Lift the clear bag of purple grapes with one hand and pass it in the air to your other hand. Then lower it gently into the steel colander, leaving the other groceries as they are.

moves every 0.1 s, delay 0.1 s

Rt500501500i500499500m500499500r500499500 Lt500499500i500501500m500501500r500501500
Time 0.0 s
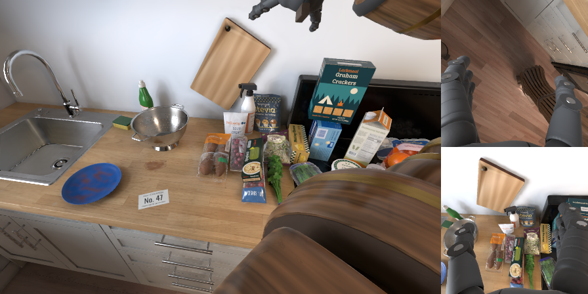C540 R538518395500551586600503498126t500425645i523574647m500574647r477574647e609528318 L364569234498595532588486546126t500576645i523426647m500426647r477426647e389525134

R499503500499500500500t500509500i500491500m500491500r500491500 L501500501501501500500t500491500i500509500m500509500r500509500
R497509501497501499500t500512500i500488500m500488500r500488500 L501501504503503500500t500488500i500512500m500512500r500512500
R494518503495502498500t500511499i500489499m500489499r500489499 L502504508506507499500t500489500i500511500m500511500r500511500
R490528504492503498500t500508499i500490499m500490499r500490499 L502507513509510499500t500491500i500504500m500504500r500504500
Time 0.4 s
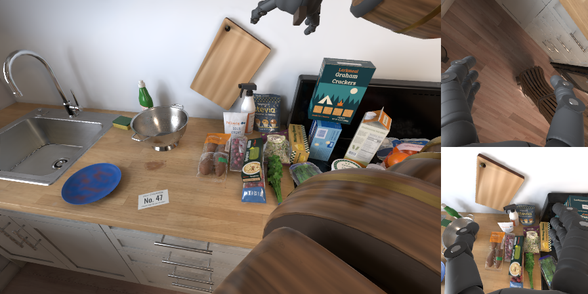C540 R536525396503556583600501496106t500437645i523561647m500561647r477561647e608526318 L365570237502592538591483538108t500564645i523439647m500439647r477439647e386532133

R487535505490503498500t500507500i500489500m500489500r500489500 L502509518511512499500i500504500m500504500r500504500
R487537506490503497500t500506500i500488500m500488500r500488500 L502511522511514499500t500500501i500502500m500502500r500502500e481559512
R489537506490503497500t500507500i500488500m500488500r500488500 L502512524511514499500t500488502i500510501m500510501r500510501e480566520
R491535506490503498500t500507500i500488500m500488500r500488500 L503511524511513499500t500499499i500502500m500502500r500502500e482566529
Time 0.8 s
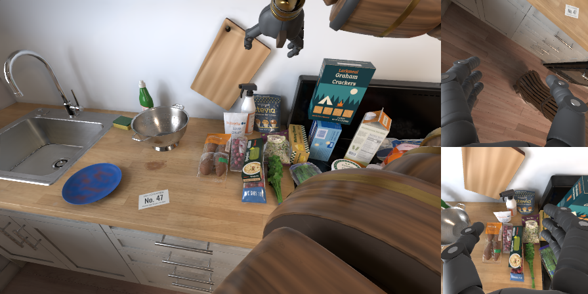C540 R532539398509566574600497491088t500443645i523548647m500548647r477548647e604517319 L367574245511585551596477518100t500560646i523442647m500442647r477442647e378559139

R491534505491503499500t500508499i500488500m500488500r500488500 L503512525510512499500t500490500i500505500m500505500r500505500e486563533
R490533505492503498500t500509499i500489500m500489500r500489500 L503513528510512500500t500505498i500497499m500497499r500497499
R490535505492502498500t500510500i500495500m500495500r500495500 L503513531510513500500t500504498
R491535505492502499500t500511500i500496500m500496500r500496500 L504513534510513499500t500505499
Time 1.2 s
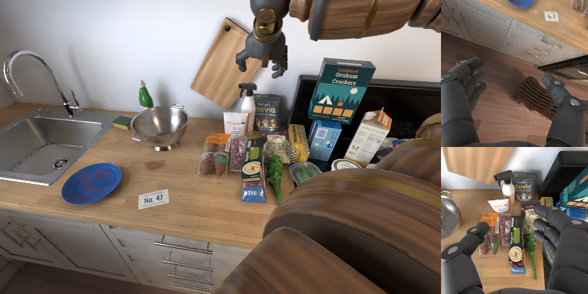C540 R528554400514575565599493488067t500452645i523536647m500536647r477536647e595508322 L368579258523577560597475496097t500558646i523443647m500443647r477443647e373585157

R492534506493503499500t500511500 L506512536509513500500
R492534505493503499500t500506500i500499500m500499500r500499500 L508511538509513500500
R492535505494503499500t500506499i500495499m500495499r500495499 L509511541509513500500
R492536505494503499500t500503500i500499500m500499500r500499500 L511510545509513500500
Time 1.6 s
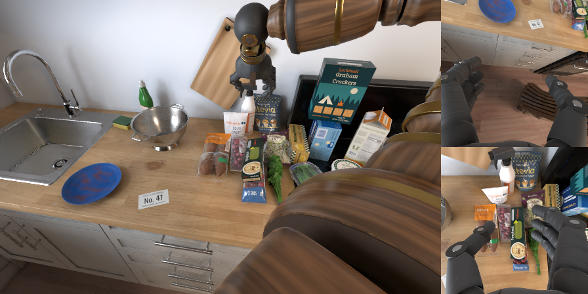C540 R524570402518581556598490484056t500461645i523534646m500534646r477534646e585503326 L371584274536568564593476473100t500560645i523442646m500442646r477442646e376606183

R492538506493503499500t500510499i500495500m500495500r500495500 L512509548509513501500
R492539507494503499500t500521496i500490499m500490499r500490499 L514510549508513501500
R492539507495503500500t500501500i500502500m500502500r500502500 L515510549507512501500
R492539506495503500500 L515510548506511501500
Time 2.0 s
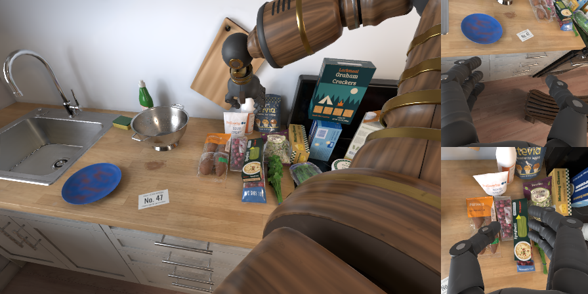C540 R521587405521585547597487480036t500473643i523527646m500527646r477527646e572500333 L378588296548560564586481452100t500560645i523442646m500442646r477442646e386615212

R492539506495503500500 L516513547505511501500
R492538507496503500500 L516517545504510501500
R492538508496502500500 L516522543503509501500
R492538508497502500500 L516526540502509501500
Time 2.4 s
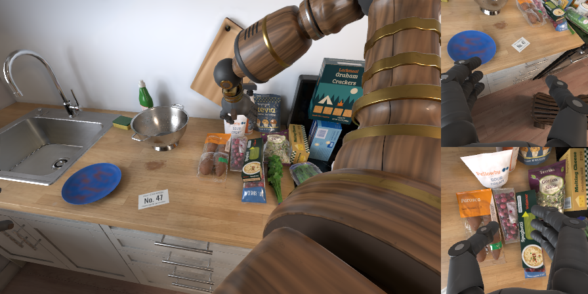C540 R517605408524588540596485477051t500465645i523534646m500534646r477534646e557502341 L385596316558557559577485438100t500560645i523442646m500442646r477442646e397616232

R492538508498503501500 L516530536500508501500
R493534507498502501500 L515530528499506501500
R494527506499501500500 L513527521500504501500
R495519504499501500500 L509521513500503501500
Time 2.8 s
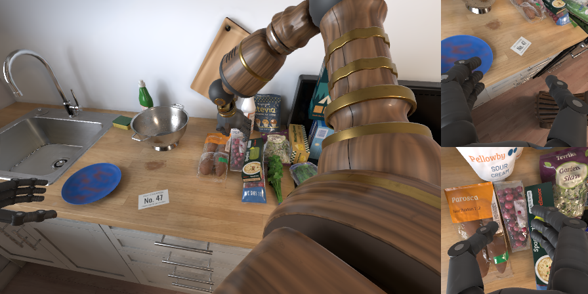C540 R514621412525590537595484474051t500465645i523534646m500534646r477534646e544508347 L393610329564557552570486430100t500560645i523442646m500442646r477442646e406616242

R497512502 L505514507499502501500
R499506501 L503507503
hold
hold
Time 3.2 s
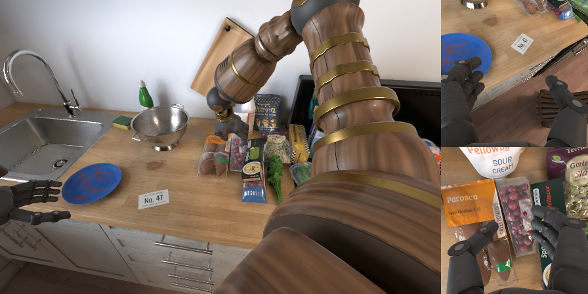C540 R513624412525590536595484474051t500465645i523534646m500534646r477534646e540510348 L394613331564558550569486429100t500560645i523442646m500442646r477442646e408616244

R500499499
hold
hold
R500499500
hold
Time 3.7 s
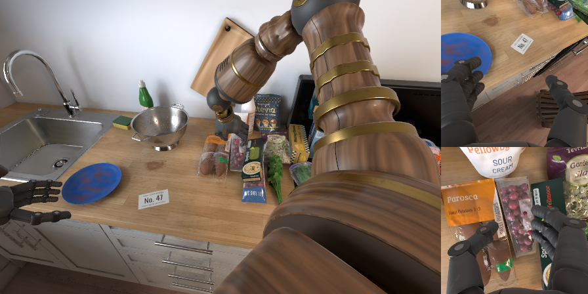C540 R513623412525590536595484474051t500465645i523534646m500534646r477534646e540510348 L394613331564558550569486429100t500560645i523442646m500442646r477442646e408616244

L500499499
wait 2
R500499500
R501501501499501500500 L500499500
R503503503
R504506506498501500500
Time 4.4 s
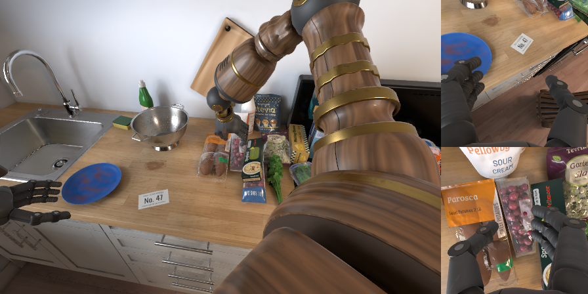C540 R513624413525590535595484473051t500465645i523534646m500534646r477534646e540510349 L393613331564558550569486429100t500560645i523442646m500442646r477442646e408616244

R505509508497501500500
R505511508497501500500
R505512507498501500500
R505511504498501500500
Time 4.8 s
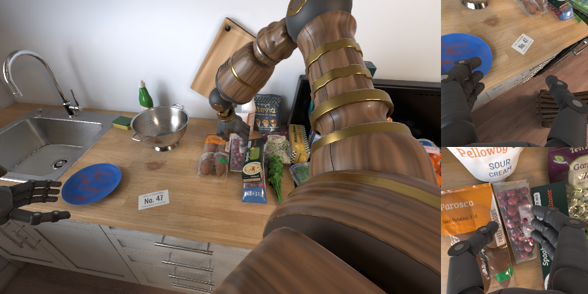C540 R516629416526592531595483473051t500465645i523534646m500534646r477534646e539514350 L394613330564558550569486429100t500560645i523442646m500442646r477442646e408616243

R505509502499501500500t500502500i500497500m500497500r500497500
R502510503t500504500i500498500m500498500r500498500
R499511504t500503500i500497500m500497500r500497500
R498511504t500505500i500495500m500495500r500495500
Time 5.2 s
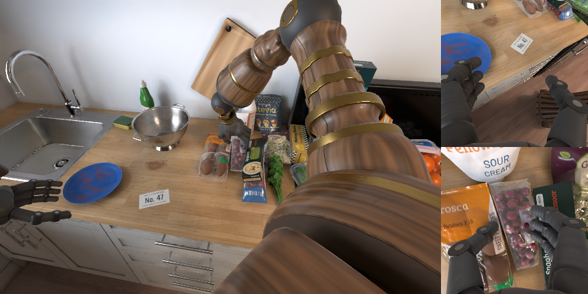C540 R516633418526592530594483472048t500467645i523532646m500532646r477533646e537518353 L394613331564558550569486429100t500560645i523442646m500442646r477442646e408616244

R498512502t500504500
R497513501t500504500i500495500m500495500
R497514502t500504500m500495500r500495500
R498515502i500497500m500496500
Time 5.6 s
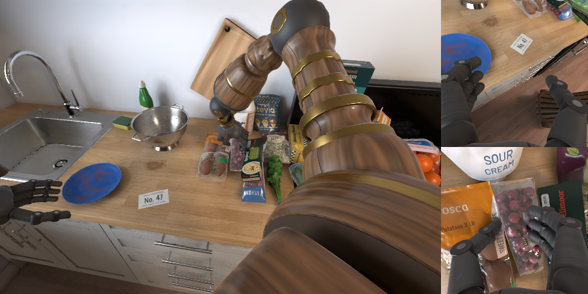C539 R515636419526592530595483472041t500471644i523528646m500529646r477530646e533520355 L393613331564558551569486429100t500560645i523442646m500442646r477442646e407616245

R499515502
R500515502i500498500m500499500r500499500
R501515501t500506499i500495499m500496499r500496499
R502515501t500500501i500498500m500498500r500498500
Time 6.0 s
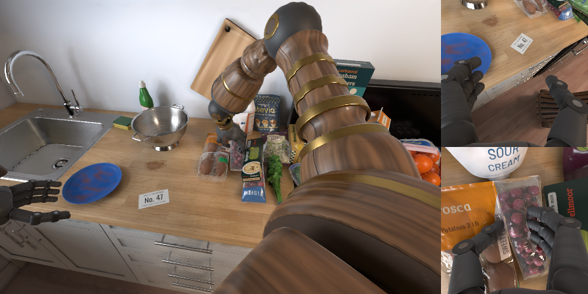C539 R514638420525592531595483472036t500475643i523528646m500528647r477530646e531521355 L393613331564558551569486429100t500560645i523442646m500442646r477442646e407616245

R502514502t500505499i500495499m500495499r500495499
Rt500501502i500496500m500496500r500501501
R503512501
Rt500500502i500496500m500496500
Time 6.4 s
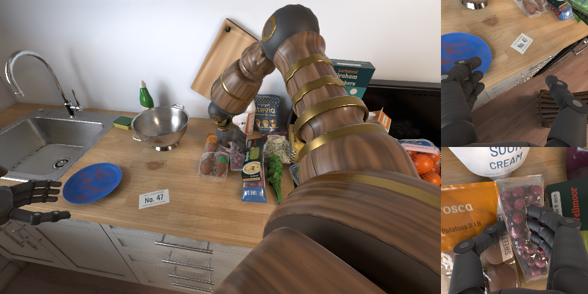C539 R514639419525592531595483472031t500478643i523527646m500527646r477531646e531522355 L393613331564558551569486429100t500560645i523442646m500442646r477442646e408616245

Rt500501501i500495500m500495500
Rt500502501r500500501 L500501503
Ri500498500m500495500
Rt500497501i500500499m500494500
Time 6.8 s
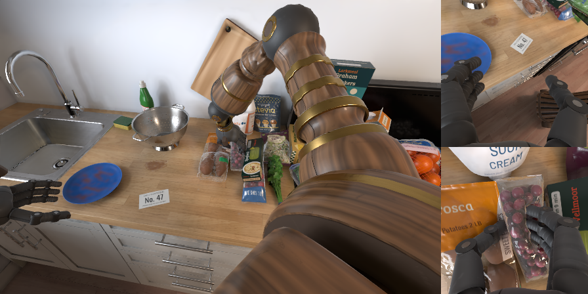C539 R514639419525592531595483472030t500478644i523526647m500526647r477532646e531522355 L393613331564558551569486429100t500560645i523442646m500442646r477442646e408616245

R503511501
Rt500502500i500497500m500496499r500498500
Rt500509498i500493499m500493498r500494499
R504511501t500515495i500489498m500489496r500490498 L501501503
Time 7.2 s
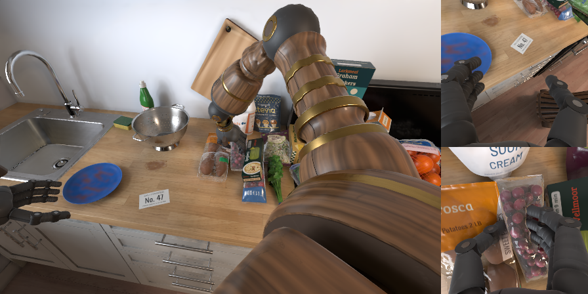C539 R514639419525592531595483472029t500479643i523527646m500526648r477532647e531522355 L393613331564558551569486429100t500560645i523442646m500442646r477442646e407616245

R504511501t500515495 L502501503
Ri500491498m500490497 L503500501
R504510500r500493499 L502499501500500500500
Rt500512496i500493498m500492498 L499500501
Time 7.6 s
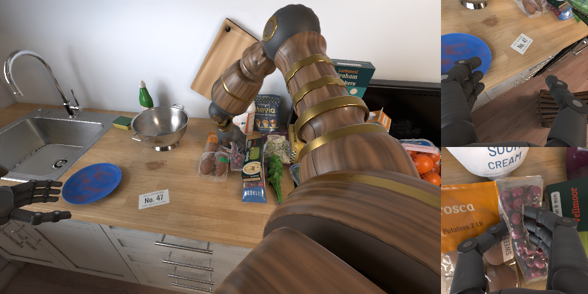C539 R513639419525592531595483472019t500484642i523521645m500521646r477527645e531522355 L394613331564558551569486429100t500560645i523442646m500442646r477442646e408616244

R503509501t500512496
R502509501r500494500
Rt500512496i500494499
Rm500493498
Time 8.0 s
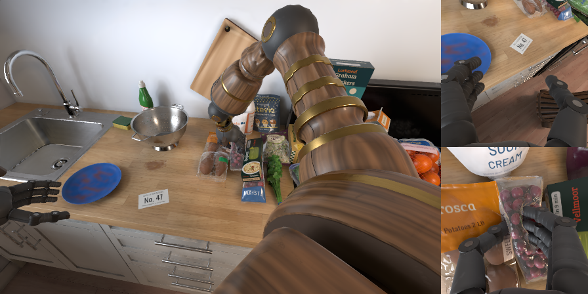C539 R513639419525592531595483472016t500485642i523520645m500520645r477525645e531522355 L393613331564558551569486429100t500560645i523442646m500442646r477442646e408616244

Ri500493499r500494499
Rt500511496m500492498
Rr500494499
hold
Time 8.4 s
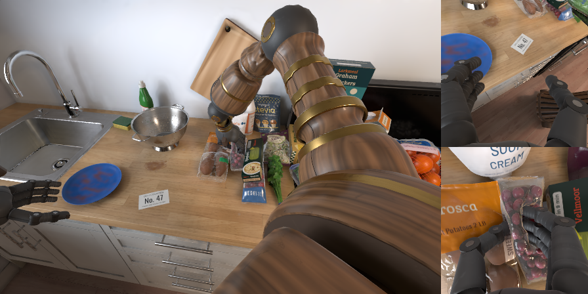C540 R514640419526592531595483472013t500488641i523519645m500519645r477525645e531522355 L393613331564558550569486429100t500560645i523442646m500442646r477442646e408616244

R505508499499501500500t500510497i500493498m500492498r500493499 L503500500
R506509500 L503500502
L501501504
Ri500493498 L500501504
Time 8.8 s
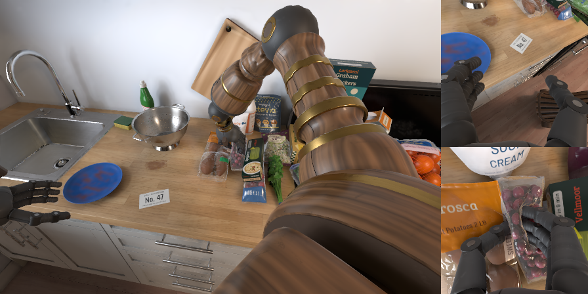C539 R514640419525592530594483472011t500488642i523518645m500517645r477524645e531522355 L394613331564558550569486429100t500560645i523442646m500442646r477442646e408616245

R505508500t500511496m500493498r500493499 L502500503
R505508500 L502499502
R504509500i500494499 L501499501
R502509500t500512495i500494499m500493498 L499501500
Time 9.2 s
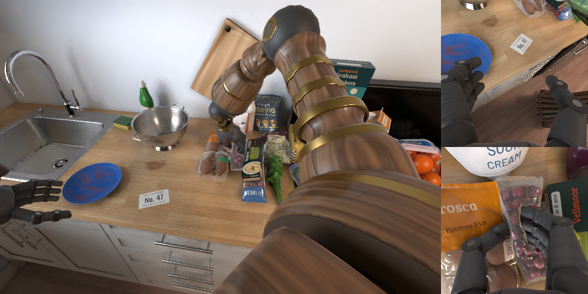C539 R514640419525592530595483472010t500488642i523516645m500516645r477522645e531522355 L393613331564558550569486429100t500560645i523442646m500442646r477442646e408616245

hold
Ri500494498r500494499
Ri500493498
hold
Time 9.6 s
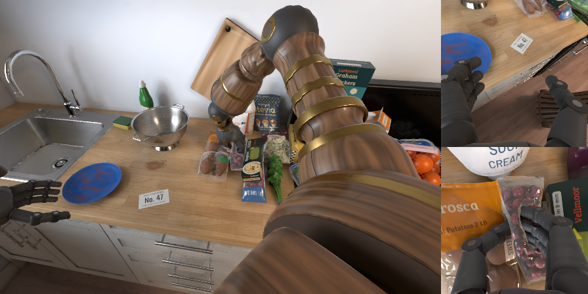C539 R514640419525592530595483472009t500489642i523516645m500515645r477522645e531522355 L393613331564558550569486429100t500560645i523442646m500442646r477442646e408616244

hold
R503507500
R503505500
R503502500
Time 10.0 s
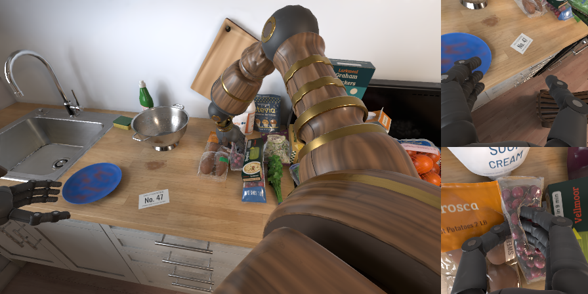C540 R514639419525592530595483472008t500489642i523515645m500515645r477522645e531522355 L393613331564558550569486429100t500560645i523442646m500442646r477442646e408616244

R503499500
R503495499t500512495
R502490499499500502500
R501486499499499504500r500493498
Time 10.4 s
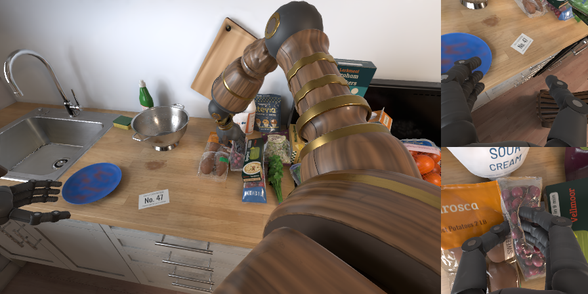C540 R514637418524592529595484472008t500488643i523515645m500514645r477522646e534520353 L393613331564558550569486429100t500560645i523442646m500442646r477442646e408616243

R499483499499499505500m500494498r500492498 L501499499
R498481498499499506500t500511495i500494498
R499480498499499506500m500494498
R499480498500499505500m500494498r500493498
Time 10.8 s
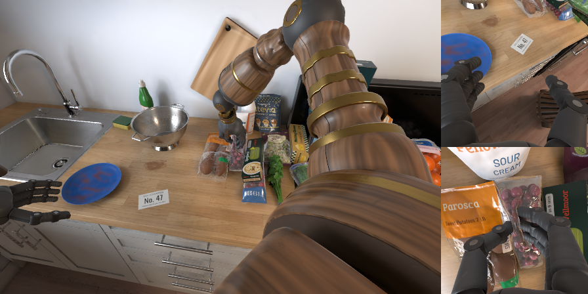C540 R513630418516595528596491474004t500491642i523513645m500513645r477520645e541516351 L393613331564558550569486429100t500560645i523442646m500442646r477442646e407616243

R497480498500499504500t500511495i500495498m500493498
R496483498
R498489498i500494498r500494498
R499493498t500512494r500493498
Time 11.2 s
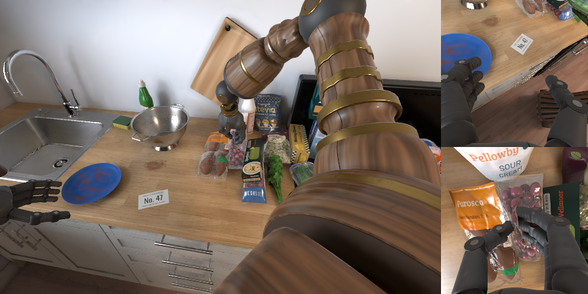C540 R512625417512595528597495475002t500491643i523511644m500512645r477519645e545513350 L393613331564558550569486429100t500560645i523442646m500442646r477442646e408616243

hold
Ri500495499m500494498
R500496499m500493498 L501499498
Rt500511495i500495499
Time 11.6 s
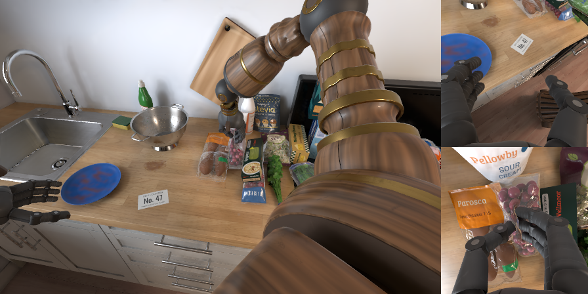C540 R512624418512595528597495475001t500494642i523511645m500512646r477518645e545513350 L393613331564558550569486429100t500560645i523442646m500442646r477442646e407616243

R498499499r500494498 L499500499
Ri500494498r500493498
Rm500491497
Rt500511495
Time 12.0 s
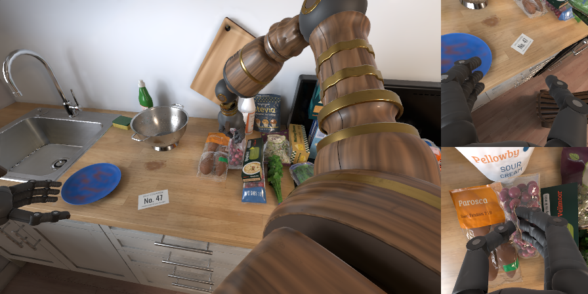C540 R512624417512595528597495476000t500495642i523510645m500513646r477517645e545513350 L393613331564558550569486429100t500560645i523442646m500442646r477442646e407616243

Ri500494498m500490497r500493498
L500500500
Rr500492498
Rt500511494i500493498m500489496
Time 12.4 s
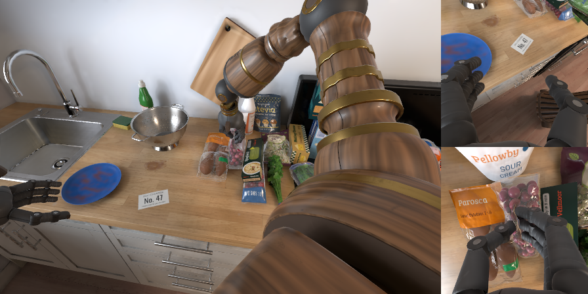C540 R512624417512595528597495475000t500495643i523510645m500513647r477517646e545513350 L393613331564558550569486429100t500560645i523442646m500442646r477442646e407616243

Rt500512494
hold
Ri500493497r500492497
Rm500487495
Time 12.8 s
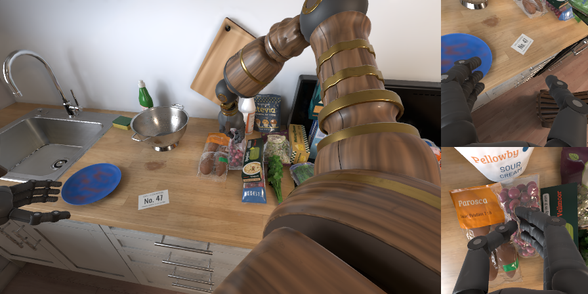C540 R512625417512595528597495475000t500496642i523509646m500514647r477516646e546513349 L393613331564558550569486429100t500560645i523442646m500442646r477442646e408616243

R501497498
R500497499
L500500500
R499499501 L499500500
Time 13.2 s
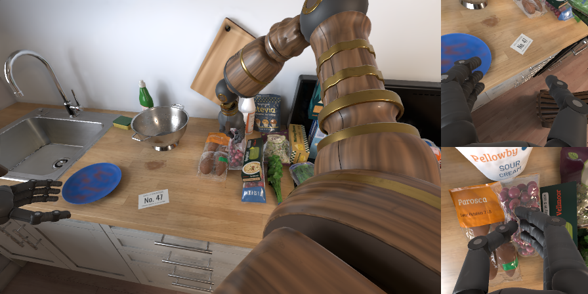C540 R512624418512595528597495475000t500497642i523509646m500514648r477516646e545513350 L393613331564558550569486429100t500560645i523442646m500442646r477442646e407616244

Rt500510495
L500499499
hold
L500500498
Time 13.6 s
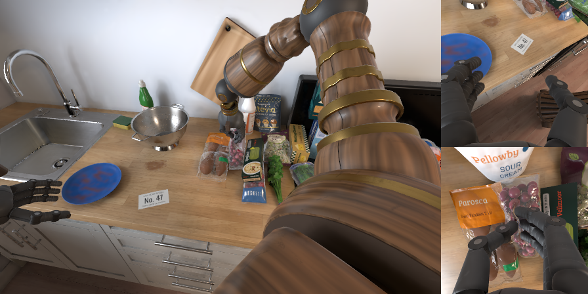C540 R512624418512595528597495475000t500497641i523509646m500515648r477516646e545513350 L393613331564558550569486429100t500560645i523442646m500442646r477442646e407616244

Rt500510495
hold
hold
hold
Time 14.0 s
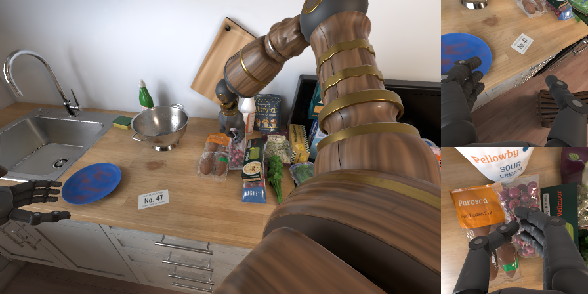C540 R512624417512595528597495475000t500499641i523509646m500516649r477516646e545513350 L393613331564558550569486429100t500560645i523442646m500442646r477442646e407616243

hold
Ri500492497
hold
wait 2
Rr500492497
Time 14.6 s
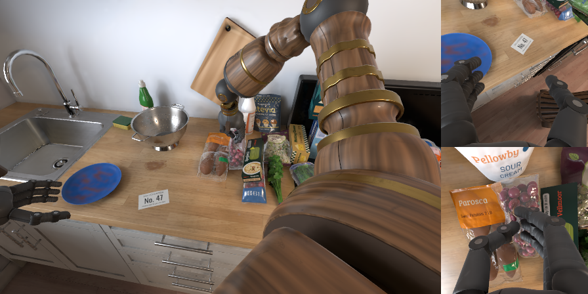C540 R512624417512595528597495475000t500499640i523509646m500516649r477516646e546513349 L393613331564558550569486429100t500560645i523442646m500442646r477442646e408616243

Rm500485494 L501499499
L499499499
Rt500510495
hold
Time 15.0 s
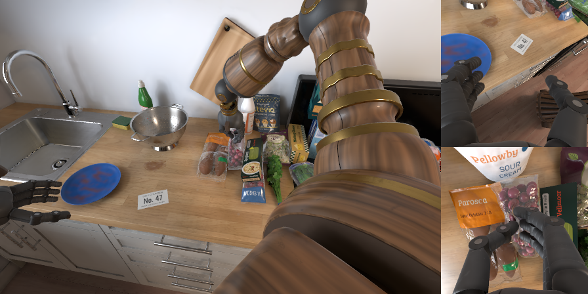C540 R512624418512595528597495476000t500498642i523508646m500515648r477515646e544513350 L393613331564558550569486429100t500560645i523442646m500442646r477442646e407616243

hold
Rm500488496r500492498
Rt500508496i500495498
Rr500492497 L500500499
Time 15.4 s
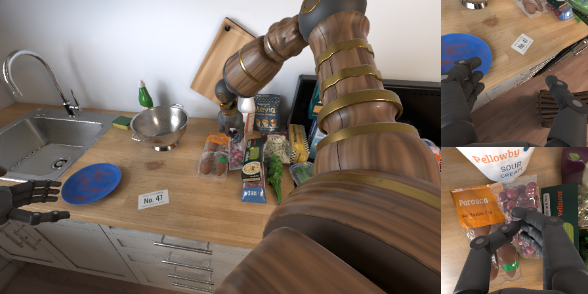C540 R512624418512595528597495476000t500500641i523505645m500511648r477514646e544513350 L393613331564558550569486429100t500560645i523442646m500442646r477442646e407616243

R501499499i500495498m500487495 L501500499
Rt500509495
L500499500
R500498499
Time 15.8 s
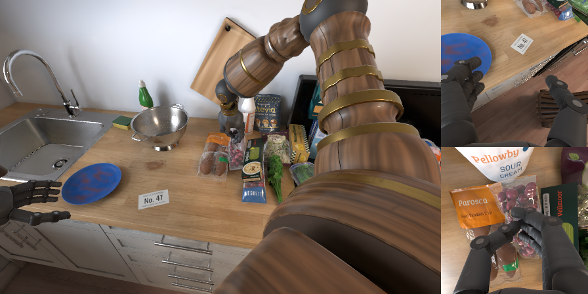C540 R512624418512595528597495475000t500501641i523504645m500511648r477513646e545513350 L393613331564558550569486429100t500560645i523442646m500442646r477442646e407616243

Rr500493497
hold
L501499498
hold
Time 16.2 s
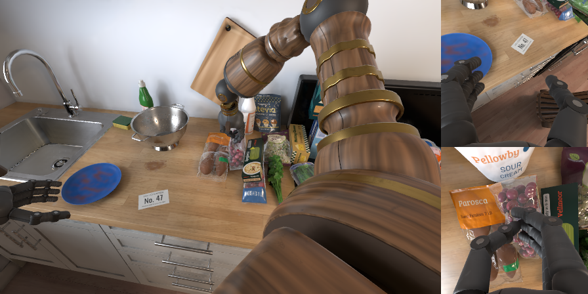C540 R512625417512595528597495475000t500501641i523504645m500511648r477513646e545513349 L393613331564558550569486429100t500560645i523442646m500442646r477442646e408616243

R500498499 L500499499
R500499500 L499500501
L500500502
hold
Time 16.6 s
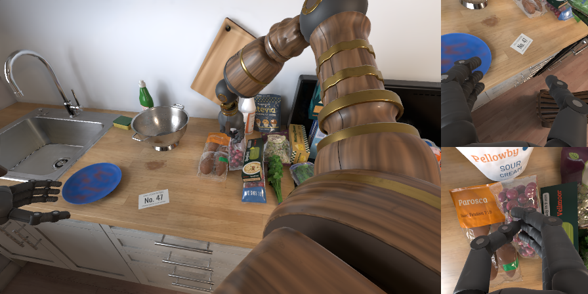C540 R513625417512595528597495475000t500501641i523504645m500511648r477513646e545513350 L393613331564558550569486429100t500560645i523442646m500442646r477442646e408616244

R500497499
hold
L499500498
hold
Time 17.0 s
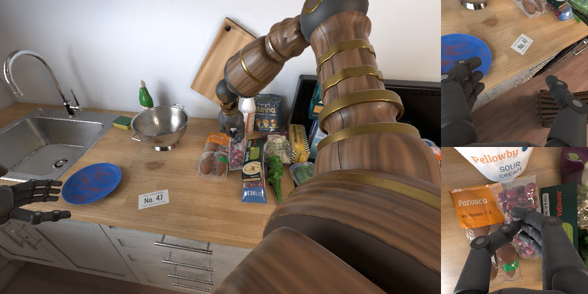C540 R512624418512595528597495475000t500501641i523504645m500511648r477513646e545513350 L393613331564558550569486429100t500560645i523442646m500442646r477442646e407616244

hold
R499498499
hold
R500498499
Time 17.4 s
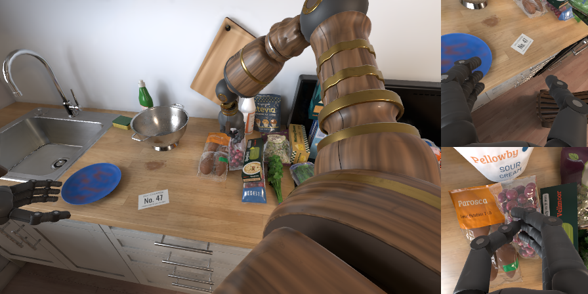C540 R512624417512595528597495475000t500501641i523504645m500511648r477513646e545513349 L393613331564558550569486429100t500560645i523442646m500442646r477442646e408616243

R499498499
R498498499
hold
R499500499
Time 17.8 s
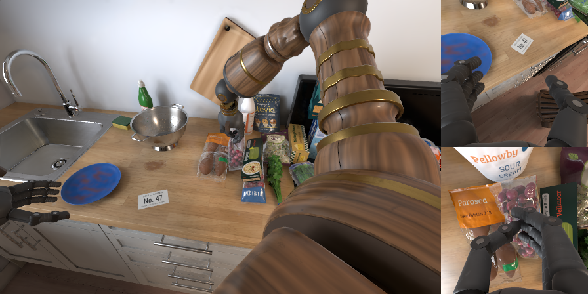C540 R512624417512595528597495476000t500501641i523504645m500511648r477513646e545513349 L393613331564558550569486429100t500560645i523442646m500442646r477442646e407616243

R499503499
R498507499
R497511499
R497513499 L500500500
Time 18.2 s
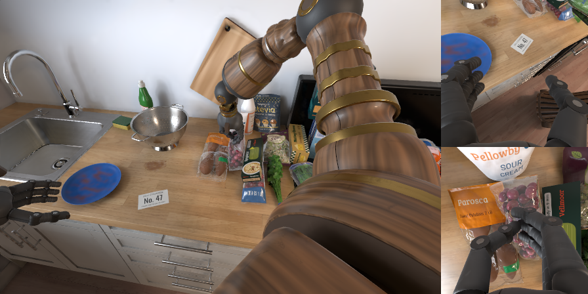C540 R511627418512595528597495475000t500501641i523504645m500512648r477513646e542514351 L393613331564558550569486429100t500560645i523442646m500442646r477442646e407616243

R497513498
R497510498
R498507499
R498504499
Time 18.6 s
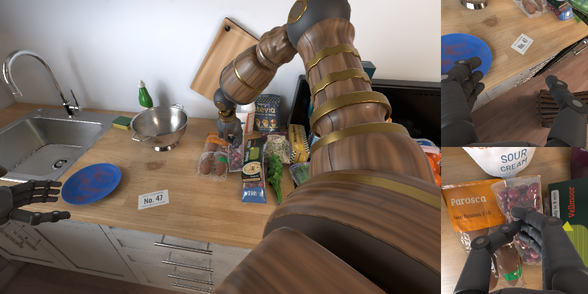C540 R511632417513595528597494475000t500501641i523504645m500512648r477513646e540516352 L393613331564558550569486429100t500560645i523442646m500442646r477442646e407616243

hold
hold
R500501500
hold
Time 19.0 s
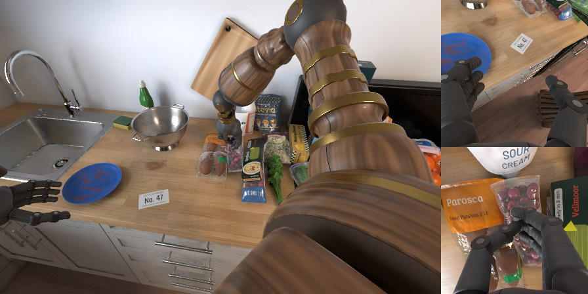C540 R510632417513595528597495475000t500501640i523504645m500512648r477513646e540516352 L393613331564558550569486429100t500560645i523442646m500442646r477442646e407616244

Rt500508496
hold
R499500499
Ri500495498r500493497
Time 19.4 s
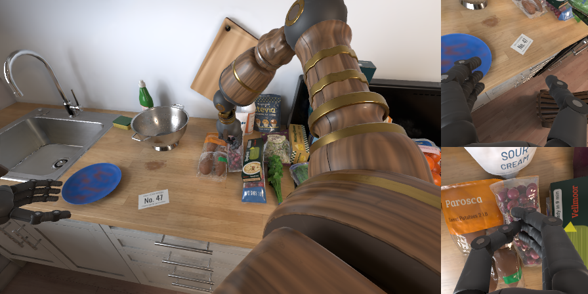C540 R510632417513595528597495475000t500502641i523504645m500512648r477513646e540517352 L393613331564558550569486429100t500560645i523442646m500442646r477442646e407616244

R498501499m500486494 L499500499
hold
R499500499
hold
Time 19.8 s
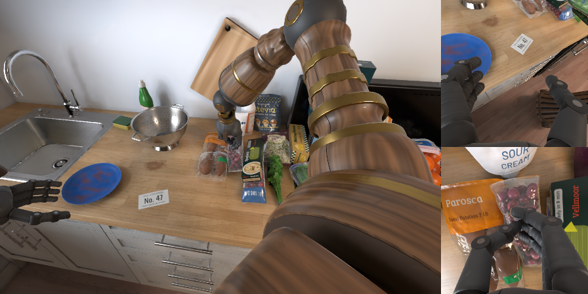C540 R510632417513595528597495475000t500502641i523504645m500512648r477513646e539517352 L393613331564558550569486429100t500560645i523442646m500442646r477442646e407616244

hold
hold
hold
hold
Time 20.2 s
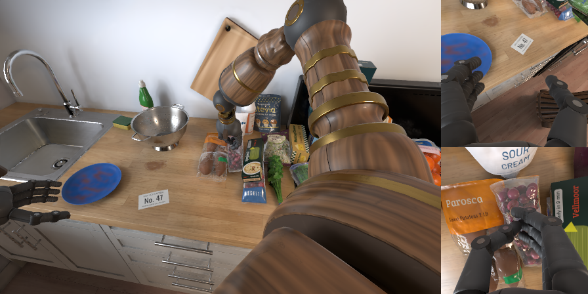C540 R510632417513595528597494475000t500502641i523504645m500512648r477513646e540516352 L393613331564558550569486429100t500560645i523442646m500442646r477442646e408616243

hold
L499500500
R497500500 L498500500
hold
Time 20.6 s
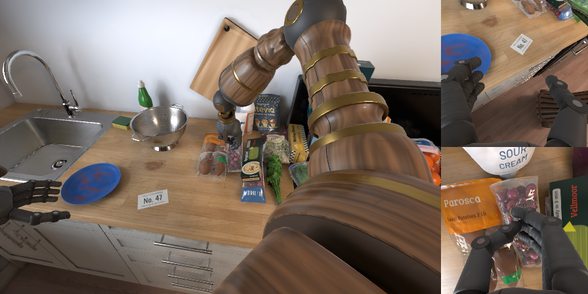C540 R510632417512595528597495476000t500502641i523504645m500512648r477512646e539516352 L393613331564558550569486429100t500560645i523442646m500442646r477442646e407616243

hold
R500502499t500506497i500497499m500488495r500494498
R500501499t500491502i500509501m500500498r500504500
R501498499t500475504i500525502m500517499r500518501
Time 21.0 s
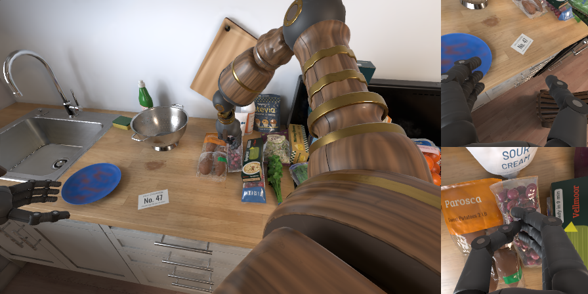C540 R510633417512595528597495476000t500500641i523507646m500512648r477514646e539517352 L393613331564558550569486429100t500560645i523442646m500442646r477442646e407616244

R501496498t500463504i500529501m500524499r500522500
R500495497499500499500t500462503i500525500r500520500
R501494498t500474500i500514499m500513499r500512499
R502493498500499499500t500488500r500504500
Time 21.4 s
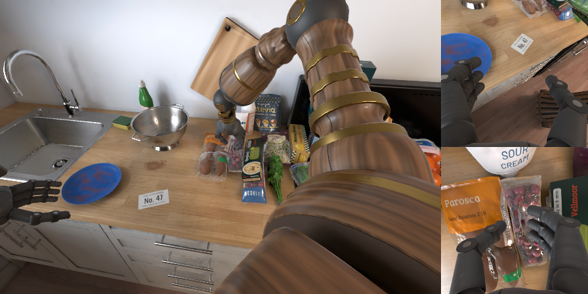C540 R510631417513595528597494476048t500468645i523534647m500533647r477535647e540516352 L393613331564558550569486429100t500560645i523442646m500442646r477442646e407616244

R502494498500499499500t500497500i500501500
R502495497500499499500m500501500
R502495497500499498500
R503496496
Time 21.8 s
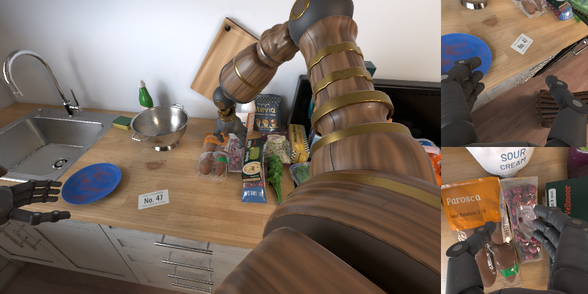C540 R511629416515595528597492477058t500461645i523537647m500537646r477537647e541514351 L393613331564558550569486429100t500560645i523442646m500442646r477442646e407616244

R503497496500499499500
R504497496500499499500
R503498497
R503499498499500499500
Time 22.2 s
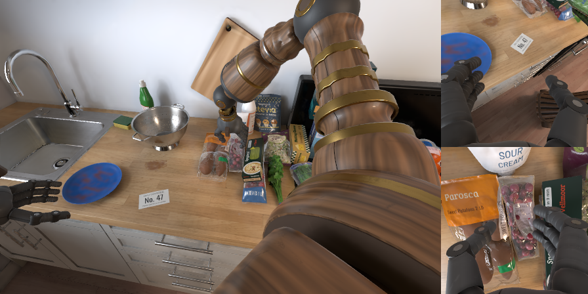C540 R512628415516595528597491478058t500461645i523537647m500537646r477537647e543513350 L393613331564558550569486429100t500560645i523442646m500442646r477442646e407616244

R502500499
hold
hold
R501499499
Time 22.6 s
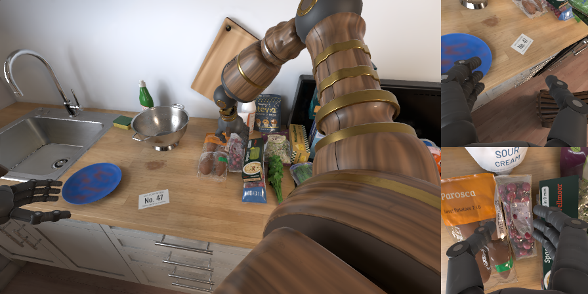C540 R513628414516595527597490478058t500461645i523537647m500537646r477537647e544513350 L394613331564558550569486429100t500560645i523442646m500442646r477442646e408616244

hold
R499500500 L499500499
R500500500t500505499i500497500m500497500r500497500
R502501500500500499500t500503500
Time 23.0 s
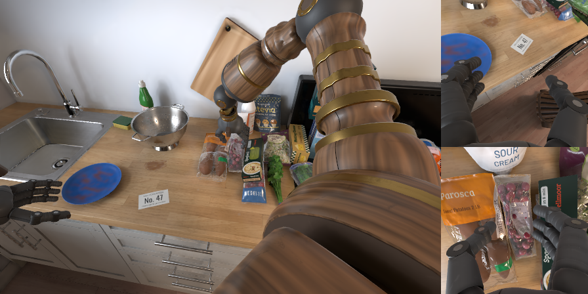C540 R513628414516595527597490478058t500461645i523537647m500537646r477537647e543513350 L393613331564558550569486429100t500560645i523442646m500442646r477442646e407616244

R504502500500501498500t500501500i500499500m500499500r500499500
R506503500499501498500t500506500i500497500m500497500r500497500
R505505500499501498500t500503500i500497500m500497500r500496500
R504507500t500505500i500495500m500495500r500495500
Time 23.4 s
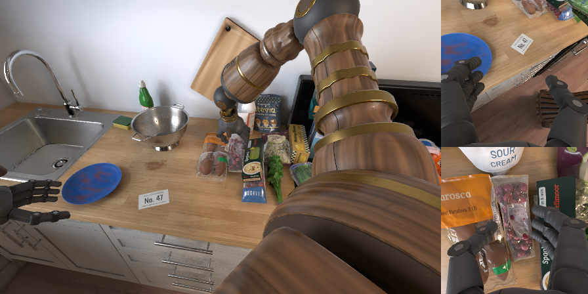C540 R515629414519595526597487478051t500465645i523534647m500534646r477534647e543514351 L393613331564558550569486429100t500560645i523442646m500442646r477442646e407616244

R504507499t500505500i500495500m500495500r500495500
R501507500500500499500t500505500i500495500m500495500r500495500 L501499499
R497509501t500505500i500495500m500495500r500495500
R495511501t500505500i500495500m500495500r500494500
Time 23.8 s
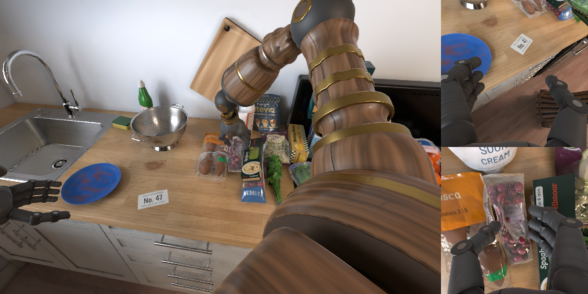C540 R515632414521594526596485477041t500470645i523529647m500529647r477529647e539517352 L393613331564558550569486429100t500560645i523442646m500442646r477442646e407616244

R495511500t500505500i500495500m500495500r500495500
R497511500t500502500i500498500m500499500r500498500
R498511500t500508498i500495499m500495499r500495499
R499512500t500513496i500491498m500492498r500491498
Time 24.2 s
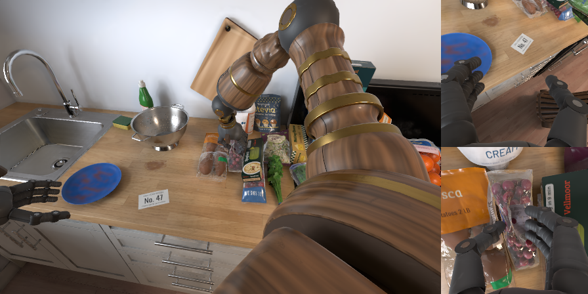C540 R514637415521594526596485477027t500479644i523524647m500524646r477524647e536519353 L393613331564558550569486429100t500560645i523442646m500442646r477442646e407616244

R500512500t500512496m500491498r500490498
R499512500t500506499m500495499r500493499
R500511500t500500501i500498500m500498500
R500511500t500497503m500500501r500496500
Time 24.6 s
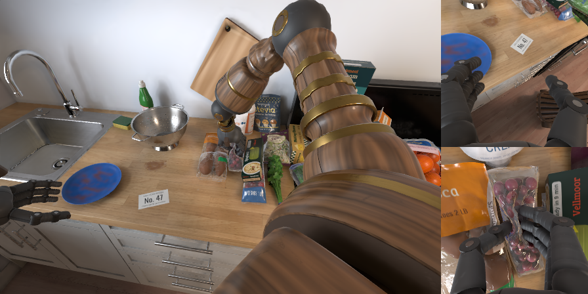C540 R513640415521594526596485477011t500489641i523517645m500517645r477520646e534521354 L393613331564558550569486429100t500560645i523442646m500442646r477442646e408616244

R500512500t500495503i500500501
R500512500t500495503m500501501r500497500
Rt500494503
R501511501t500496502i500499500m500499500r500496500
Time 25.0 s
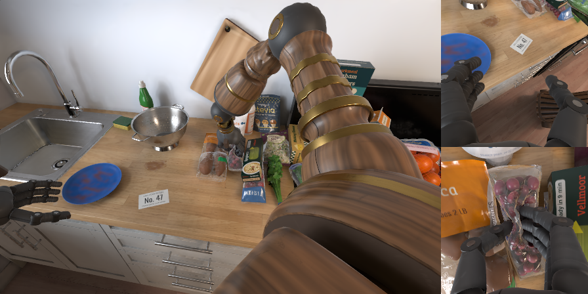C539 R513641415521594526596485477012t500488642i523518646m500518646r477520646e533521355 L393613331564558550569486429100t500560645i523442646m500442646r477442646e407616245

Rt500501500i500496499m500496499r500493499
Rt500508497i500493498m500493498r500490498
Rt500510496i500492498m500492498r500489497
Ri500492498
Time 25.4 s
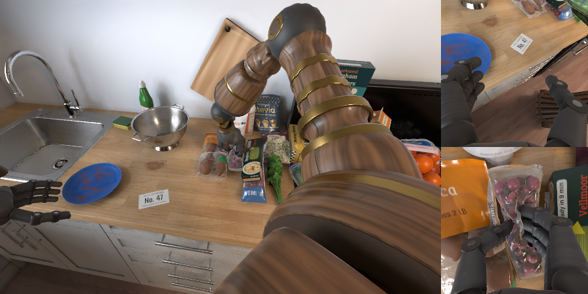C539 R513641415521594526596485477006t500491641i523516645m500515645r477517646e534522355 L393613331564558550569486429100t500560645i523442646m500442646r477442646e408616244

R500508500r500491498 L499500502
R501508500i500494498m500494498r500491498 L499501503
Rt500506498i500494499
Rm500494499
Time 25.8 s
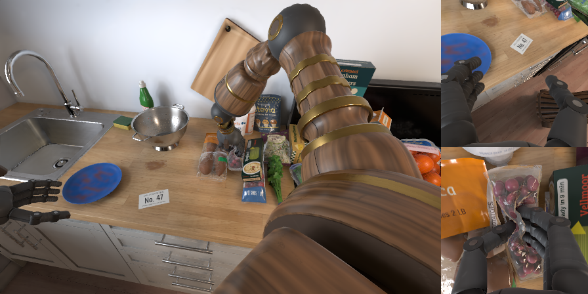C539 R514641415521594526596485477003t500493640i523513645m500513645r477514645e534522355 L393613331564558550569486429100t500560645i523442646m500442646r477442646e407616244

Rt500507498m500494499
Ri500494498r500492498
Rm500493498
R499507500t500508497i500494498r500492498
hold
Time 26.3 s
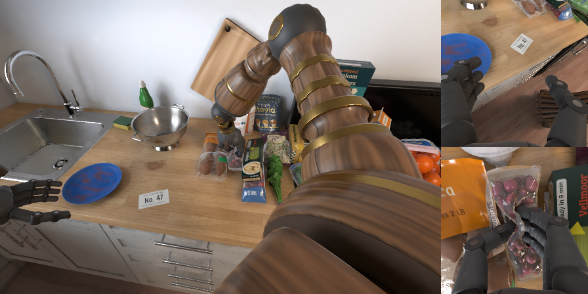C539 R513641415521594526596485477000t500494641i523511645m500512645r477513645e534522355 L393613331564558550569486429100t500560645i523442646m500442646r477442646e407616244

Rr500492498
Ri500494498m500493498
Rt500508496
Rr500492498
hold
Ri500494499
hold
Rr500491497
Ri500494498m500492498
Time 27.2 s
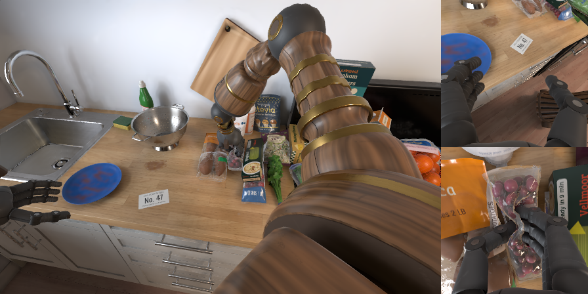C539 R513641415521594526596485477000t500495641i523510645m500512645r477512645e533522355 L393613331564558550569486429100t500560645i523442646m500442646r477442646e407616244

hold
Ri500494498
hold
R501507500t500508496i500494498r500492498
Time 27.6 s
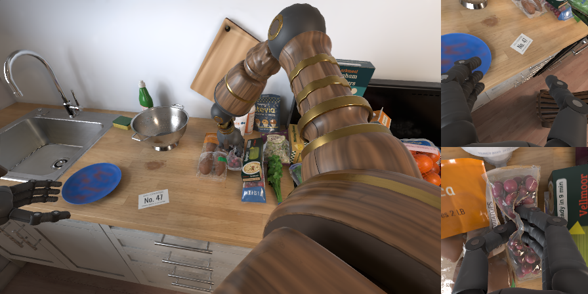C539 R513641415521594526596485477000t500494641i523509645m500512646r477511645e533522355 L393613331564558550569486429100t500560645i523442646m500442646r477442646e407616244

Rm500492497 L500500502
R499507501 L499501502
Rt500509496i500494498
hold
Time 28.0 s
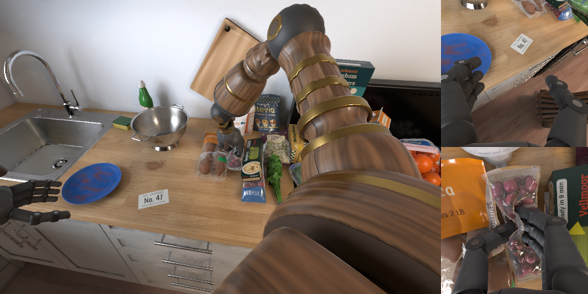C539 R513641415521594526596485477000t500494641i523509645m500512646r477511646e533522355 L393613331564558550569486429100t500560645i523442646m500442646r477442646e407616244

Rr500492497
hold
Rm500491497
hold
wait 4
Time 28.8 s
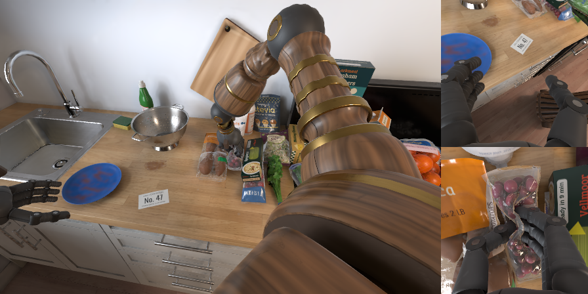C539 R513641415521594526596485477000t500494641i523508645m500512646r477511645e533522355 L393613331564558550569486429100t500560645i523442646m500442646r477442646e407616244

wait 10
Rr500492498
hold
hold
hold
Rr500491497
Ri500494498
hold
hold
R501507500
hold
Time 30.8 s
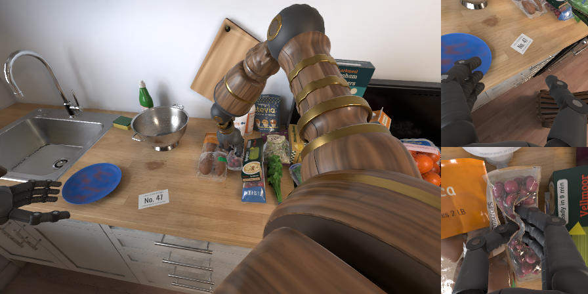C539 R513641415521594526596485477000t500496641i523508645m500513647r477511646e533522355 L393613331564558550569486429100t500560645i523442646m500442646r477442646e407616244

hold
hold
L500500501
R500507500
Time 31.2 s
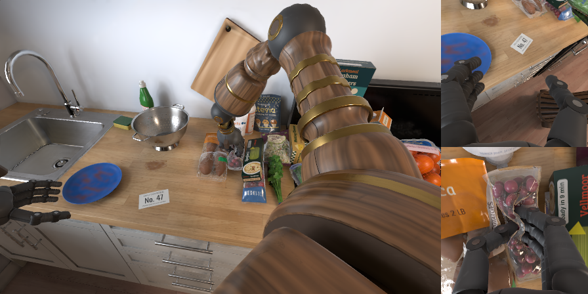C539 R513641415521594526596485477000t500496641i523508645m500513647r477511646e533522355 L393613331564558550569486429100t500560645i523442646m500442646r477442646e407616244

hold
hold
R500507500
hold
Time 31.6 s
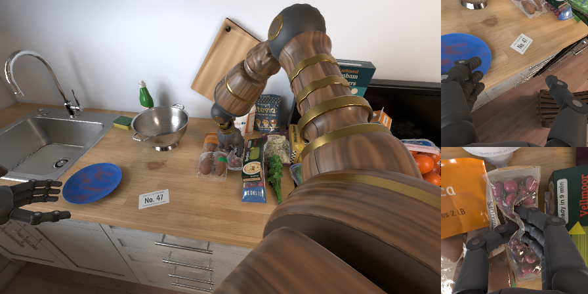C539 R513641415521594526596485477000t500496641i523508645m500513647r477511646e533522355 L393613331564558550569486429100t500560645i523442646m500442646r477442646e407616244

hold
R500505500
R499502500
R498495500
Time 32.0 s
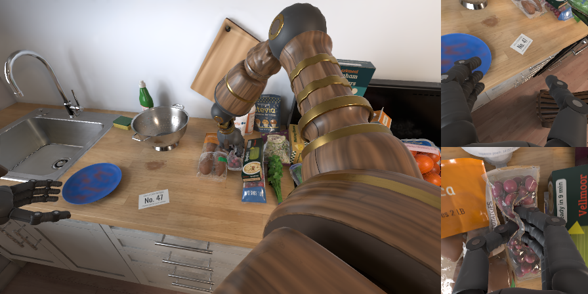C540 R513641415521594526596485477000t500496641i523508645m500513647r477511646e534521354 L393613331564558550569486429100t500560645i523442646m500442646r477442646e407616244

R498487500t500508496
R497477500500500502500m500489496
R496468499500500504500
R496458498501499506500t500510495i500493497
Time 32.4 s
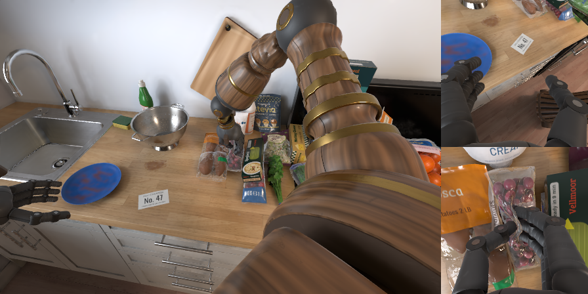C540 R512633414519595525597487477000t500494642i523508645m500512646r477512647e539516351 L393613331564558550569486429100t500560645i523442646m500442646r477442646e408616243

R496450497501498509500
R496447497501496510500r500489496
R497448495502495510500
R495455495502491510500
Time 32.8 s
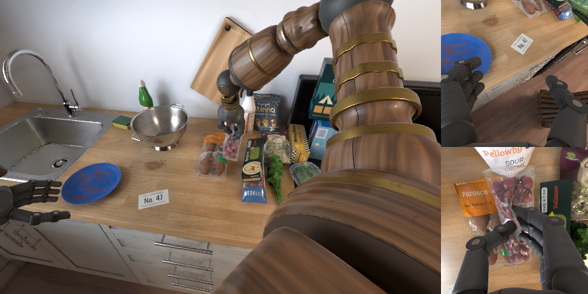C540 R510609413502596529599503484000t500494642i523508645m500512646r477508646e556507345 L393613331564558550569486429100t500560645i523442646m500442646r477442646e407616244

R493464495503488510500 L499500500
R492474494503486510500m500490496
R493483493503485509500 L499500500
R494489491504485509500
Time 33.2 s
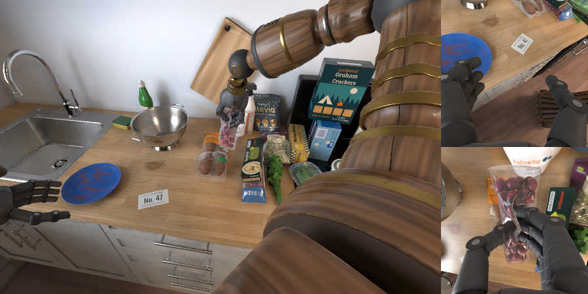C540 R507600411484594531599516503000t500494642i523508645m500512646r477508646e574509339 L393613331564558550569486429100t500560645i523442646m500442646r477442646e407616243

R495492489504485509500t500512494
R496494488504485508500 L502500499
R495495488504484508500
R492497488505484508500
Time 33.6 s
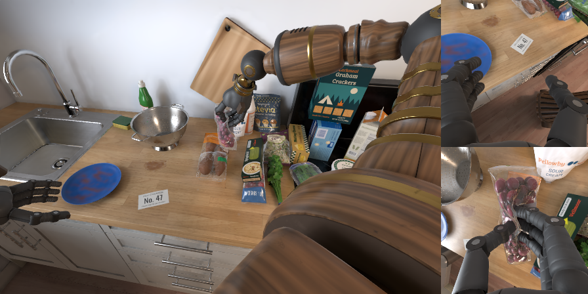C540 R504598406465588531592527527000t500494642i523508645m500512646r477508646e590524337 L393613331564558550569486429100t500560645i523442646m500442646r477442646e407616244

R490499488505485507500
R490501488504486505500i500493497
R492501489504488504500
R492501490503489503500e508562500
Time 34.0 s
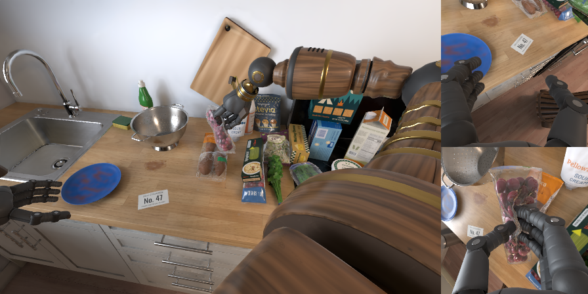C540 R500598401452583528582532548000t500494642i523508645m500512646r477508646e599548337 L393613331564558550569486429100t500560645i523442646m500442646r477442646e408616243

R488502490503488503500e501533501 Le499500500
R486503488504486503500e500510500 Le500500500
R484504484505484503500e497524501
R483504483505483503500e492547502
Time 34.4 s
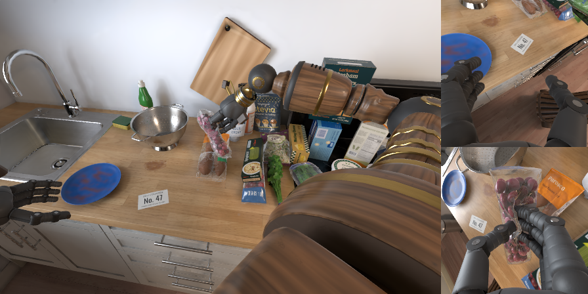C540 R493600395442579521566531568000t500494642i523508645m500512646r477508646e599560337 L393613331564558550569486429100t500560645i523442646m500442646r477442646e408616244

R482505483504483502500e484559502
R481505483504483501500
R479505482504482501500 L500499499
R478504481504482500500 L500500499
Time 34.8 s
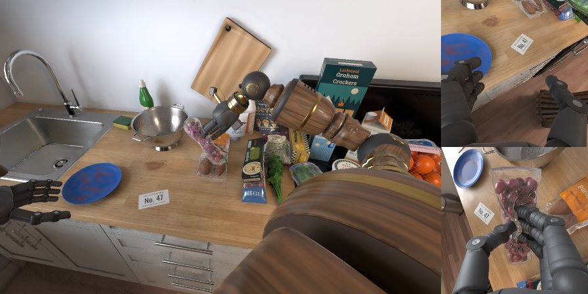C540 R485603389437577510548528583000t500494642i523508645m500512646r477508646e589586338 L393613331564558550569486429100t500560645i523442646m500442646r477442646e407616243

R478503482504483500500
R477503482504483500500
R476503482504483500500
R475503483504483501500
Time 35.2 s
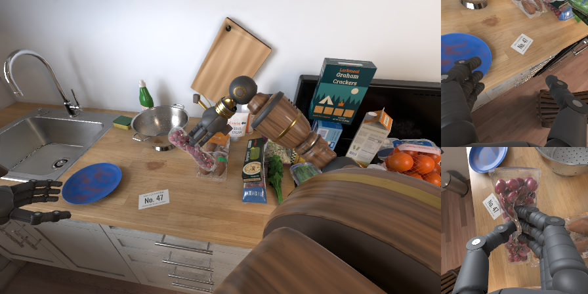C540 R473606380436577497521522595000t500494642i523508645m500512646r477508646e573603339 L394613331564558550569486429100t500560645i523442646m500442646r477442646e408616243

R473504483503482501500
R469505483503482500500 L499500499
R466507484504483501500
R464510484504483501500
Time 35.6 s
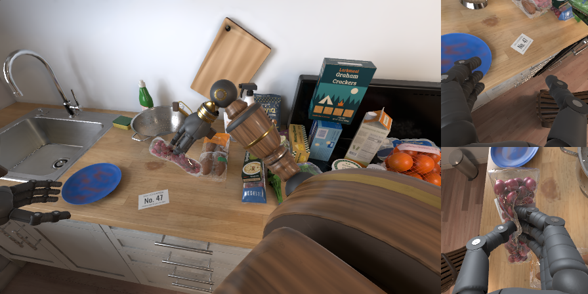C540 R461609374437576485498518598000t500494642i523508645m500512646r477508646e550615338 L393613331564558550569486429100t500560645i523442646m500442646r477442646e408616243

R463513484503483501500m500489496
R463514482503484501500
R462517483503485500500
R461521484503487500500 L500499499
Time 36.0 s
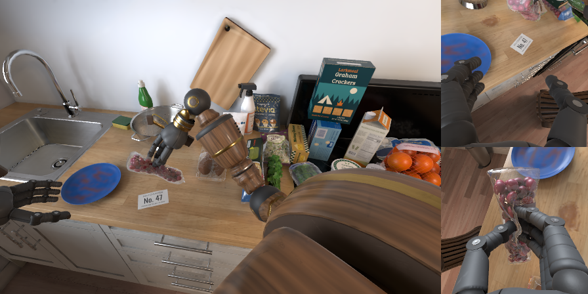C540 R442617366443577472471513595000t500494642i523508645m500512647r477508646e525621332 L393613331564558550569486429100t500560645i523442646m500442646r477442646e407616244

R462524485503488499500 L499500500
R468526486504490499500 L499500500
R477526489504492499500
R488527493504496498500
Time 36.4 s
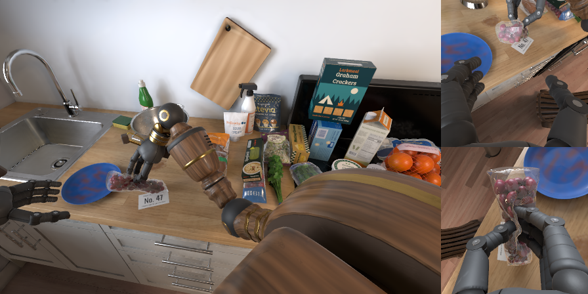C540 R429630361449580468458509590000t500494643i523508646m500512647r477507646e510624323 L393613331564558550569486429100t500560645i523442646m500442646r477442646e408616243

R496525497504498498500
R500521499504500499500
R501516500503500499500
R501510500502500499500
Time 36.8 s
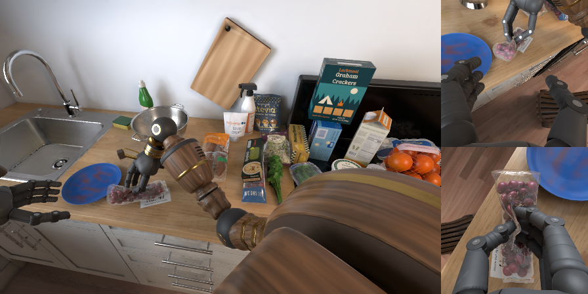C540 R429638361451583472457506590000t500494643i523508646m500512647r477505644e508626319 L393613331564558550569486429100t500560645i523442646m500442646r477442646e408616244

R501506500
hold
hold
hold
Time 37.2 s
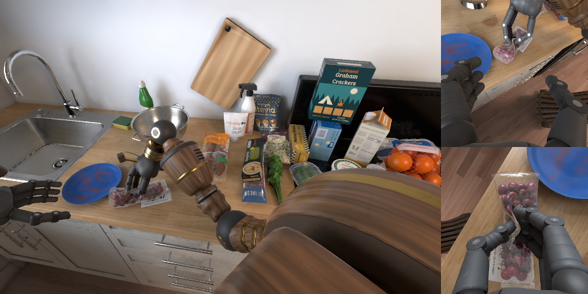C540 R429639361451583473457505590000t500494643i523507645m500512647r477504644e508627318 L393613331564558550569486429100t500560645i523442646m500442646r477442646e408616244

hold
hold
hold
hold
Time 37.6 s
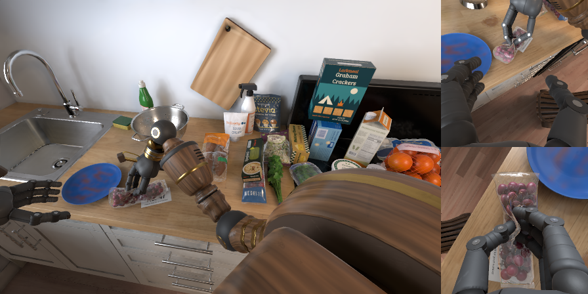C540 R429639361451583473457505590000t500494643i523507645m500512647r477504644e508627318 L393613331564558550569486429100t500560645i523442646m500442646r477442646e408616244

L501499500
hold
hold
hold
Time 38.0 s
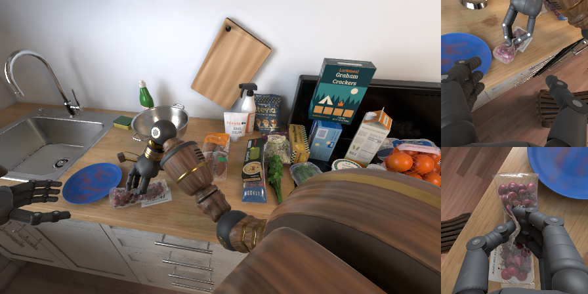C540 R429639361451583473458505590000t500494643i523506645m500512647r477504644e508627318 L393613331564558550569486429100t500560645i523442646m500442646r477442646e408616244

hold
hold
hold
hold
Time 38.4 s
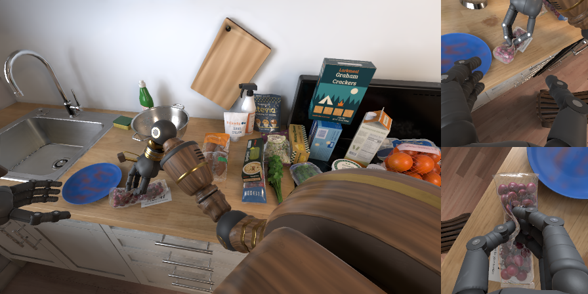C540 R429639361451583473458505590000t500494643i523506645m500512647r477504644e508627318 L393613331564558550569486429100t500560645i523442646m500442646r477442646e408616244

hold
hold
hold
hold
hold
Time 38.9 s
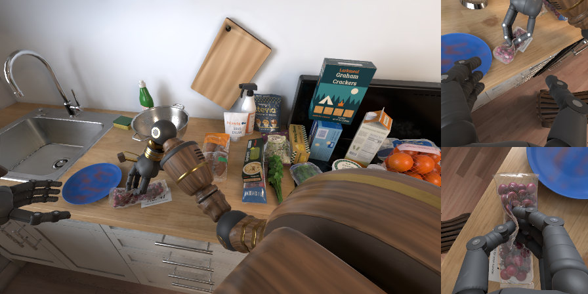C540 R429639361451583473458505590000t500494642i523506645m500512647r477504644e509627318 L393613331564558550569486429100t500560645i523442646m500442646r477442646e408616244

R502501499 L501499499
hold
hold
R499502500
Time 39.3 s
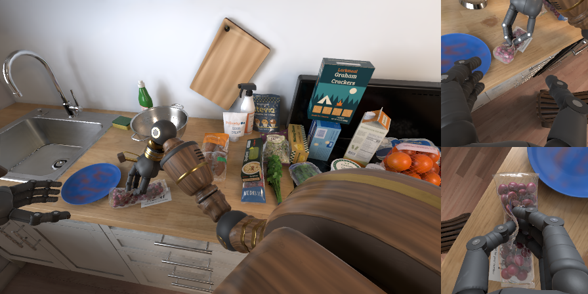C540 R429639361451583473457505590000t500494642i523506645m500512647r477504644e508627318 L393613331564558550569486429100t500560645i523442646m500442646r477442646e408616244

hold
hold
hold
hold
hold
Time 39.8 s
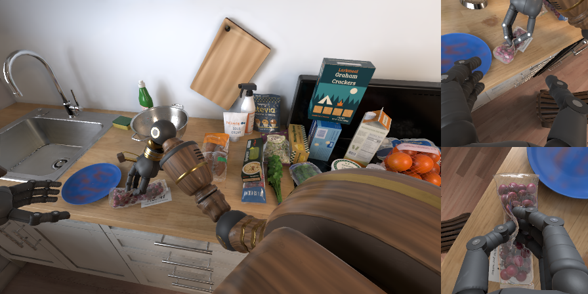C540 R428639361451583473457505590000t500494642i523506645m500512647r477504644e508627318 L393613331564558550569486429100t500560645i523442646m500442646r477442646e407616244

hold
hold
hold
R502501499 L501499500
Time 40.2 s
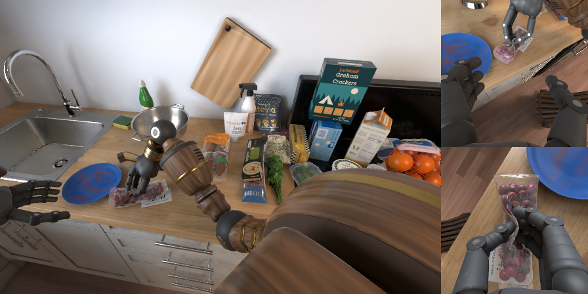C540 R429639361452583473457505590000t500494642i523506645m500512647r477503643e508627318 L393613331564558550569486429100t500560645i523442646m500442646r477442646e407616243

hold
L501500501
hold
hold
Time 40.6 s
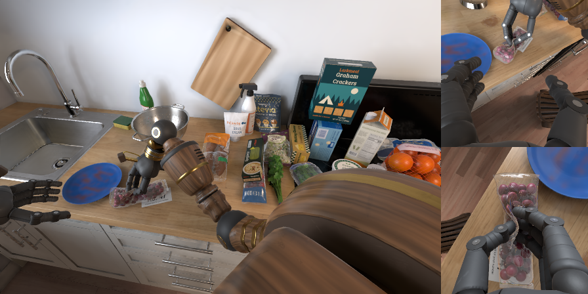C540 R429639361451583473458505590000t500494642i523506645m500511647r477504644e508627318 L394613331564558550569486429100t500560645i523442646m500442646r477442646e408616244

hold
L500500500
hold
hold
hold
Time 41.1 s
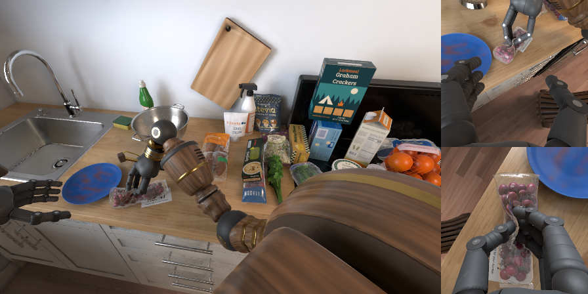C540 R429639361451583473458505590000t500494642i523506645m500511647r477504644e508627318 L394613331564558550569486429100t500560645i523442646m500442646r477442646e408616244

hold
hold
R501501499 L500499499
hold
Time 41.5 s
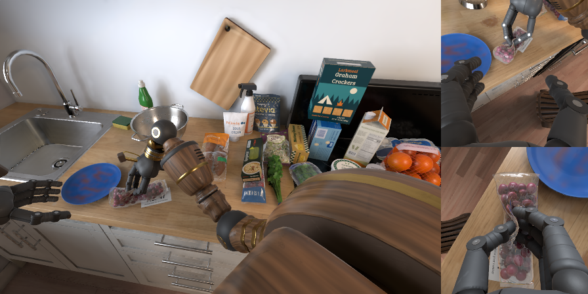C540 R429639361451583473457505590000t500494642i523506645m500511647r477504644e508627319 L393613331564558550569486429100t500560645i523442646m500442646r477442646e407616244

L499500500
hold
hold
hold
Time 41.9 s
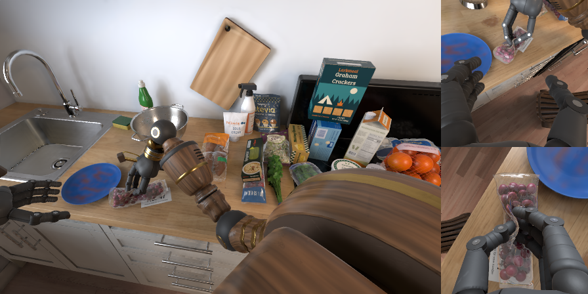C540 R429639361451583473457505590000t500494642i523506645m500511647r477504644e508627318 L393613331564558550569486429100t500560645i523442646m500442646r477442646e407616244

hold
L500500500
hold
hold
hold
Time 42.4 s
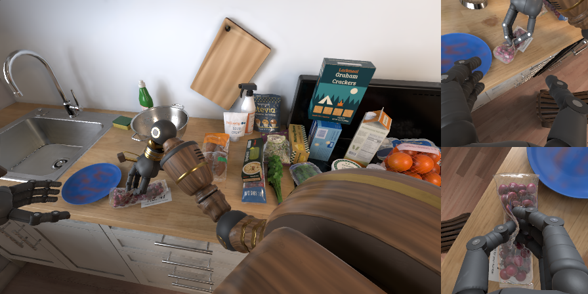C540 R429639361451583473457505590000t500494642i523506645m500512647r477503643e508627318 L393613331564558550569486429100t500560645i523442646m500442646r477442646e407616244

hold
R501501499 L501499500
hold
L501500501
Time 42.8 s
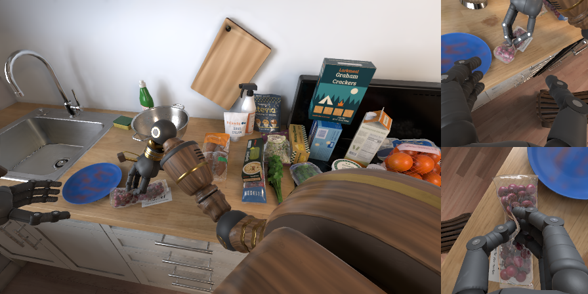C540 R429639361451583473458505590000t500494642i523506645m500512647r477503643e508627318 L393613331564558550569486429100t500560645i523442646m500442646r477442646e407616244

L501500501
R502502500
hold
hold
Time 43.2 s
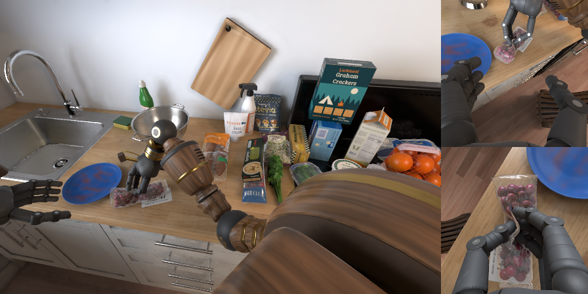C540 R429639361451583473458505590000t500494642i523506645m500512647r477503643e509627319 L394613331564558550569486429100t500560645i523442646m500442646r477442646e408616244

hold
hold
R500502499
hold
hold
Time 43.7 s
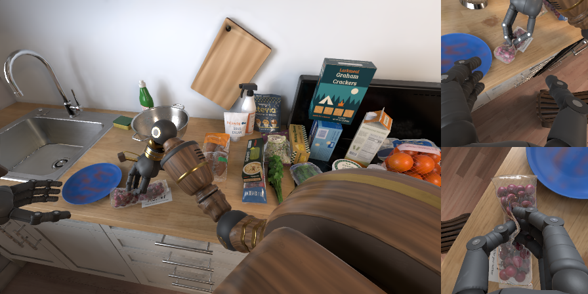C540 R429639361451583473458505590000t500494642i523506645m500512647r477503643e509627318 L394613331564558550569486429100t500560645i523442646m500442646r477442646e408616243

R502502500 L500499500
R501503500 L499500500
hold
hold
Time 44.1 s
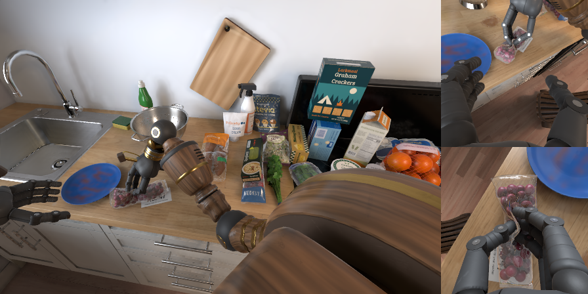C540 R428639361451583473457505590000t500494642i523506645m500512647r477503643e508627318 L393613331564558550569486429100t500560645i523442646m500442646r477442646e408616243

hold
R501502500
hold
R502502500
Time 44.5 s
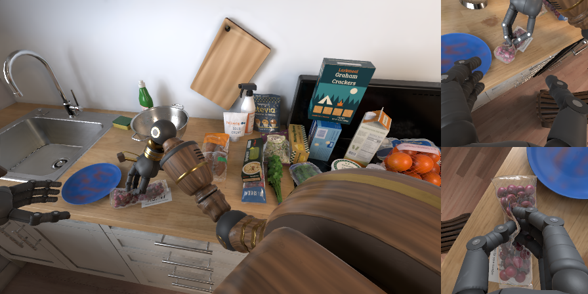C540 R428639361451583473457505590000t500494642i523506645m500512647r477503643e508627318 L393613331564558550569486429100t500560645i523442646m500442646r477442646e408616244

hold
hold
hold
R501503500 L500500501
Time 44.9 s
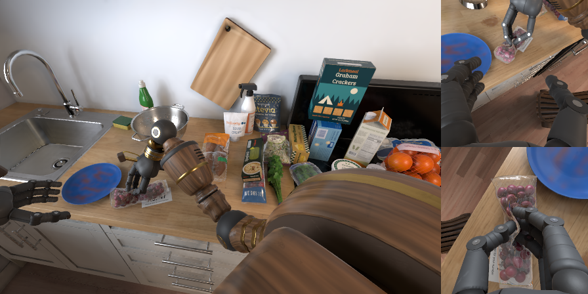C540 R429639361451583473457505590000t500494642i523506645m500512647r477503643e508627318 L393613331564558550569486429100t500560645i523442646m500442646r477442646e408616244

hold
hold
hold
L500499499
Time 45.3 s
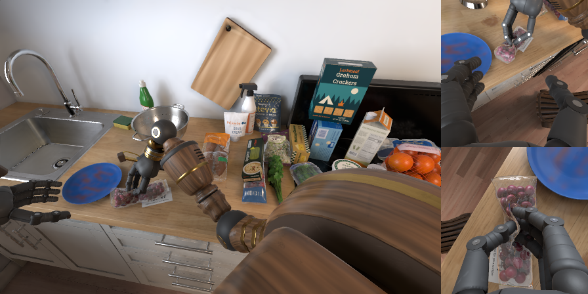C540 R428639361451583473458505590000t500494642i523506645m500512647r477503643e508627319 L393613331564558550569486429100t500560645i523442646m500442646r477442646e407616244

L500500501
hold
R502502500
hold
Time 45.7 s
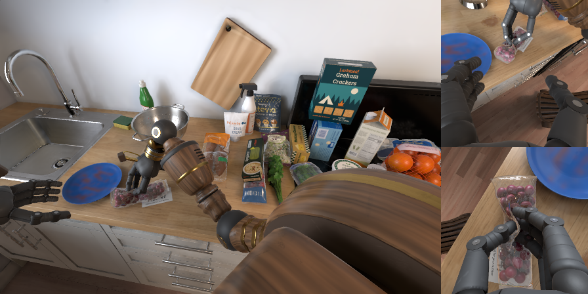C540 R429639361451583473458505590000t500494642i523506645m500512647r477502643e508627319 L393613331564558550569486429100t500560645i523442646m500442646r477442646e408616244

hold
L500500500
hold
hold
hold
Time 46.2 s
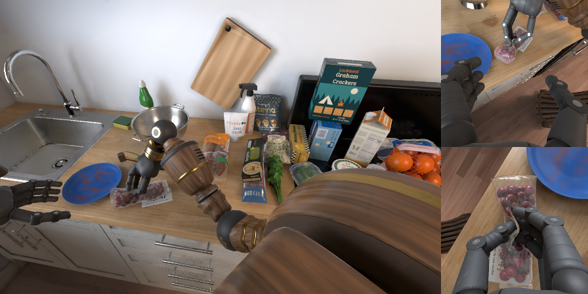C540 R429639361451583473458505590000t500494643i523506645m500512647r477502643e509627318 L393613331564558550569486429100t500560645i523442646m500442646r477442646e408616244

R501502499
hold
R501502500 L500500500
R500503500 L499500500
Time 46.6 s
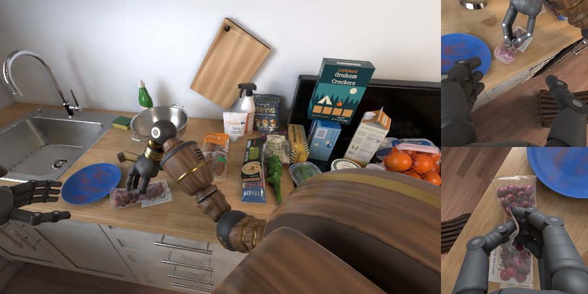C540 R429639361451583473458505590000t500494643i523506645m500512647r477502643e508627319 L393613331564558550569486429100t500560645i523442646m500442646r477442646e407616244

hold
hold
L500499500
hold
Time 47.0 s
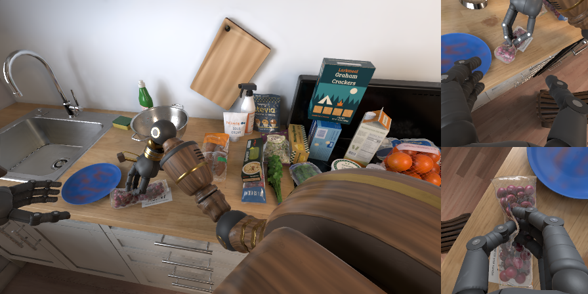C540 R428639361451583473457505590000t500494642i523506645m500512647r477502643e508627318 L393613331564558550569486429100t500560645i523442646m500442646r477442646e407616244

hold
L501500501
L501500501
hold
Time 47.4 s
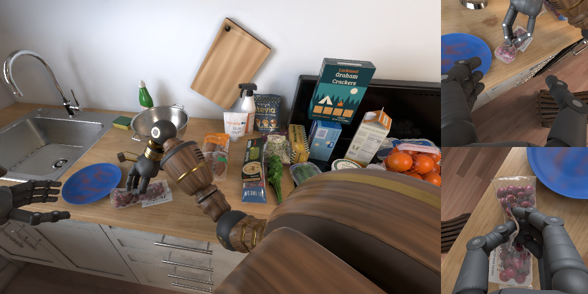C540 R429639361451583473457505590000t500494642i523506645m500512647r477502643e508627318 L393613331564558550569486429100t500560645i523442646m500442646r477442646e408616244

L500500500
hold
R501502500 L500499500
Rt500509496 L500500501
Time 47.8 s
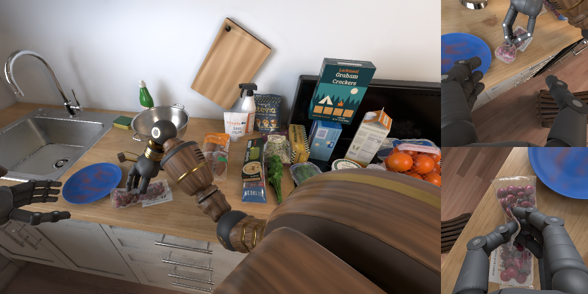C540 R429639361451583473458505590000t500497641i523507645m500514648r477503643e508627319 L393613331564558550569486429100t500560645i523442646m500442646r477442646e407616244

L500501502
R501502500
hold
R501502500
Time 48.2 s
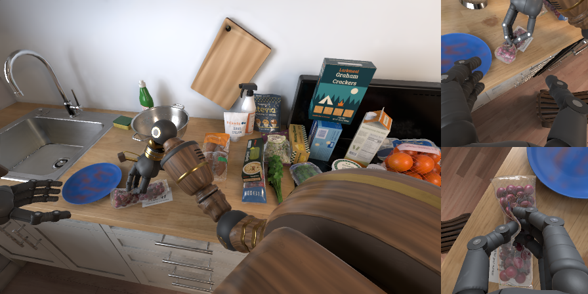C540 R429639361451583473458505590000t500497640i523507645m500514648r477503643e508627319 L393613331564558550569486429100t500560645i523442646m500442646r477442646e407616244

hold
L500500500
R500502500
L500499499
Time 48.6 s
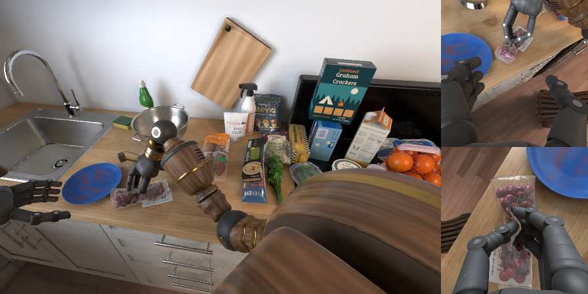C540 R429639361451583473458505590000t500497641i523506645m500514648r477502643e509627318 L393613331564558550569486429100t500560645i523442646m500442646r477442646e408616244

hold
R501503500 L500500500
R500503500 L499501500
hold
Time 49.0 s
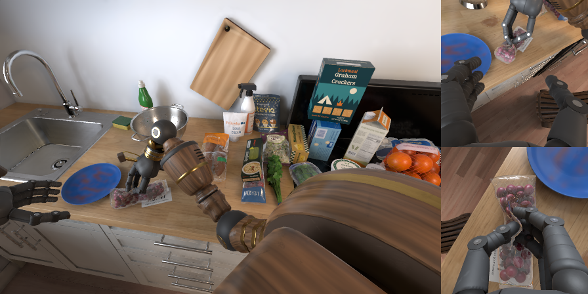C540 R429639361451583473457505590000t500499640i523507645m500515649r477503643e508627318 L393613331564558550569486429100t500560645i523442646m500442646r477442646e407616244

hold
hold
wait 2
L501499501
L501499501
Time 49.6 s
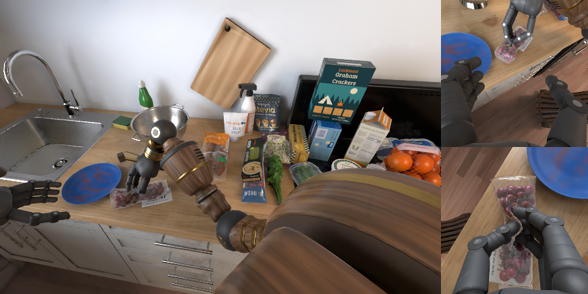C540 R429639361451583473457505590000t500499639i523507645m500515649r477503643e508627318 L393613331564558550569486429100t500560645i523442646m500442646r477442646e407616244

hold
Rm500485494
hold
hold
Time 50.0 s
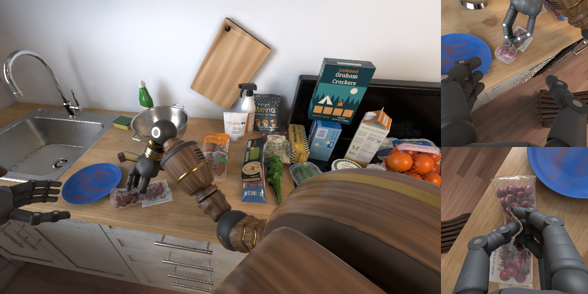C540 R429639361451583473457505590000t500499639i523507645m500515649r477503643e508627318 L393613331564558550569486429100t500560645i523442646m500442646r477442646e407616244

hold
R501502499
Ri500494498 L500500500
R500503501 L499501502
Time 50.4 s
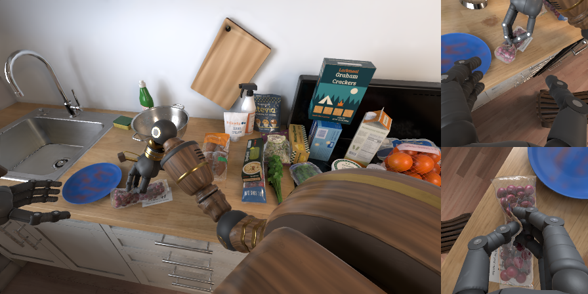C540 R429639361451583473458505590000t500499640i523507645m500515649r477503643e508627319 L393613331564558550569486429100t500560645i523442646m500442646r477442646e407616244

hold
Ri500493497
Rr500498500
hold
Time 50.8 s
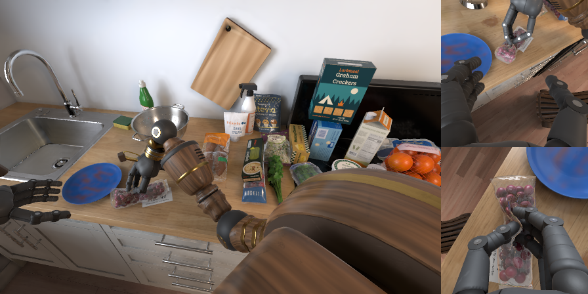C540 R429639361451583473458505590000t500499640i523506646m500515649r477502643e508627319 L393613331564558550569486429100t500560645i523442646m500442646r477442646e407616244

hold
Rr500497499 L500500499
hold
hold
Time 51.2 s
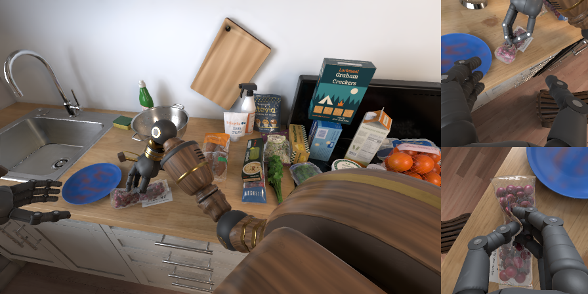C540 R429639361451583473458505590000t500499640i523506646m500515649r477502644e508627319 L393613331564558550569486429100t500560645i523442646m500442646r477442646e407616244

hold
hold
hold
R501499500500500500500
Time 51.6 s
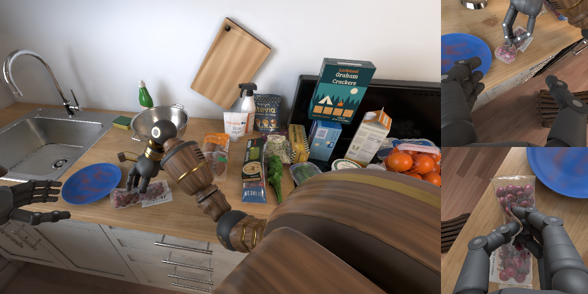C540 R429639361451583473458505590000t500499640i523506646m500515649r477502643e508627318 L393613331564558550569486429100t500560645i523442646m500442646r477442646e408616244

L500499500
L499500500
R500501500
hold
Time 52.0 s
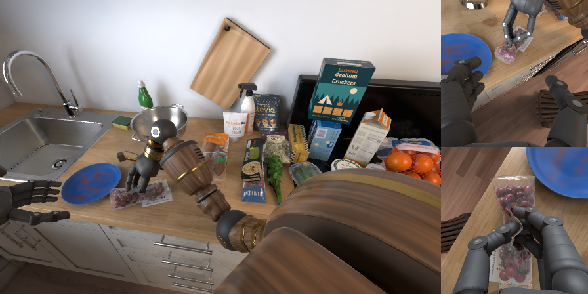C540 R429638361451583473457505590000t500499640i523506646m500515649r477502643e508627318 L393613331564558550569486429100t500560645i523442646m500442646r477442646e407616243

hold
R500499500
hold
hold
R501500500t500507497m500485494
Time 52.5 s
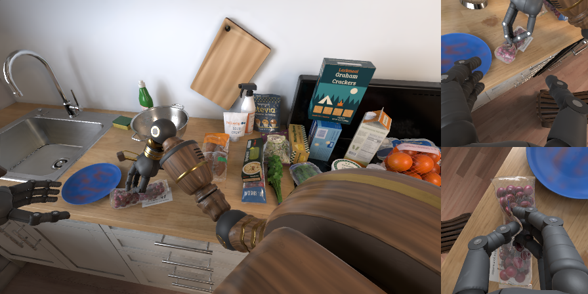C540 R429638361451583473458505590000t500499640i523506646m500515649r477502643e508627319 L393613331564558550569486429100t500560645i523442646m500442646r477442646e407616243

Rt500507497i500494497m500486494r500499499
R501501500t500496501i500504500m500496497r500509502
Rt500476504i500521501m500513498r500525503
Rt500466504i500527501m500523498r500531503
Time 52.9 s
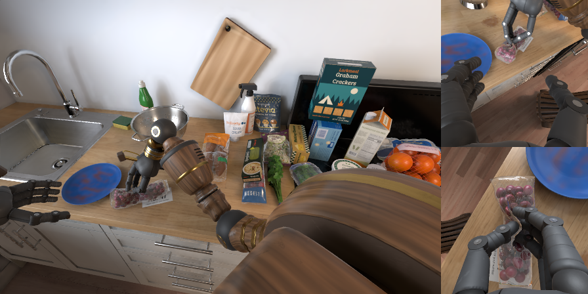C540 R429638361451583473458505590000t500496641i523509646m500513647r477506644e509627318 L393613331564558550569486429100t500560645i523442646m500442646r477442646e408616243

R500500500t500464503i500524500r500527502
R500501501t500470501i500517500m500515500r500527501
R500501502t500487500m500509500r500522500
Rt500497500i500504500m500504500r500519499
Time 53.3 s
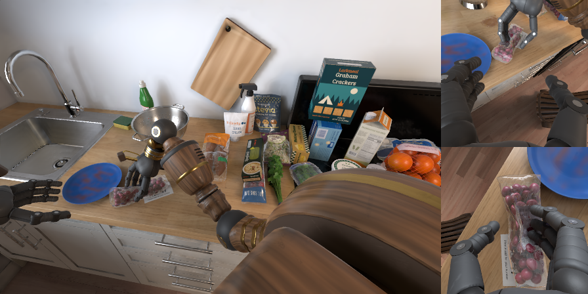C540 R429638361451583473458505591061t500458645i523537647m500537647r477537646e509627319 L393613331564558550569486429100t500560645i523442646m500442646r477442646e408616244

Rt500502500i500501500m500501500r500514499
hold
Rr500506500
R501500500r500503501
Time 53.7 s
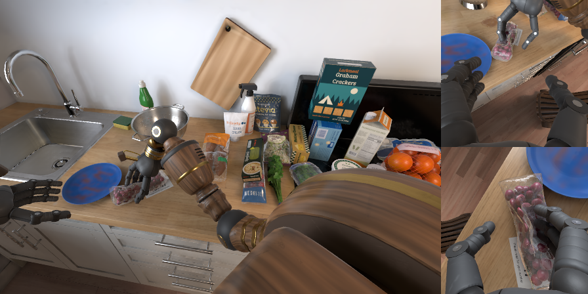C540 R429638361451583473458505591061t500460645i523538647m500538647r477545645e509627319 L393613331564558550569486429100t500560645i523442646m500442646r477442646e407616244

R502496500r500502501
R504487502r500500501
R506479504498501500500r500499501
R509473505494506502500r500495501
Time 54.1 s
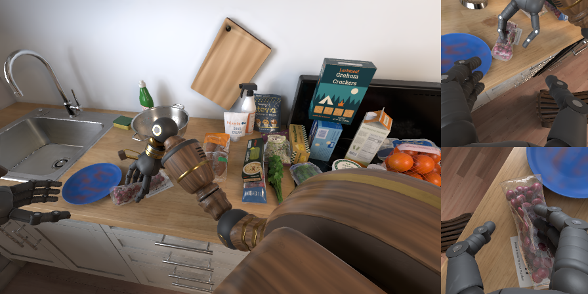C540 R431634362451583473458505591061t500460645i523538647m500538647r477546646e510625321 L394613331564558550569486429100t500560645i523442646m500442646r477442646e408616244

R510472505490512503500r500493500 L501499499
R508477504487515503500r500494500
R505482504485516504500t500494500i500506500m500506500r500502500
R504486504485517504500t500486500i500515500m500515500r500513500
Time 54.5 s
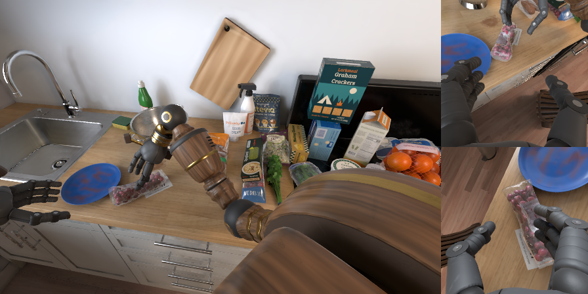C540 R433624364442576470474518595061t500460645i523538647m500538647r477540647e516624327 L393613331564558550569486429100t500560645i523442646m500442646r477442646e407616243

R505487503485517504500t500481500i500519500m500519500r500518500
R506487503485517504500
R506488503485517504500
R505490503486517504500
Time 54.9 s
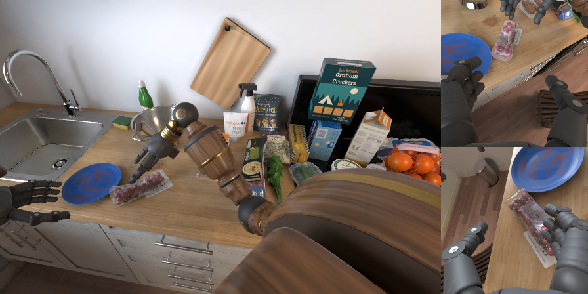C540 R436618365430565470497539592096t500443645i523556647m500556647r477556647e526625328 L393613331564558550569486429100t500560645i523442646m500442646r477442646e407616243

R505491503486517504500
R504490502486516505500 L500500500
R504490501486516505500 L500499498
R504490501486517504500 L501498499
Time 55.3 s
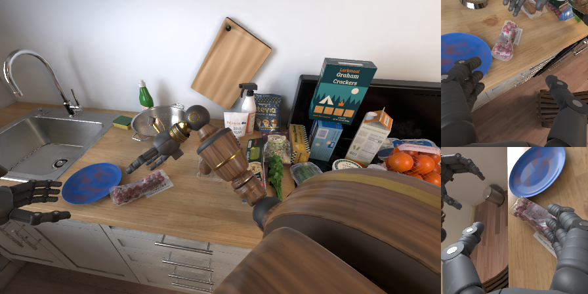C540 R437613367420555477516558580099t500441645i523558647m500558647r477558647e537626327 L393613331564558550569486429100t500560645i523442646m500442646r477442646e408616243

R504491503485517504500
R504492504485517504500
R504493504485517504500 L500501501
R503492502486517504500
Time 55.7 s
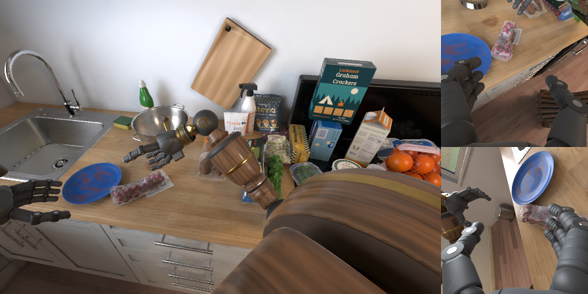C540 R439609368412545488530575559099t500441645i523558647m500558647r477558647e546627326 L393613331564558550569486429100t500560645i523442646m500442646r477442646e408616244

R503491502486517504500 L501499500t500493500i500506500m500506500r500506500
R502491502486517504500 L502499502t500492500i500501500m500501500r500501500
R502492502486516504500 L504499507499501501500t500488501i500505501m500505501r500505501
R502493503485516504500 L506499513498503502500t500499500i500505500m500505500r500505500
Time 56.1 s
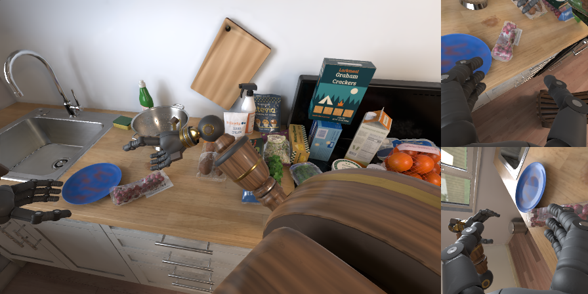C540 R440605370408538503537588529099t500441645i523558647m500558647r477558647e552628324 L394613333564559549568486428091t500553645i523445647m500445647r477445647e408615245

R502492504485517504500 L509498519498504502500t500500499
R502492503486517504500 L513498523498505502500i500504500m500504500r500504500
R502491502486517504500 L515498525497506503500t500499500i500504500m500504500r500504500
R501491504486517504500 L515500526496506504500t500497500
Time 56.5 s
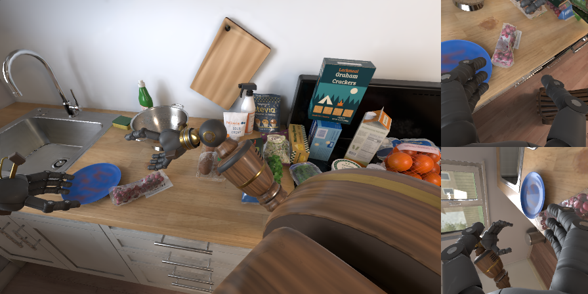C540 R440602371408535517536593503099t500441645i523558647m500558647r477558647e552630321 L399613341566562543564485424085t500553645i523450647m500450647r477450647e410607255

R500492506486517504500 L514502526496507504500t500496500
R499492506485516504500 L515503525496508504500t500490500i500505500m500505500r500505500
R500491506486515504500 L516504522495508504500t500477499i500512500m500512500r500512500
R501500500500500500500 L499499499500500500500t500497500i500502500m500503500r500503500
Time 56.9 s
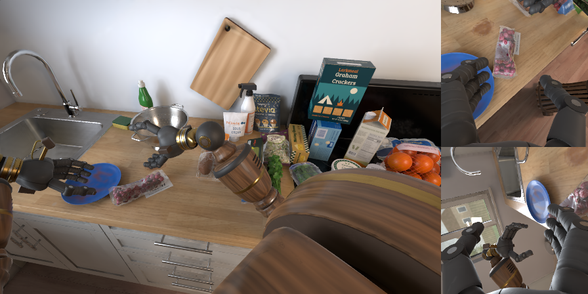C540 R441599374411534530529593480099t500440645i523558647m500558647r477558647e549632319 L406614351566568531555483418075t500547645i523455647m500455647r477455647e412593265

L493497490t500487499i500506500m500506500r500506500
R500500499 L495500493t500480495i500509499m500509499r500509499
Lt500474494i500513499m500512499r500512499
L502499500t500481495
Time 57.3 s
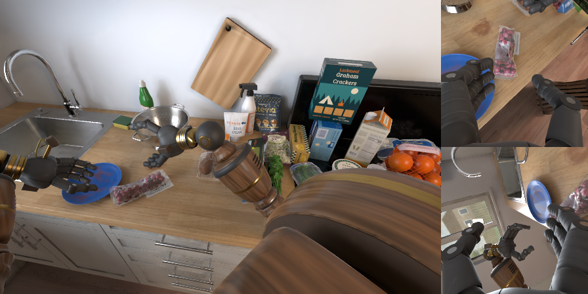C540 R441599374411534530529593479099t500440645i523558647m500558647r477558647e550631319 L405613350566567533557484419040t500524642i523466646m500466646r477466646e412597262

R502500501 L501500500500500500500t500515503i500497501m500497501r500497501
R500500500 L500500501t500525505i500489501m500489501r500489501
Lt500529504i500484501m500484501r500484501
Li500488500m500488500r500488500
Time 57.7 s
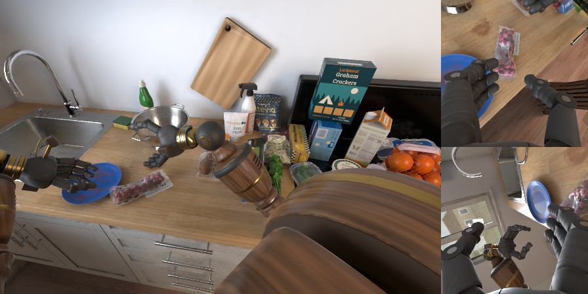C540 R441599374411534530529593479099t500440645i523558647m500558647r477558647e550631319 L405614350566567533557484419054t500535645i523463647m500462647r477462647e412597262

hold
hold
R499499500t500501500m500499500 L500500499t500500499i500500499m500501500r500501500
R498496500499500500500t500503500i500499500r500499500 L503501502t500498500i500501500m500501500r500501500
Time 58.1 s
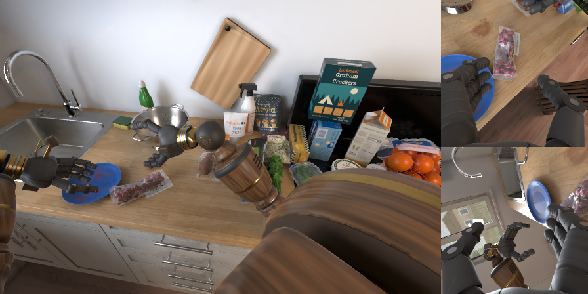C540 R441599374411534530529593479099t500441645i523558647m500558647r477558647e550631319 L405613350566567533557484419077t500548645i523454647m500453647r477453647e412597262

R498492501498501500500t500509500i500496500m500496500r500496500 L507503506t500491500i500504500m500504500r500504500
R497485502497503501500t500503500i500499500m500499500r500499500 L513507512500501501500t500498500i500502500m500501500r500501500
R496480503495504502500t500509501i500496501m500495501r500495501 L517510516500501502500t500492500i500506500m500505500r500505500
R495477502494504502500t500497500i500500499m500501500r500500499 L518513516500501503500t500501500i500501500m500501500r500501500
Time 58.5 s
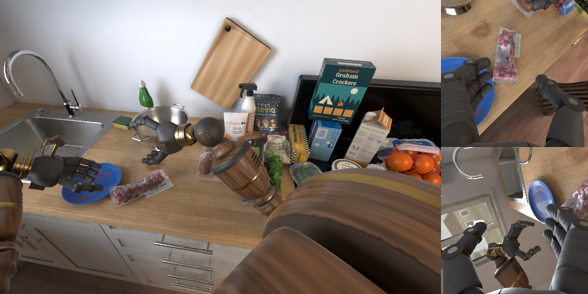C540 R440593375412535532527593473091t500446645i523556647m500555647r477555647e545630322 L410617355566568532556484419069t500543645i523457647m500456647r477456647e415596265

R493476501494504502500i500500499m500501500r500500499 L518515516500501503500t500502500
R492476500493504502500 L517517515500502503500
R492477499493504502500i500501500r500501500 L516518513500502503500
R493480498494504501500 L515519512500501503500
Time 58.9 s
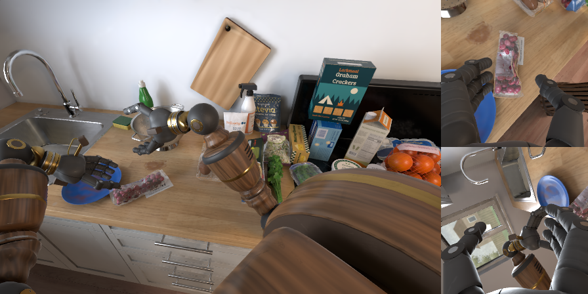C540 R436583375413535533522590462094t500443645i523555646m500556647r477555646e534628325 L417624361564571530554487417069t500544645i523458647m500457647r477457647e419593268

R494484497496504501500 L515520511500501503500
R496489497497503501500 L513522510
R498494498498501501500 L512522509
R499497499 L509519507
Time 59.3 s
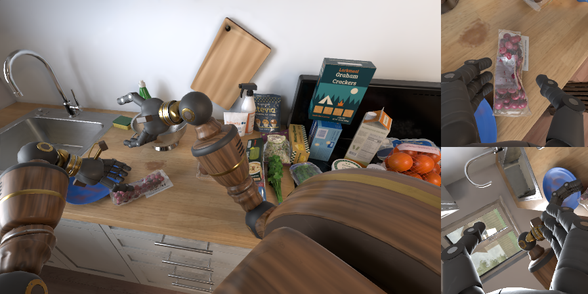C540 R435578374413536535519588457095t500443645i523556646m500556647r477555646e527627326 L423634366562572530554488417069t500544645i523457647m500457647r477457647e422590270

R500499500 L507515506
L504511504
L502506502
L501502500
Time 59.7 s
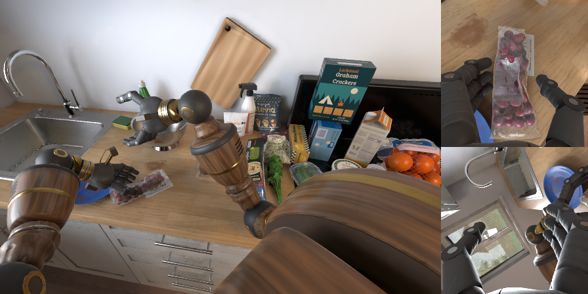C540 R434578374413536535519588457095t500443645i523556646m500556647r477555646e527627326 L425639368562572530554488417069t500544645i523457647m500457647r477457647e421586271

hold
hold
Lt500496500i500504500m500504500r500504500
Lt500495500i500505500m500505500r500505500
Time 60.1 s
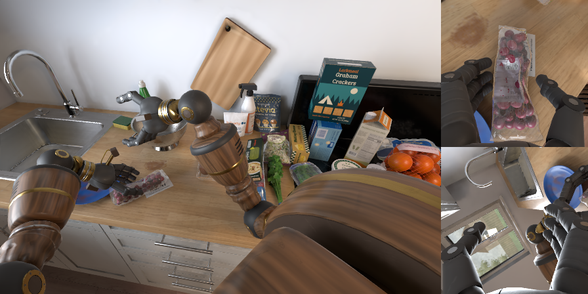C540 R434578374413536535519588457095t500443645i523556646m500556647r477555646e527627326 L425639368562573530554488417069t500544645i523458647m500458647r477457647e422587271

Li500505500r500505500
L501501499t500495500i500505500m500505500r500505500
Lt500495500i500505500m500505500r500505500
Lt500495500i500505500m500505500r500505500
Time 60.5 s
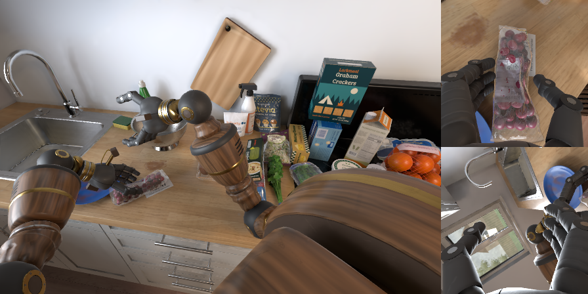C540 R434578374413536535519588457095t500443645i523556646m500556647r477555646e527627326 L425639368562573530554489417056t500538645i523465647m500464647r477461646e422587271

Lt500495500i500505500m500505500r500505500
Lt500495500i500505500m500505500r500505500
Lt500495500i500505500m500505500r500505500
Lt500495500i500505500m500506500r500505500
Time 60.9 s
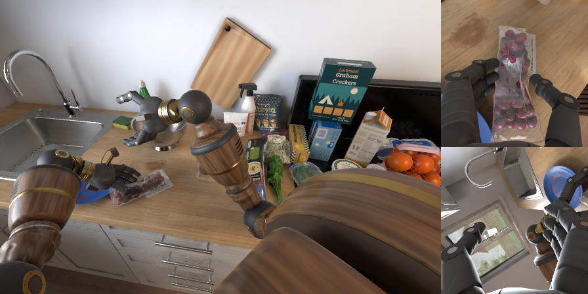C540 R434578374413536535519588457095t500443645i523556646m500556647r477555646e527627326 L425639368562573530554489417045t500533645i523470647m500469647r477462647e422587271

Lt500495500i500505500m500506500r500499500
Lt500494500i500505500m500506500r500499500
Lt500494500i500505500m500506500
Lt500494500i500505500m500506500
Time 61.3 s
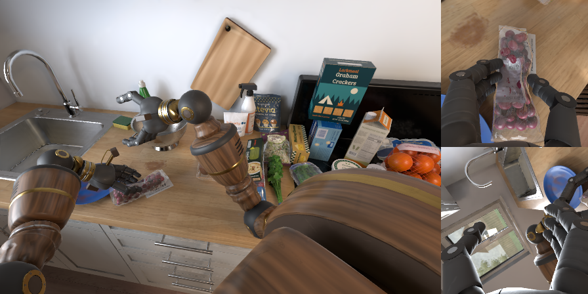C540 R434578374413536535519588457095t500443645i523556646m500556647r477555646e527627326 L425639368562573530554489417036t500527645i523476647m500474647r477462646e422587271

Lt500494500i500505500m500507499
Lt500494500i500505500m500507499
Lt500494499i500505500m500507499
Lt500493499i500505500m500507499
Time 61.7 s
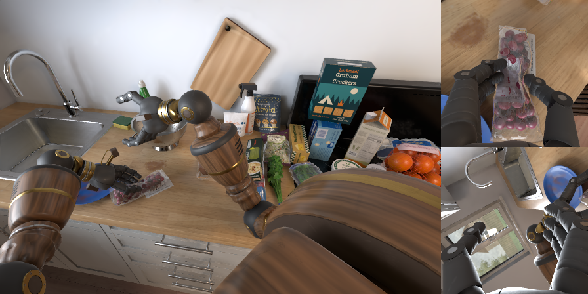C540 R434578374413536535519588457095t500443645i523556646m500556647r477555646e527627326 L425639368562573530554488417027t500523645i523482647m500477647r477462646e422587271

Lt500493499i500505500m500507499
Li500505500m500507499
Lt500494500i500505500m500507499
Lt500494500i500505500m500507499
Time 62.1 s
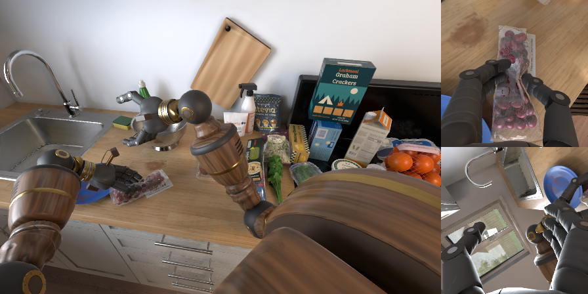C540 R434578374413536535519588457095t500443645i523556646m500556647r477555646e527627326 L425639368562573530554488417021t500519646i523488647m500480648r477462646e422587271

Lt500494499i500505500m500507499
Lt500499499i500505500m500508499
Li500505500m500508499
L500501500i500506500m500503499
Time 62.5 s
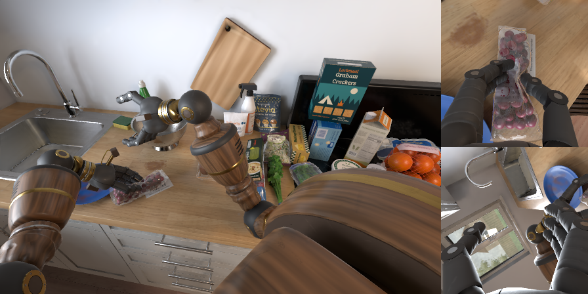C540 R434578374413536535519588457095t500443645i523556646m500556647r477555646e527627326 L425639368562573530554488417019t500519646i523492647m500482648r477462646e422587271

Lt500498499i500506500
Li500506499
Lt500492497i500502498m500509497r500503500
Lt500485494i500504497m500513496r500507499
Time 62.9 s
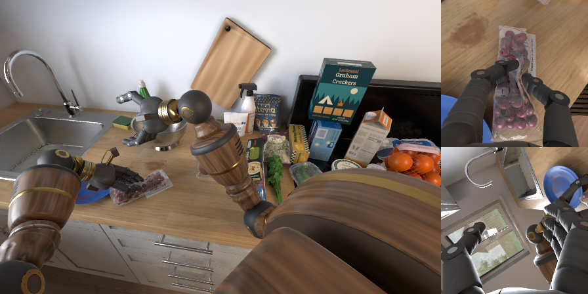C540 R434578374413536535519588457095t500443645i523556646m500556647r477555646e527627326 L425639368562573530554489417020t500519645i523499646m500481648r477462646e421587272

Lt500480491i500506496m500516495r500510499
hold
Lt500486494r500508499
Li500503499m500510496r500507499
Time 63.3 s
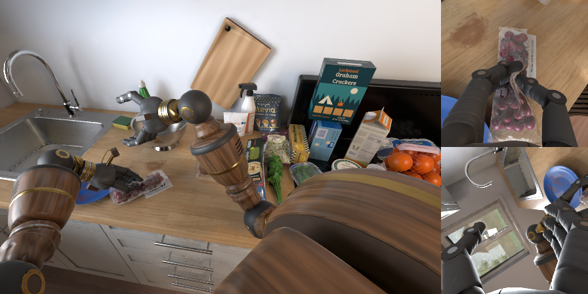C540 R434578374413536535519588457095t500443645i523556646m500556647r477555646e527627326 L425639368562573530554488417002t500509641i523503643m500489646r477467646e421587271

L500501499m500510496r500507499
Lt500490496i500503499r500507499
hold
L500502499i500503499r500507499
Lt500489495m500510496r500507499
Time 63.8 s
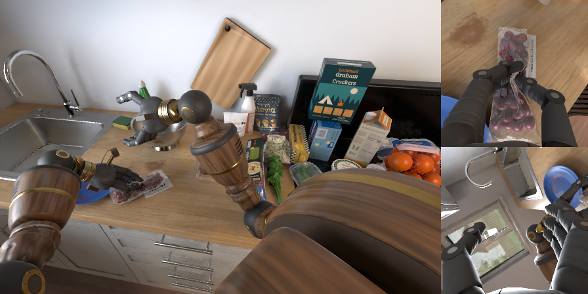C540 R434578374413536535519588457095t500443645i523556646m500556647r477555646e527627326 L425639368562573530554489417001t500508642i523504643m500489646r477468646e421587271

Li500503499
hold
Lm500511496r500507499
L500502499i500503499
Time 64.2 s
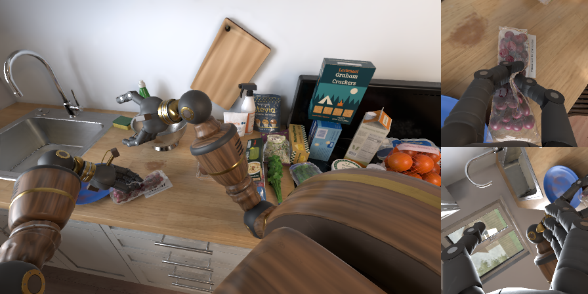C540 R434578374413536535519588457095t500443645i523556646m500556647r477555646e527627326 L425639368562573530554489417002t500508642i523505643m500488647r477469646e421587272

Lt500489495
Lm500513495r500507499
hold
hold
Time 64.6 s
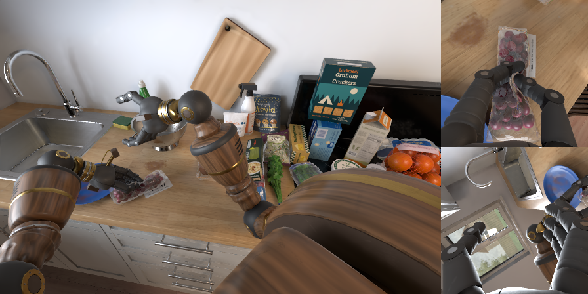C540 R434578374413536535519588457095t500443645i523556646m500556647r477555646e527627326 L425639368562573530554489417002t500508642i523506643m500488647r477469646e421587272

Lr500507499
L500502499t500489495
Li500503499
hold
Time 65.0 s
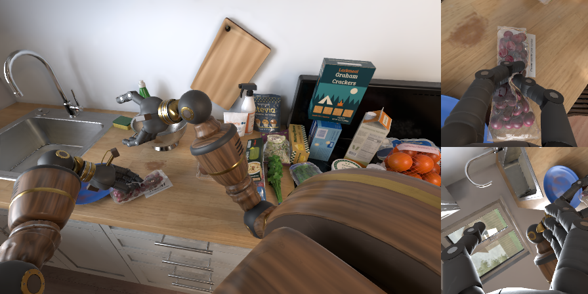C540 R434578374413536535519588457095t500443645i523556646m500556647r477555646e527627326 L425639368562572530554489417000t500506641i523506643m500488648r477470646e421587272

hold
Lt500491496
Lm500514495r500507499
hold
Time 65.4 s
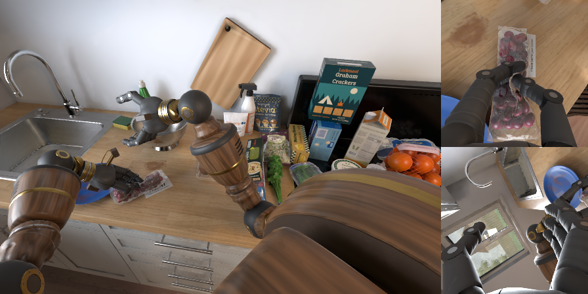C540 R434578374413536535519588457095t500443645i523556646m500556647r477555646e527627326 L425639368562572530554489417000t500505641i523507643m500488648r477470646e421587272

Lr500507499
Lt500490495r500507499
Lm500514494
Lr500507499
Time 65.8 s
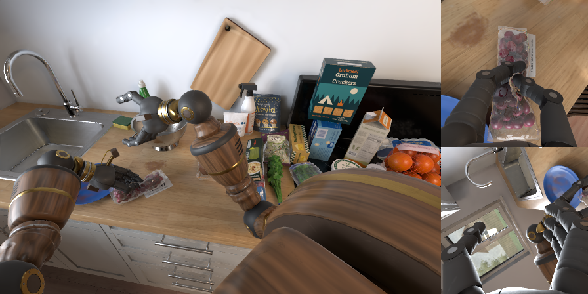C540 R434578374413536535519588457095t500443645i523556646m500556647r477555646e527627326 L425639368562572530554489417000t500505642i523507643m500488648r477471646e421586272

hold
hold
hold
hold
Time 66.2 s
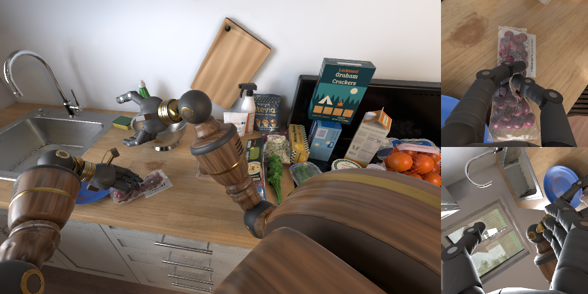C540 R434578374413536535519588457095t500443645i523556646m500556647r477555646e527627326 L425639368562572530554489417000t500505641i523507643m500488648r477471646e421586272

hold
hold
hold
hold
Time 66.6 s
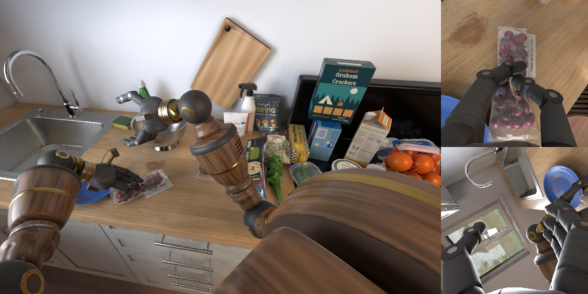C540 R434578374413536535519588457095t500443645i523556646m500556647r477555646e527627326 L425639368562572530554489417000t500505641i523508643m500488648r477471646e421586272

hold
hold
hold
hold
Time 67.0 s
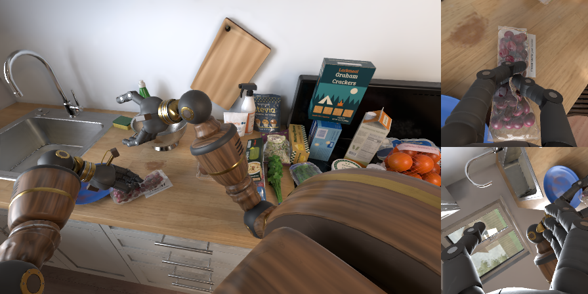C540 R434578374413536535519588457095t500443645i523556646m500556647r477555646e527627326 L425639368562572530554489417000t500505641i523508643m500488648r477472646e421586272

hold
hold
hold
hold
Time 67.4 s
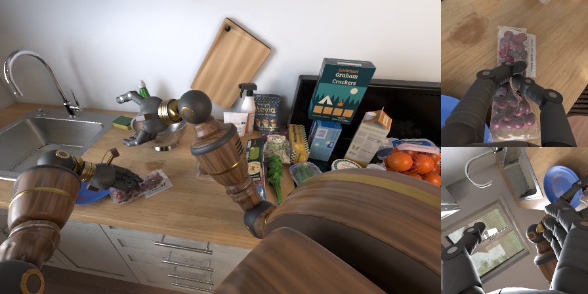C540 R434578374413536535519588457095t500443645i523556646m500556647r477555646e527627326 L425639368562572530554489417000t500504640i523508643m500487648r477472646e421586272

hold
hold
hold
hold
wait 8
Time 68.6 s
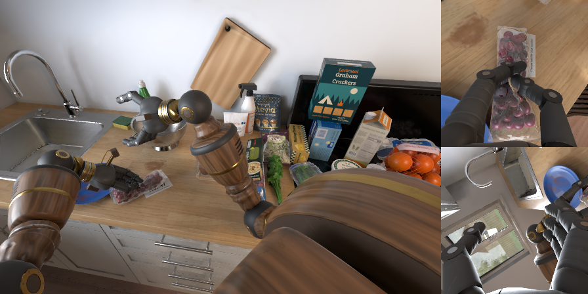C540 R434578374413536535519588457095t500443645i523556646m500556647r477555646e527627326 L425639368562572530554489417000t500503640i523508643m500488648r477472646e421586272

hold
hold
hold
Lt500492497
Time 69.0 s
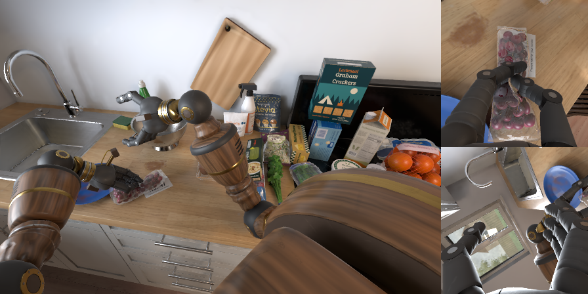C540 R434578374413536535519588457095t500443645i523556646m500556647r477555646e527627326 L425639368562572530554489417000t500503640i523508643m500487649r477472646e421586272

hold
hold
Lr500506499
Lm500516493
Lt500492496
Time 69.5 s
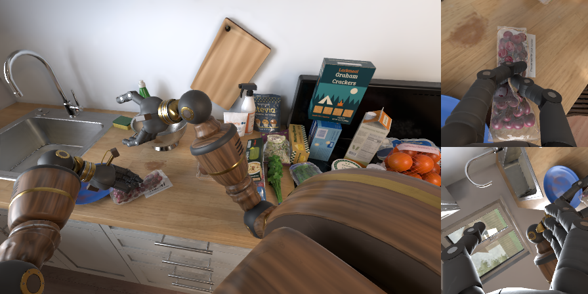C540 R434578374413536535519588457095t500443645i523556646m500556647r477555646e527627326 L425639368562572530554489417000t500503640i523508642m500487649r477472646e421586272

hold
hold
hold
hold
hold
hold
hold
hold
hold
hold
hold
hold
hold
hold
hold
hold
hold
hold
hold
hold
Lr500506499
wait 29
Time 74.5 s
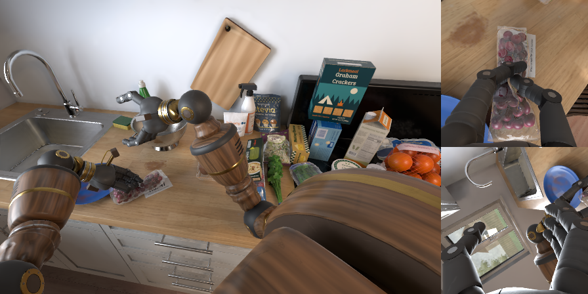C540 R434578374413536535519588457095t500443645i523556646m500556647r477555646e527627326 L425639368562573530554489417000t500502640i523508642m500487649r477472646e421586272

hold
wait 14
L500502498499500499500
L500502496499500498500
L500501492498500497500
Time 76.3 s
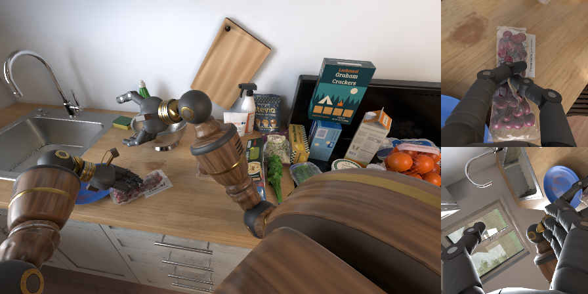C540 R434578374413536535519588457095t500443645i523556646m500556647r477555646e527627326 L425639367563572530554488417000t500502640i523508642m500487649r477472646e421587271

L499501488498500496500
R500500500 L498501485497500495500
L498501484497499494500
L499500484497499494500
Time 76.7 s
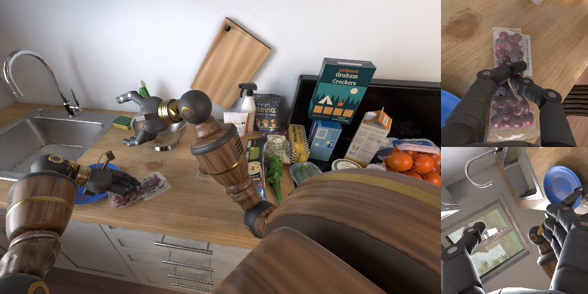C540 R434578375413536535519588457095t500443645i523556646m500556647r477555646e527627326 L425639362567569528554482418000t500502640i523508642m500487649r477472646e422595268

L499500484497500494500
L499500484497500494500
L499500484497500494500
L499500486497500495500
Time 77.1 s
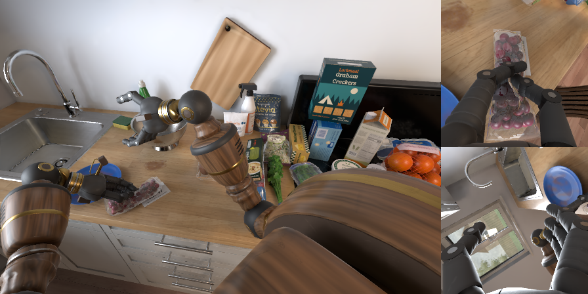C540 R434578375413536535519588457095t500443645i523556646m500556647r477555646e527627326 L424638356572564526552475418000t500503641i523508642m500487649r477472646e422601264

L499500489497500496500
L500500492498500497500
L500500495499500498500
hold
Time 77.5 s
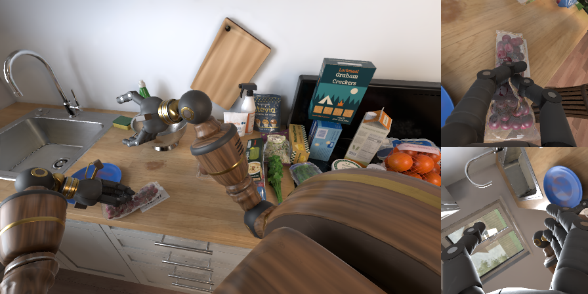C540 R434578375413536535519588457095t500443645i523556646m500556647r477555646e527627326 L424638353574562525551471419000t500503641i523508642m500487649r477472646e422603263

hold
hold
hold
Lt500490495
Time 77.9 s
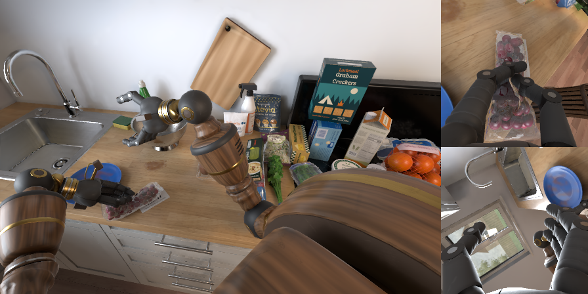C540 R434578375413536535519588457095t500443645i523556646m500556647r477555646e527627326 L424638353575562525551471419000t500504642i523508642m500487649r477472646e422603263

hold
hold
hold
Lr500507499
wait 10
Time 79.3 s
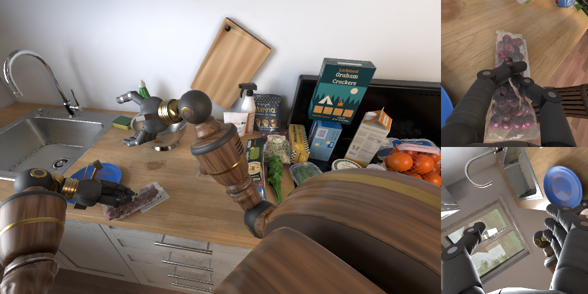C540 R434578375413536535519588457095t500443645i523556646m500556647r477555646e527627326 L424638352575562525551471419000t500504642i523508642m500487649r477472646e422603263

hold
hold
hold
hold
hold
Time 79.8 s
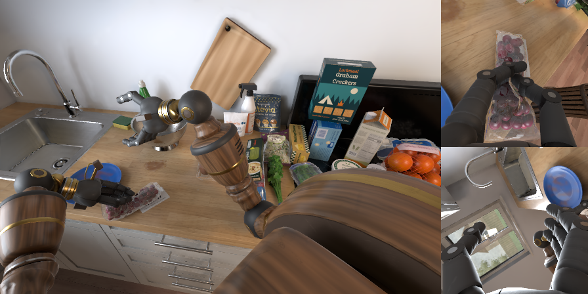C540 R434578375413536535519588457095t500443645i523556646m500556647r477555646e527627326 L424638352575562525551471419000t500504642i523508642m500486649r477472646e422603263

hold
hold
hold
hold
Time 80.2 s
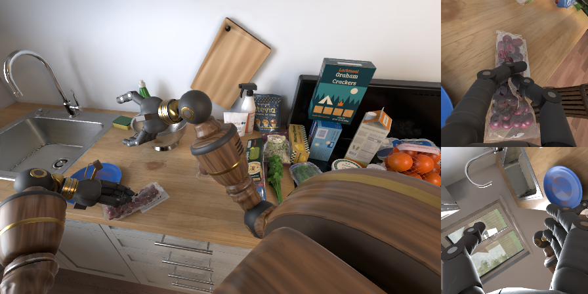C540 R434578375413536535519588457095t500443645i523556646m500556647r477555646e527627326 L424638352575562525551471419000t500505642i523508642m500487648r477472646e422603263

hold
Lm500516494
hold
hold
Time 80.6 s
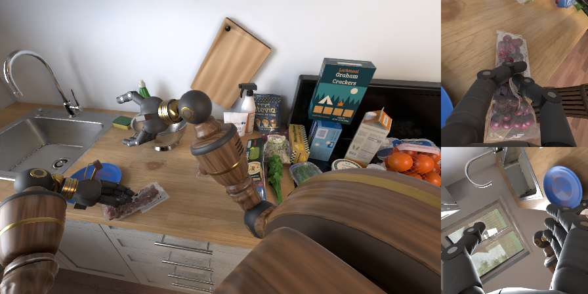C540 R434578375413536535519588457095t500443645i523556646m500556647r477555646e527627326 L424638352575562525551471419000t500505642i523508642m500487649r477473646e422603263

hold
hold
hold
hold
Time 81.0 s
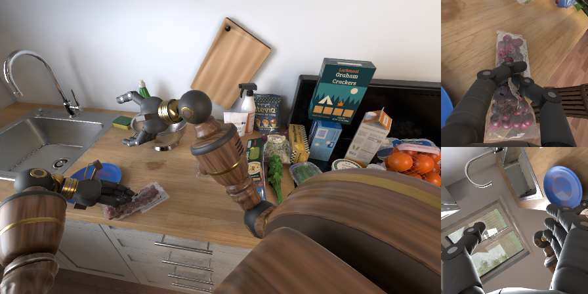C540 R434578375413536535519588457095t500443645i523556646m500556647r477555646e527627326 L424638352575562525551471419000t500504642i523508642m500487649r477473646e422603263

hold
hold
hold
hold
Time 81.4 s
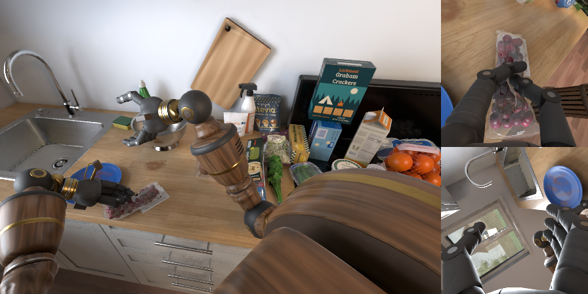C540 R434578375413536535519588457095t500443645i523556646m500556647r477555646e527627326 L424638352575562525551471419000t500501640i523508642m500485650r477472646e422603263

hold
hold
hold
hold
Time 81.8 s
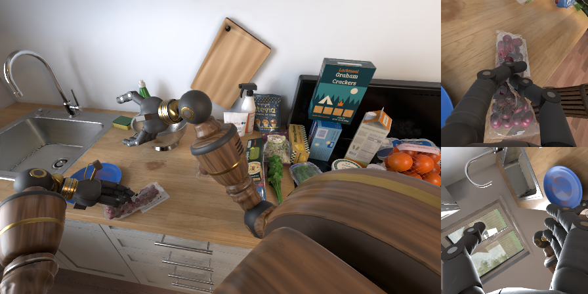C540 R434578375413536535519588457095t500443645i523556646m500556647r477555646e527627326 L424638352575562525551471419000t500501639i523508642m500485650r477472646e422603263

hold
Lt500494498
hold
hold
Lm500519492
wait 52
Lt500497499i500498501m500517493r500506499
Lt500514504i500480505m500501496r500498500
Lt500536507i500461506m500482498r500486501
Lt500545505i500450503m500473498r500482501
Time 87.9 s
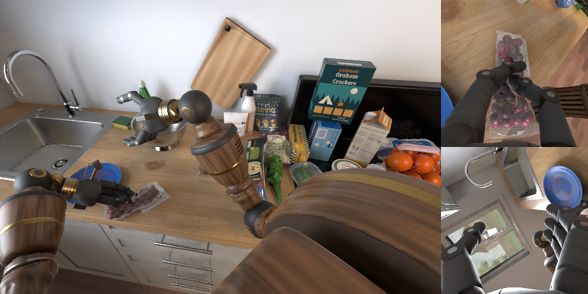C540 R434578375413536535519588457095t500443645i523556646m500556647r477555646e527627326 L424638352575562525551471419002t500506641i523499645m500486648r477471646e422603263

Lt500543501m500473499r500482500
Lt500530498i500477498m500472497r500482500
Lt500512499m500487498r500481500
Lt500502500m500496499r500480500
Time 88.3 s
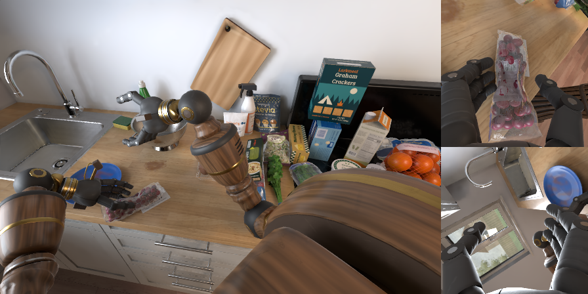C540 R434578375413536535519588457095t500443645i523556646m500556647r477555646e527627326 L424638352575562525551471419079t500549645i523455647m500453647r477462646e422604263

Lr500479500
Lr500479500
Lr500478499
Lr500478499
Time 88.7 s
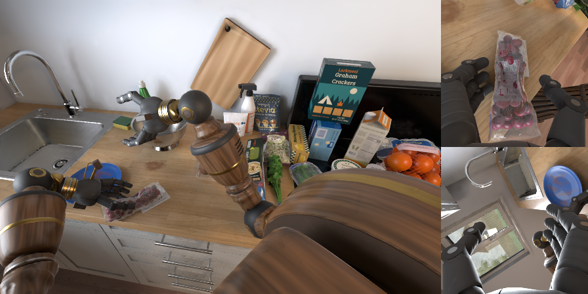C540 R434578375413536535519588457095t500443645i523556646m500556647r477555646e527627326 L424637353575562525551471419079t500549645i523453647m500452646r477457646e422604263

Lr500478499
L499505501499500499500r500478498
Lr500478498
L499505501r500478498
L499504501r500478498
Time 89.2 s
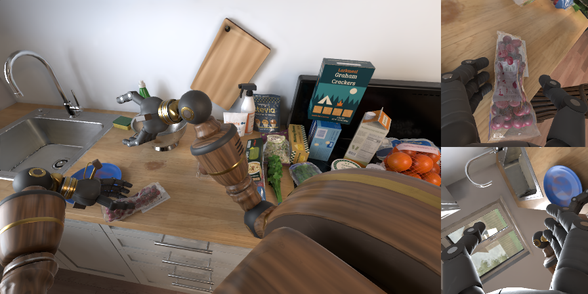C539 R434578375413535535519588457095t500443645i523556646m500556647r477555646e527627327 L424637353575561525551471419079t500549645i523453647m500452646r477455646e421604264

Lr500478498
L500503501
L500503501
L499503501
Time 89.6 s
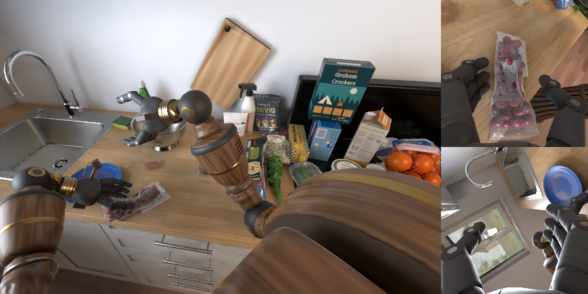C540 R434578375413536535519588457095t500443645i523556646m500556647r477555646e527627326 L424636352575561525551471419079t500549645i523453647m500452646r477449647e422604263

L499502501r500485498
Lr500487498
L499502501r500490499
L500501501r500492499
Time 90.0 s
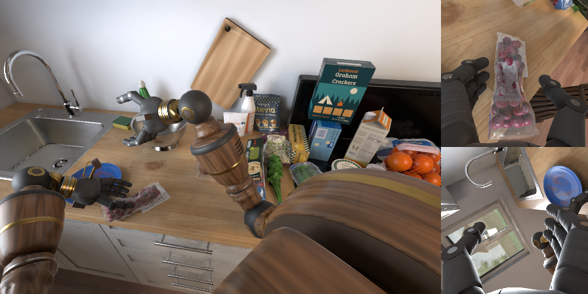C540 R434578375413536535519588457095t500443645i523556646m500556647r477555646e527627326 L424636352575561525551470419079t500549645i523453647m500452646r477444646e422604263

Lr500494499
L500501501r500496499
Lr500498500
Lr500499500
L500500500r500501500
Lr500503500
L498500499r500504500
L496500497r500505500
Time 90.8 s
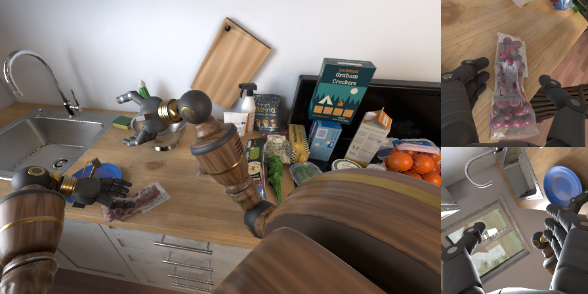C540 R434578375413536535519588457095t500443645i523556646m500556647r477555646e527627326 L423636352575561524551470419079t500549645i523453647m500452646r477448646e422603263

L494499495r500505501
L492499494501500500500r500505501
L490500493503499501500
L491501492506498502500r500502500
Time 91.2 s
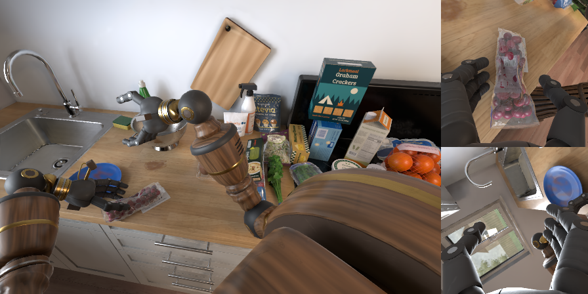C540 R434578375413536535519588457095t500443645i523556646m500556647r477555646e527627326 L420636350575561526551472419079t500549645i523453647m500452646r477452647e420605261

L493501493508498502500
L495501494509498502500
L496502495509498502500
L497502496509498503500
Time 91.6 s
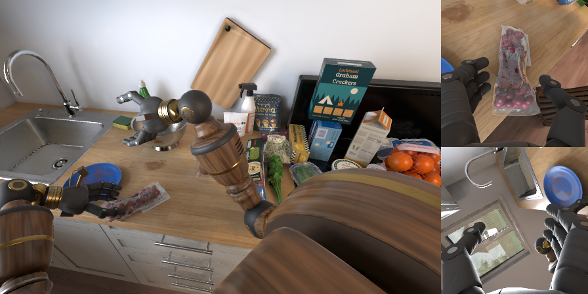C540 R434578375413536535519588457095t500443645i523556646m500556647r477555646e527627326 L417637347572560536555484418079t500549645i523453647m500452646r477453647e423614255

L497502497509497503500
L497502497509497502500
L498503497507498502500
L499503498506499502500
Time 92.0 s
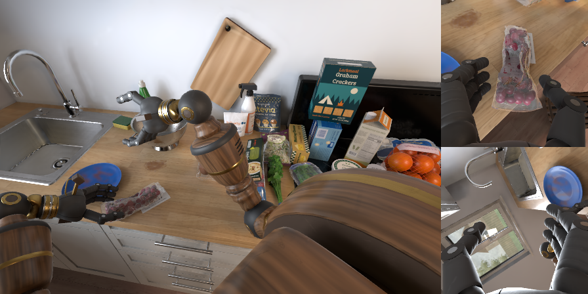C540 R434578375413536535519588457095t500443645i523556646m500556647r477555646e527627326 L416638346567557547558498419079t500549645i523453647m500452646r477453647e426620251

L500503499
L500502500502499500500
hold
L500500499500500500500
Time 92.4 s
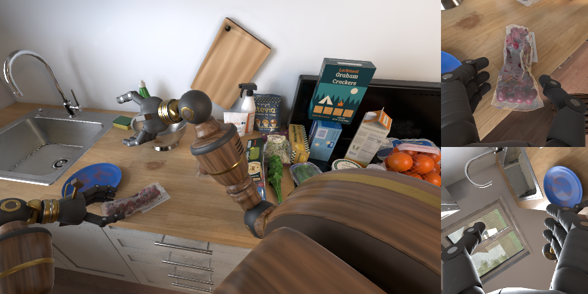C540 R434578375413536535519588457095t500443645i523556646m500556647r477555646e527627326 L416639346567556549559500419079t500549645i523453647m500452646r477453647e427621249

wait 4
L501500500
hold
hold
hold
L499500499
L498500497
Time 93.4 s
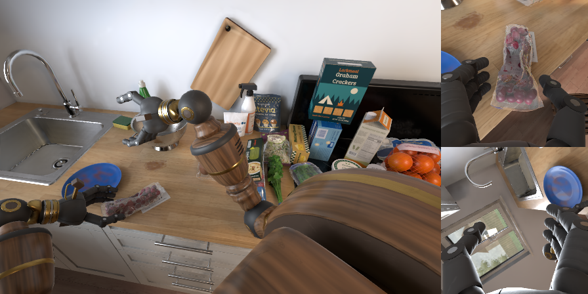C540 R434578375413536535519588457095t500443645i523556646m500556647r477555646e527627326 L416639346567556549559500419079t500549645i523453647m500452646r477453647e427621249

L497500495499500501500
L496501494t500496500i500504500m500505501r500504500
L497501495i500505500m500506501r500505500
L498500496t500496500i500505500
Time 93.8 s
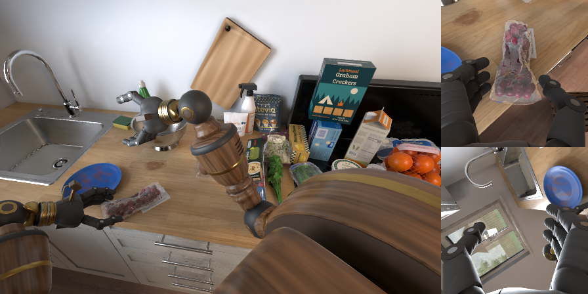C540 R434578375413536535519588457095t500443645i523556646m500556647r477555646e527627326 L414640344566557549559500419072t500547645i523456647m500457647r477457647e426622248

Lt500497500i500505500m500505500r500505500
L500500499t500497500i500505500m500505500r500505500
Lt500496500i500505500m500505500r500505500
Lt500495500i500505500m500505500r500505500
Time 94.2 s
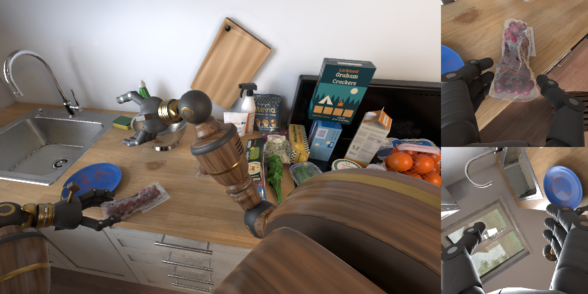C540 R434578375413536535519588457095t500443645i523556646m500556647r477555646e527627326 L414640343566557549559500419065t500544645i523461647m500461647r477461647e426622248

Lt500495500i500505500m500505500r500505500
Lt500495500i500505500m500505500r500505500
Lt500495500i500505500m500505500r500505500
Lt500495500i500505500m500506500r500505500
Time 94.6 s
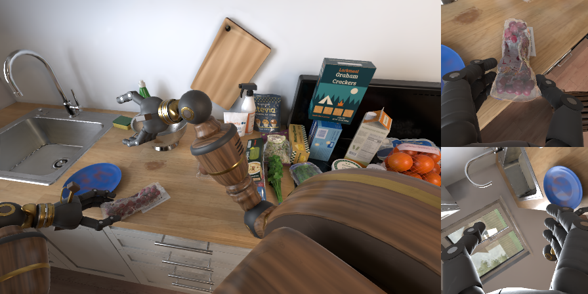C540 R434578375413536535519588457095t500443645i523556646m500556647r477555646e527627326 L414640343566557549559500419057t500539645i523467647m500465647r477464647e426622248

Lt500495500i500505500r500505500
Lt500495500i500505500m500506500r500506500
Lt500495500i500505500m500506500
Lt500495500i500505500m500506500r500506500
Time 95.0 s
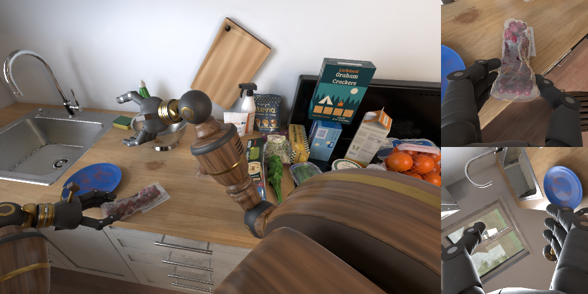C540 R434578375413536535519588457095t500443645i523556646m500556647r477555646e527627326 L414640343566557549559500419049t500536645i523473647m500469648r477468647e426622248

Lt500495500i500505500m500507499r500506499
Lt500494500i500505500m500507499r500507499
Li500505500m500507499r500507499
Lt500499499i500505500m500507499
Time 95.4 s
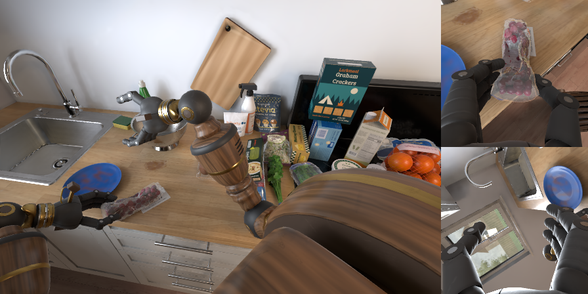C540 R434578375413536535519588457095t500443645i523556646m500556647r477555646e527627326 L414640343566557549559500419043t500533646i523479647m500473647r477472647e426622248

Li500505500m500507499r500506499
Li500505500m500507499r500506499
Lt500499500i500505500r500506500
Lt500499500i500505500m500507500r500506500
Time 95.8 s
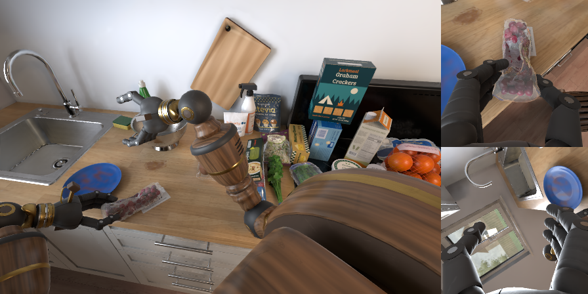C540 R434578375413536535519588457095t500443645i523556646m500556647r477555646e527627326 L414640343566557549559500419043t500536645i523485647m500476647r477475647e426622248

Lt500499500i500505500r500506500
Lt500499500i500506500m500507499r500507499
Lt500499500i500506500m500509499r500508499
Lt500499500i500506500
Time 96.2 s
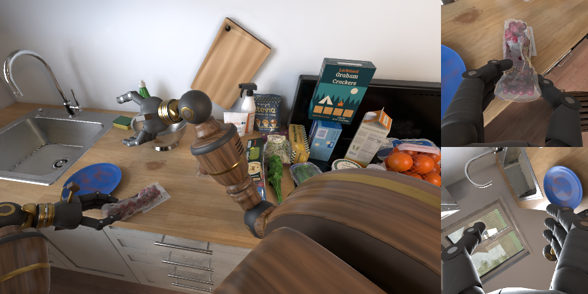C540 R434578375413536535519588457095t500443645i523556646m500556647r477555646e527627326 L414640343566557549559500419041t500538645i523490647m500478648r477479647e426622248

Li500506500m500508499r500507499
Lt500499499i500506499m500503498r500507499
Lt500499499i500506499r500507499
Lt500499500i500505500m500502499r500507499
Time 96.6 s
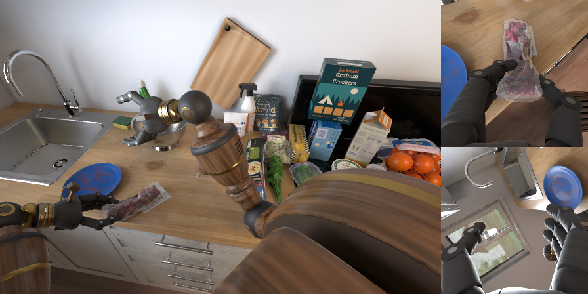C540 R434578375413536535519588457095t500443645i523556646m500556647r477555646e527627326 L414640343566557549559500419042t500540645i523497646m500480647r477483647e426622248

Lt500499500m500502499r500507499
Lr500507499
Lt500499500r500508499
Lr500504499
Lt500492499i500504498m500505499r500506497
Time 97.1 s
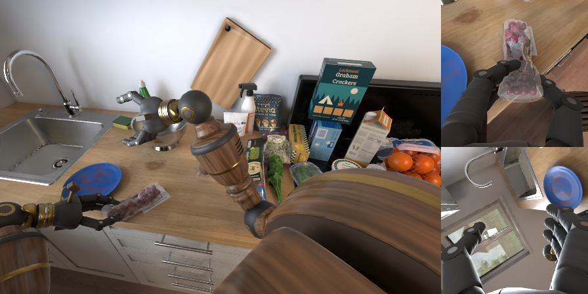C540 R434578375413536535519588457095t500443645i523556646m500556647r477555646e527627326 L414640343566557549559500419042t500541645i523501647m500481647r477485648e426622248

Lt500484498i500507497m500508498r500509496
Lt500486498i500505497m500507498
Lt500492499i500501499m500505499r500507498
Lt500493499m500506499r500508498
Lt500493499
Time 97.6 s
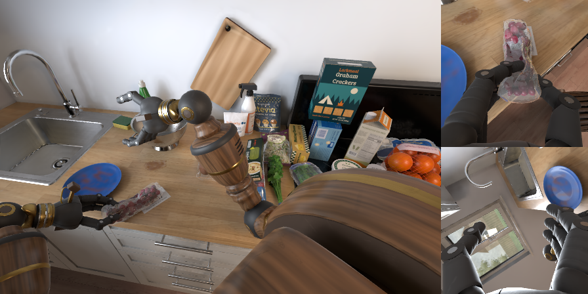C540 R434578375413536535519588457095t500443645i523556646m500556647r477555646e527627326 L414640343566557549559500419032t500534645i523504645m500484647r477488647e426622248

Lt500492499r500508498
Li500501500m500506498
Lt500491498m500507498r500508497
Lr500508497
Lt500491498m500507498r500509497
Lt500491498i500501499
hold
Lt500490498m500507498r500508497
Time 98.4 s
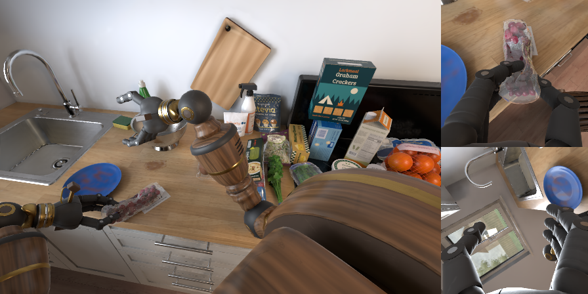C540 R434578375413536535519588457095t500443645i523556646m500556647r477555646e527627326 L414640343566557549559500419027t500531644i523505644m500487646r477491647e426622248

Li500501500
Lt500490498r500508497
Lt500490498m500507498r500509497
Lt500490498i500501499
Lt500489498m500507498r500509497
Lt500488497i500502499m500508497r500509496
Lt500488497m500509497r500510496
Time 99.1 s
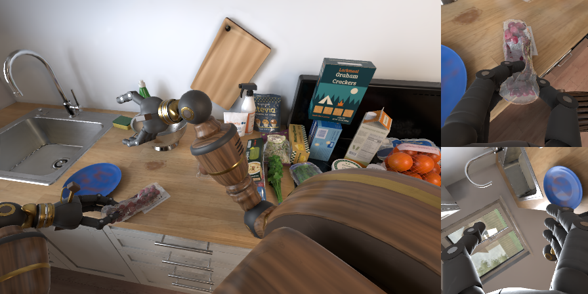C540 R434578375413536535519588457095t500443645i523556646m500556647r477555646e527627326 L414640343566557549559500419023t500529644i523506644m500488646r477492647e426622248

Lt500487496i500502499m500509497r500511496
Lt500487496i500502499m500509497
Lt500487496m500509497r500510496
Lt500487496i500502499m500509497r500510496
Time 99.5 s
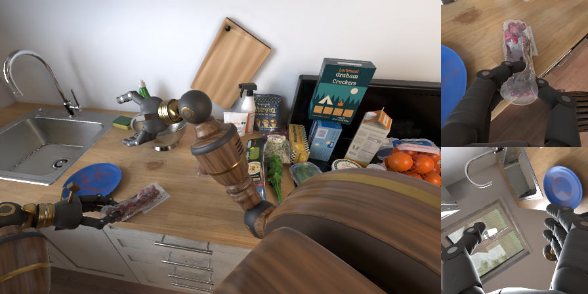C540 R434578375413536535519588457095t500443645i523556646m500556647r477555646e527627326 L414640344566557549559500419018t500526643i523507643m500490646r477495646e426622248

hold
Lt500488496r500510496
Lm500508497
Lm500508497
Lt500488497
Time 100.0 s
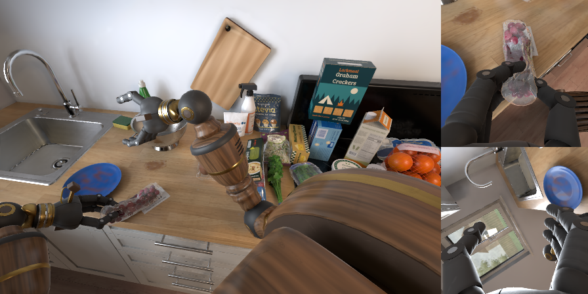C540 R434578375413536535519588457095t500443645i523556646m500556647r477555646e527627326 L414640343566557549559500419014t500524643i523507643m500492645r477497646e426622248

hold
Lm500508497r500509496
hold
hold
Lm500508497r500509496
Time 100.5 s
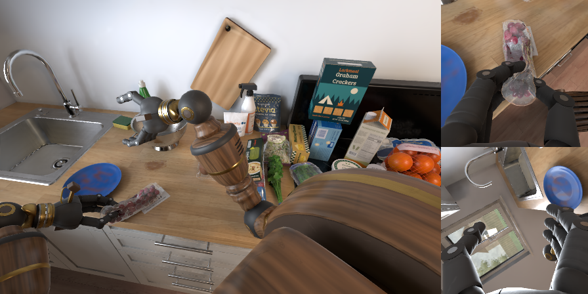C540 R434578375413536535519588457095t500443645i523556646m500556647r477555646e527627326 L414640343566557548559500419011t500522643i523507643m500493645r477498646e426622248

Lt500489496
hold
Lr500509496
hold
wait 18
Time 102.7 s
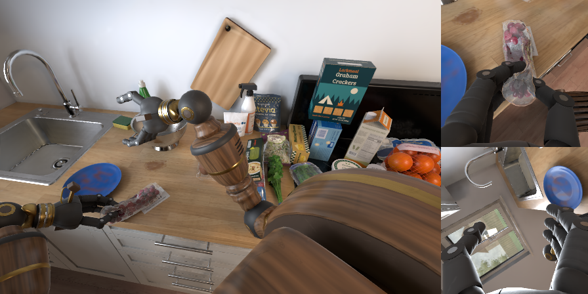C540 R434578375413536535519588457095t500443645i523556646m500556647r477555646e527627326 L414640343566557549559500419009t500521642i523507643m500494645r477499646e426622248

hold
hold
hold
hold
hold
hold
hold
hold
hold
hold
hold
hold
hold
hold
hold
hold
hold
hold
hold
Lm500508497
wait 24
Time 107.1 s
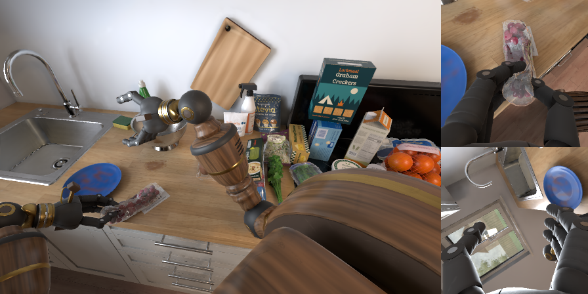C540 R434578375413536535519588457095t500443645i523556646m500556647r477555646e527627326 L414640343566557549559500419008t500520642i523507643m500494646r477500646e426622248

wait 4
L500499500499501501500
L500498500
L500497500498502500500
L500496501496503500500
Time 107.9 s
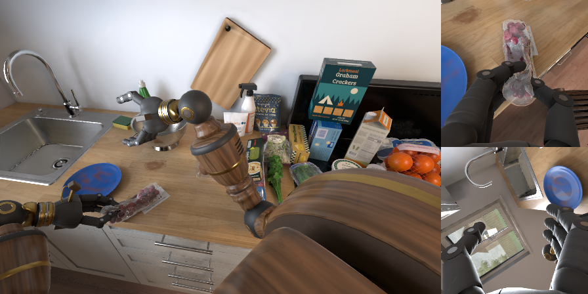C540 R434578375413536535519588457095t500443645i523556646m500556647r477555646e527627326 L414639344567558546558499418008t500520642i523507643m500494646r477500645e425621249

L500495502495504501500
L500494502495505501500
L501493503494506502500
L501491504494506502500
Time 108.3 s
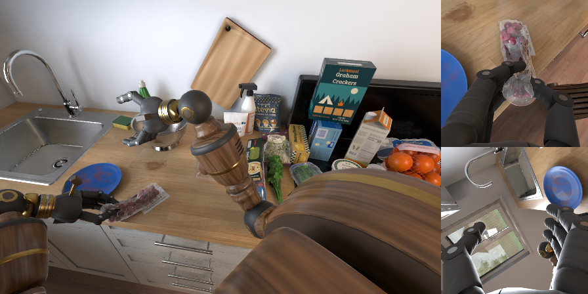C540 R434578375413536535519588457095t500443645i523556646m500556647r477555646e527627326 L415637345569564535551492414007t500520642i523507643m500495646r477500645e423615254

L501488504495506503500
L502486504496506503500
L503484506497506503500
L503482506498505502500
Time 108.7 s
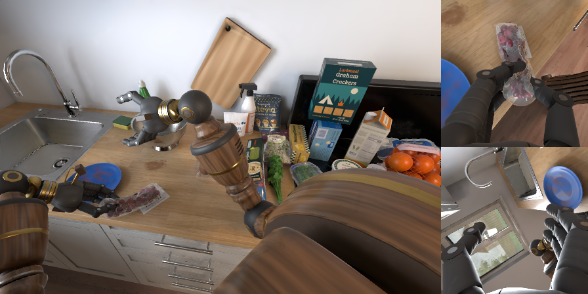C540 R434578375413536535519588457095t500443645i523556646m500556647r477555646e527627326 L415633347569568526544490411007t500520642i523507643m500495646r477501645e421607260

L503481506499504501500r500507497
L503481506500503501500
L503481506500503500500
L504483505500503499500
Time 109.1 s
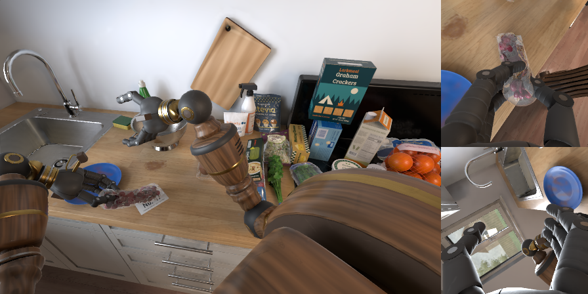C540 R434578375413536535519588457095t500443645i523556646m500556647r477555646e527627326 L417624350569569521539489408008t500520642i523506644m500494646r477502645e419600264

L504485505501502499500
L503487504501501499500
L502490503501501499500
L501494501
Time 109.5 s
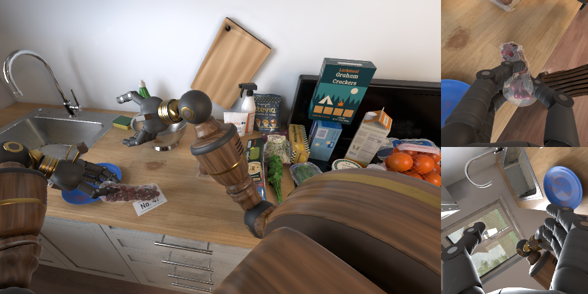C540 R434578375413536535519588457095t500443645i523556646m500556647r477555646e527627326 L418620352570568521537490408008t500520642i523506644m500494646r477502645e419596266

L501496500500500499500
hold
hold
hold
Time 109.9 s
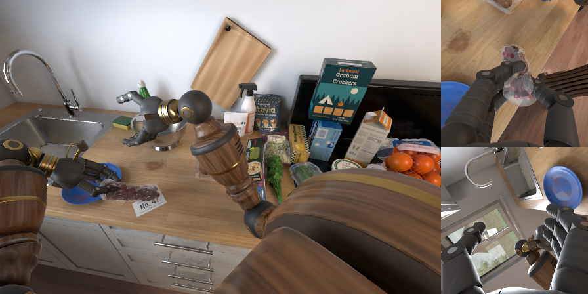C540 R434578375413536535519588457095t500443645i523556646m500556647r477555646e527627326 L418619352571568521537490408007t500520642i523506644m500495646r477502645e419596266

hold
hold
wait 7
R501499501499500501500 L501497500500500499500
R502498502498501501500 L503494500501500498500
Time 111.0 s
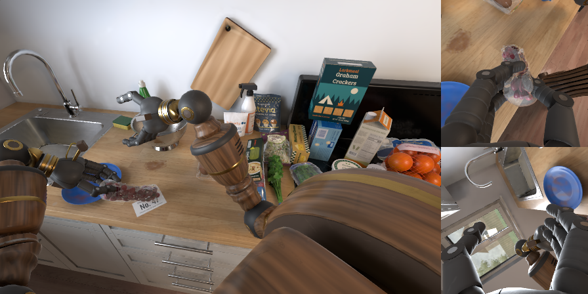C540 R435578375413535535518588457095t500443645i523556646m500556647r477555646e528627326 L418619352571568521537489408007t500520642i523506644m500495646r477502645e419595266

R503497504496501502500 L506490502501500497500
R503496506494500503500 L509487503501501496500
R504496509493500504500 L512483505502501494500
R505495510492501505500 L514480507502501493500
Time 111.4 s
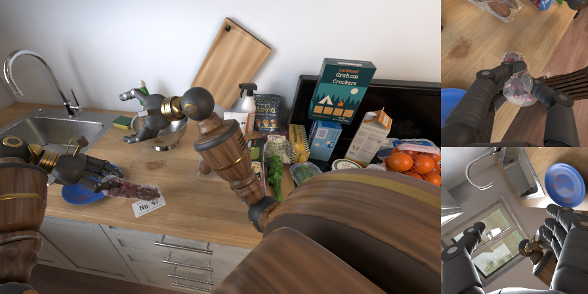C540 R436577378412535533515585449095t500443645i523556646m500556647r477555646e532624330 L422614353575563521536489407007t500520642i523506644m500495646r477502645e419594267

R505495510492501505500 L514476509502500491500t500491497
R505495509492501505500 L512473510501499491500
R505495509492501505500 L508472511501498492500
R505495510492501505500 L503472513502496493500
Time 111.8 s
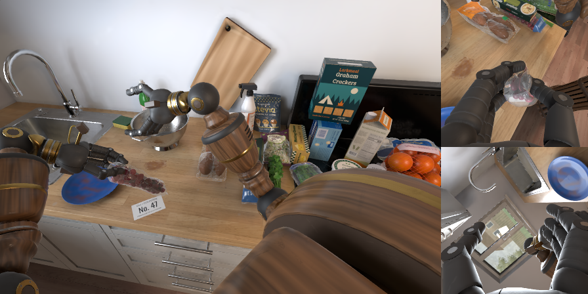C540 R438575382410532530507579439095t500443645i523556646m500556647r477555646e538621334 L427604358581553523535487407006t500519642i523506644m500495646r477503644e419588269

R504495510492500504500 L496476515502492495500m500507497
R504495509493500504500 L490480517502490498500
R504495507494501504500 L487484517502490500500
R503497506494501503500 L487488515502490500500
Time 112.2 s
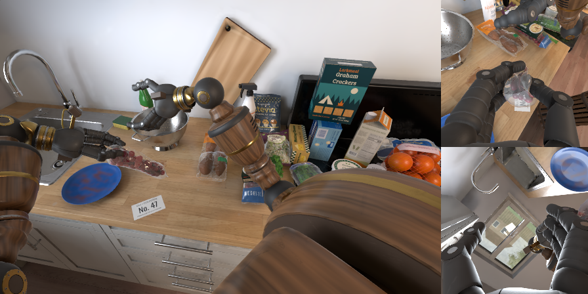C540 R439573386408529527502572430095t500443645i523556646m500556647r477555646e543618336 L424595366579550535546488412006t500519642i523506644m500495646r477503644e416583270

R503498504496500502500 L488490514502489500500r500505498
R502498502498500502500 L489491514502489501500
L489490514502489501500
L489488513502489501500
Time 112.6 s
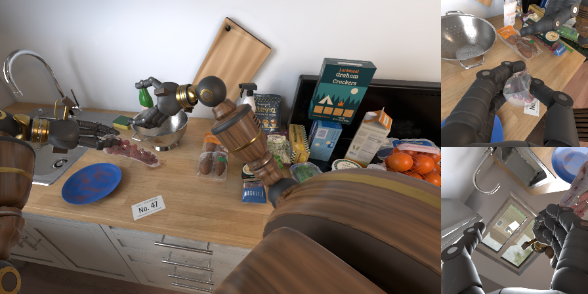C540 R440573388408528527500569427095t500443645i523556646m500556647r477555646e544617337 L419591373572550549560491421006t500519642i523506644m500495646r477503644e416582270

L489487512502489501500t500491497
L490486512502490501500
L491485512502490501500m500507497
L491483512502489501500
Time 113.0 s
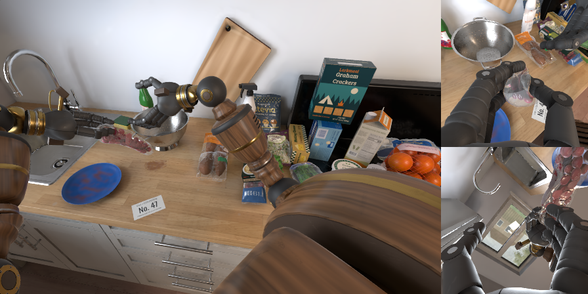C540 R440573388408528527500569428095t500443645i523556646m500556647r477555646e544617337 L414586379562550560572494431006t500519642i523506644m500496646r477504644e416581271

L492479511502489501500r500505498
L492474510502490501500
L493471508502491502500
L495470506502492502500m500507497
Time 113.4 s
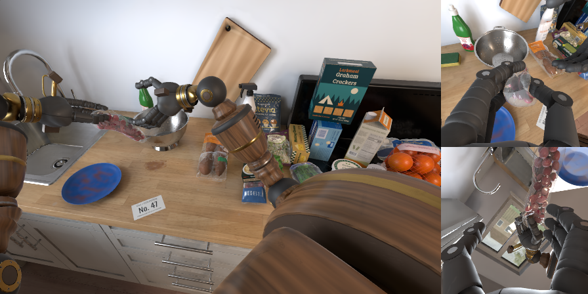C540 R440573388408528527500569428095t500443645i523556646m500556647r477555646e544617337 L410576384551550570582498442005t500519642i523507644m500496646r477504644e417579272

L497472505501494501500
L498474503501496500500
L498479501501497500500t500491497
L499483500
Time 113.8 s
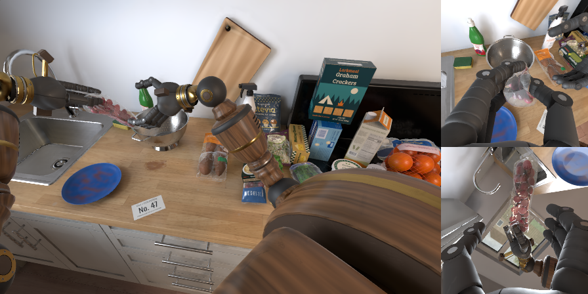C540 R440573388408528527500569428095t500443645i523556646m500556647r477555646e544617337 L408565386545550574586500448005t500519642i523507644m500496646r477504644e417574273

L500488499
L501492499m500507497
L501496499
L501497499501500500500
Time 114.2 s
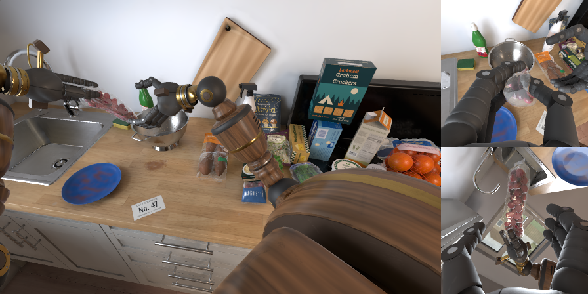C540 R440573388408528527500569428095t500443645i523556646m500556647r477555646e544617337 L409563386545550574586500448005t500519643i523507644m500496646r477504644e416571274

L500498499
hold
Lr500505498
hold
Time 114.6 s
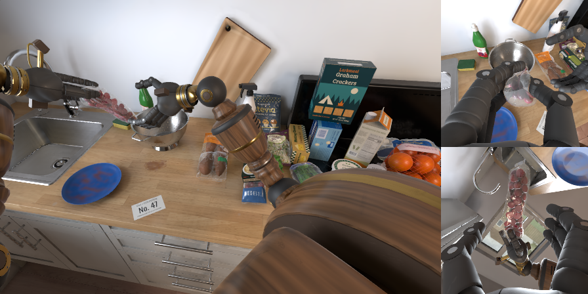C540 R440573388408528527500569428095t500443645i523556646m500556647r477555646e544617337 L409563386545550574586500448005t500519643i523507644m500496646r477504644e416572274

L501498498
R501498498
hold
hold
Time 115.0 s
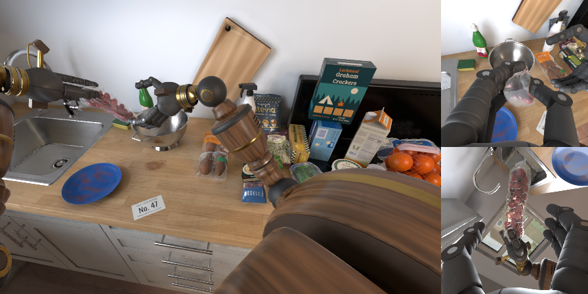C540 R440573388408528527500569428095t500443645i523556646m500556647r477555646e544617337 L409563386545550574586500449004t500519643i523507643m500496646r477505644e417572274

hold
hold
hold
hold
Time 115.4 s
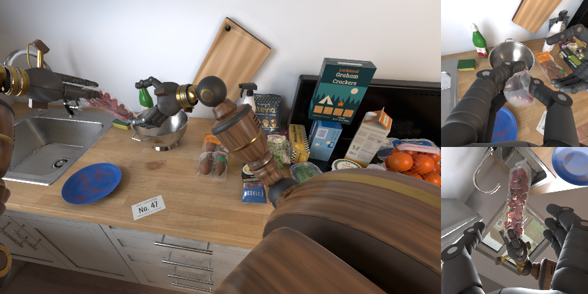C540 R440573388408528527500569428095t500443645i523556646m500556647r477555646e544617337 L409563386545550574586500448004t500519643i523507643m500497646r477505644e417572273

hold
hold
Lm500507497
hold
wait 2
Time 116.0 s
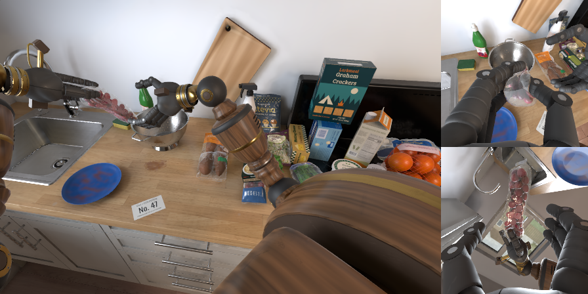C540 R440573388408528527500569428095t500443645i523556646m500556647r477555646e544617337 L409563386545550574586500448004t500519643i523507643m500497646r477505644e417572273

hold
hold
hold
hold
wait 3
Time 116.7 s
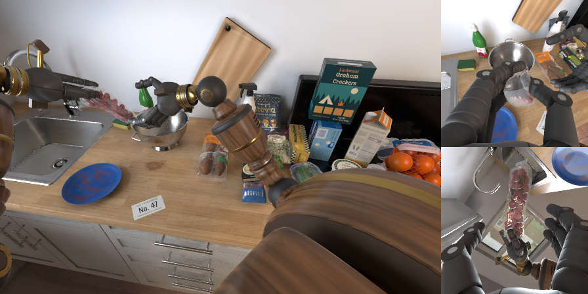C540 R440573388408528527500569428095t500443645i523556646m500556647r477555646e544617337 L409563386545550574586500448004t500519643i523507643m500497646r477505644e417572273

hold
hold
hold
hold
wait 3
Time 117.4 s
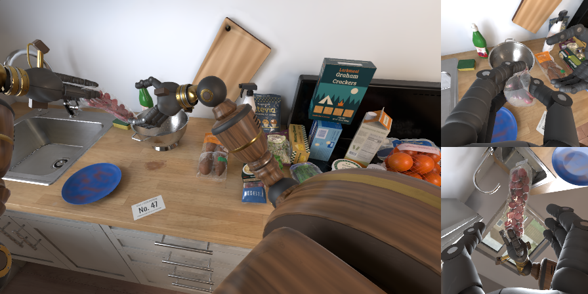C540 R440573388408528527500569428095t500443645i523556646m500556647r477555646e544617337 L409563386545550574586500448004t500519643i523507643m500497646r477505644e417572273

hold
hold
hold
hold
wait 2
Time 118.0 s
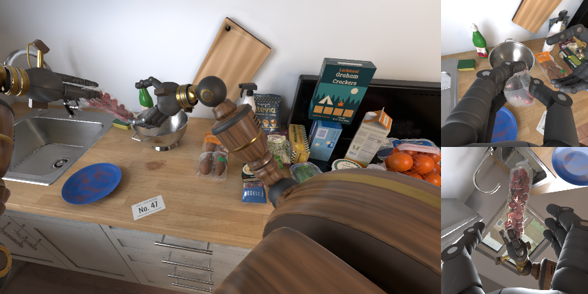C540 R440573388408528527500569428095t500443645i523556646m500556647r477555646e544617337 L409563386545550574586500448004t500519643i523507643m500497646r477505644e417572273

hold
hold
hold
hold
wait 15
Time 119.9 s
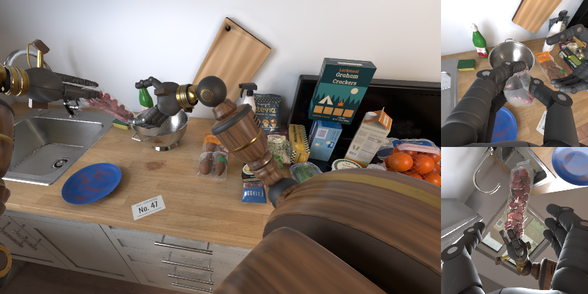C540 R440573388408528527500569428095t500443645i523556646m500556647r477555646e544617337 L409563386545550574586500448004t500519643i523507643m500497646r477505644e417572273

hold
hold
hold
hold
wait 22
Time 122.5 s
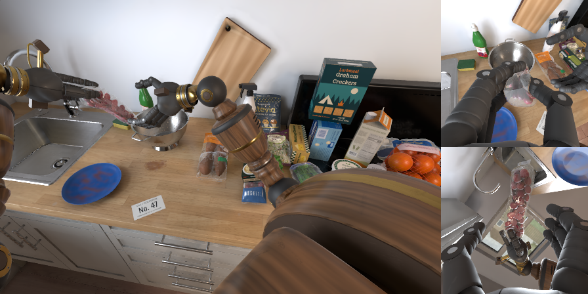C540 R440573388408528527500569428095t500443645i523556646m500556647r477555646e544617337 L409563386545550574586500448004t500519643i523507643m500497646r477505644e417572273

hold
hold
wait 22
R497502499t500501500i500499501r500499501
R493506499498500501500t500506500i500496500m500498500r500496500 Lt500491497
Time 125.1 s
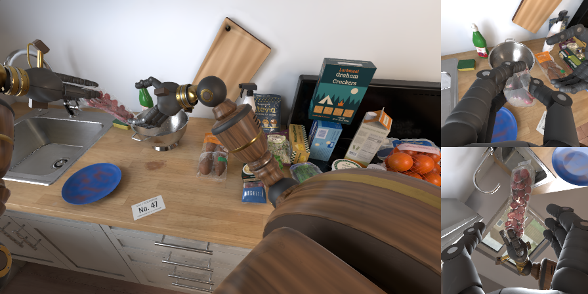C540 R440573388408528527500569428095t500443645i523556647m500556647r477555647e543617337 L409563386545550574586500448004t500518643i523507643m500497646r477505644e416572274

R486510500494500503500t500503500m500497500
R479513502491500505500t500505500i500498500m500498500r500498500
R475513503489500507500t500512500i500495501m500494501r500494501
R474512503489500507500t500499500i500498500m500499500r500498500 Lt500491496
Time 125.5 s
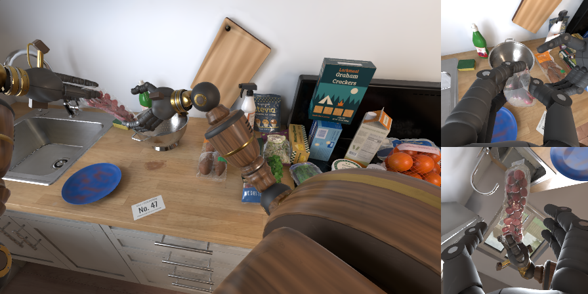C540 R433578388406525524496561421088t500448645i523552647m500554647r477552647e535621333 L409563386545550574586500448003t500518643i523507643m500497646r477505644e417572274

R474509503493500504500t500506500i500495500m500495500r500495500
R474507504t500495499i500502499m500501499r500503499
R477505504i500503500r500503500 L500497498
R482504503500501500500i500503500
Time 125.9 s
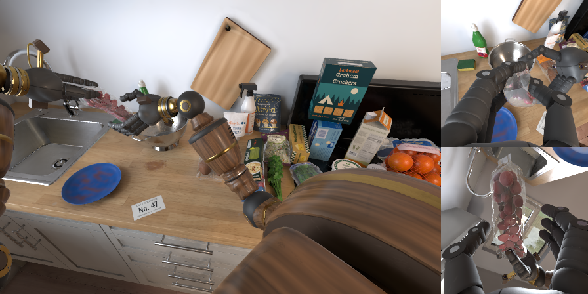C540 R420582391405522521494554416084t500449645i523551646m500551647r477550646e522623330 L409563386545550574586500449003t500518642i523507643m500497646r477505644e417572274

R488502502t500497500m500501500
R494501500
R498500500
hold
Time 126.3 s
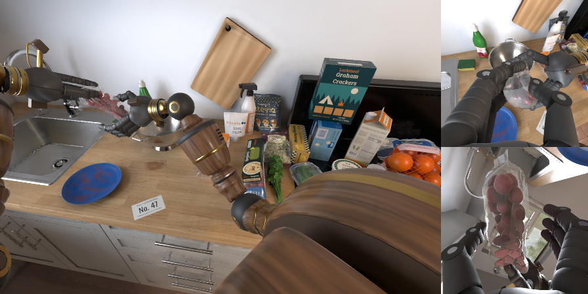C540 R416584392405522522493554416088t500446645i523552647m500552646r477552647e518622328 L408563386545550574586500448003t500518642i523507643m500497646r477505644e416572273

hold
Rt500506500i500496500m500496500r500496500
Ri500495500m500495500r500495500
Ri500495500m500495500
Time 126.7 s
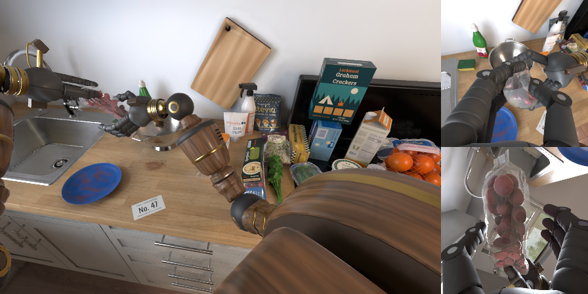C540 R416583392405522522493554416082t500450645i523549647m500549646r477549647e518622328 L408563386545550574586500448003t500518642i523507643m500497646r477505644e417572273

Ri500495500m500495500r500495500
Ri500495500m500495500r500495500
Rt500502500i500495500m500495500r500495500
Rt500503500i500495500m500495500r500495500
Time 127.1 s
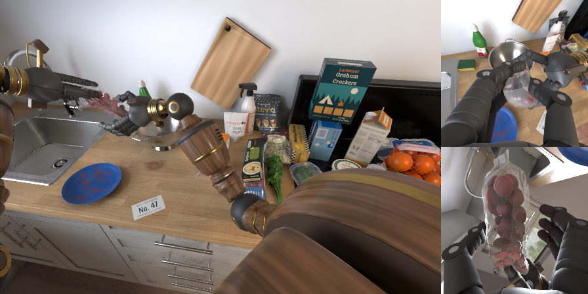C540 R416583392405522522493554416075t500451645i523544647m500545646r477544647e518622328 L408563386545550574586500448003t500518642i523507643m500497646r477505644e416572273

Rt500504500i500495500m500495500r500495500
Rt500504500i500495500m500495500r500495500
Rt500504500i500495500m500495500r500495500
Rt500505500i500495500m500495500r500495500
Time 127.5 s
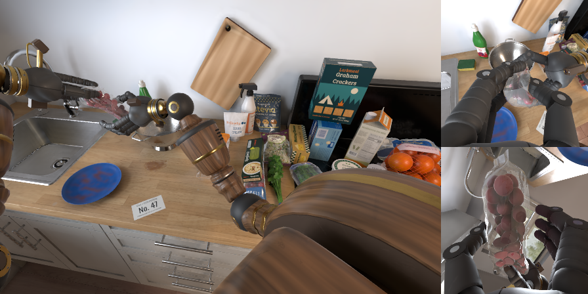C540 R416583392405522522493554416066t500455645i523539647m500539646r477539647e518622328 L408563386545550574586500448003t500518642i523507643m500497646r477505644e416572273

Rt500505500i500495500m500495500r500495500
Rt500505500i500495500m500495500r500495500
Rt500505500i500495500m500495500r500495500
Rt500505500i500495500m500495500r500495500
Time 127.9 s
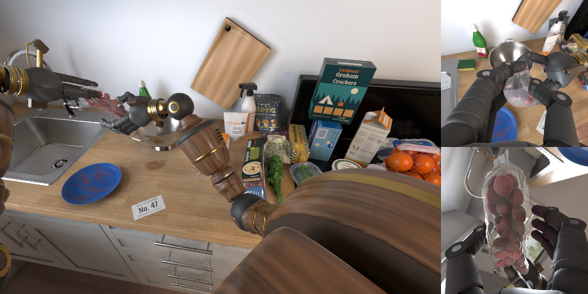C540 R416583392405522522493554416056t500460645i523533647m500533647r477533647e518622328 L408563386545550574586500448003t500518642i523507643m500497646r477505644e416572273

Rt500505500i500495500m500495500r500495500
Rt500505500i500495500m500495500r500495500
Rt500505500i500495500m500495500r500495500
Rt500505500i500495500m500495500r500495500
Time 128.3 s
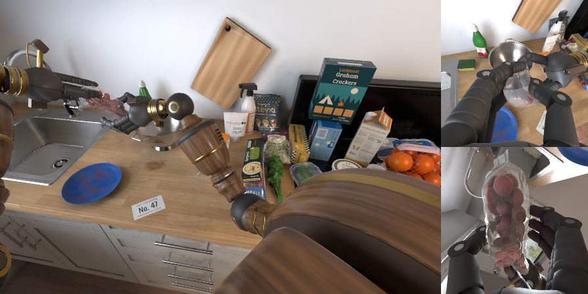C540 R416583392405522522493554416043t500466645i523527647m500527647r477527647e518622328 L408563386545550574586500448003t500518642i523507643m500497646r477505644e416572273

Rt500505500i500495500m500495500r500495500
Rt500505500i500495500m500495500r500495500
Rt500505500i500495500m500495500r500495500
Rt500505500i500495500m500495500r500495500
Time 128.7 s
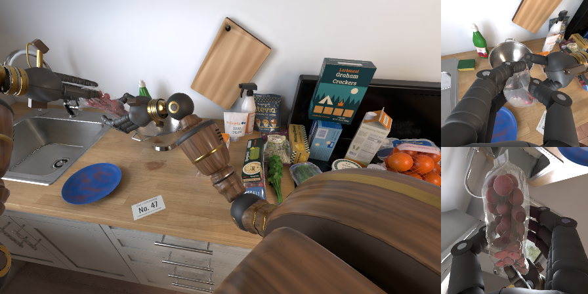C540 R416583392405522522493554416034t500470645i523522647m500522647r477522647e518622328 L408563386545550574586500448003t500518642i523507643m500497646r477505644e416572273

Rt500505500i500495500m500495500r500495500
Rt500505500i500495500m500495500r500495500
Rt500505500i500495500m500495500r500495500
Rt500505500i500495500m500495500r500495500
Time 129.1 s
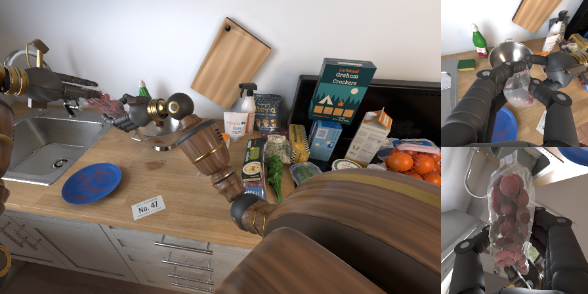C540 R416583392405522522493554416023t500475645i523516647m500516647r477516647e518622328 L408563386545550574586500448003t500518642i523508643m500497646r477505644e416572273

Rt500506500i500494500m500495500r500494500
Rt500506500i500494500m500495500r500494500
Rt500507500i500493500m500495500r500494500
Rt500504499i500493499m500494499r500494499
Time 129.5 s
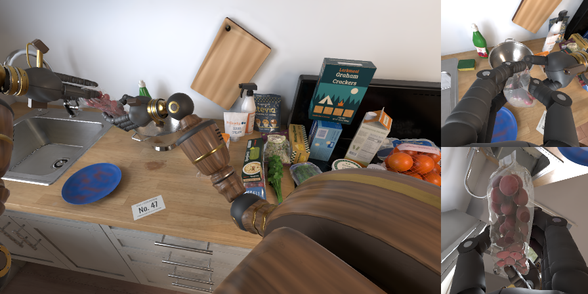C540 R416583392405522522493554416016t500479646i523512648m500512647r477510647e518622328 L408563386545550574586500448003t500518642i523508643m500497646r477505644e416572273

Rt500502499i500492499m500494499r500493499
Rt500501499i500492499m500493499r500493499
Ri500493499
Ri500493499m500494499r500494499
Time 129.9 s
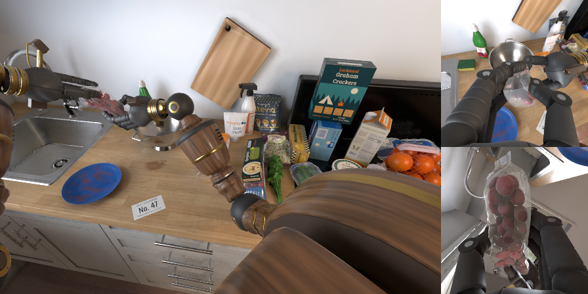C540 R416583392405522522493554416013t500477646i523506648m500508647r477506647e518622328 L408563386545550574586500448003t500518642i523508643m500497646r477505644e416572273

Rm500493499
Ri500497499m500496499r500497499
Rt500511497i500494497m500495498r500495498
Rt500518494i500491495m500492496r500491496
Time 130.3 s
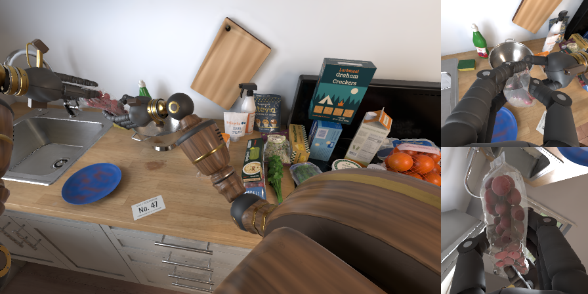C540 R416584392405522522493554416010t500477646i523502648m500505647r477504648e518622328 L408563386545550574586500448003t500518642i523508643m500497646r477505644e416572273

Rt500522491i500489494m500490495r500489494
Rt500520492i500490495m500490495r500489495
hold
hold
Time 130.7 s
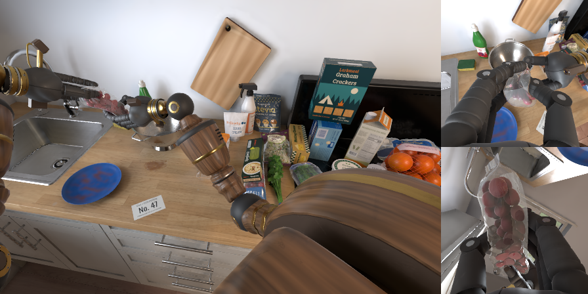C540 R416583392405522522493554416001t500485644i523498645m500503646r477500646e518622328 L409563386545550574586500448003t500518642i523508643m500497646r477505644e416572273

hold
Rm500491496
hold
hold
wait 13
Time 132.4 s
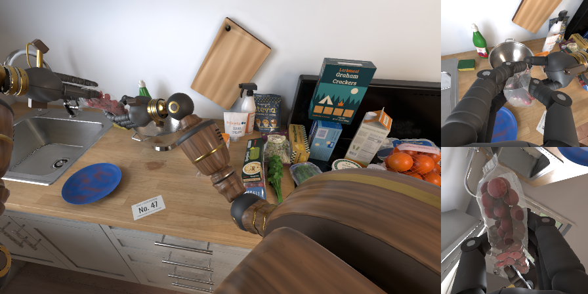C540 R416583392405522522493554416000t500486643i523498645m500504647r477500646e518622328 L408563386545550574586500448003t500517642i523508643m500497646r477505644e416572273

hold
hold
Rm500489495
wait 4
Rr500491496
hold
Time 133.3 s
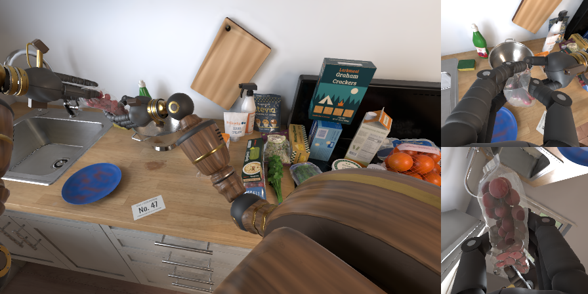C540 R416584392405522522493554416000t500487643i523498645m500505647r477500646e518622328 L408563386545550574586500448003t500517642i523508643m500497646r477505644e416572273

hold
hold
hold
hold
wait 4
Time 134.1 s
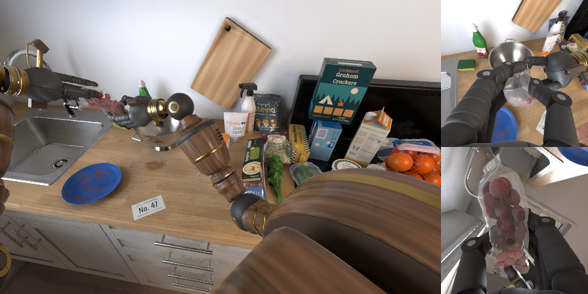C540 R416584392405522522493554416000t500487643i523498646m500505647r477499646e518622328 L408563386545550574586500448002t500517642i523508643m500497646r477504645e416572273

hold
hold
hold
hold
hold
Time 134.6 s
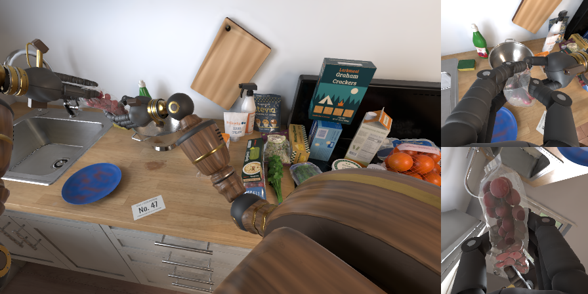C540 R416584392405522522493554416000t500487643i523498646m500505647r477499646e518622328 L408563386545550574586500448002t500517642i523508643m500497646r477504645e416572273

hold
hold
hold
hold
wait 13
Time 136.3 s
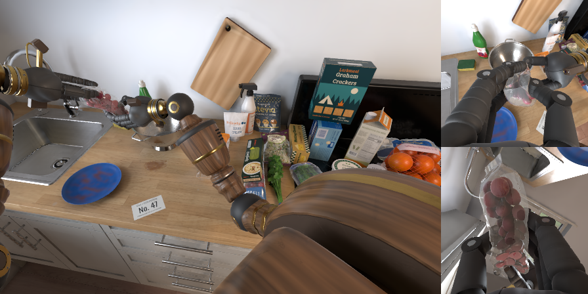C540 R416584392405522522493554416000t500488642i523498646m500505648r477499646e518622328 L408563386545550574586500448002t500517642i523508643m500497646r477504645e416572273

hold
hold
hold
hold
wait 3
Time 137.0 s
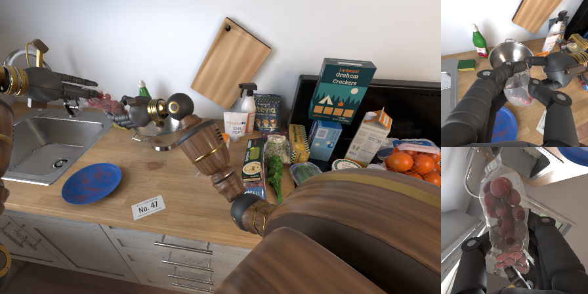C540 R416584392405522522493554416000t500488642i523498646m500505648r477499646e518622328 L408563386545550574586500448002t500516642i523508643m500497646r477505644e416572273

hold
hold
hold
hold
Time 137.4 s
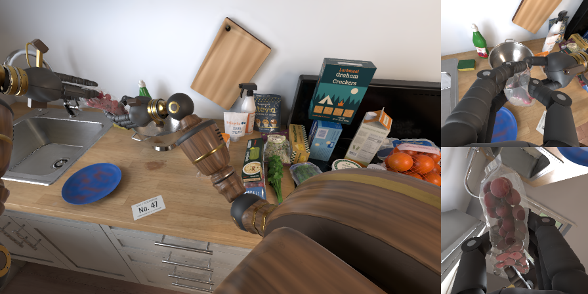C540 R416584392405522522493554416000t500488642i523498646m500505648r477499646e518622328 L408563386545550574586500448001t500516641i523508643m500497646r477505644e416572273

Lt500493498
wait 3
Lm500507496
hold
hold
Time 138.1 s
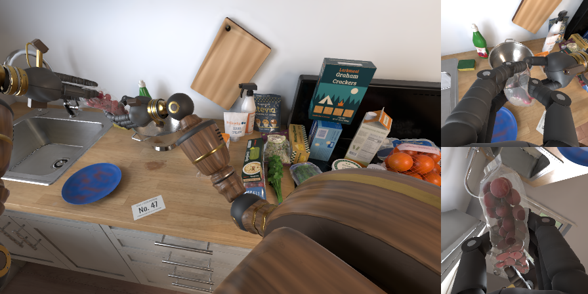C540 R416584392405522522493554416000t500488642i523498646m500506648r477499646e518622328 L408563386545550574586500448001t500516642i523508643m500497646r477505644e416572273

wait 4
L501500499500500500500t500494498i500499500m500505497r500502498
Lt500499500i500488502m500496499r500492500
Lt500505503i500478504m500486501r500479503
Lt500507503i500474504m500483501r500482502
Lt500507502i500478502m500486500r500479501
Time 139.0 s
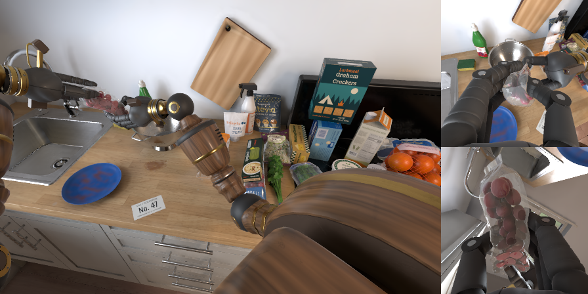C540 R416584392405522522493554416000t500488642i523498646m500506648r477499646e518622328 L409563386545550574586500448013t500518643i523495645m500488646r477492646e416572273

Lt500506502i500485501m500489500r500483501
Lt500503501i500493500m500496500r500484501
Lt500501500i500499500m500501500
Lt500499500m500502500r500501500
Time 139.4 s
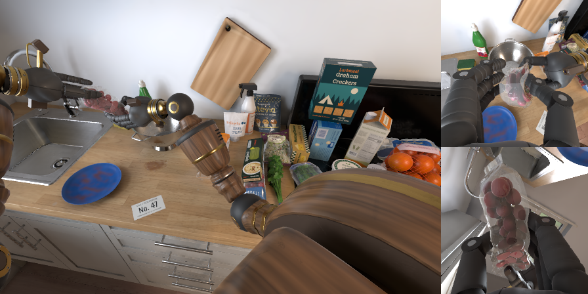C540 R416584392405522522493554416000t500488642i523498646m500506648r477499646e518622328 L409563386545550574586500448030t500524645i523477647m500476647r477474646e417572273

Lr500505500
Lr500506500
hold
hold
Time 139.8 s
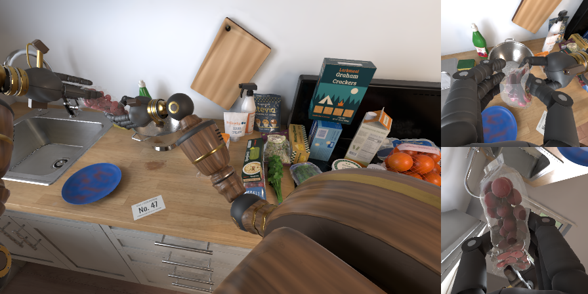C540 R416584392405522522493554416000t500489642i523498646m500506648r477500646e518622328 L409563386545550574586500448028t500524645i523478647m500478647r477477646e416572273

hold
hold
hold
Lt500502500i500498500m500498500r500498500
Lt500511500i500489500m500489500r500489500
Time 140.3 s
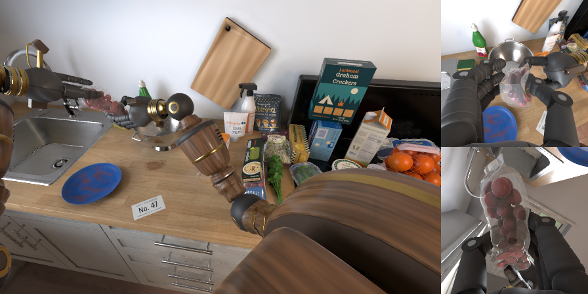C540 R416584392405522522493554416000t500489642i523498646m500506648r477500646e518622328 L409563386545550574586500448028t500524645i523478647m500478647r477478646e416572273

Lt500521499i500481500m500481500r500481500
Lt500526500i500475500m500475500r500475500
Lt500528500i500473500m500473500r500473500
hold
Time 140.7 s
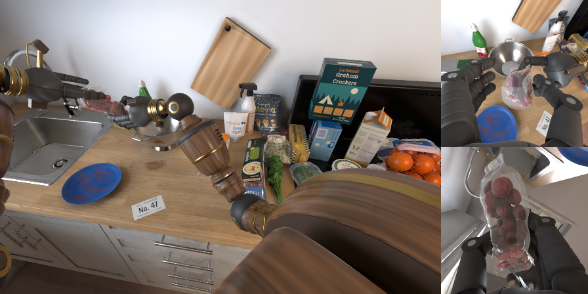C540 R416584392405522522493554416000t500489642i523498646m500506648r477500646e518622328 L409563386545550574586500448085t500551646i523449647m500449647r477449647e416572273

Lt500512499
hold
hold
Lr500499500
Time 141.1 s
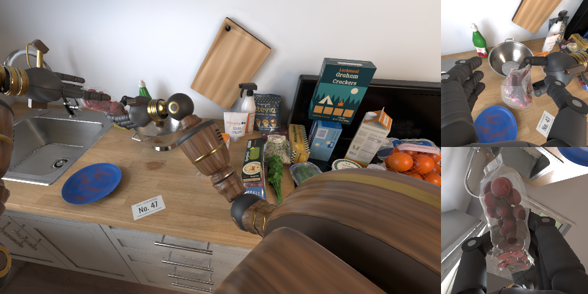C540 R416584392405522522493554416000t500489642i523498646m500506648r477500647e518622328 L409563386545550574586500448098t500558645i523443647m500443647r477443647e416572273

hold
hold
hold
hold
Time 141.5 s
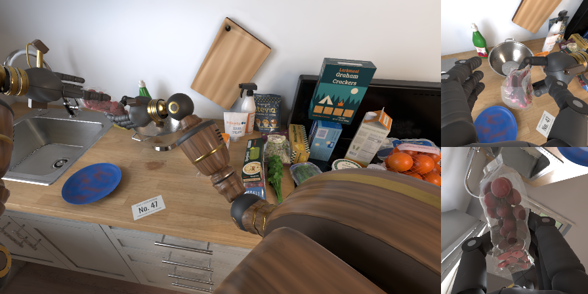C540 R416584392405522522493554416000t500489642i523498646m500506648r477500647e518622328 L409563386545550574586500448099t500559645i523443647m500443647r477442647e416572273

hold
hold
hold
hold
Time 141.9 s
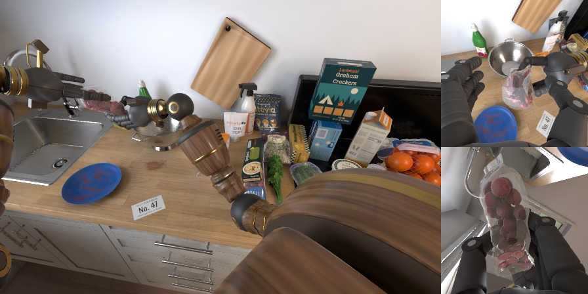C540 R416584392405522522493554416000t500489642i523498646m500506648r477500647e518622328 L409563386545550574586500448099t500559645i523443647m500443647r477442647e416572273

hold
hold
hold
L500497498
L498496495
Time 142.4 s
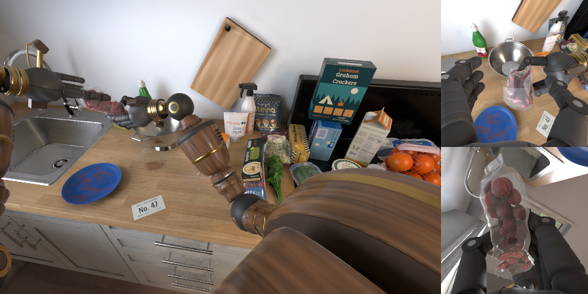C540 R416584392405522522493554416000t500489642i523498646m500506648r477500647e518622328 L409563386545550574586500448099t500559645i523443647m500443647r477442647e416572273

R501498500501499499500 L496494490
R502498501502499498500 L494492486
R504499504503498496500 L491488481499499501500
R505500508505497493500 L489485476498497501500
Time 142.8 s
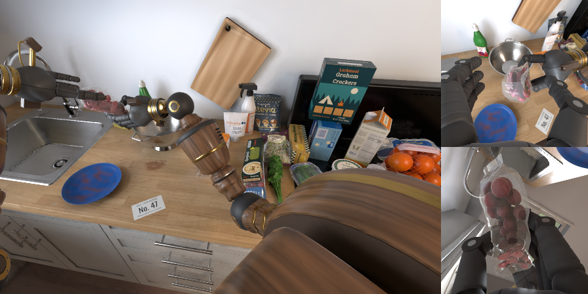C540 R417584392405524522495556417000t500489642i523498646m500506648r477500647e518621330 L406560381545550574586500449099t500559645i523443647m500443647r477442647e415574272

R507500512507497491500 L490484472496496502500
R508500515509496489500 L490483470494494503500
R509500518510495488500 L490483468494493503500
R510500520510495488500 L490485468494494503500
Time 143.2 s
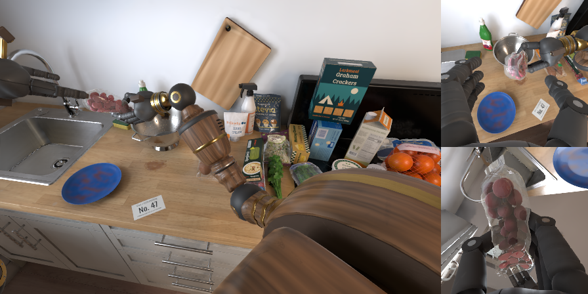C540 R419585399408535520508565424000t500489642i523498646m500506648r477500647e518615336 L401553369537556574590500456099t500559645i523443647m500443647r477442647e413577271

R510500521510496488500 L492487472495496502500
R509500522510496487500 L494489477497498501500
R509500523510495487500 L496493484
R510500524510495488500 L497495489499499500500
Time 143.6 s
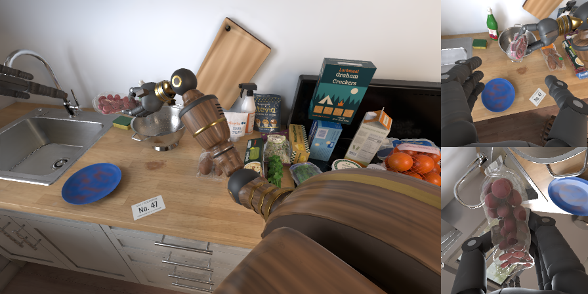C540 R424586410416551520529572438000t500487643i523498646m500506647r477501647e515606342 L397548358531561573592500461099t500559645i523443647m500443647r477442647e410578269

R510501525510496488500 L499497494
R510501525510496487500t500513494
R509501525510496487500
R509501524510496488500
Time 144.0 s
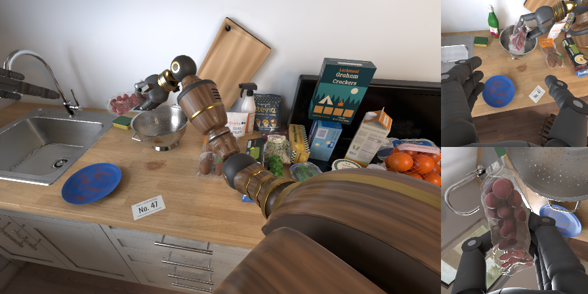C540 R428588420424561522545574450000t500487643i523498646m500505647r477501647e511597346 L397548356530562573592500462099t500559645i523443647m500443647r477442647e410578269

R509501524510495488500
R509501524510495488500
R509502524510496488500
R509503523510496487500m500487494
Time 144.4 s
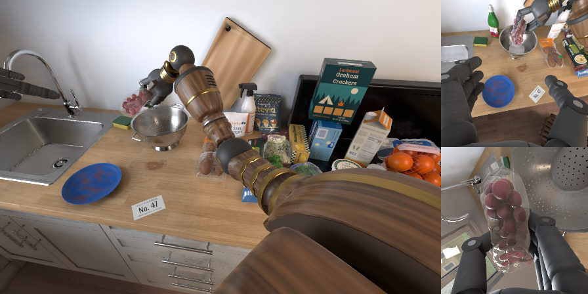C540 R433590432436572527564569466000t500488642i523498646m500506648r477501647e507587349 L397548356530562573592500462099t500559645i523443647m500443647r477442647e410578269

R509503521510496488500
R508502519509496489500
R507502516508497491500
R505501512506498493500
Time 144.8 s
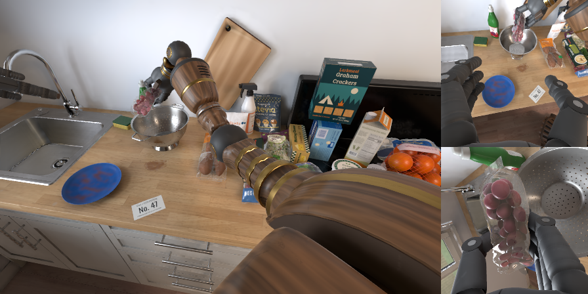C540 R436592441446578533576562478000t500489642i523498646m500506648r477501647e504579351 L397548356531562573592500461099t500559645i523443647m500443647r477442647e410578269

R504501507504498495500
R503499504503499497500
hold
hold
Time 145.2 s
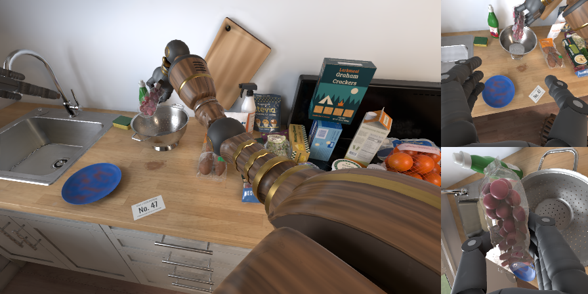C540 R437593444451579536580558484000t500488642i523498646m500506648r477501647e503577351 L397548356531562573592500461099t500559645i523443647m500443647r477442647e410578269

R500498499500500500500
hold
hold
hold
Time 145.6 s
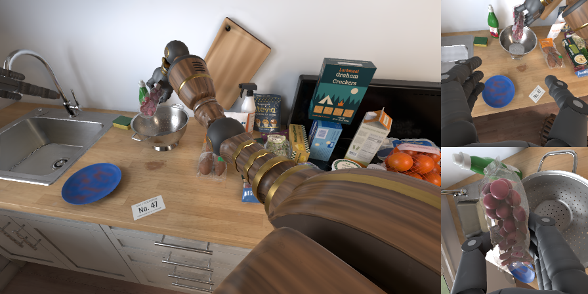C540 R437594444451579536580557484000t500488642i523498646m500506648r477501647e503577351 L397548356531562573592500461099t500559645i523443647m500443647r477442647e410578269

hold
hold
hold
hold
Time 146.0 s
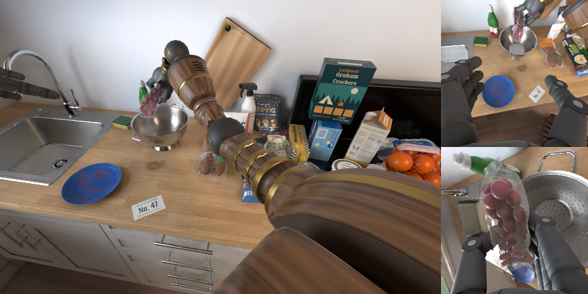C540 R437594444451579537580557484000t500488642i523498646m500506648r477501647e503577351 L397548356531562573592500461099t500559645i523443647m500443647r477442647e410578269

hold
hold
hold
hold
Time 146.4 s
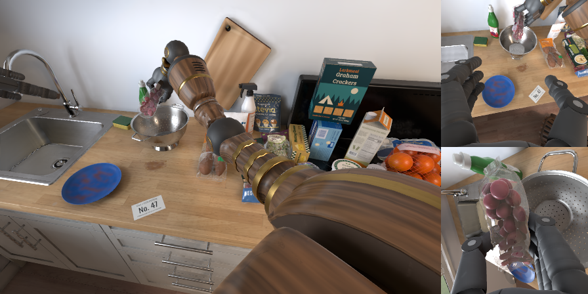C540 R437594444451579536580557484000t500489642i523498646m500506648r477501647e503577351 L397548356531562573592500461099t500559645i523443647m500443647r477442647e410578269

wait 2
R501501498
R501506498
R501514498
R500519498
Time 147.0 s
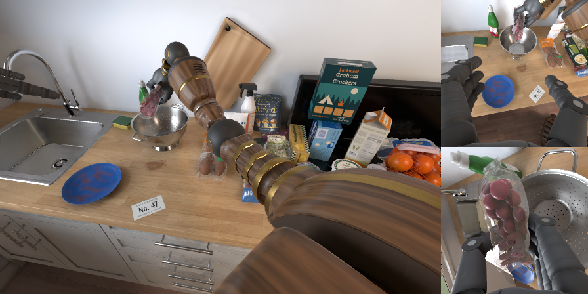C540 R437596444451579536580557484000t500489642i523498646m500507648r477501647e503579351 L397548357531562573592500461099t500559645i523443647m500443647r477442647e410578269

R500522498
R500523498
R501523498
R501523498
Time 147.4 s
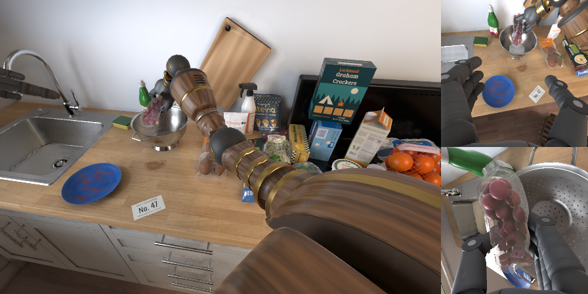C540 R437608443451579536580557484000t500489642i523498646m500507648r477501647e505585349 L397548356531562573592500461099t500559645i523443647m500443647r477442647e410578269

R500523499
R500522499
R501520498
R501518498
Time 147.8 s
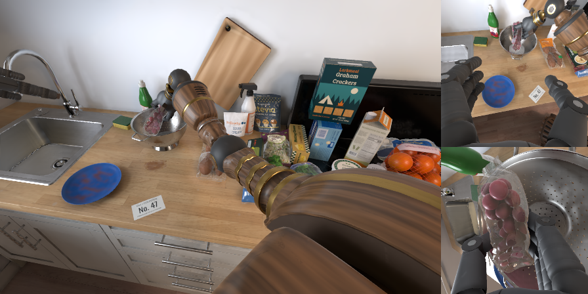C540 R437618443451579536580557484000t500489642i523498646m500507648r477501647e505590348 L397548356531562573592500461099t500559645i523443647m500443647r477442647e410578269

R501515499
R501514499
R501511499
R500509499
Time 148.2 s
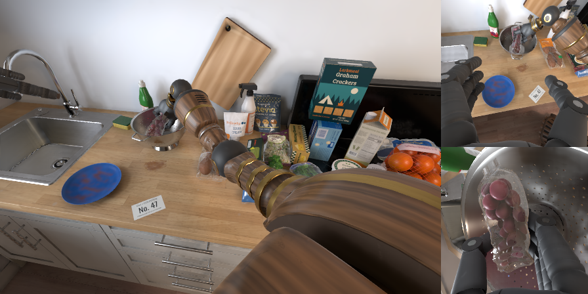C540 R437626443451579536580557484000t500489642i523498646m500507648r477501647e506592347 L397548356531562573592500461099t500559645i523443647m500443647r477442647e410578269

R500507499
R501505499
R501504499
R501502499
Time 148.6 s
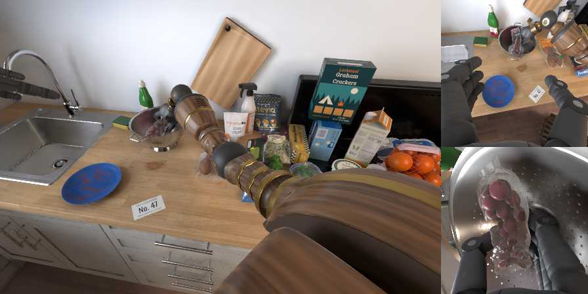C540 R437629443451579536580558484000t500489642i523498646m500507648r477501647e506592347 L397548357531562573592500461099t500559645i523443647m500443647r477442647e410578269

hold
hold
hold
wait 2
R500498499
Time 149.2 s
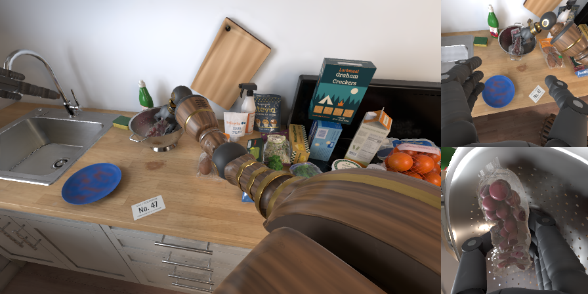C540 R437630443451579536580558484000t500489642i523498646m500507648r477501647e506593347 L397548356531562573592500461099t500559645i523443647m500443647r477442647e410578269

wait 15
R500499499
R500501499
R500501499
R501501499t500511496m500487494r500491495
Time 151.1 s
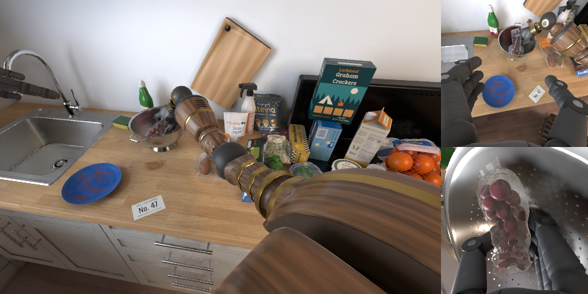C540 R437630443451579536580558484000t500489642i523498646m500506648r477501647e506593347 L397548357531562573592500461099t500559645i523443647m500443647r477442647e410578269

Rt500500499i500506501m500500498r500504499
Rt500478503i500528503m500523500r500522501
Rt500463503i500541502m500539499r500543500
Rt500462502i500543499m500537499r500539499
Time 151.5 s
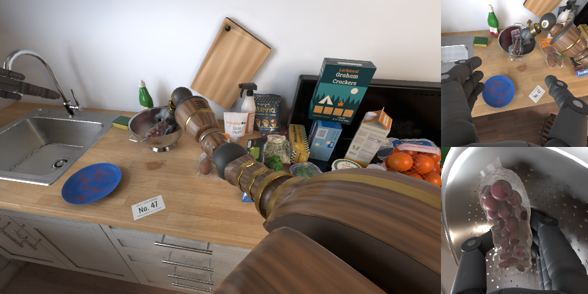C540 R437631443451579536580558484032t500474645i523520649m500524648r477521649e506593347 L397548357531562573592500461099t500559645i523443647m500443647r477442647e410578269

Rt500476500m500524498r500533496
Rr500523495
Ri500509498m500505499r500507498
Ri500506499r500500501
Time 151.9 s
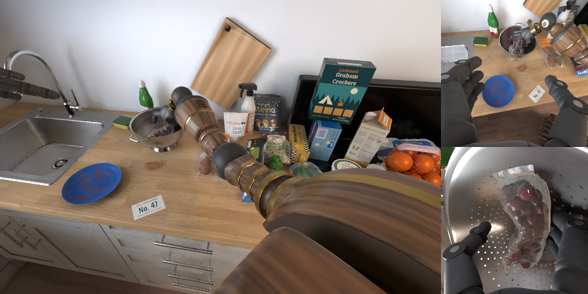C540 R437630443451579537580558484079t500451645i523546647m500548647r477551645e506593347 L397548357531561573592500461099t500559645i523443647m500443647r477442647e410578269

Ri500505499r500497502
hold
Ri500505500r500498501
Rm500499500
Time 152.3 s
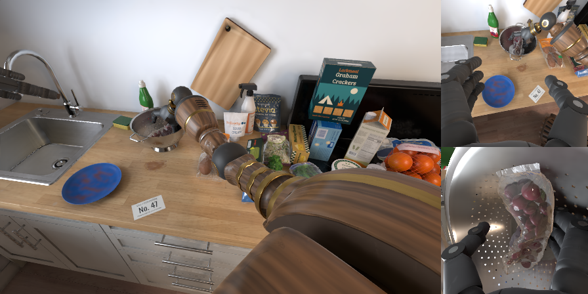C540 R437630443451579536580557484082t500450645i523548646m500550646r477549647e506593347 L397548357531561573592500461099t500559645i523443647m500443647r477442647e410578269

hold
hold
Rm500498500
hold
Rm500498500
Rm500498500
hold
Rm500498501
Rm500497501
Ri500505501
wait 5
Ri500505499m500499500
hold
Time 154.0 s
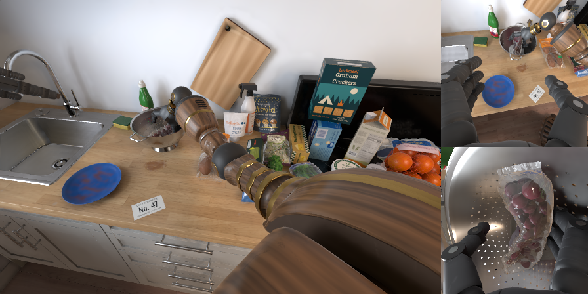C540 R437630443451579536580557484080t500450645i523548647m500548647r477548647e506593347 L397548357531561573592500461099t500559645i523443647m500443647r477442647e410578269

hold
R501499500
R502496499
R503490498
R504485497m500499499
R504479496i500499500
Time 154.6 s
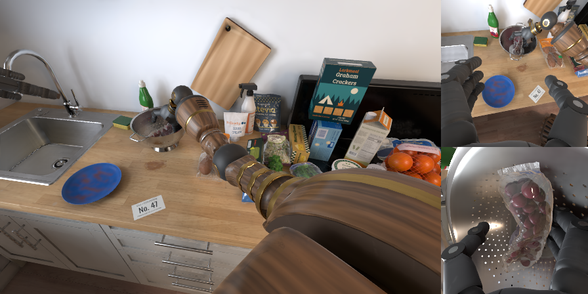C540 R438627442451579536580557484080t500450645i523552646m500548647r477548647e507594346 L397548357531562573592500461099t500559645i523443647m500443647r477442647e410578269

R505474494i500496500
R506470493499500501500
R508467492498500502500
R511464490496499505500
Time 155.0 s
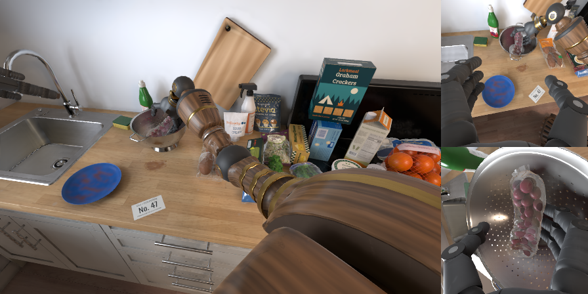C540 R440617440450579536579558483080t500450645i523549646m500548646r477549647e510595347 L397548357531562573592500461099t500559645i523443647m500443647r477442647e410578269

R513465488494499508500t500495500i500504501m500505501r500504500
R515467487494499509500t500487500i500512500m500514501r500513500
R517468487494499509500t500486500i500513500m500515501r500514500
R520470485494499508500m500510500
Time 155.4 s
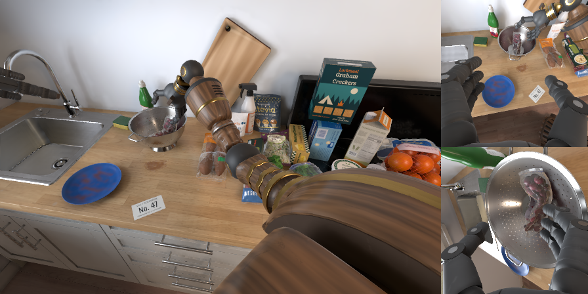C540 R446602435441575530573566479095t500443645i523556647m500556647r477556647e518595350 L397548357531562573592500461099t500559645i523443647m500443647r477442647e410578269

R521473484495499507500t500494500i500505500
R518477485
R515483488499499502500
R511489491
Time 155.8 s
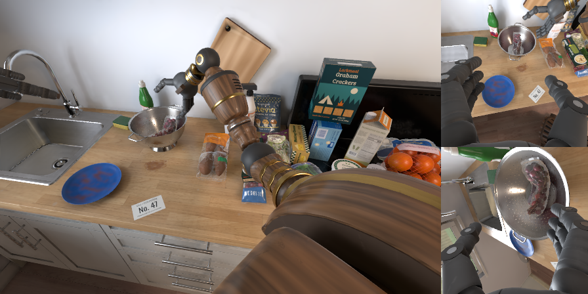C540 R454591428435571525567570476109t500436645i523563647m500562647r477563647e527596351 L397548357531562573592500461099t500559645i523443647m500443647r477442647e410578269

R507493495499500501500
R503497498
R501499499
hold
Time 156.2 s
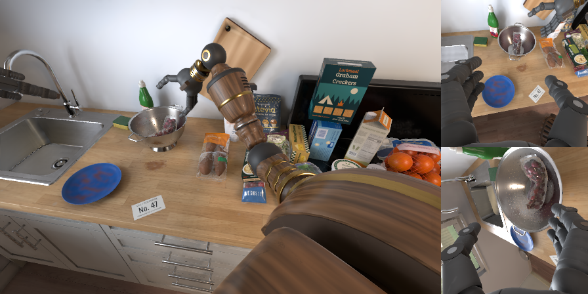C540 R456588426434571525566571475110t500435645i523563647m500562647r477563647e530597351 L397548357531562573592500461099t500559645i523443647m500443647r477442647e410578269

hold
hold
hold
R500500500
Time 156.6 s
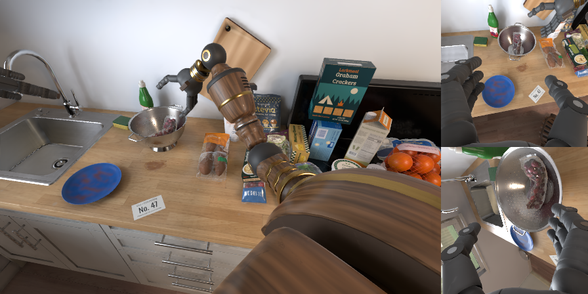C540 R456588426434571525566571475110t500435645i523563647m500562647r477563647e530597351 L397548357531562573592500461099t500559645i523443647m500443647r477442647e410578269

hold
R500500500
hold
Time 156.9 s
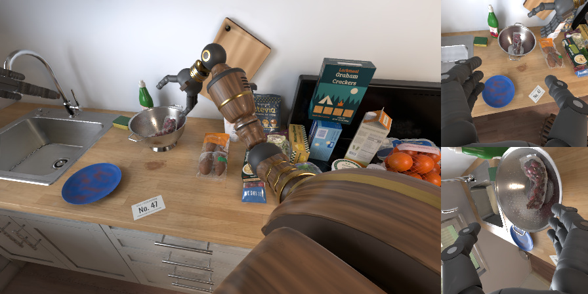C540 R456588426434571524566571475110t500435645i523563647m500562647r477563647e530597351 L397548357531562573592500461099t500559645i523443647m500443647r477442647e410578269

hold
hold
hold
hold
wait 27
done
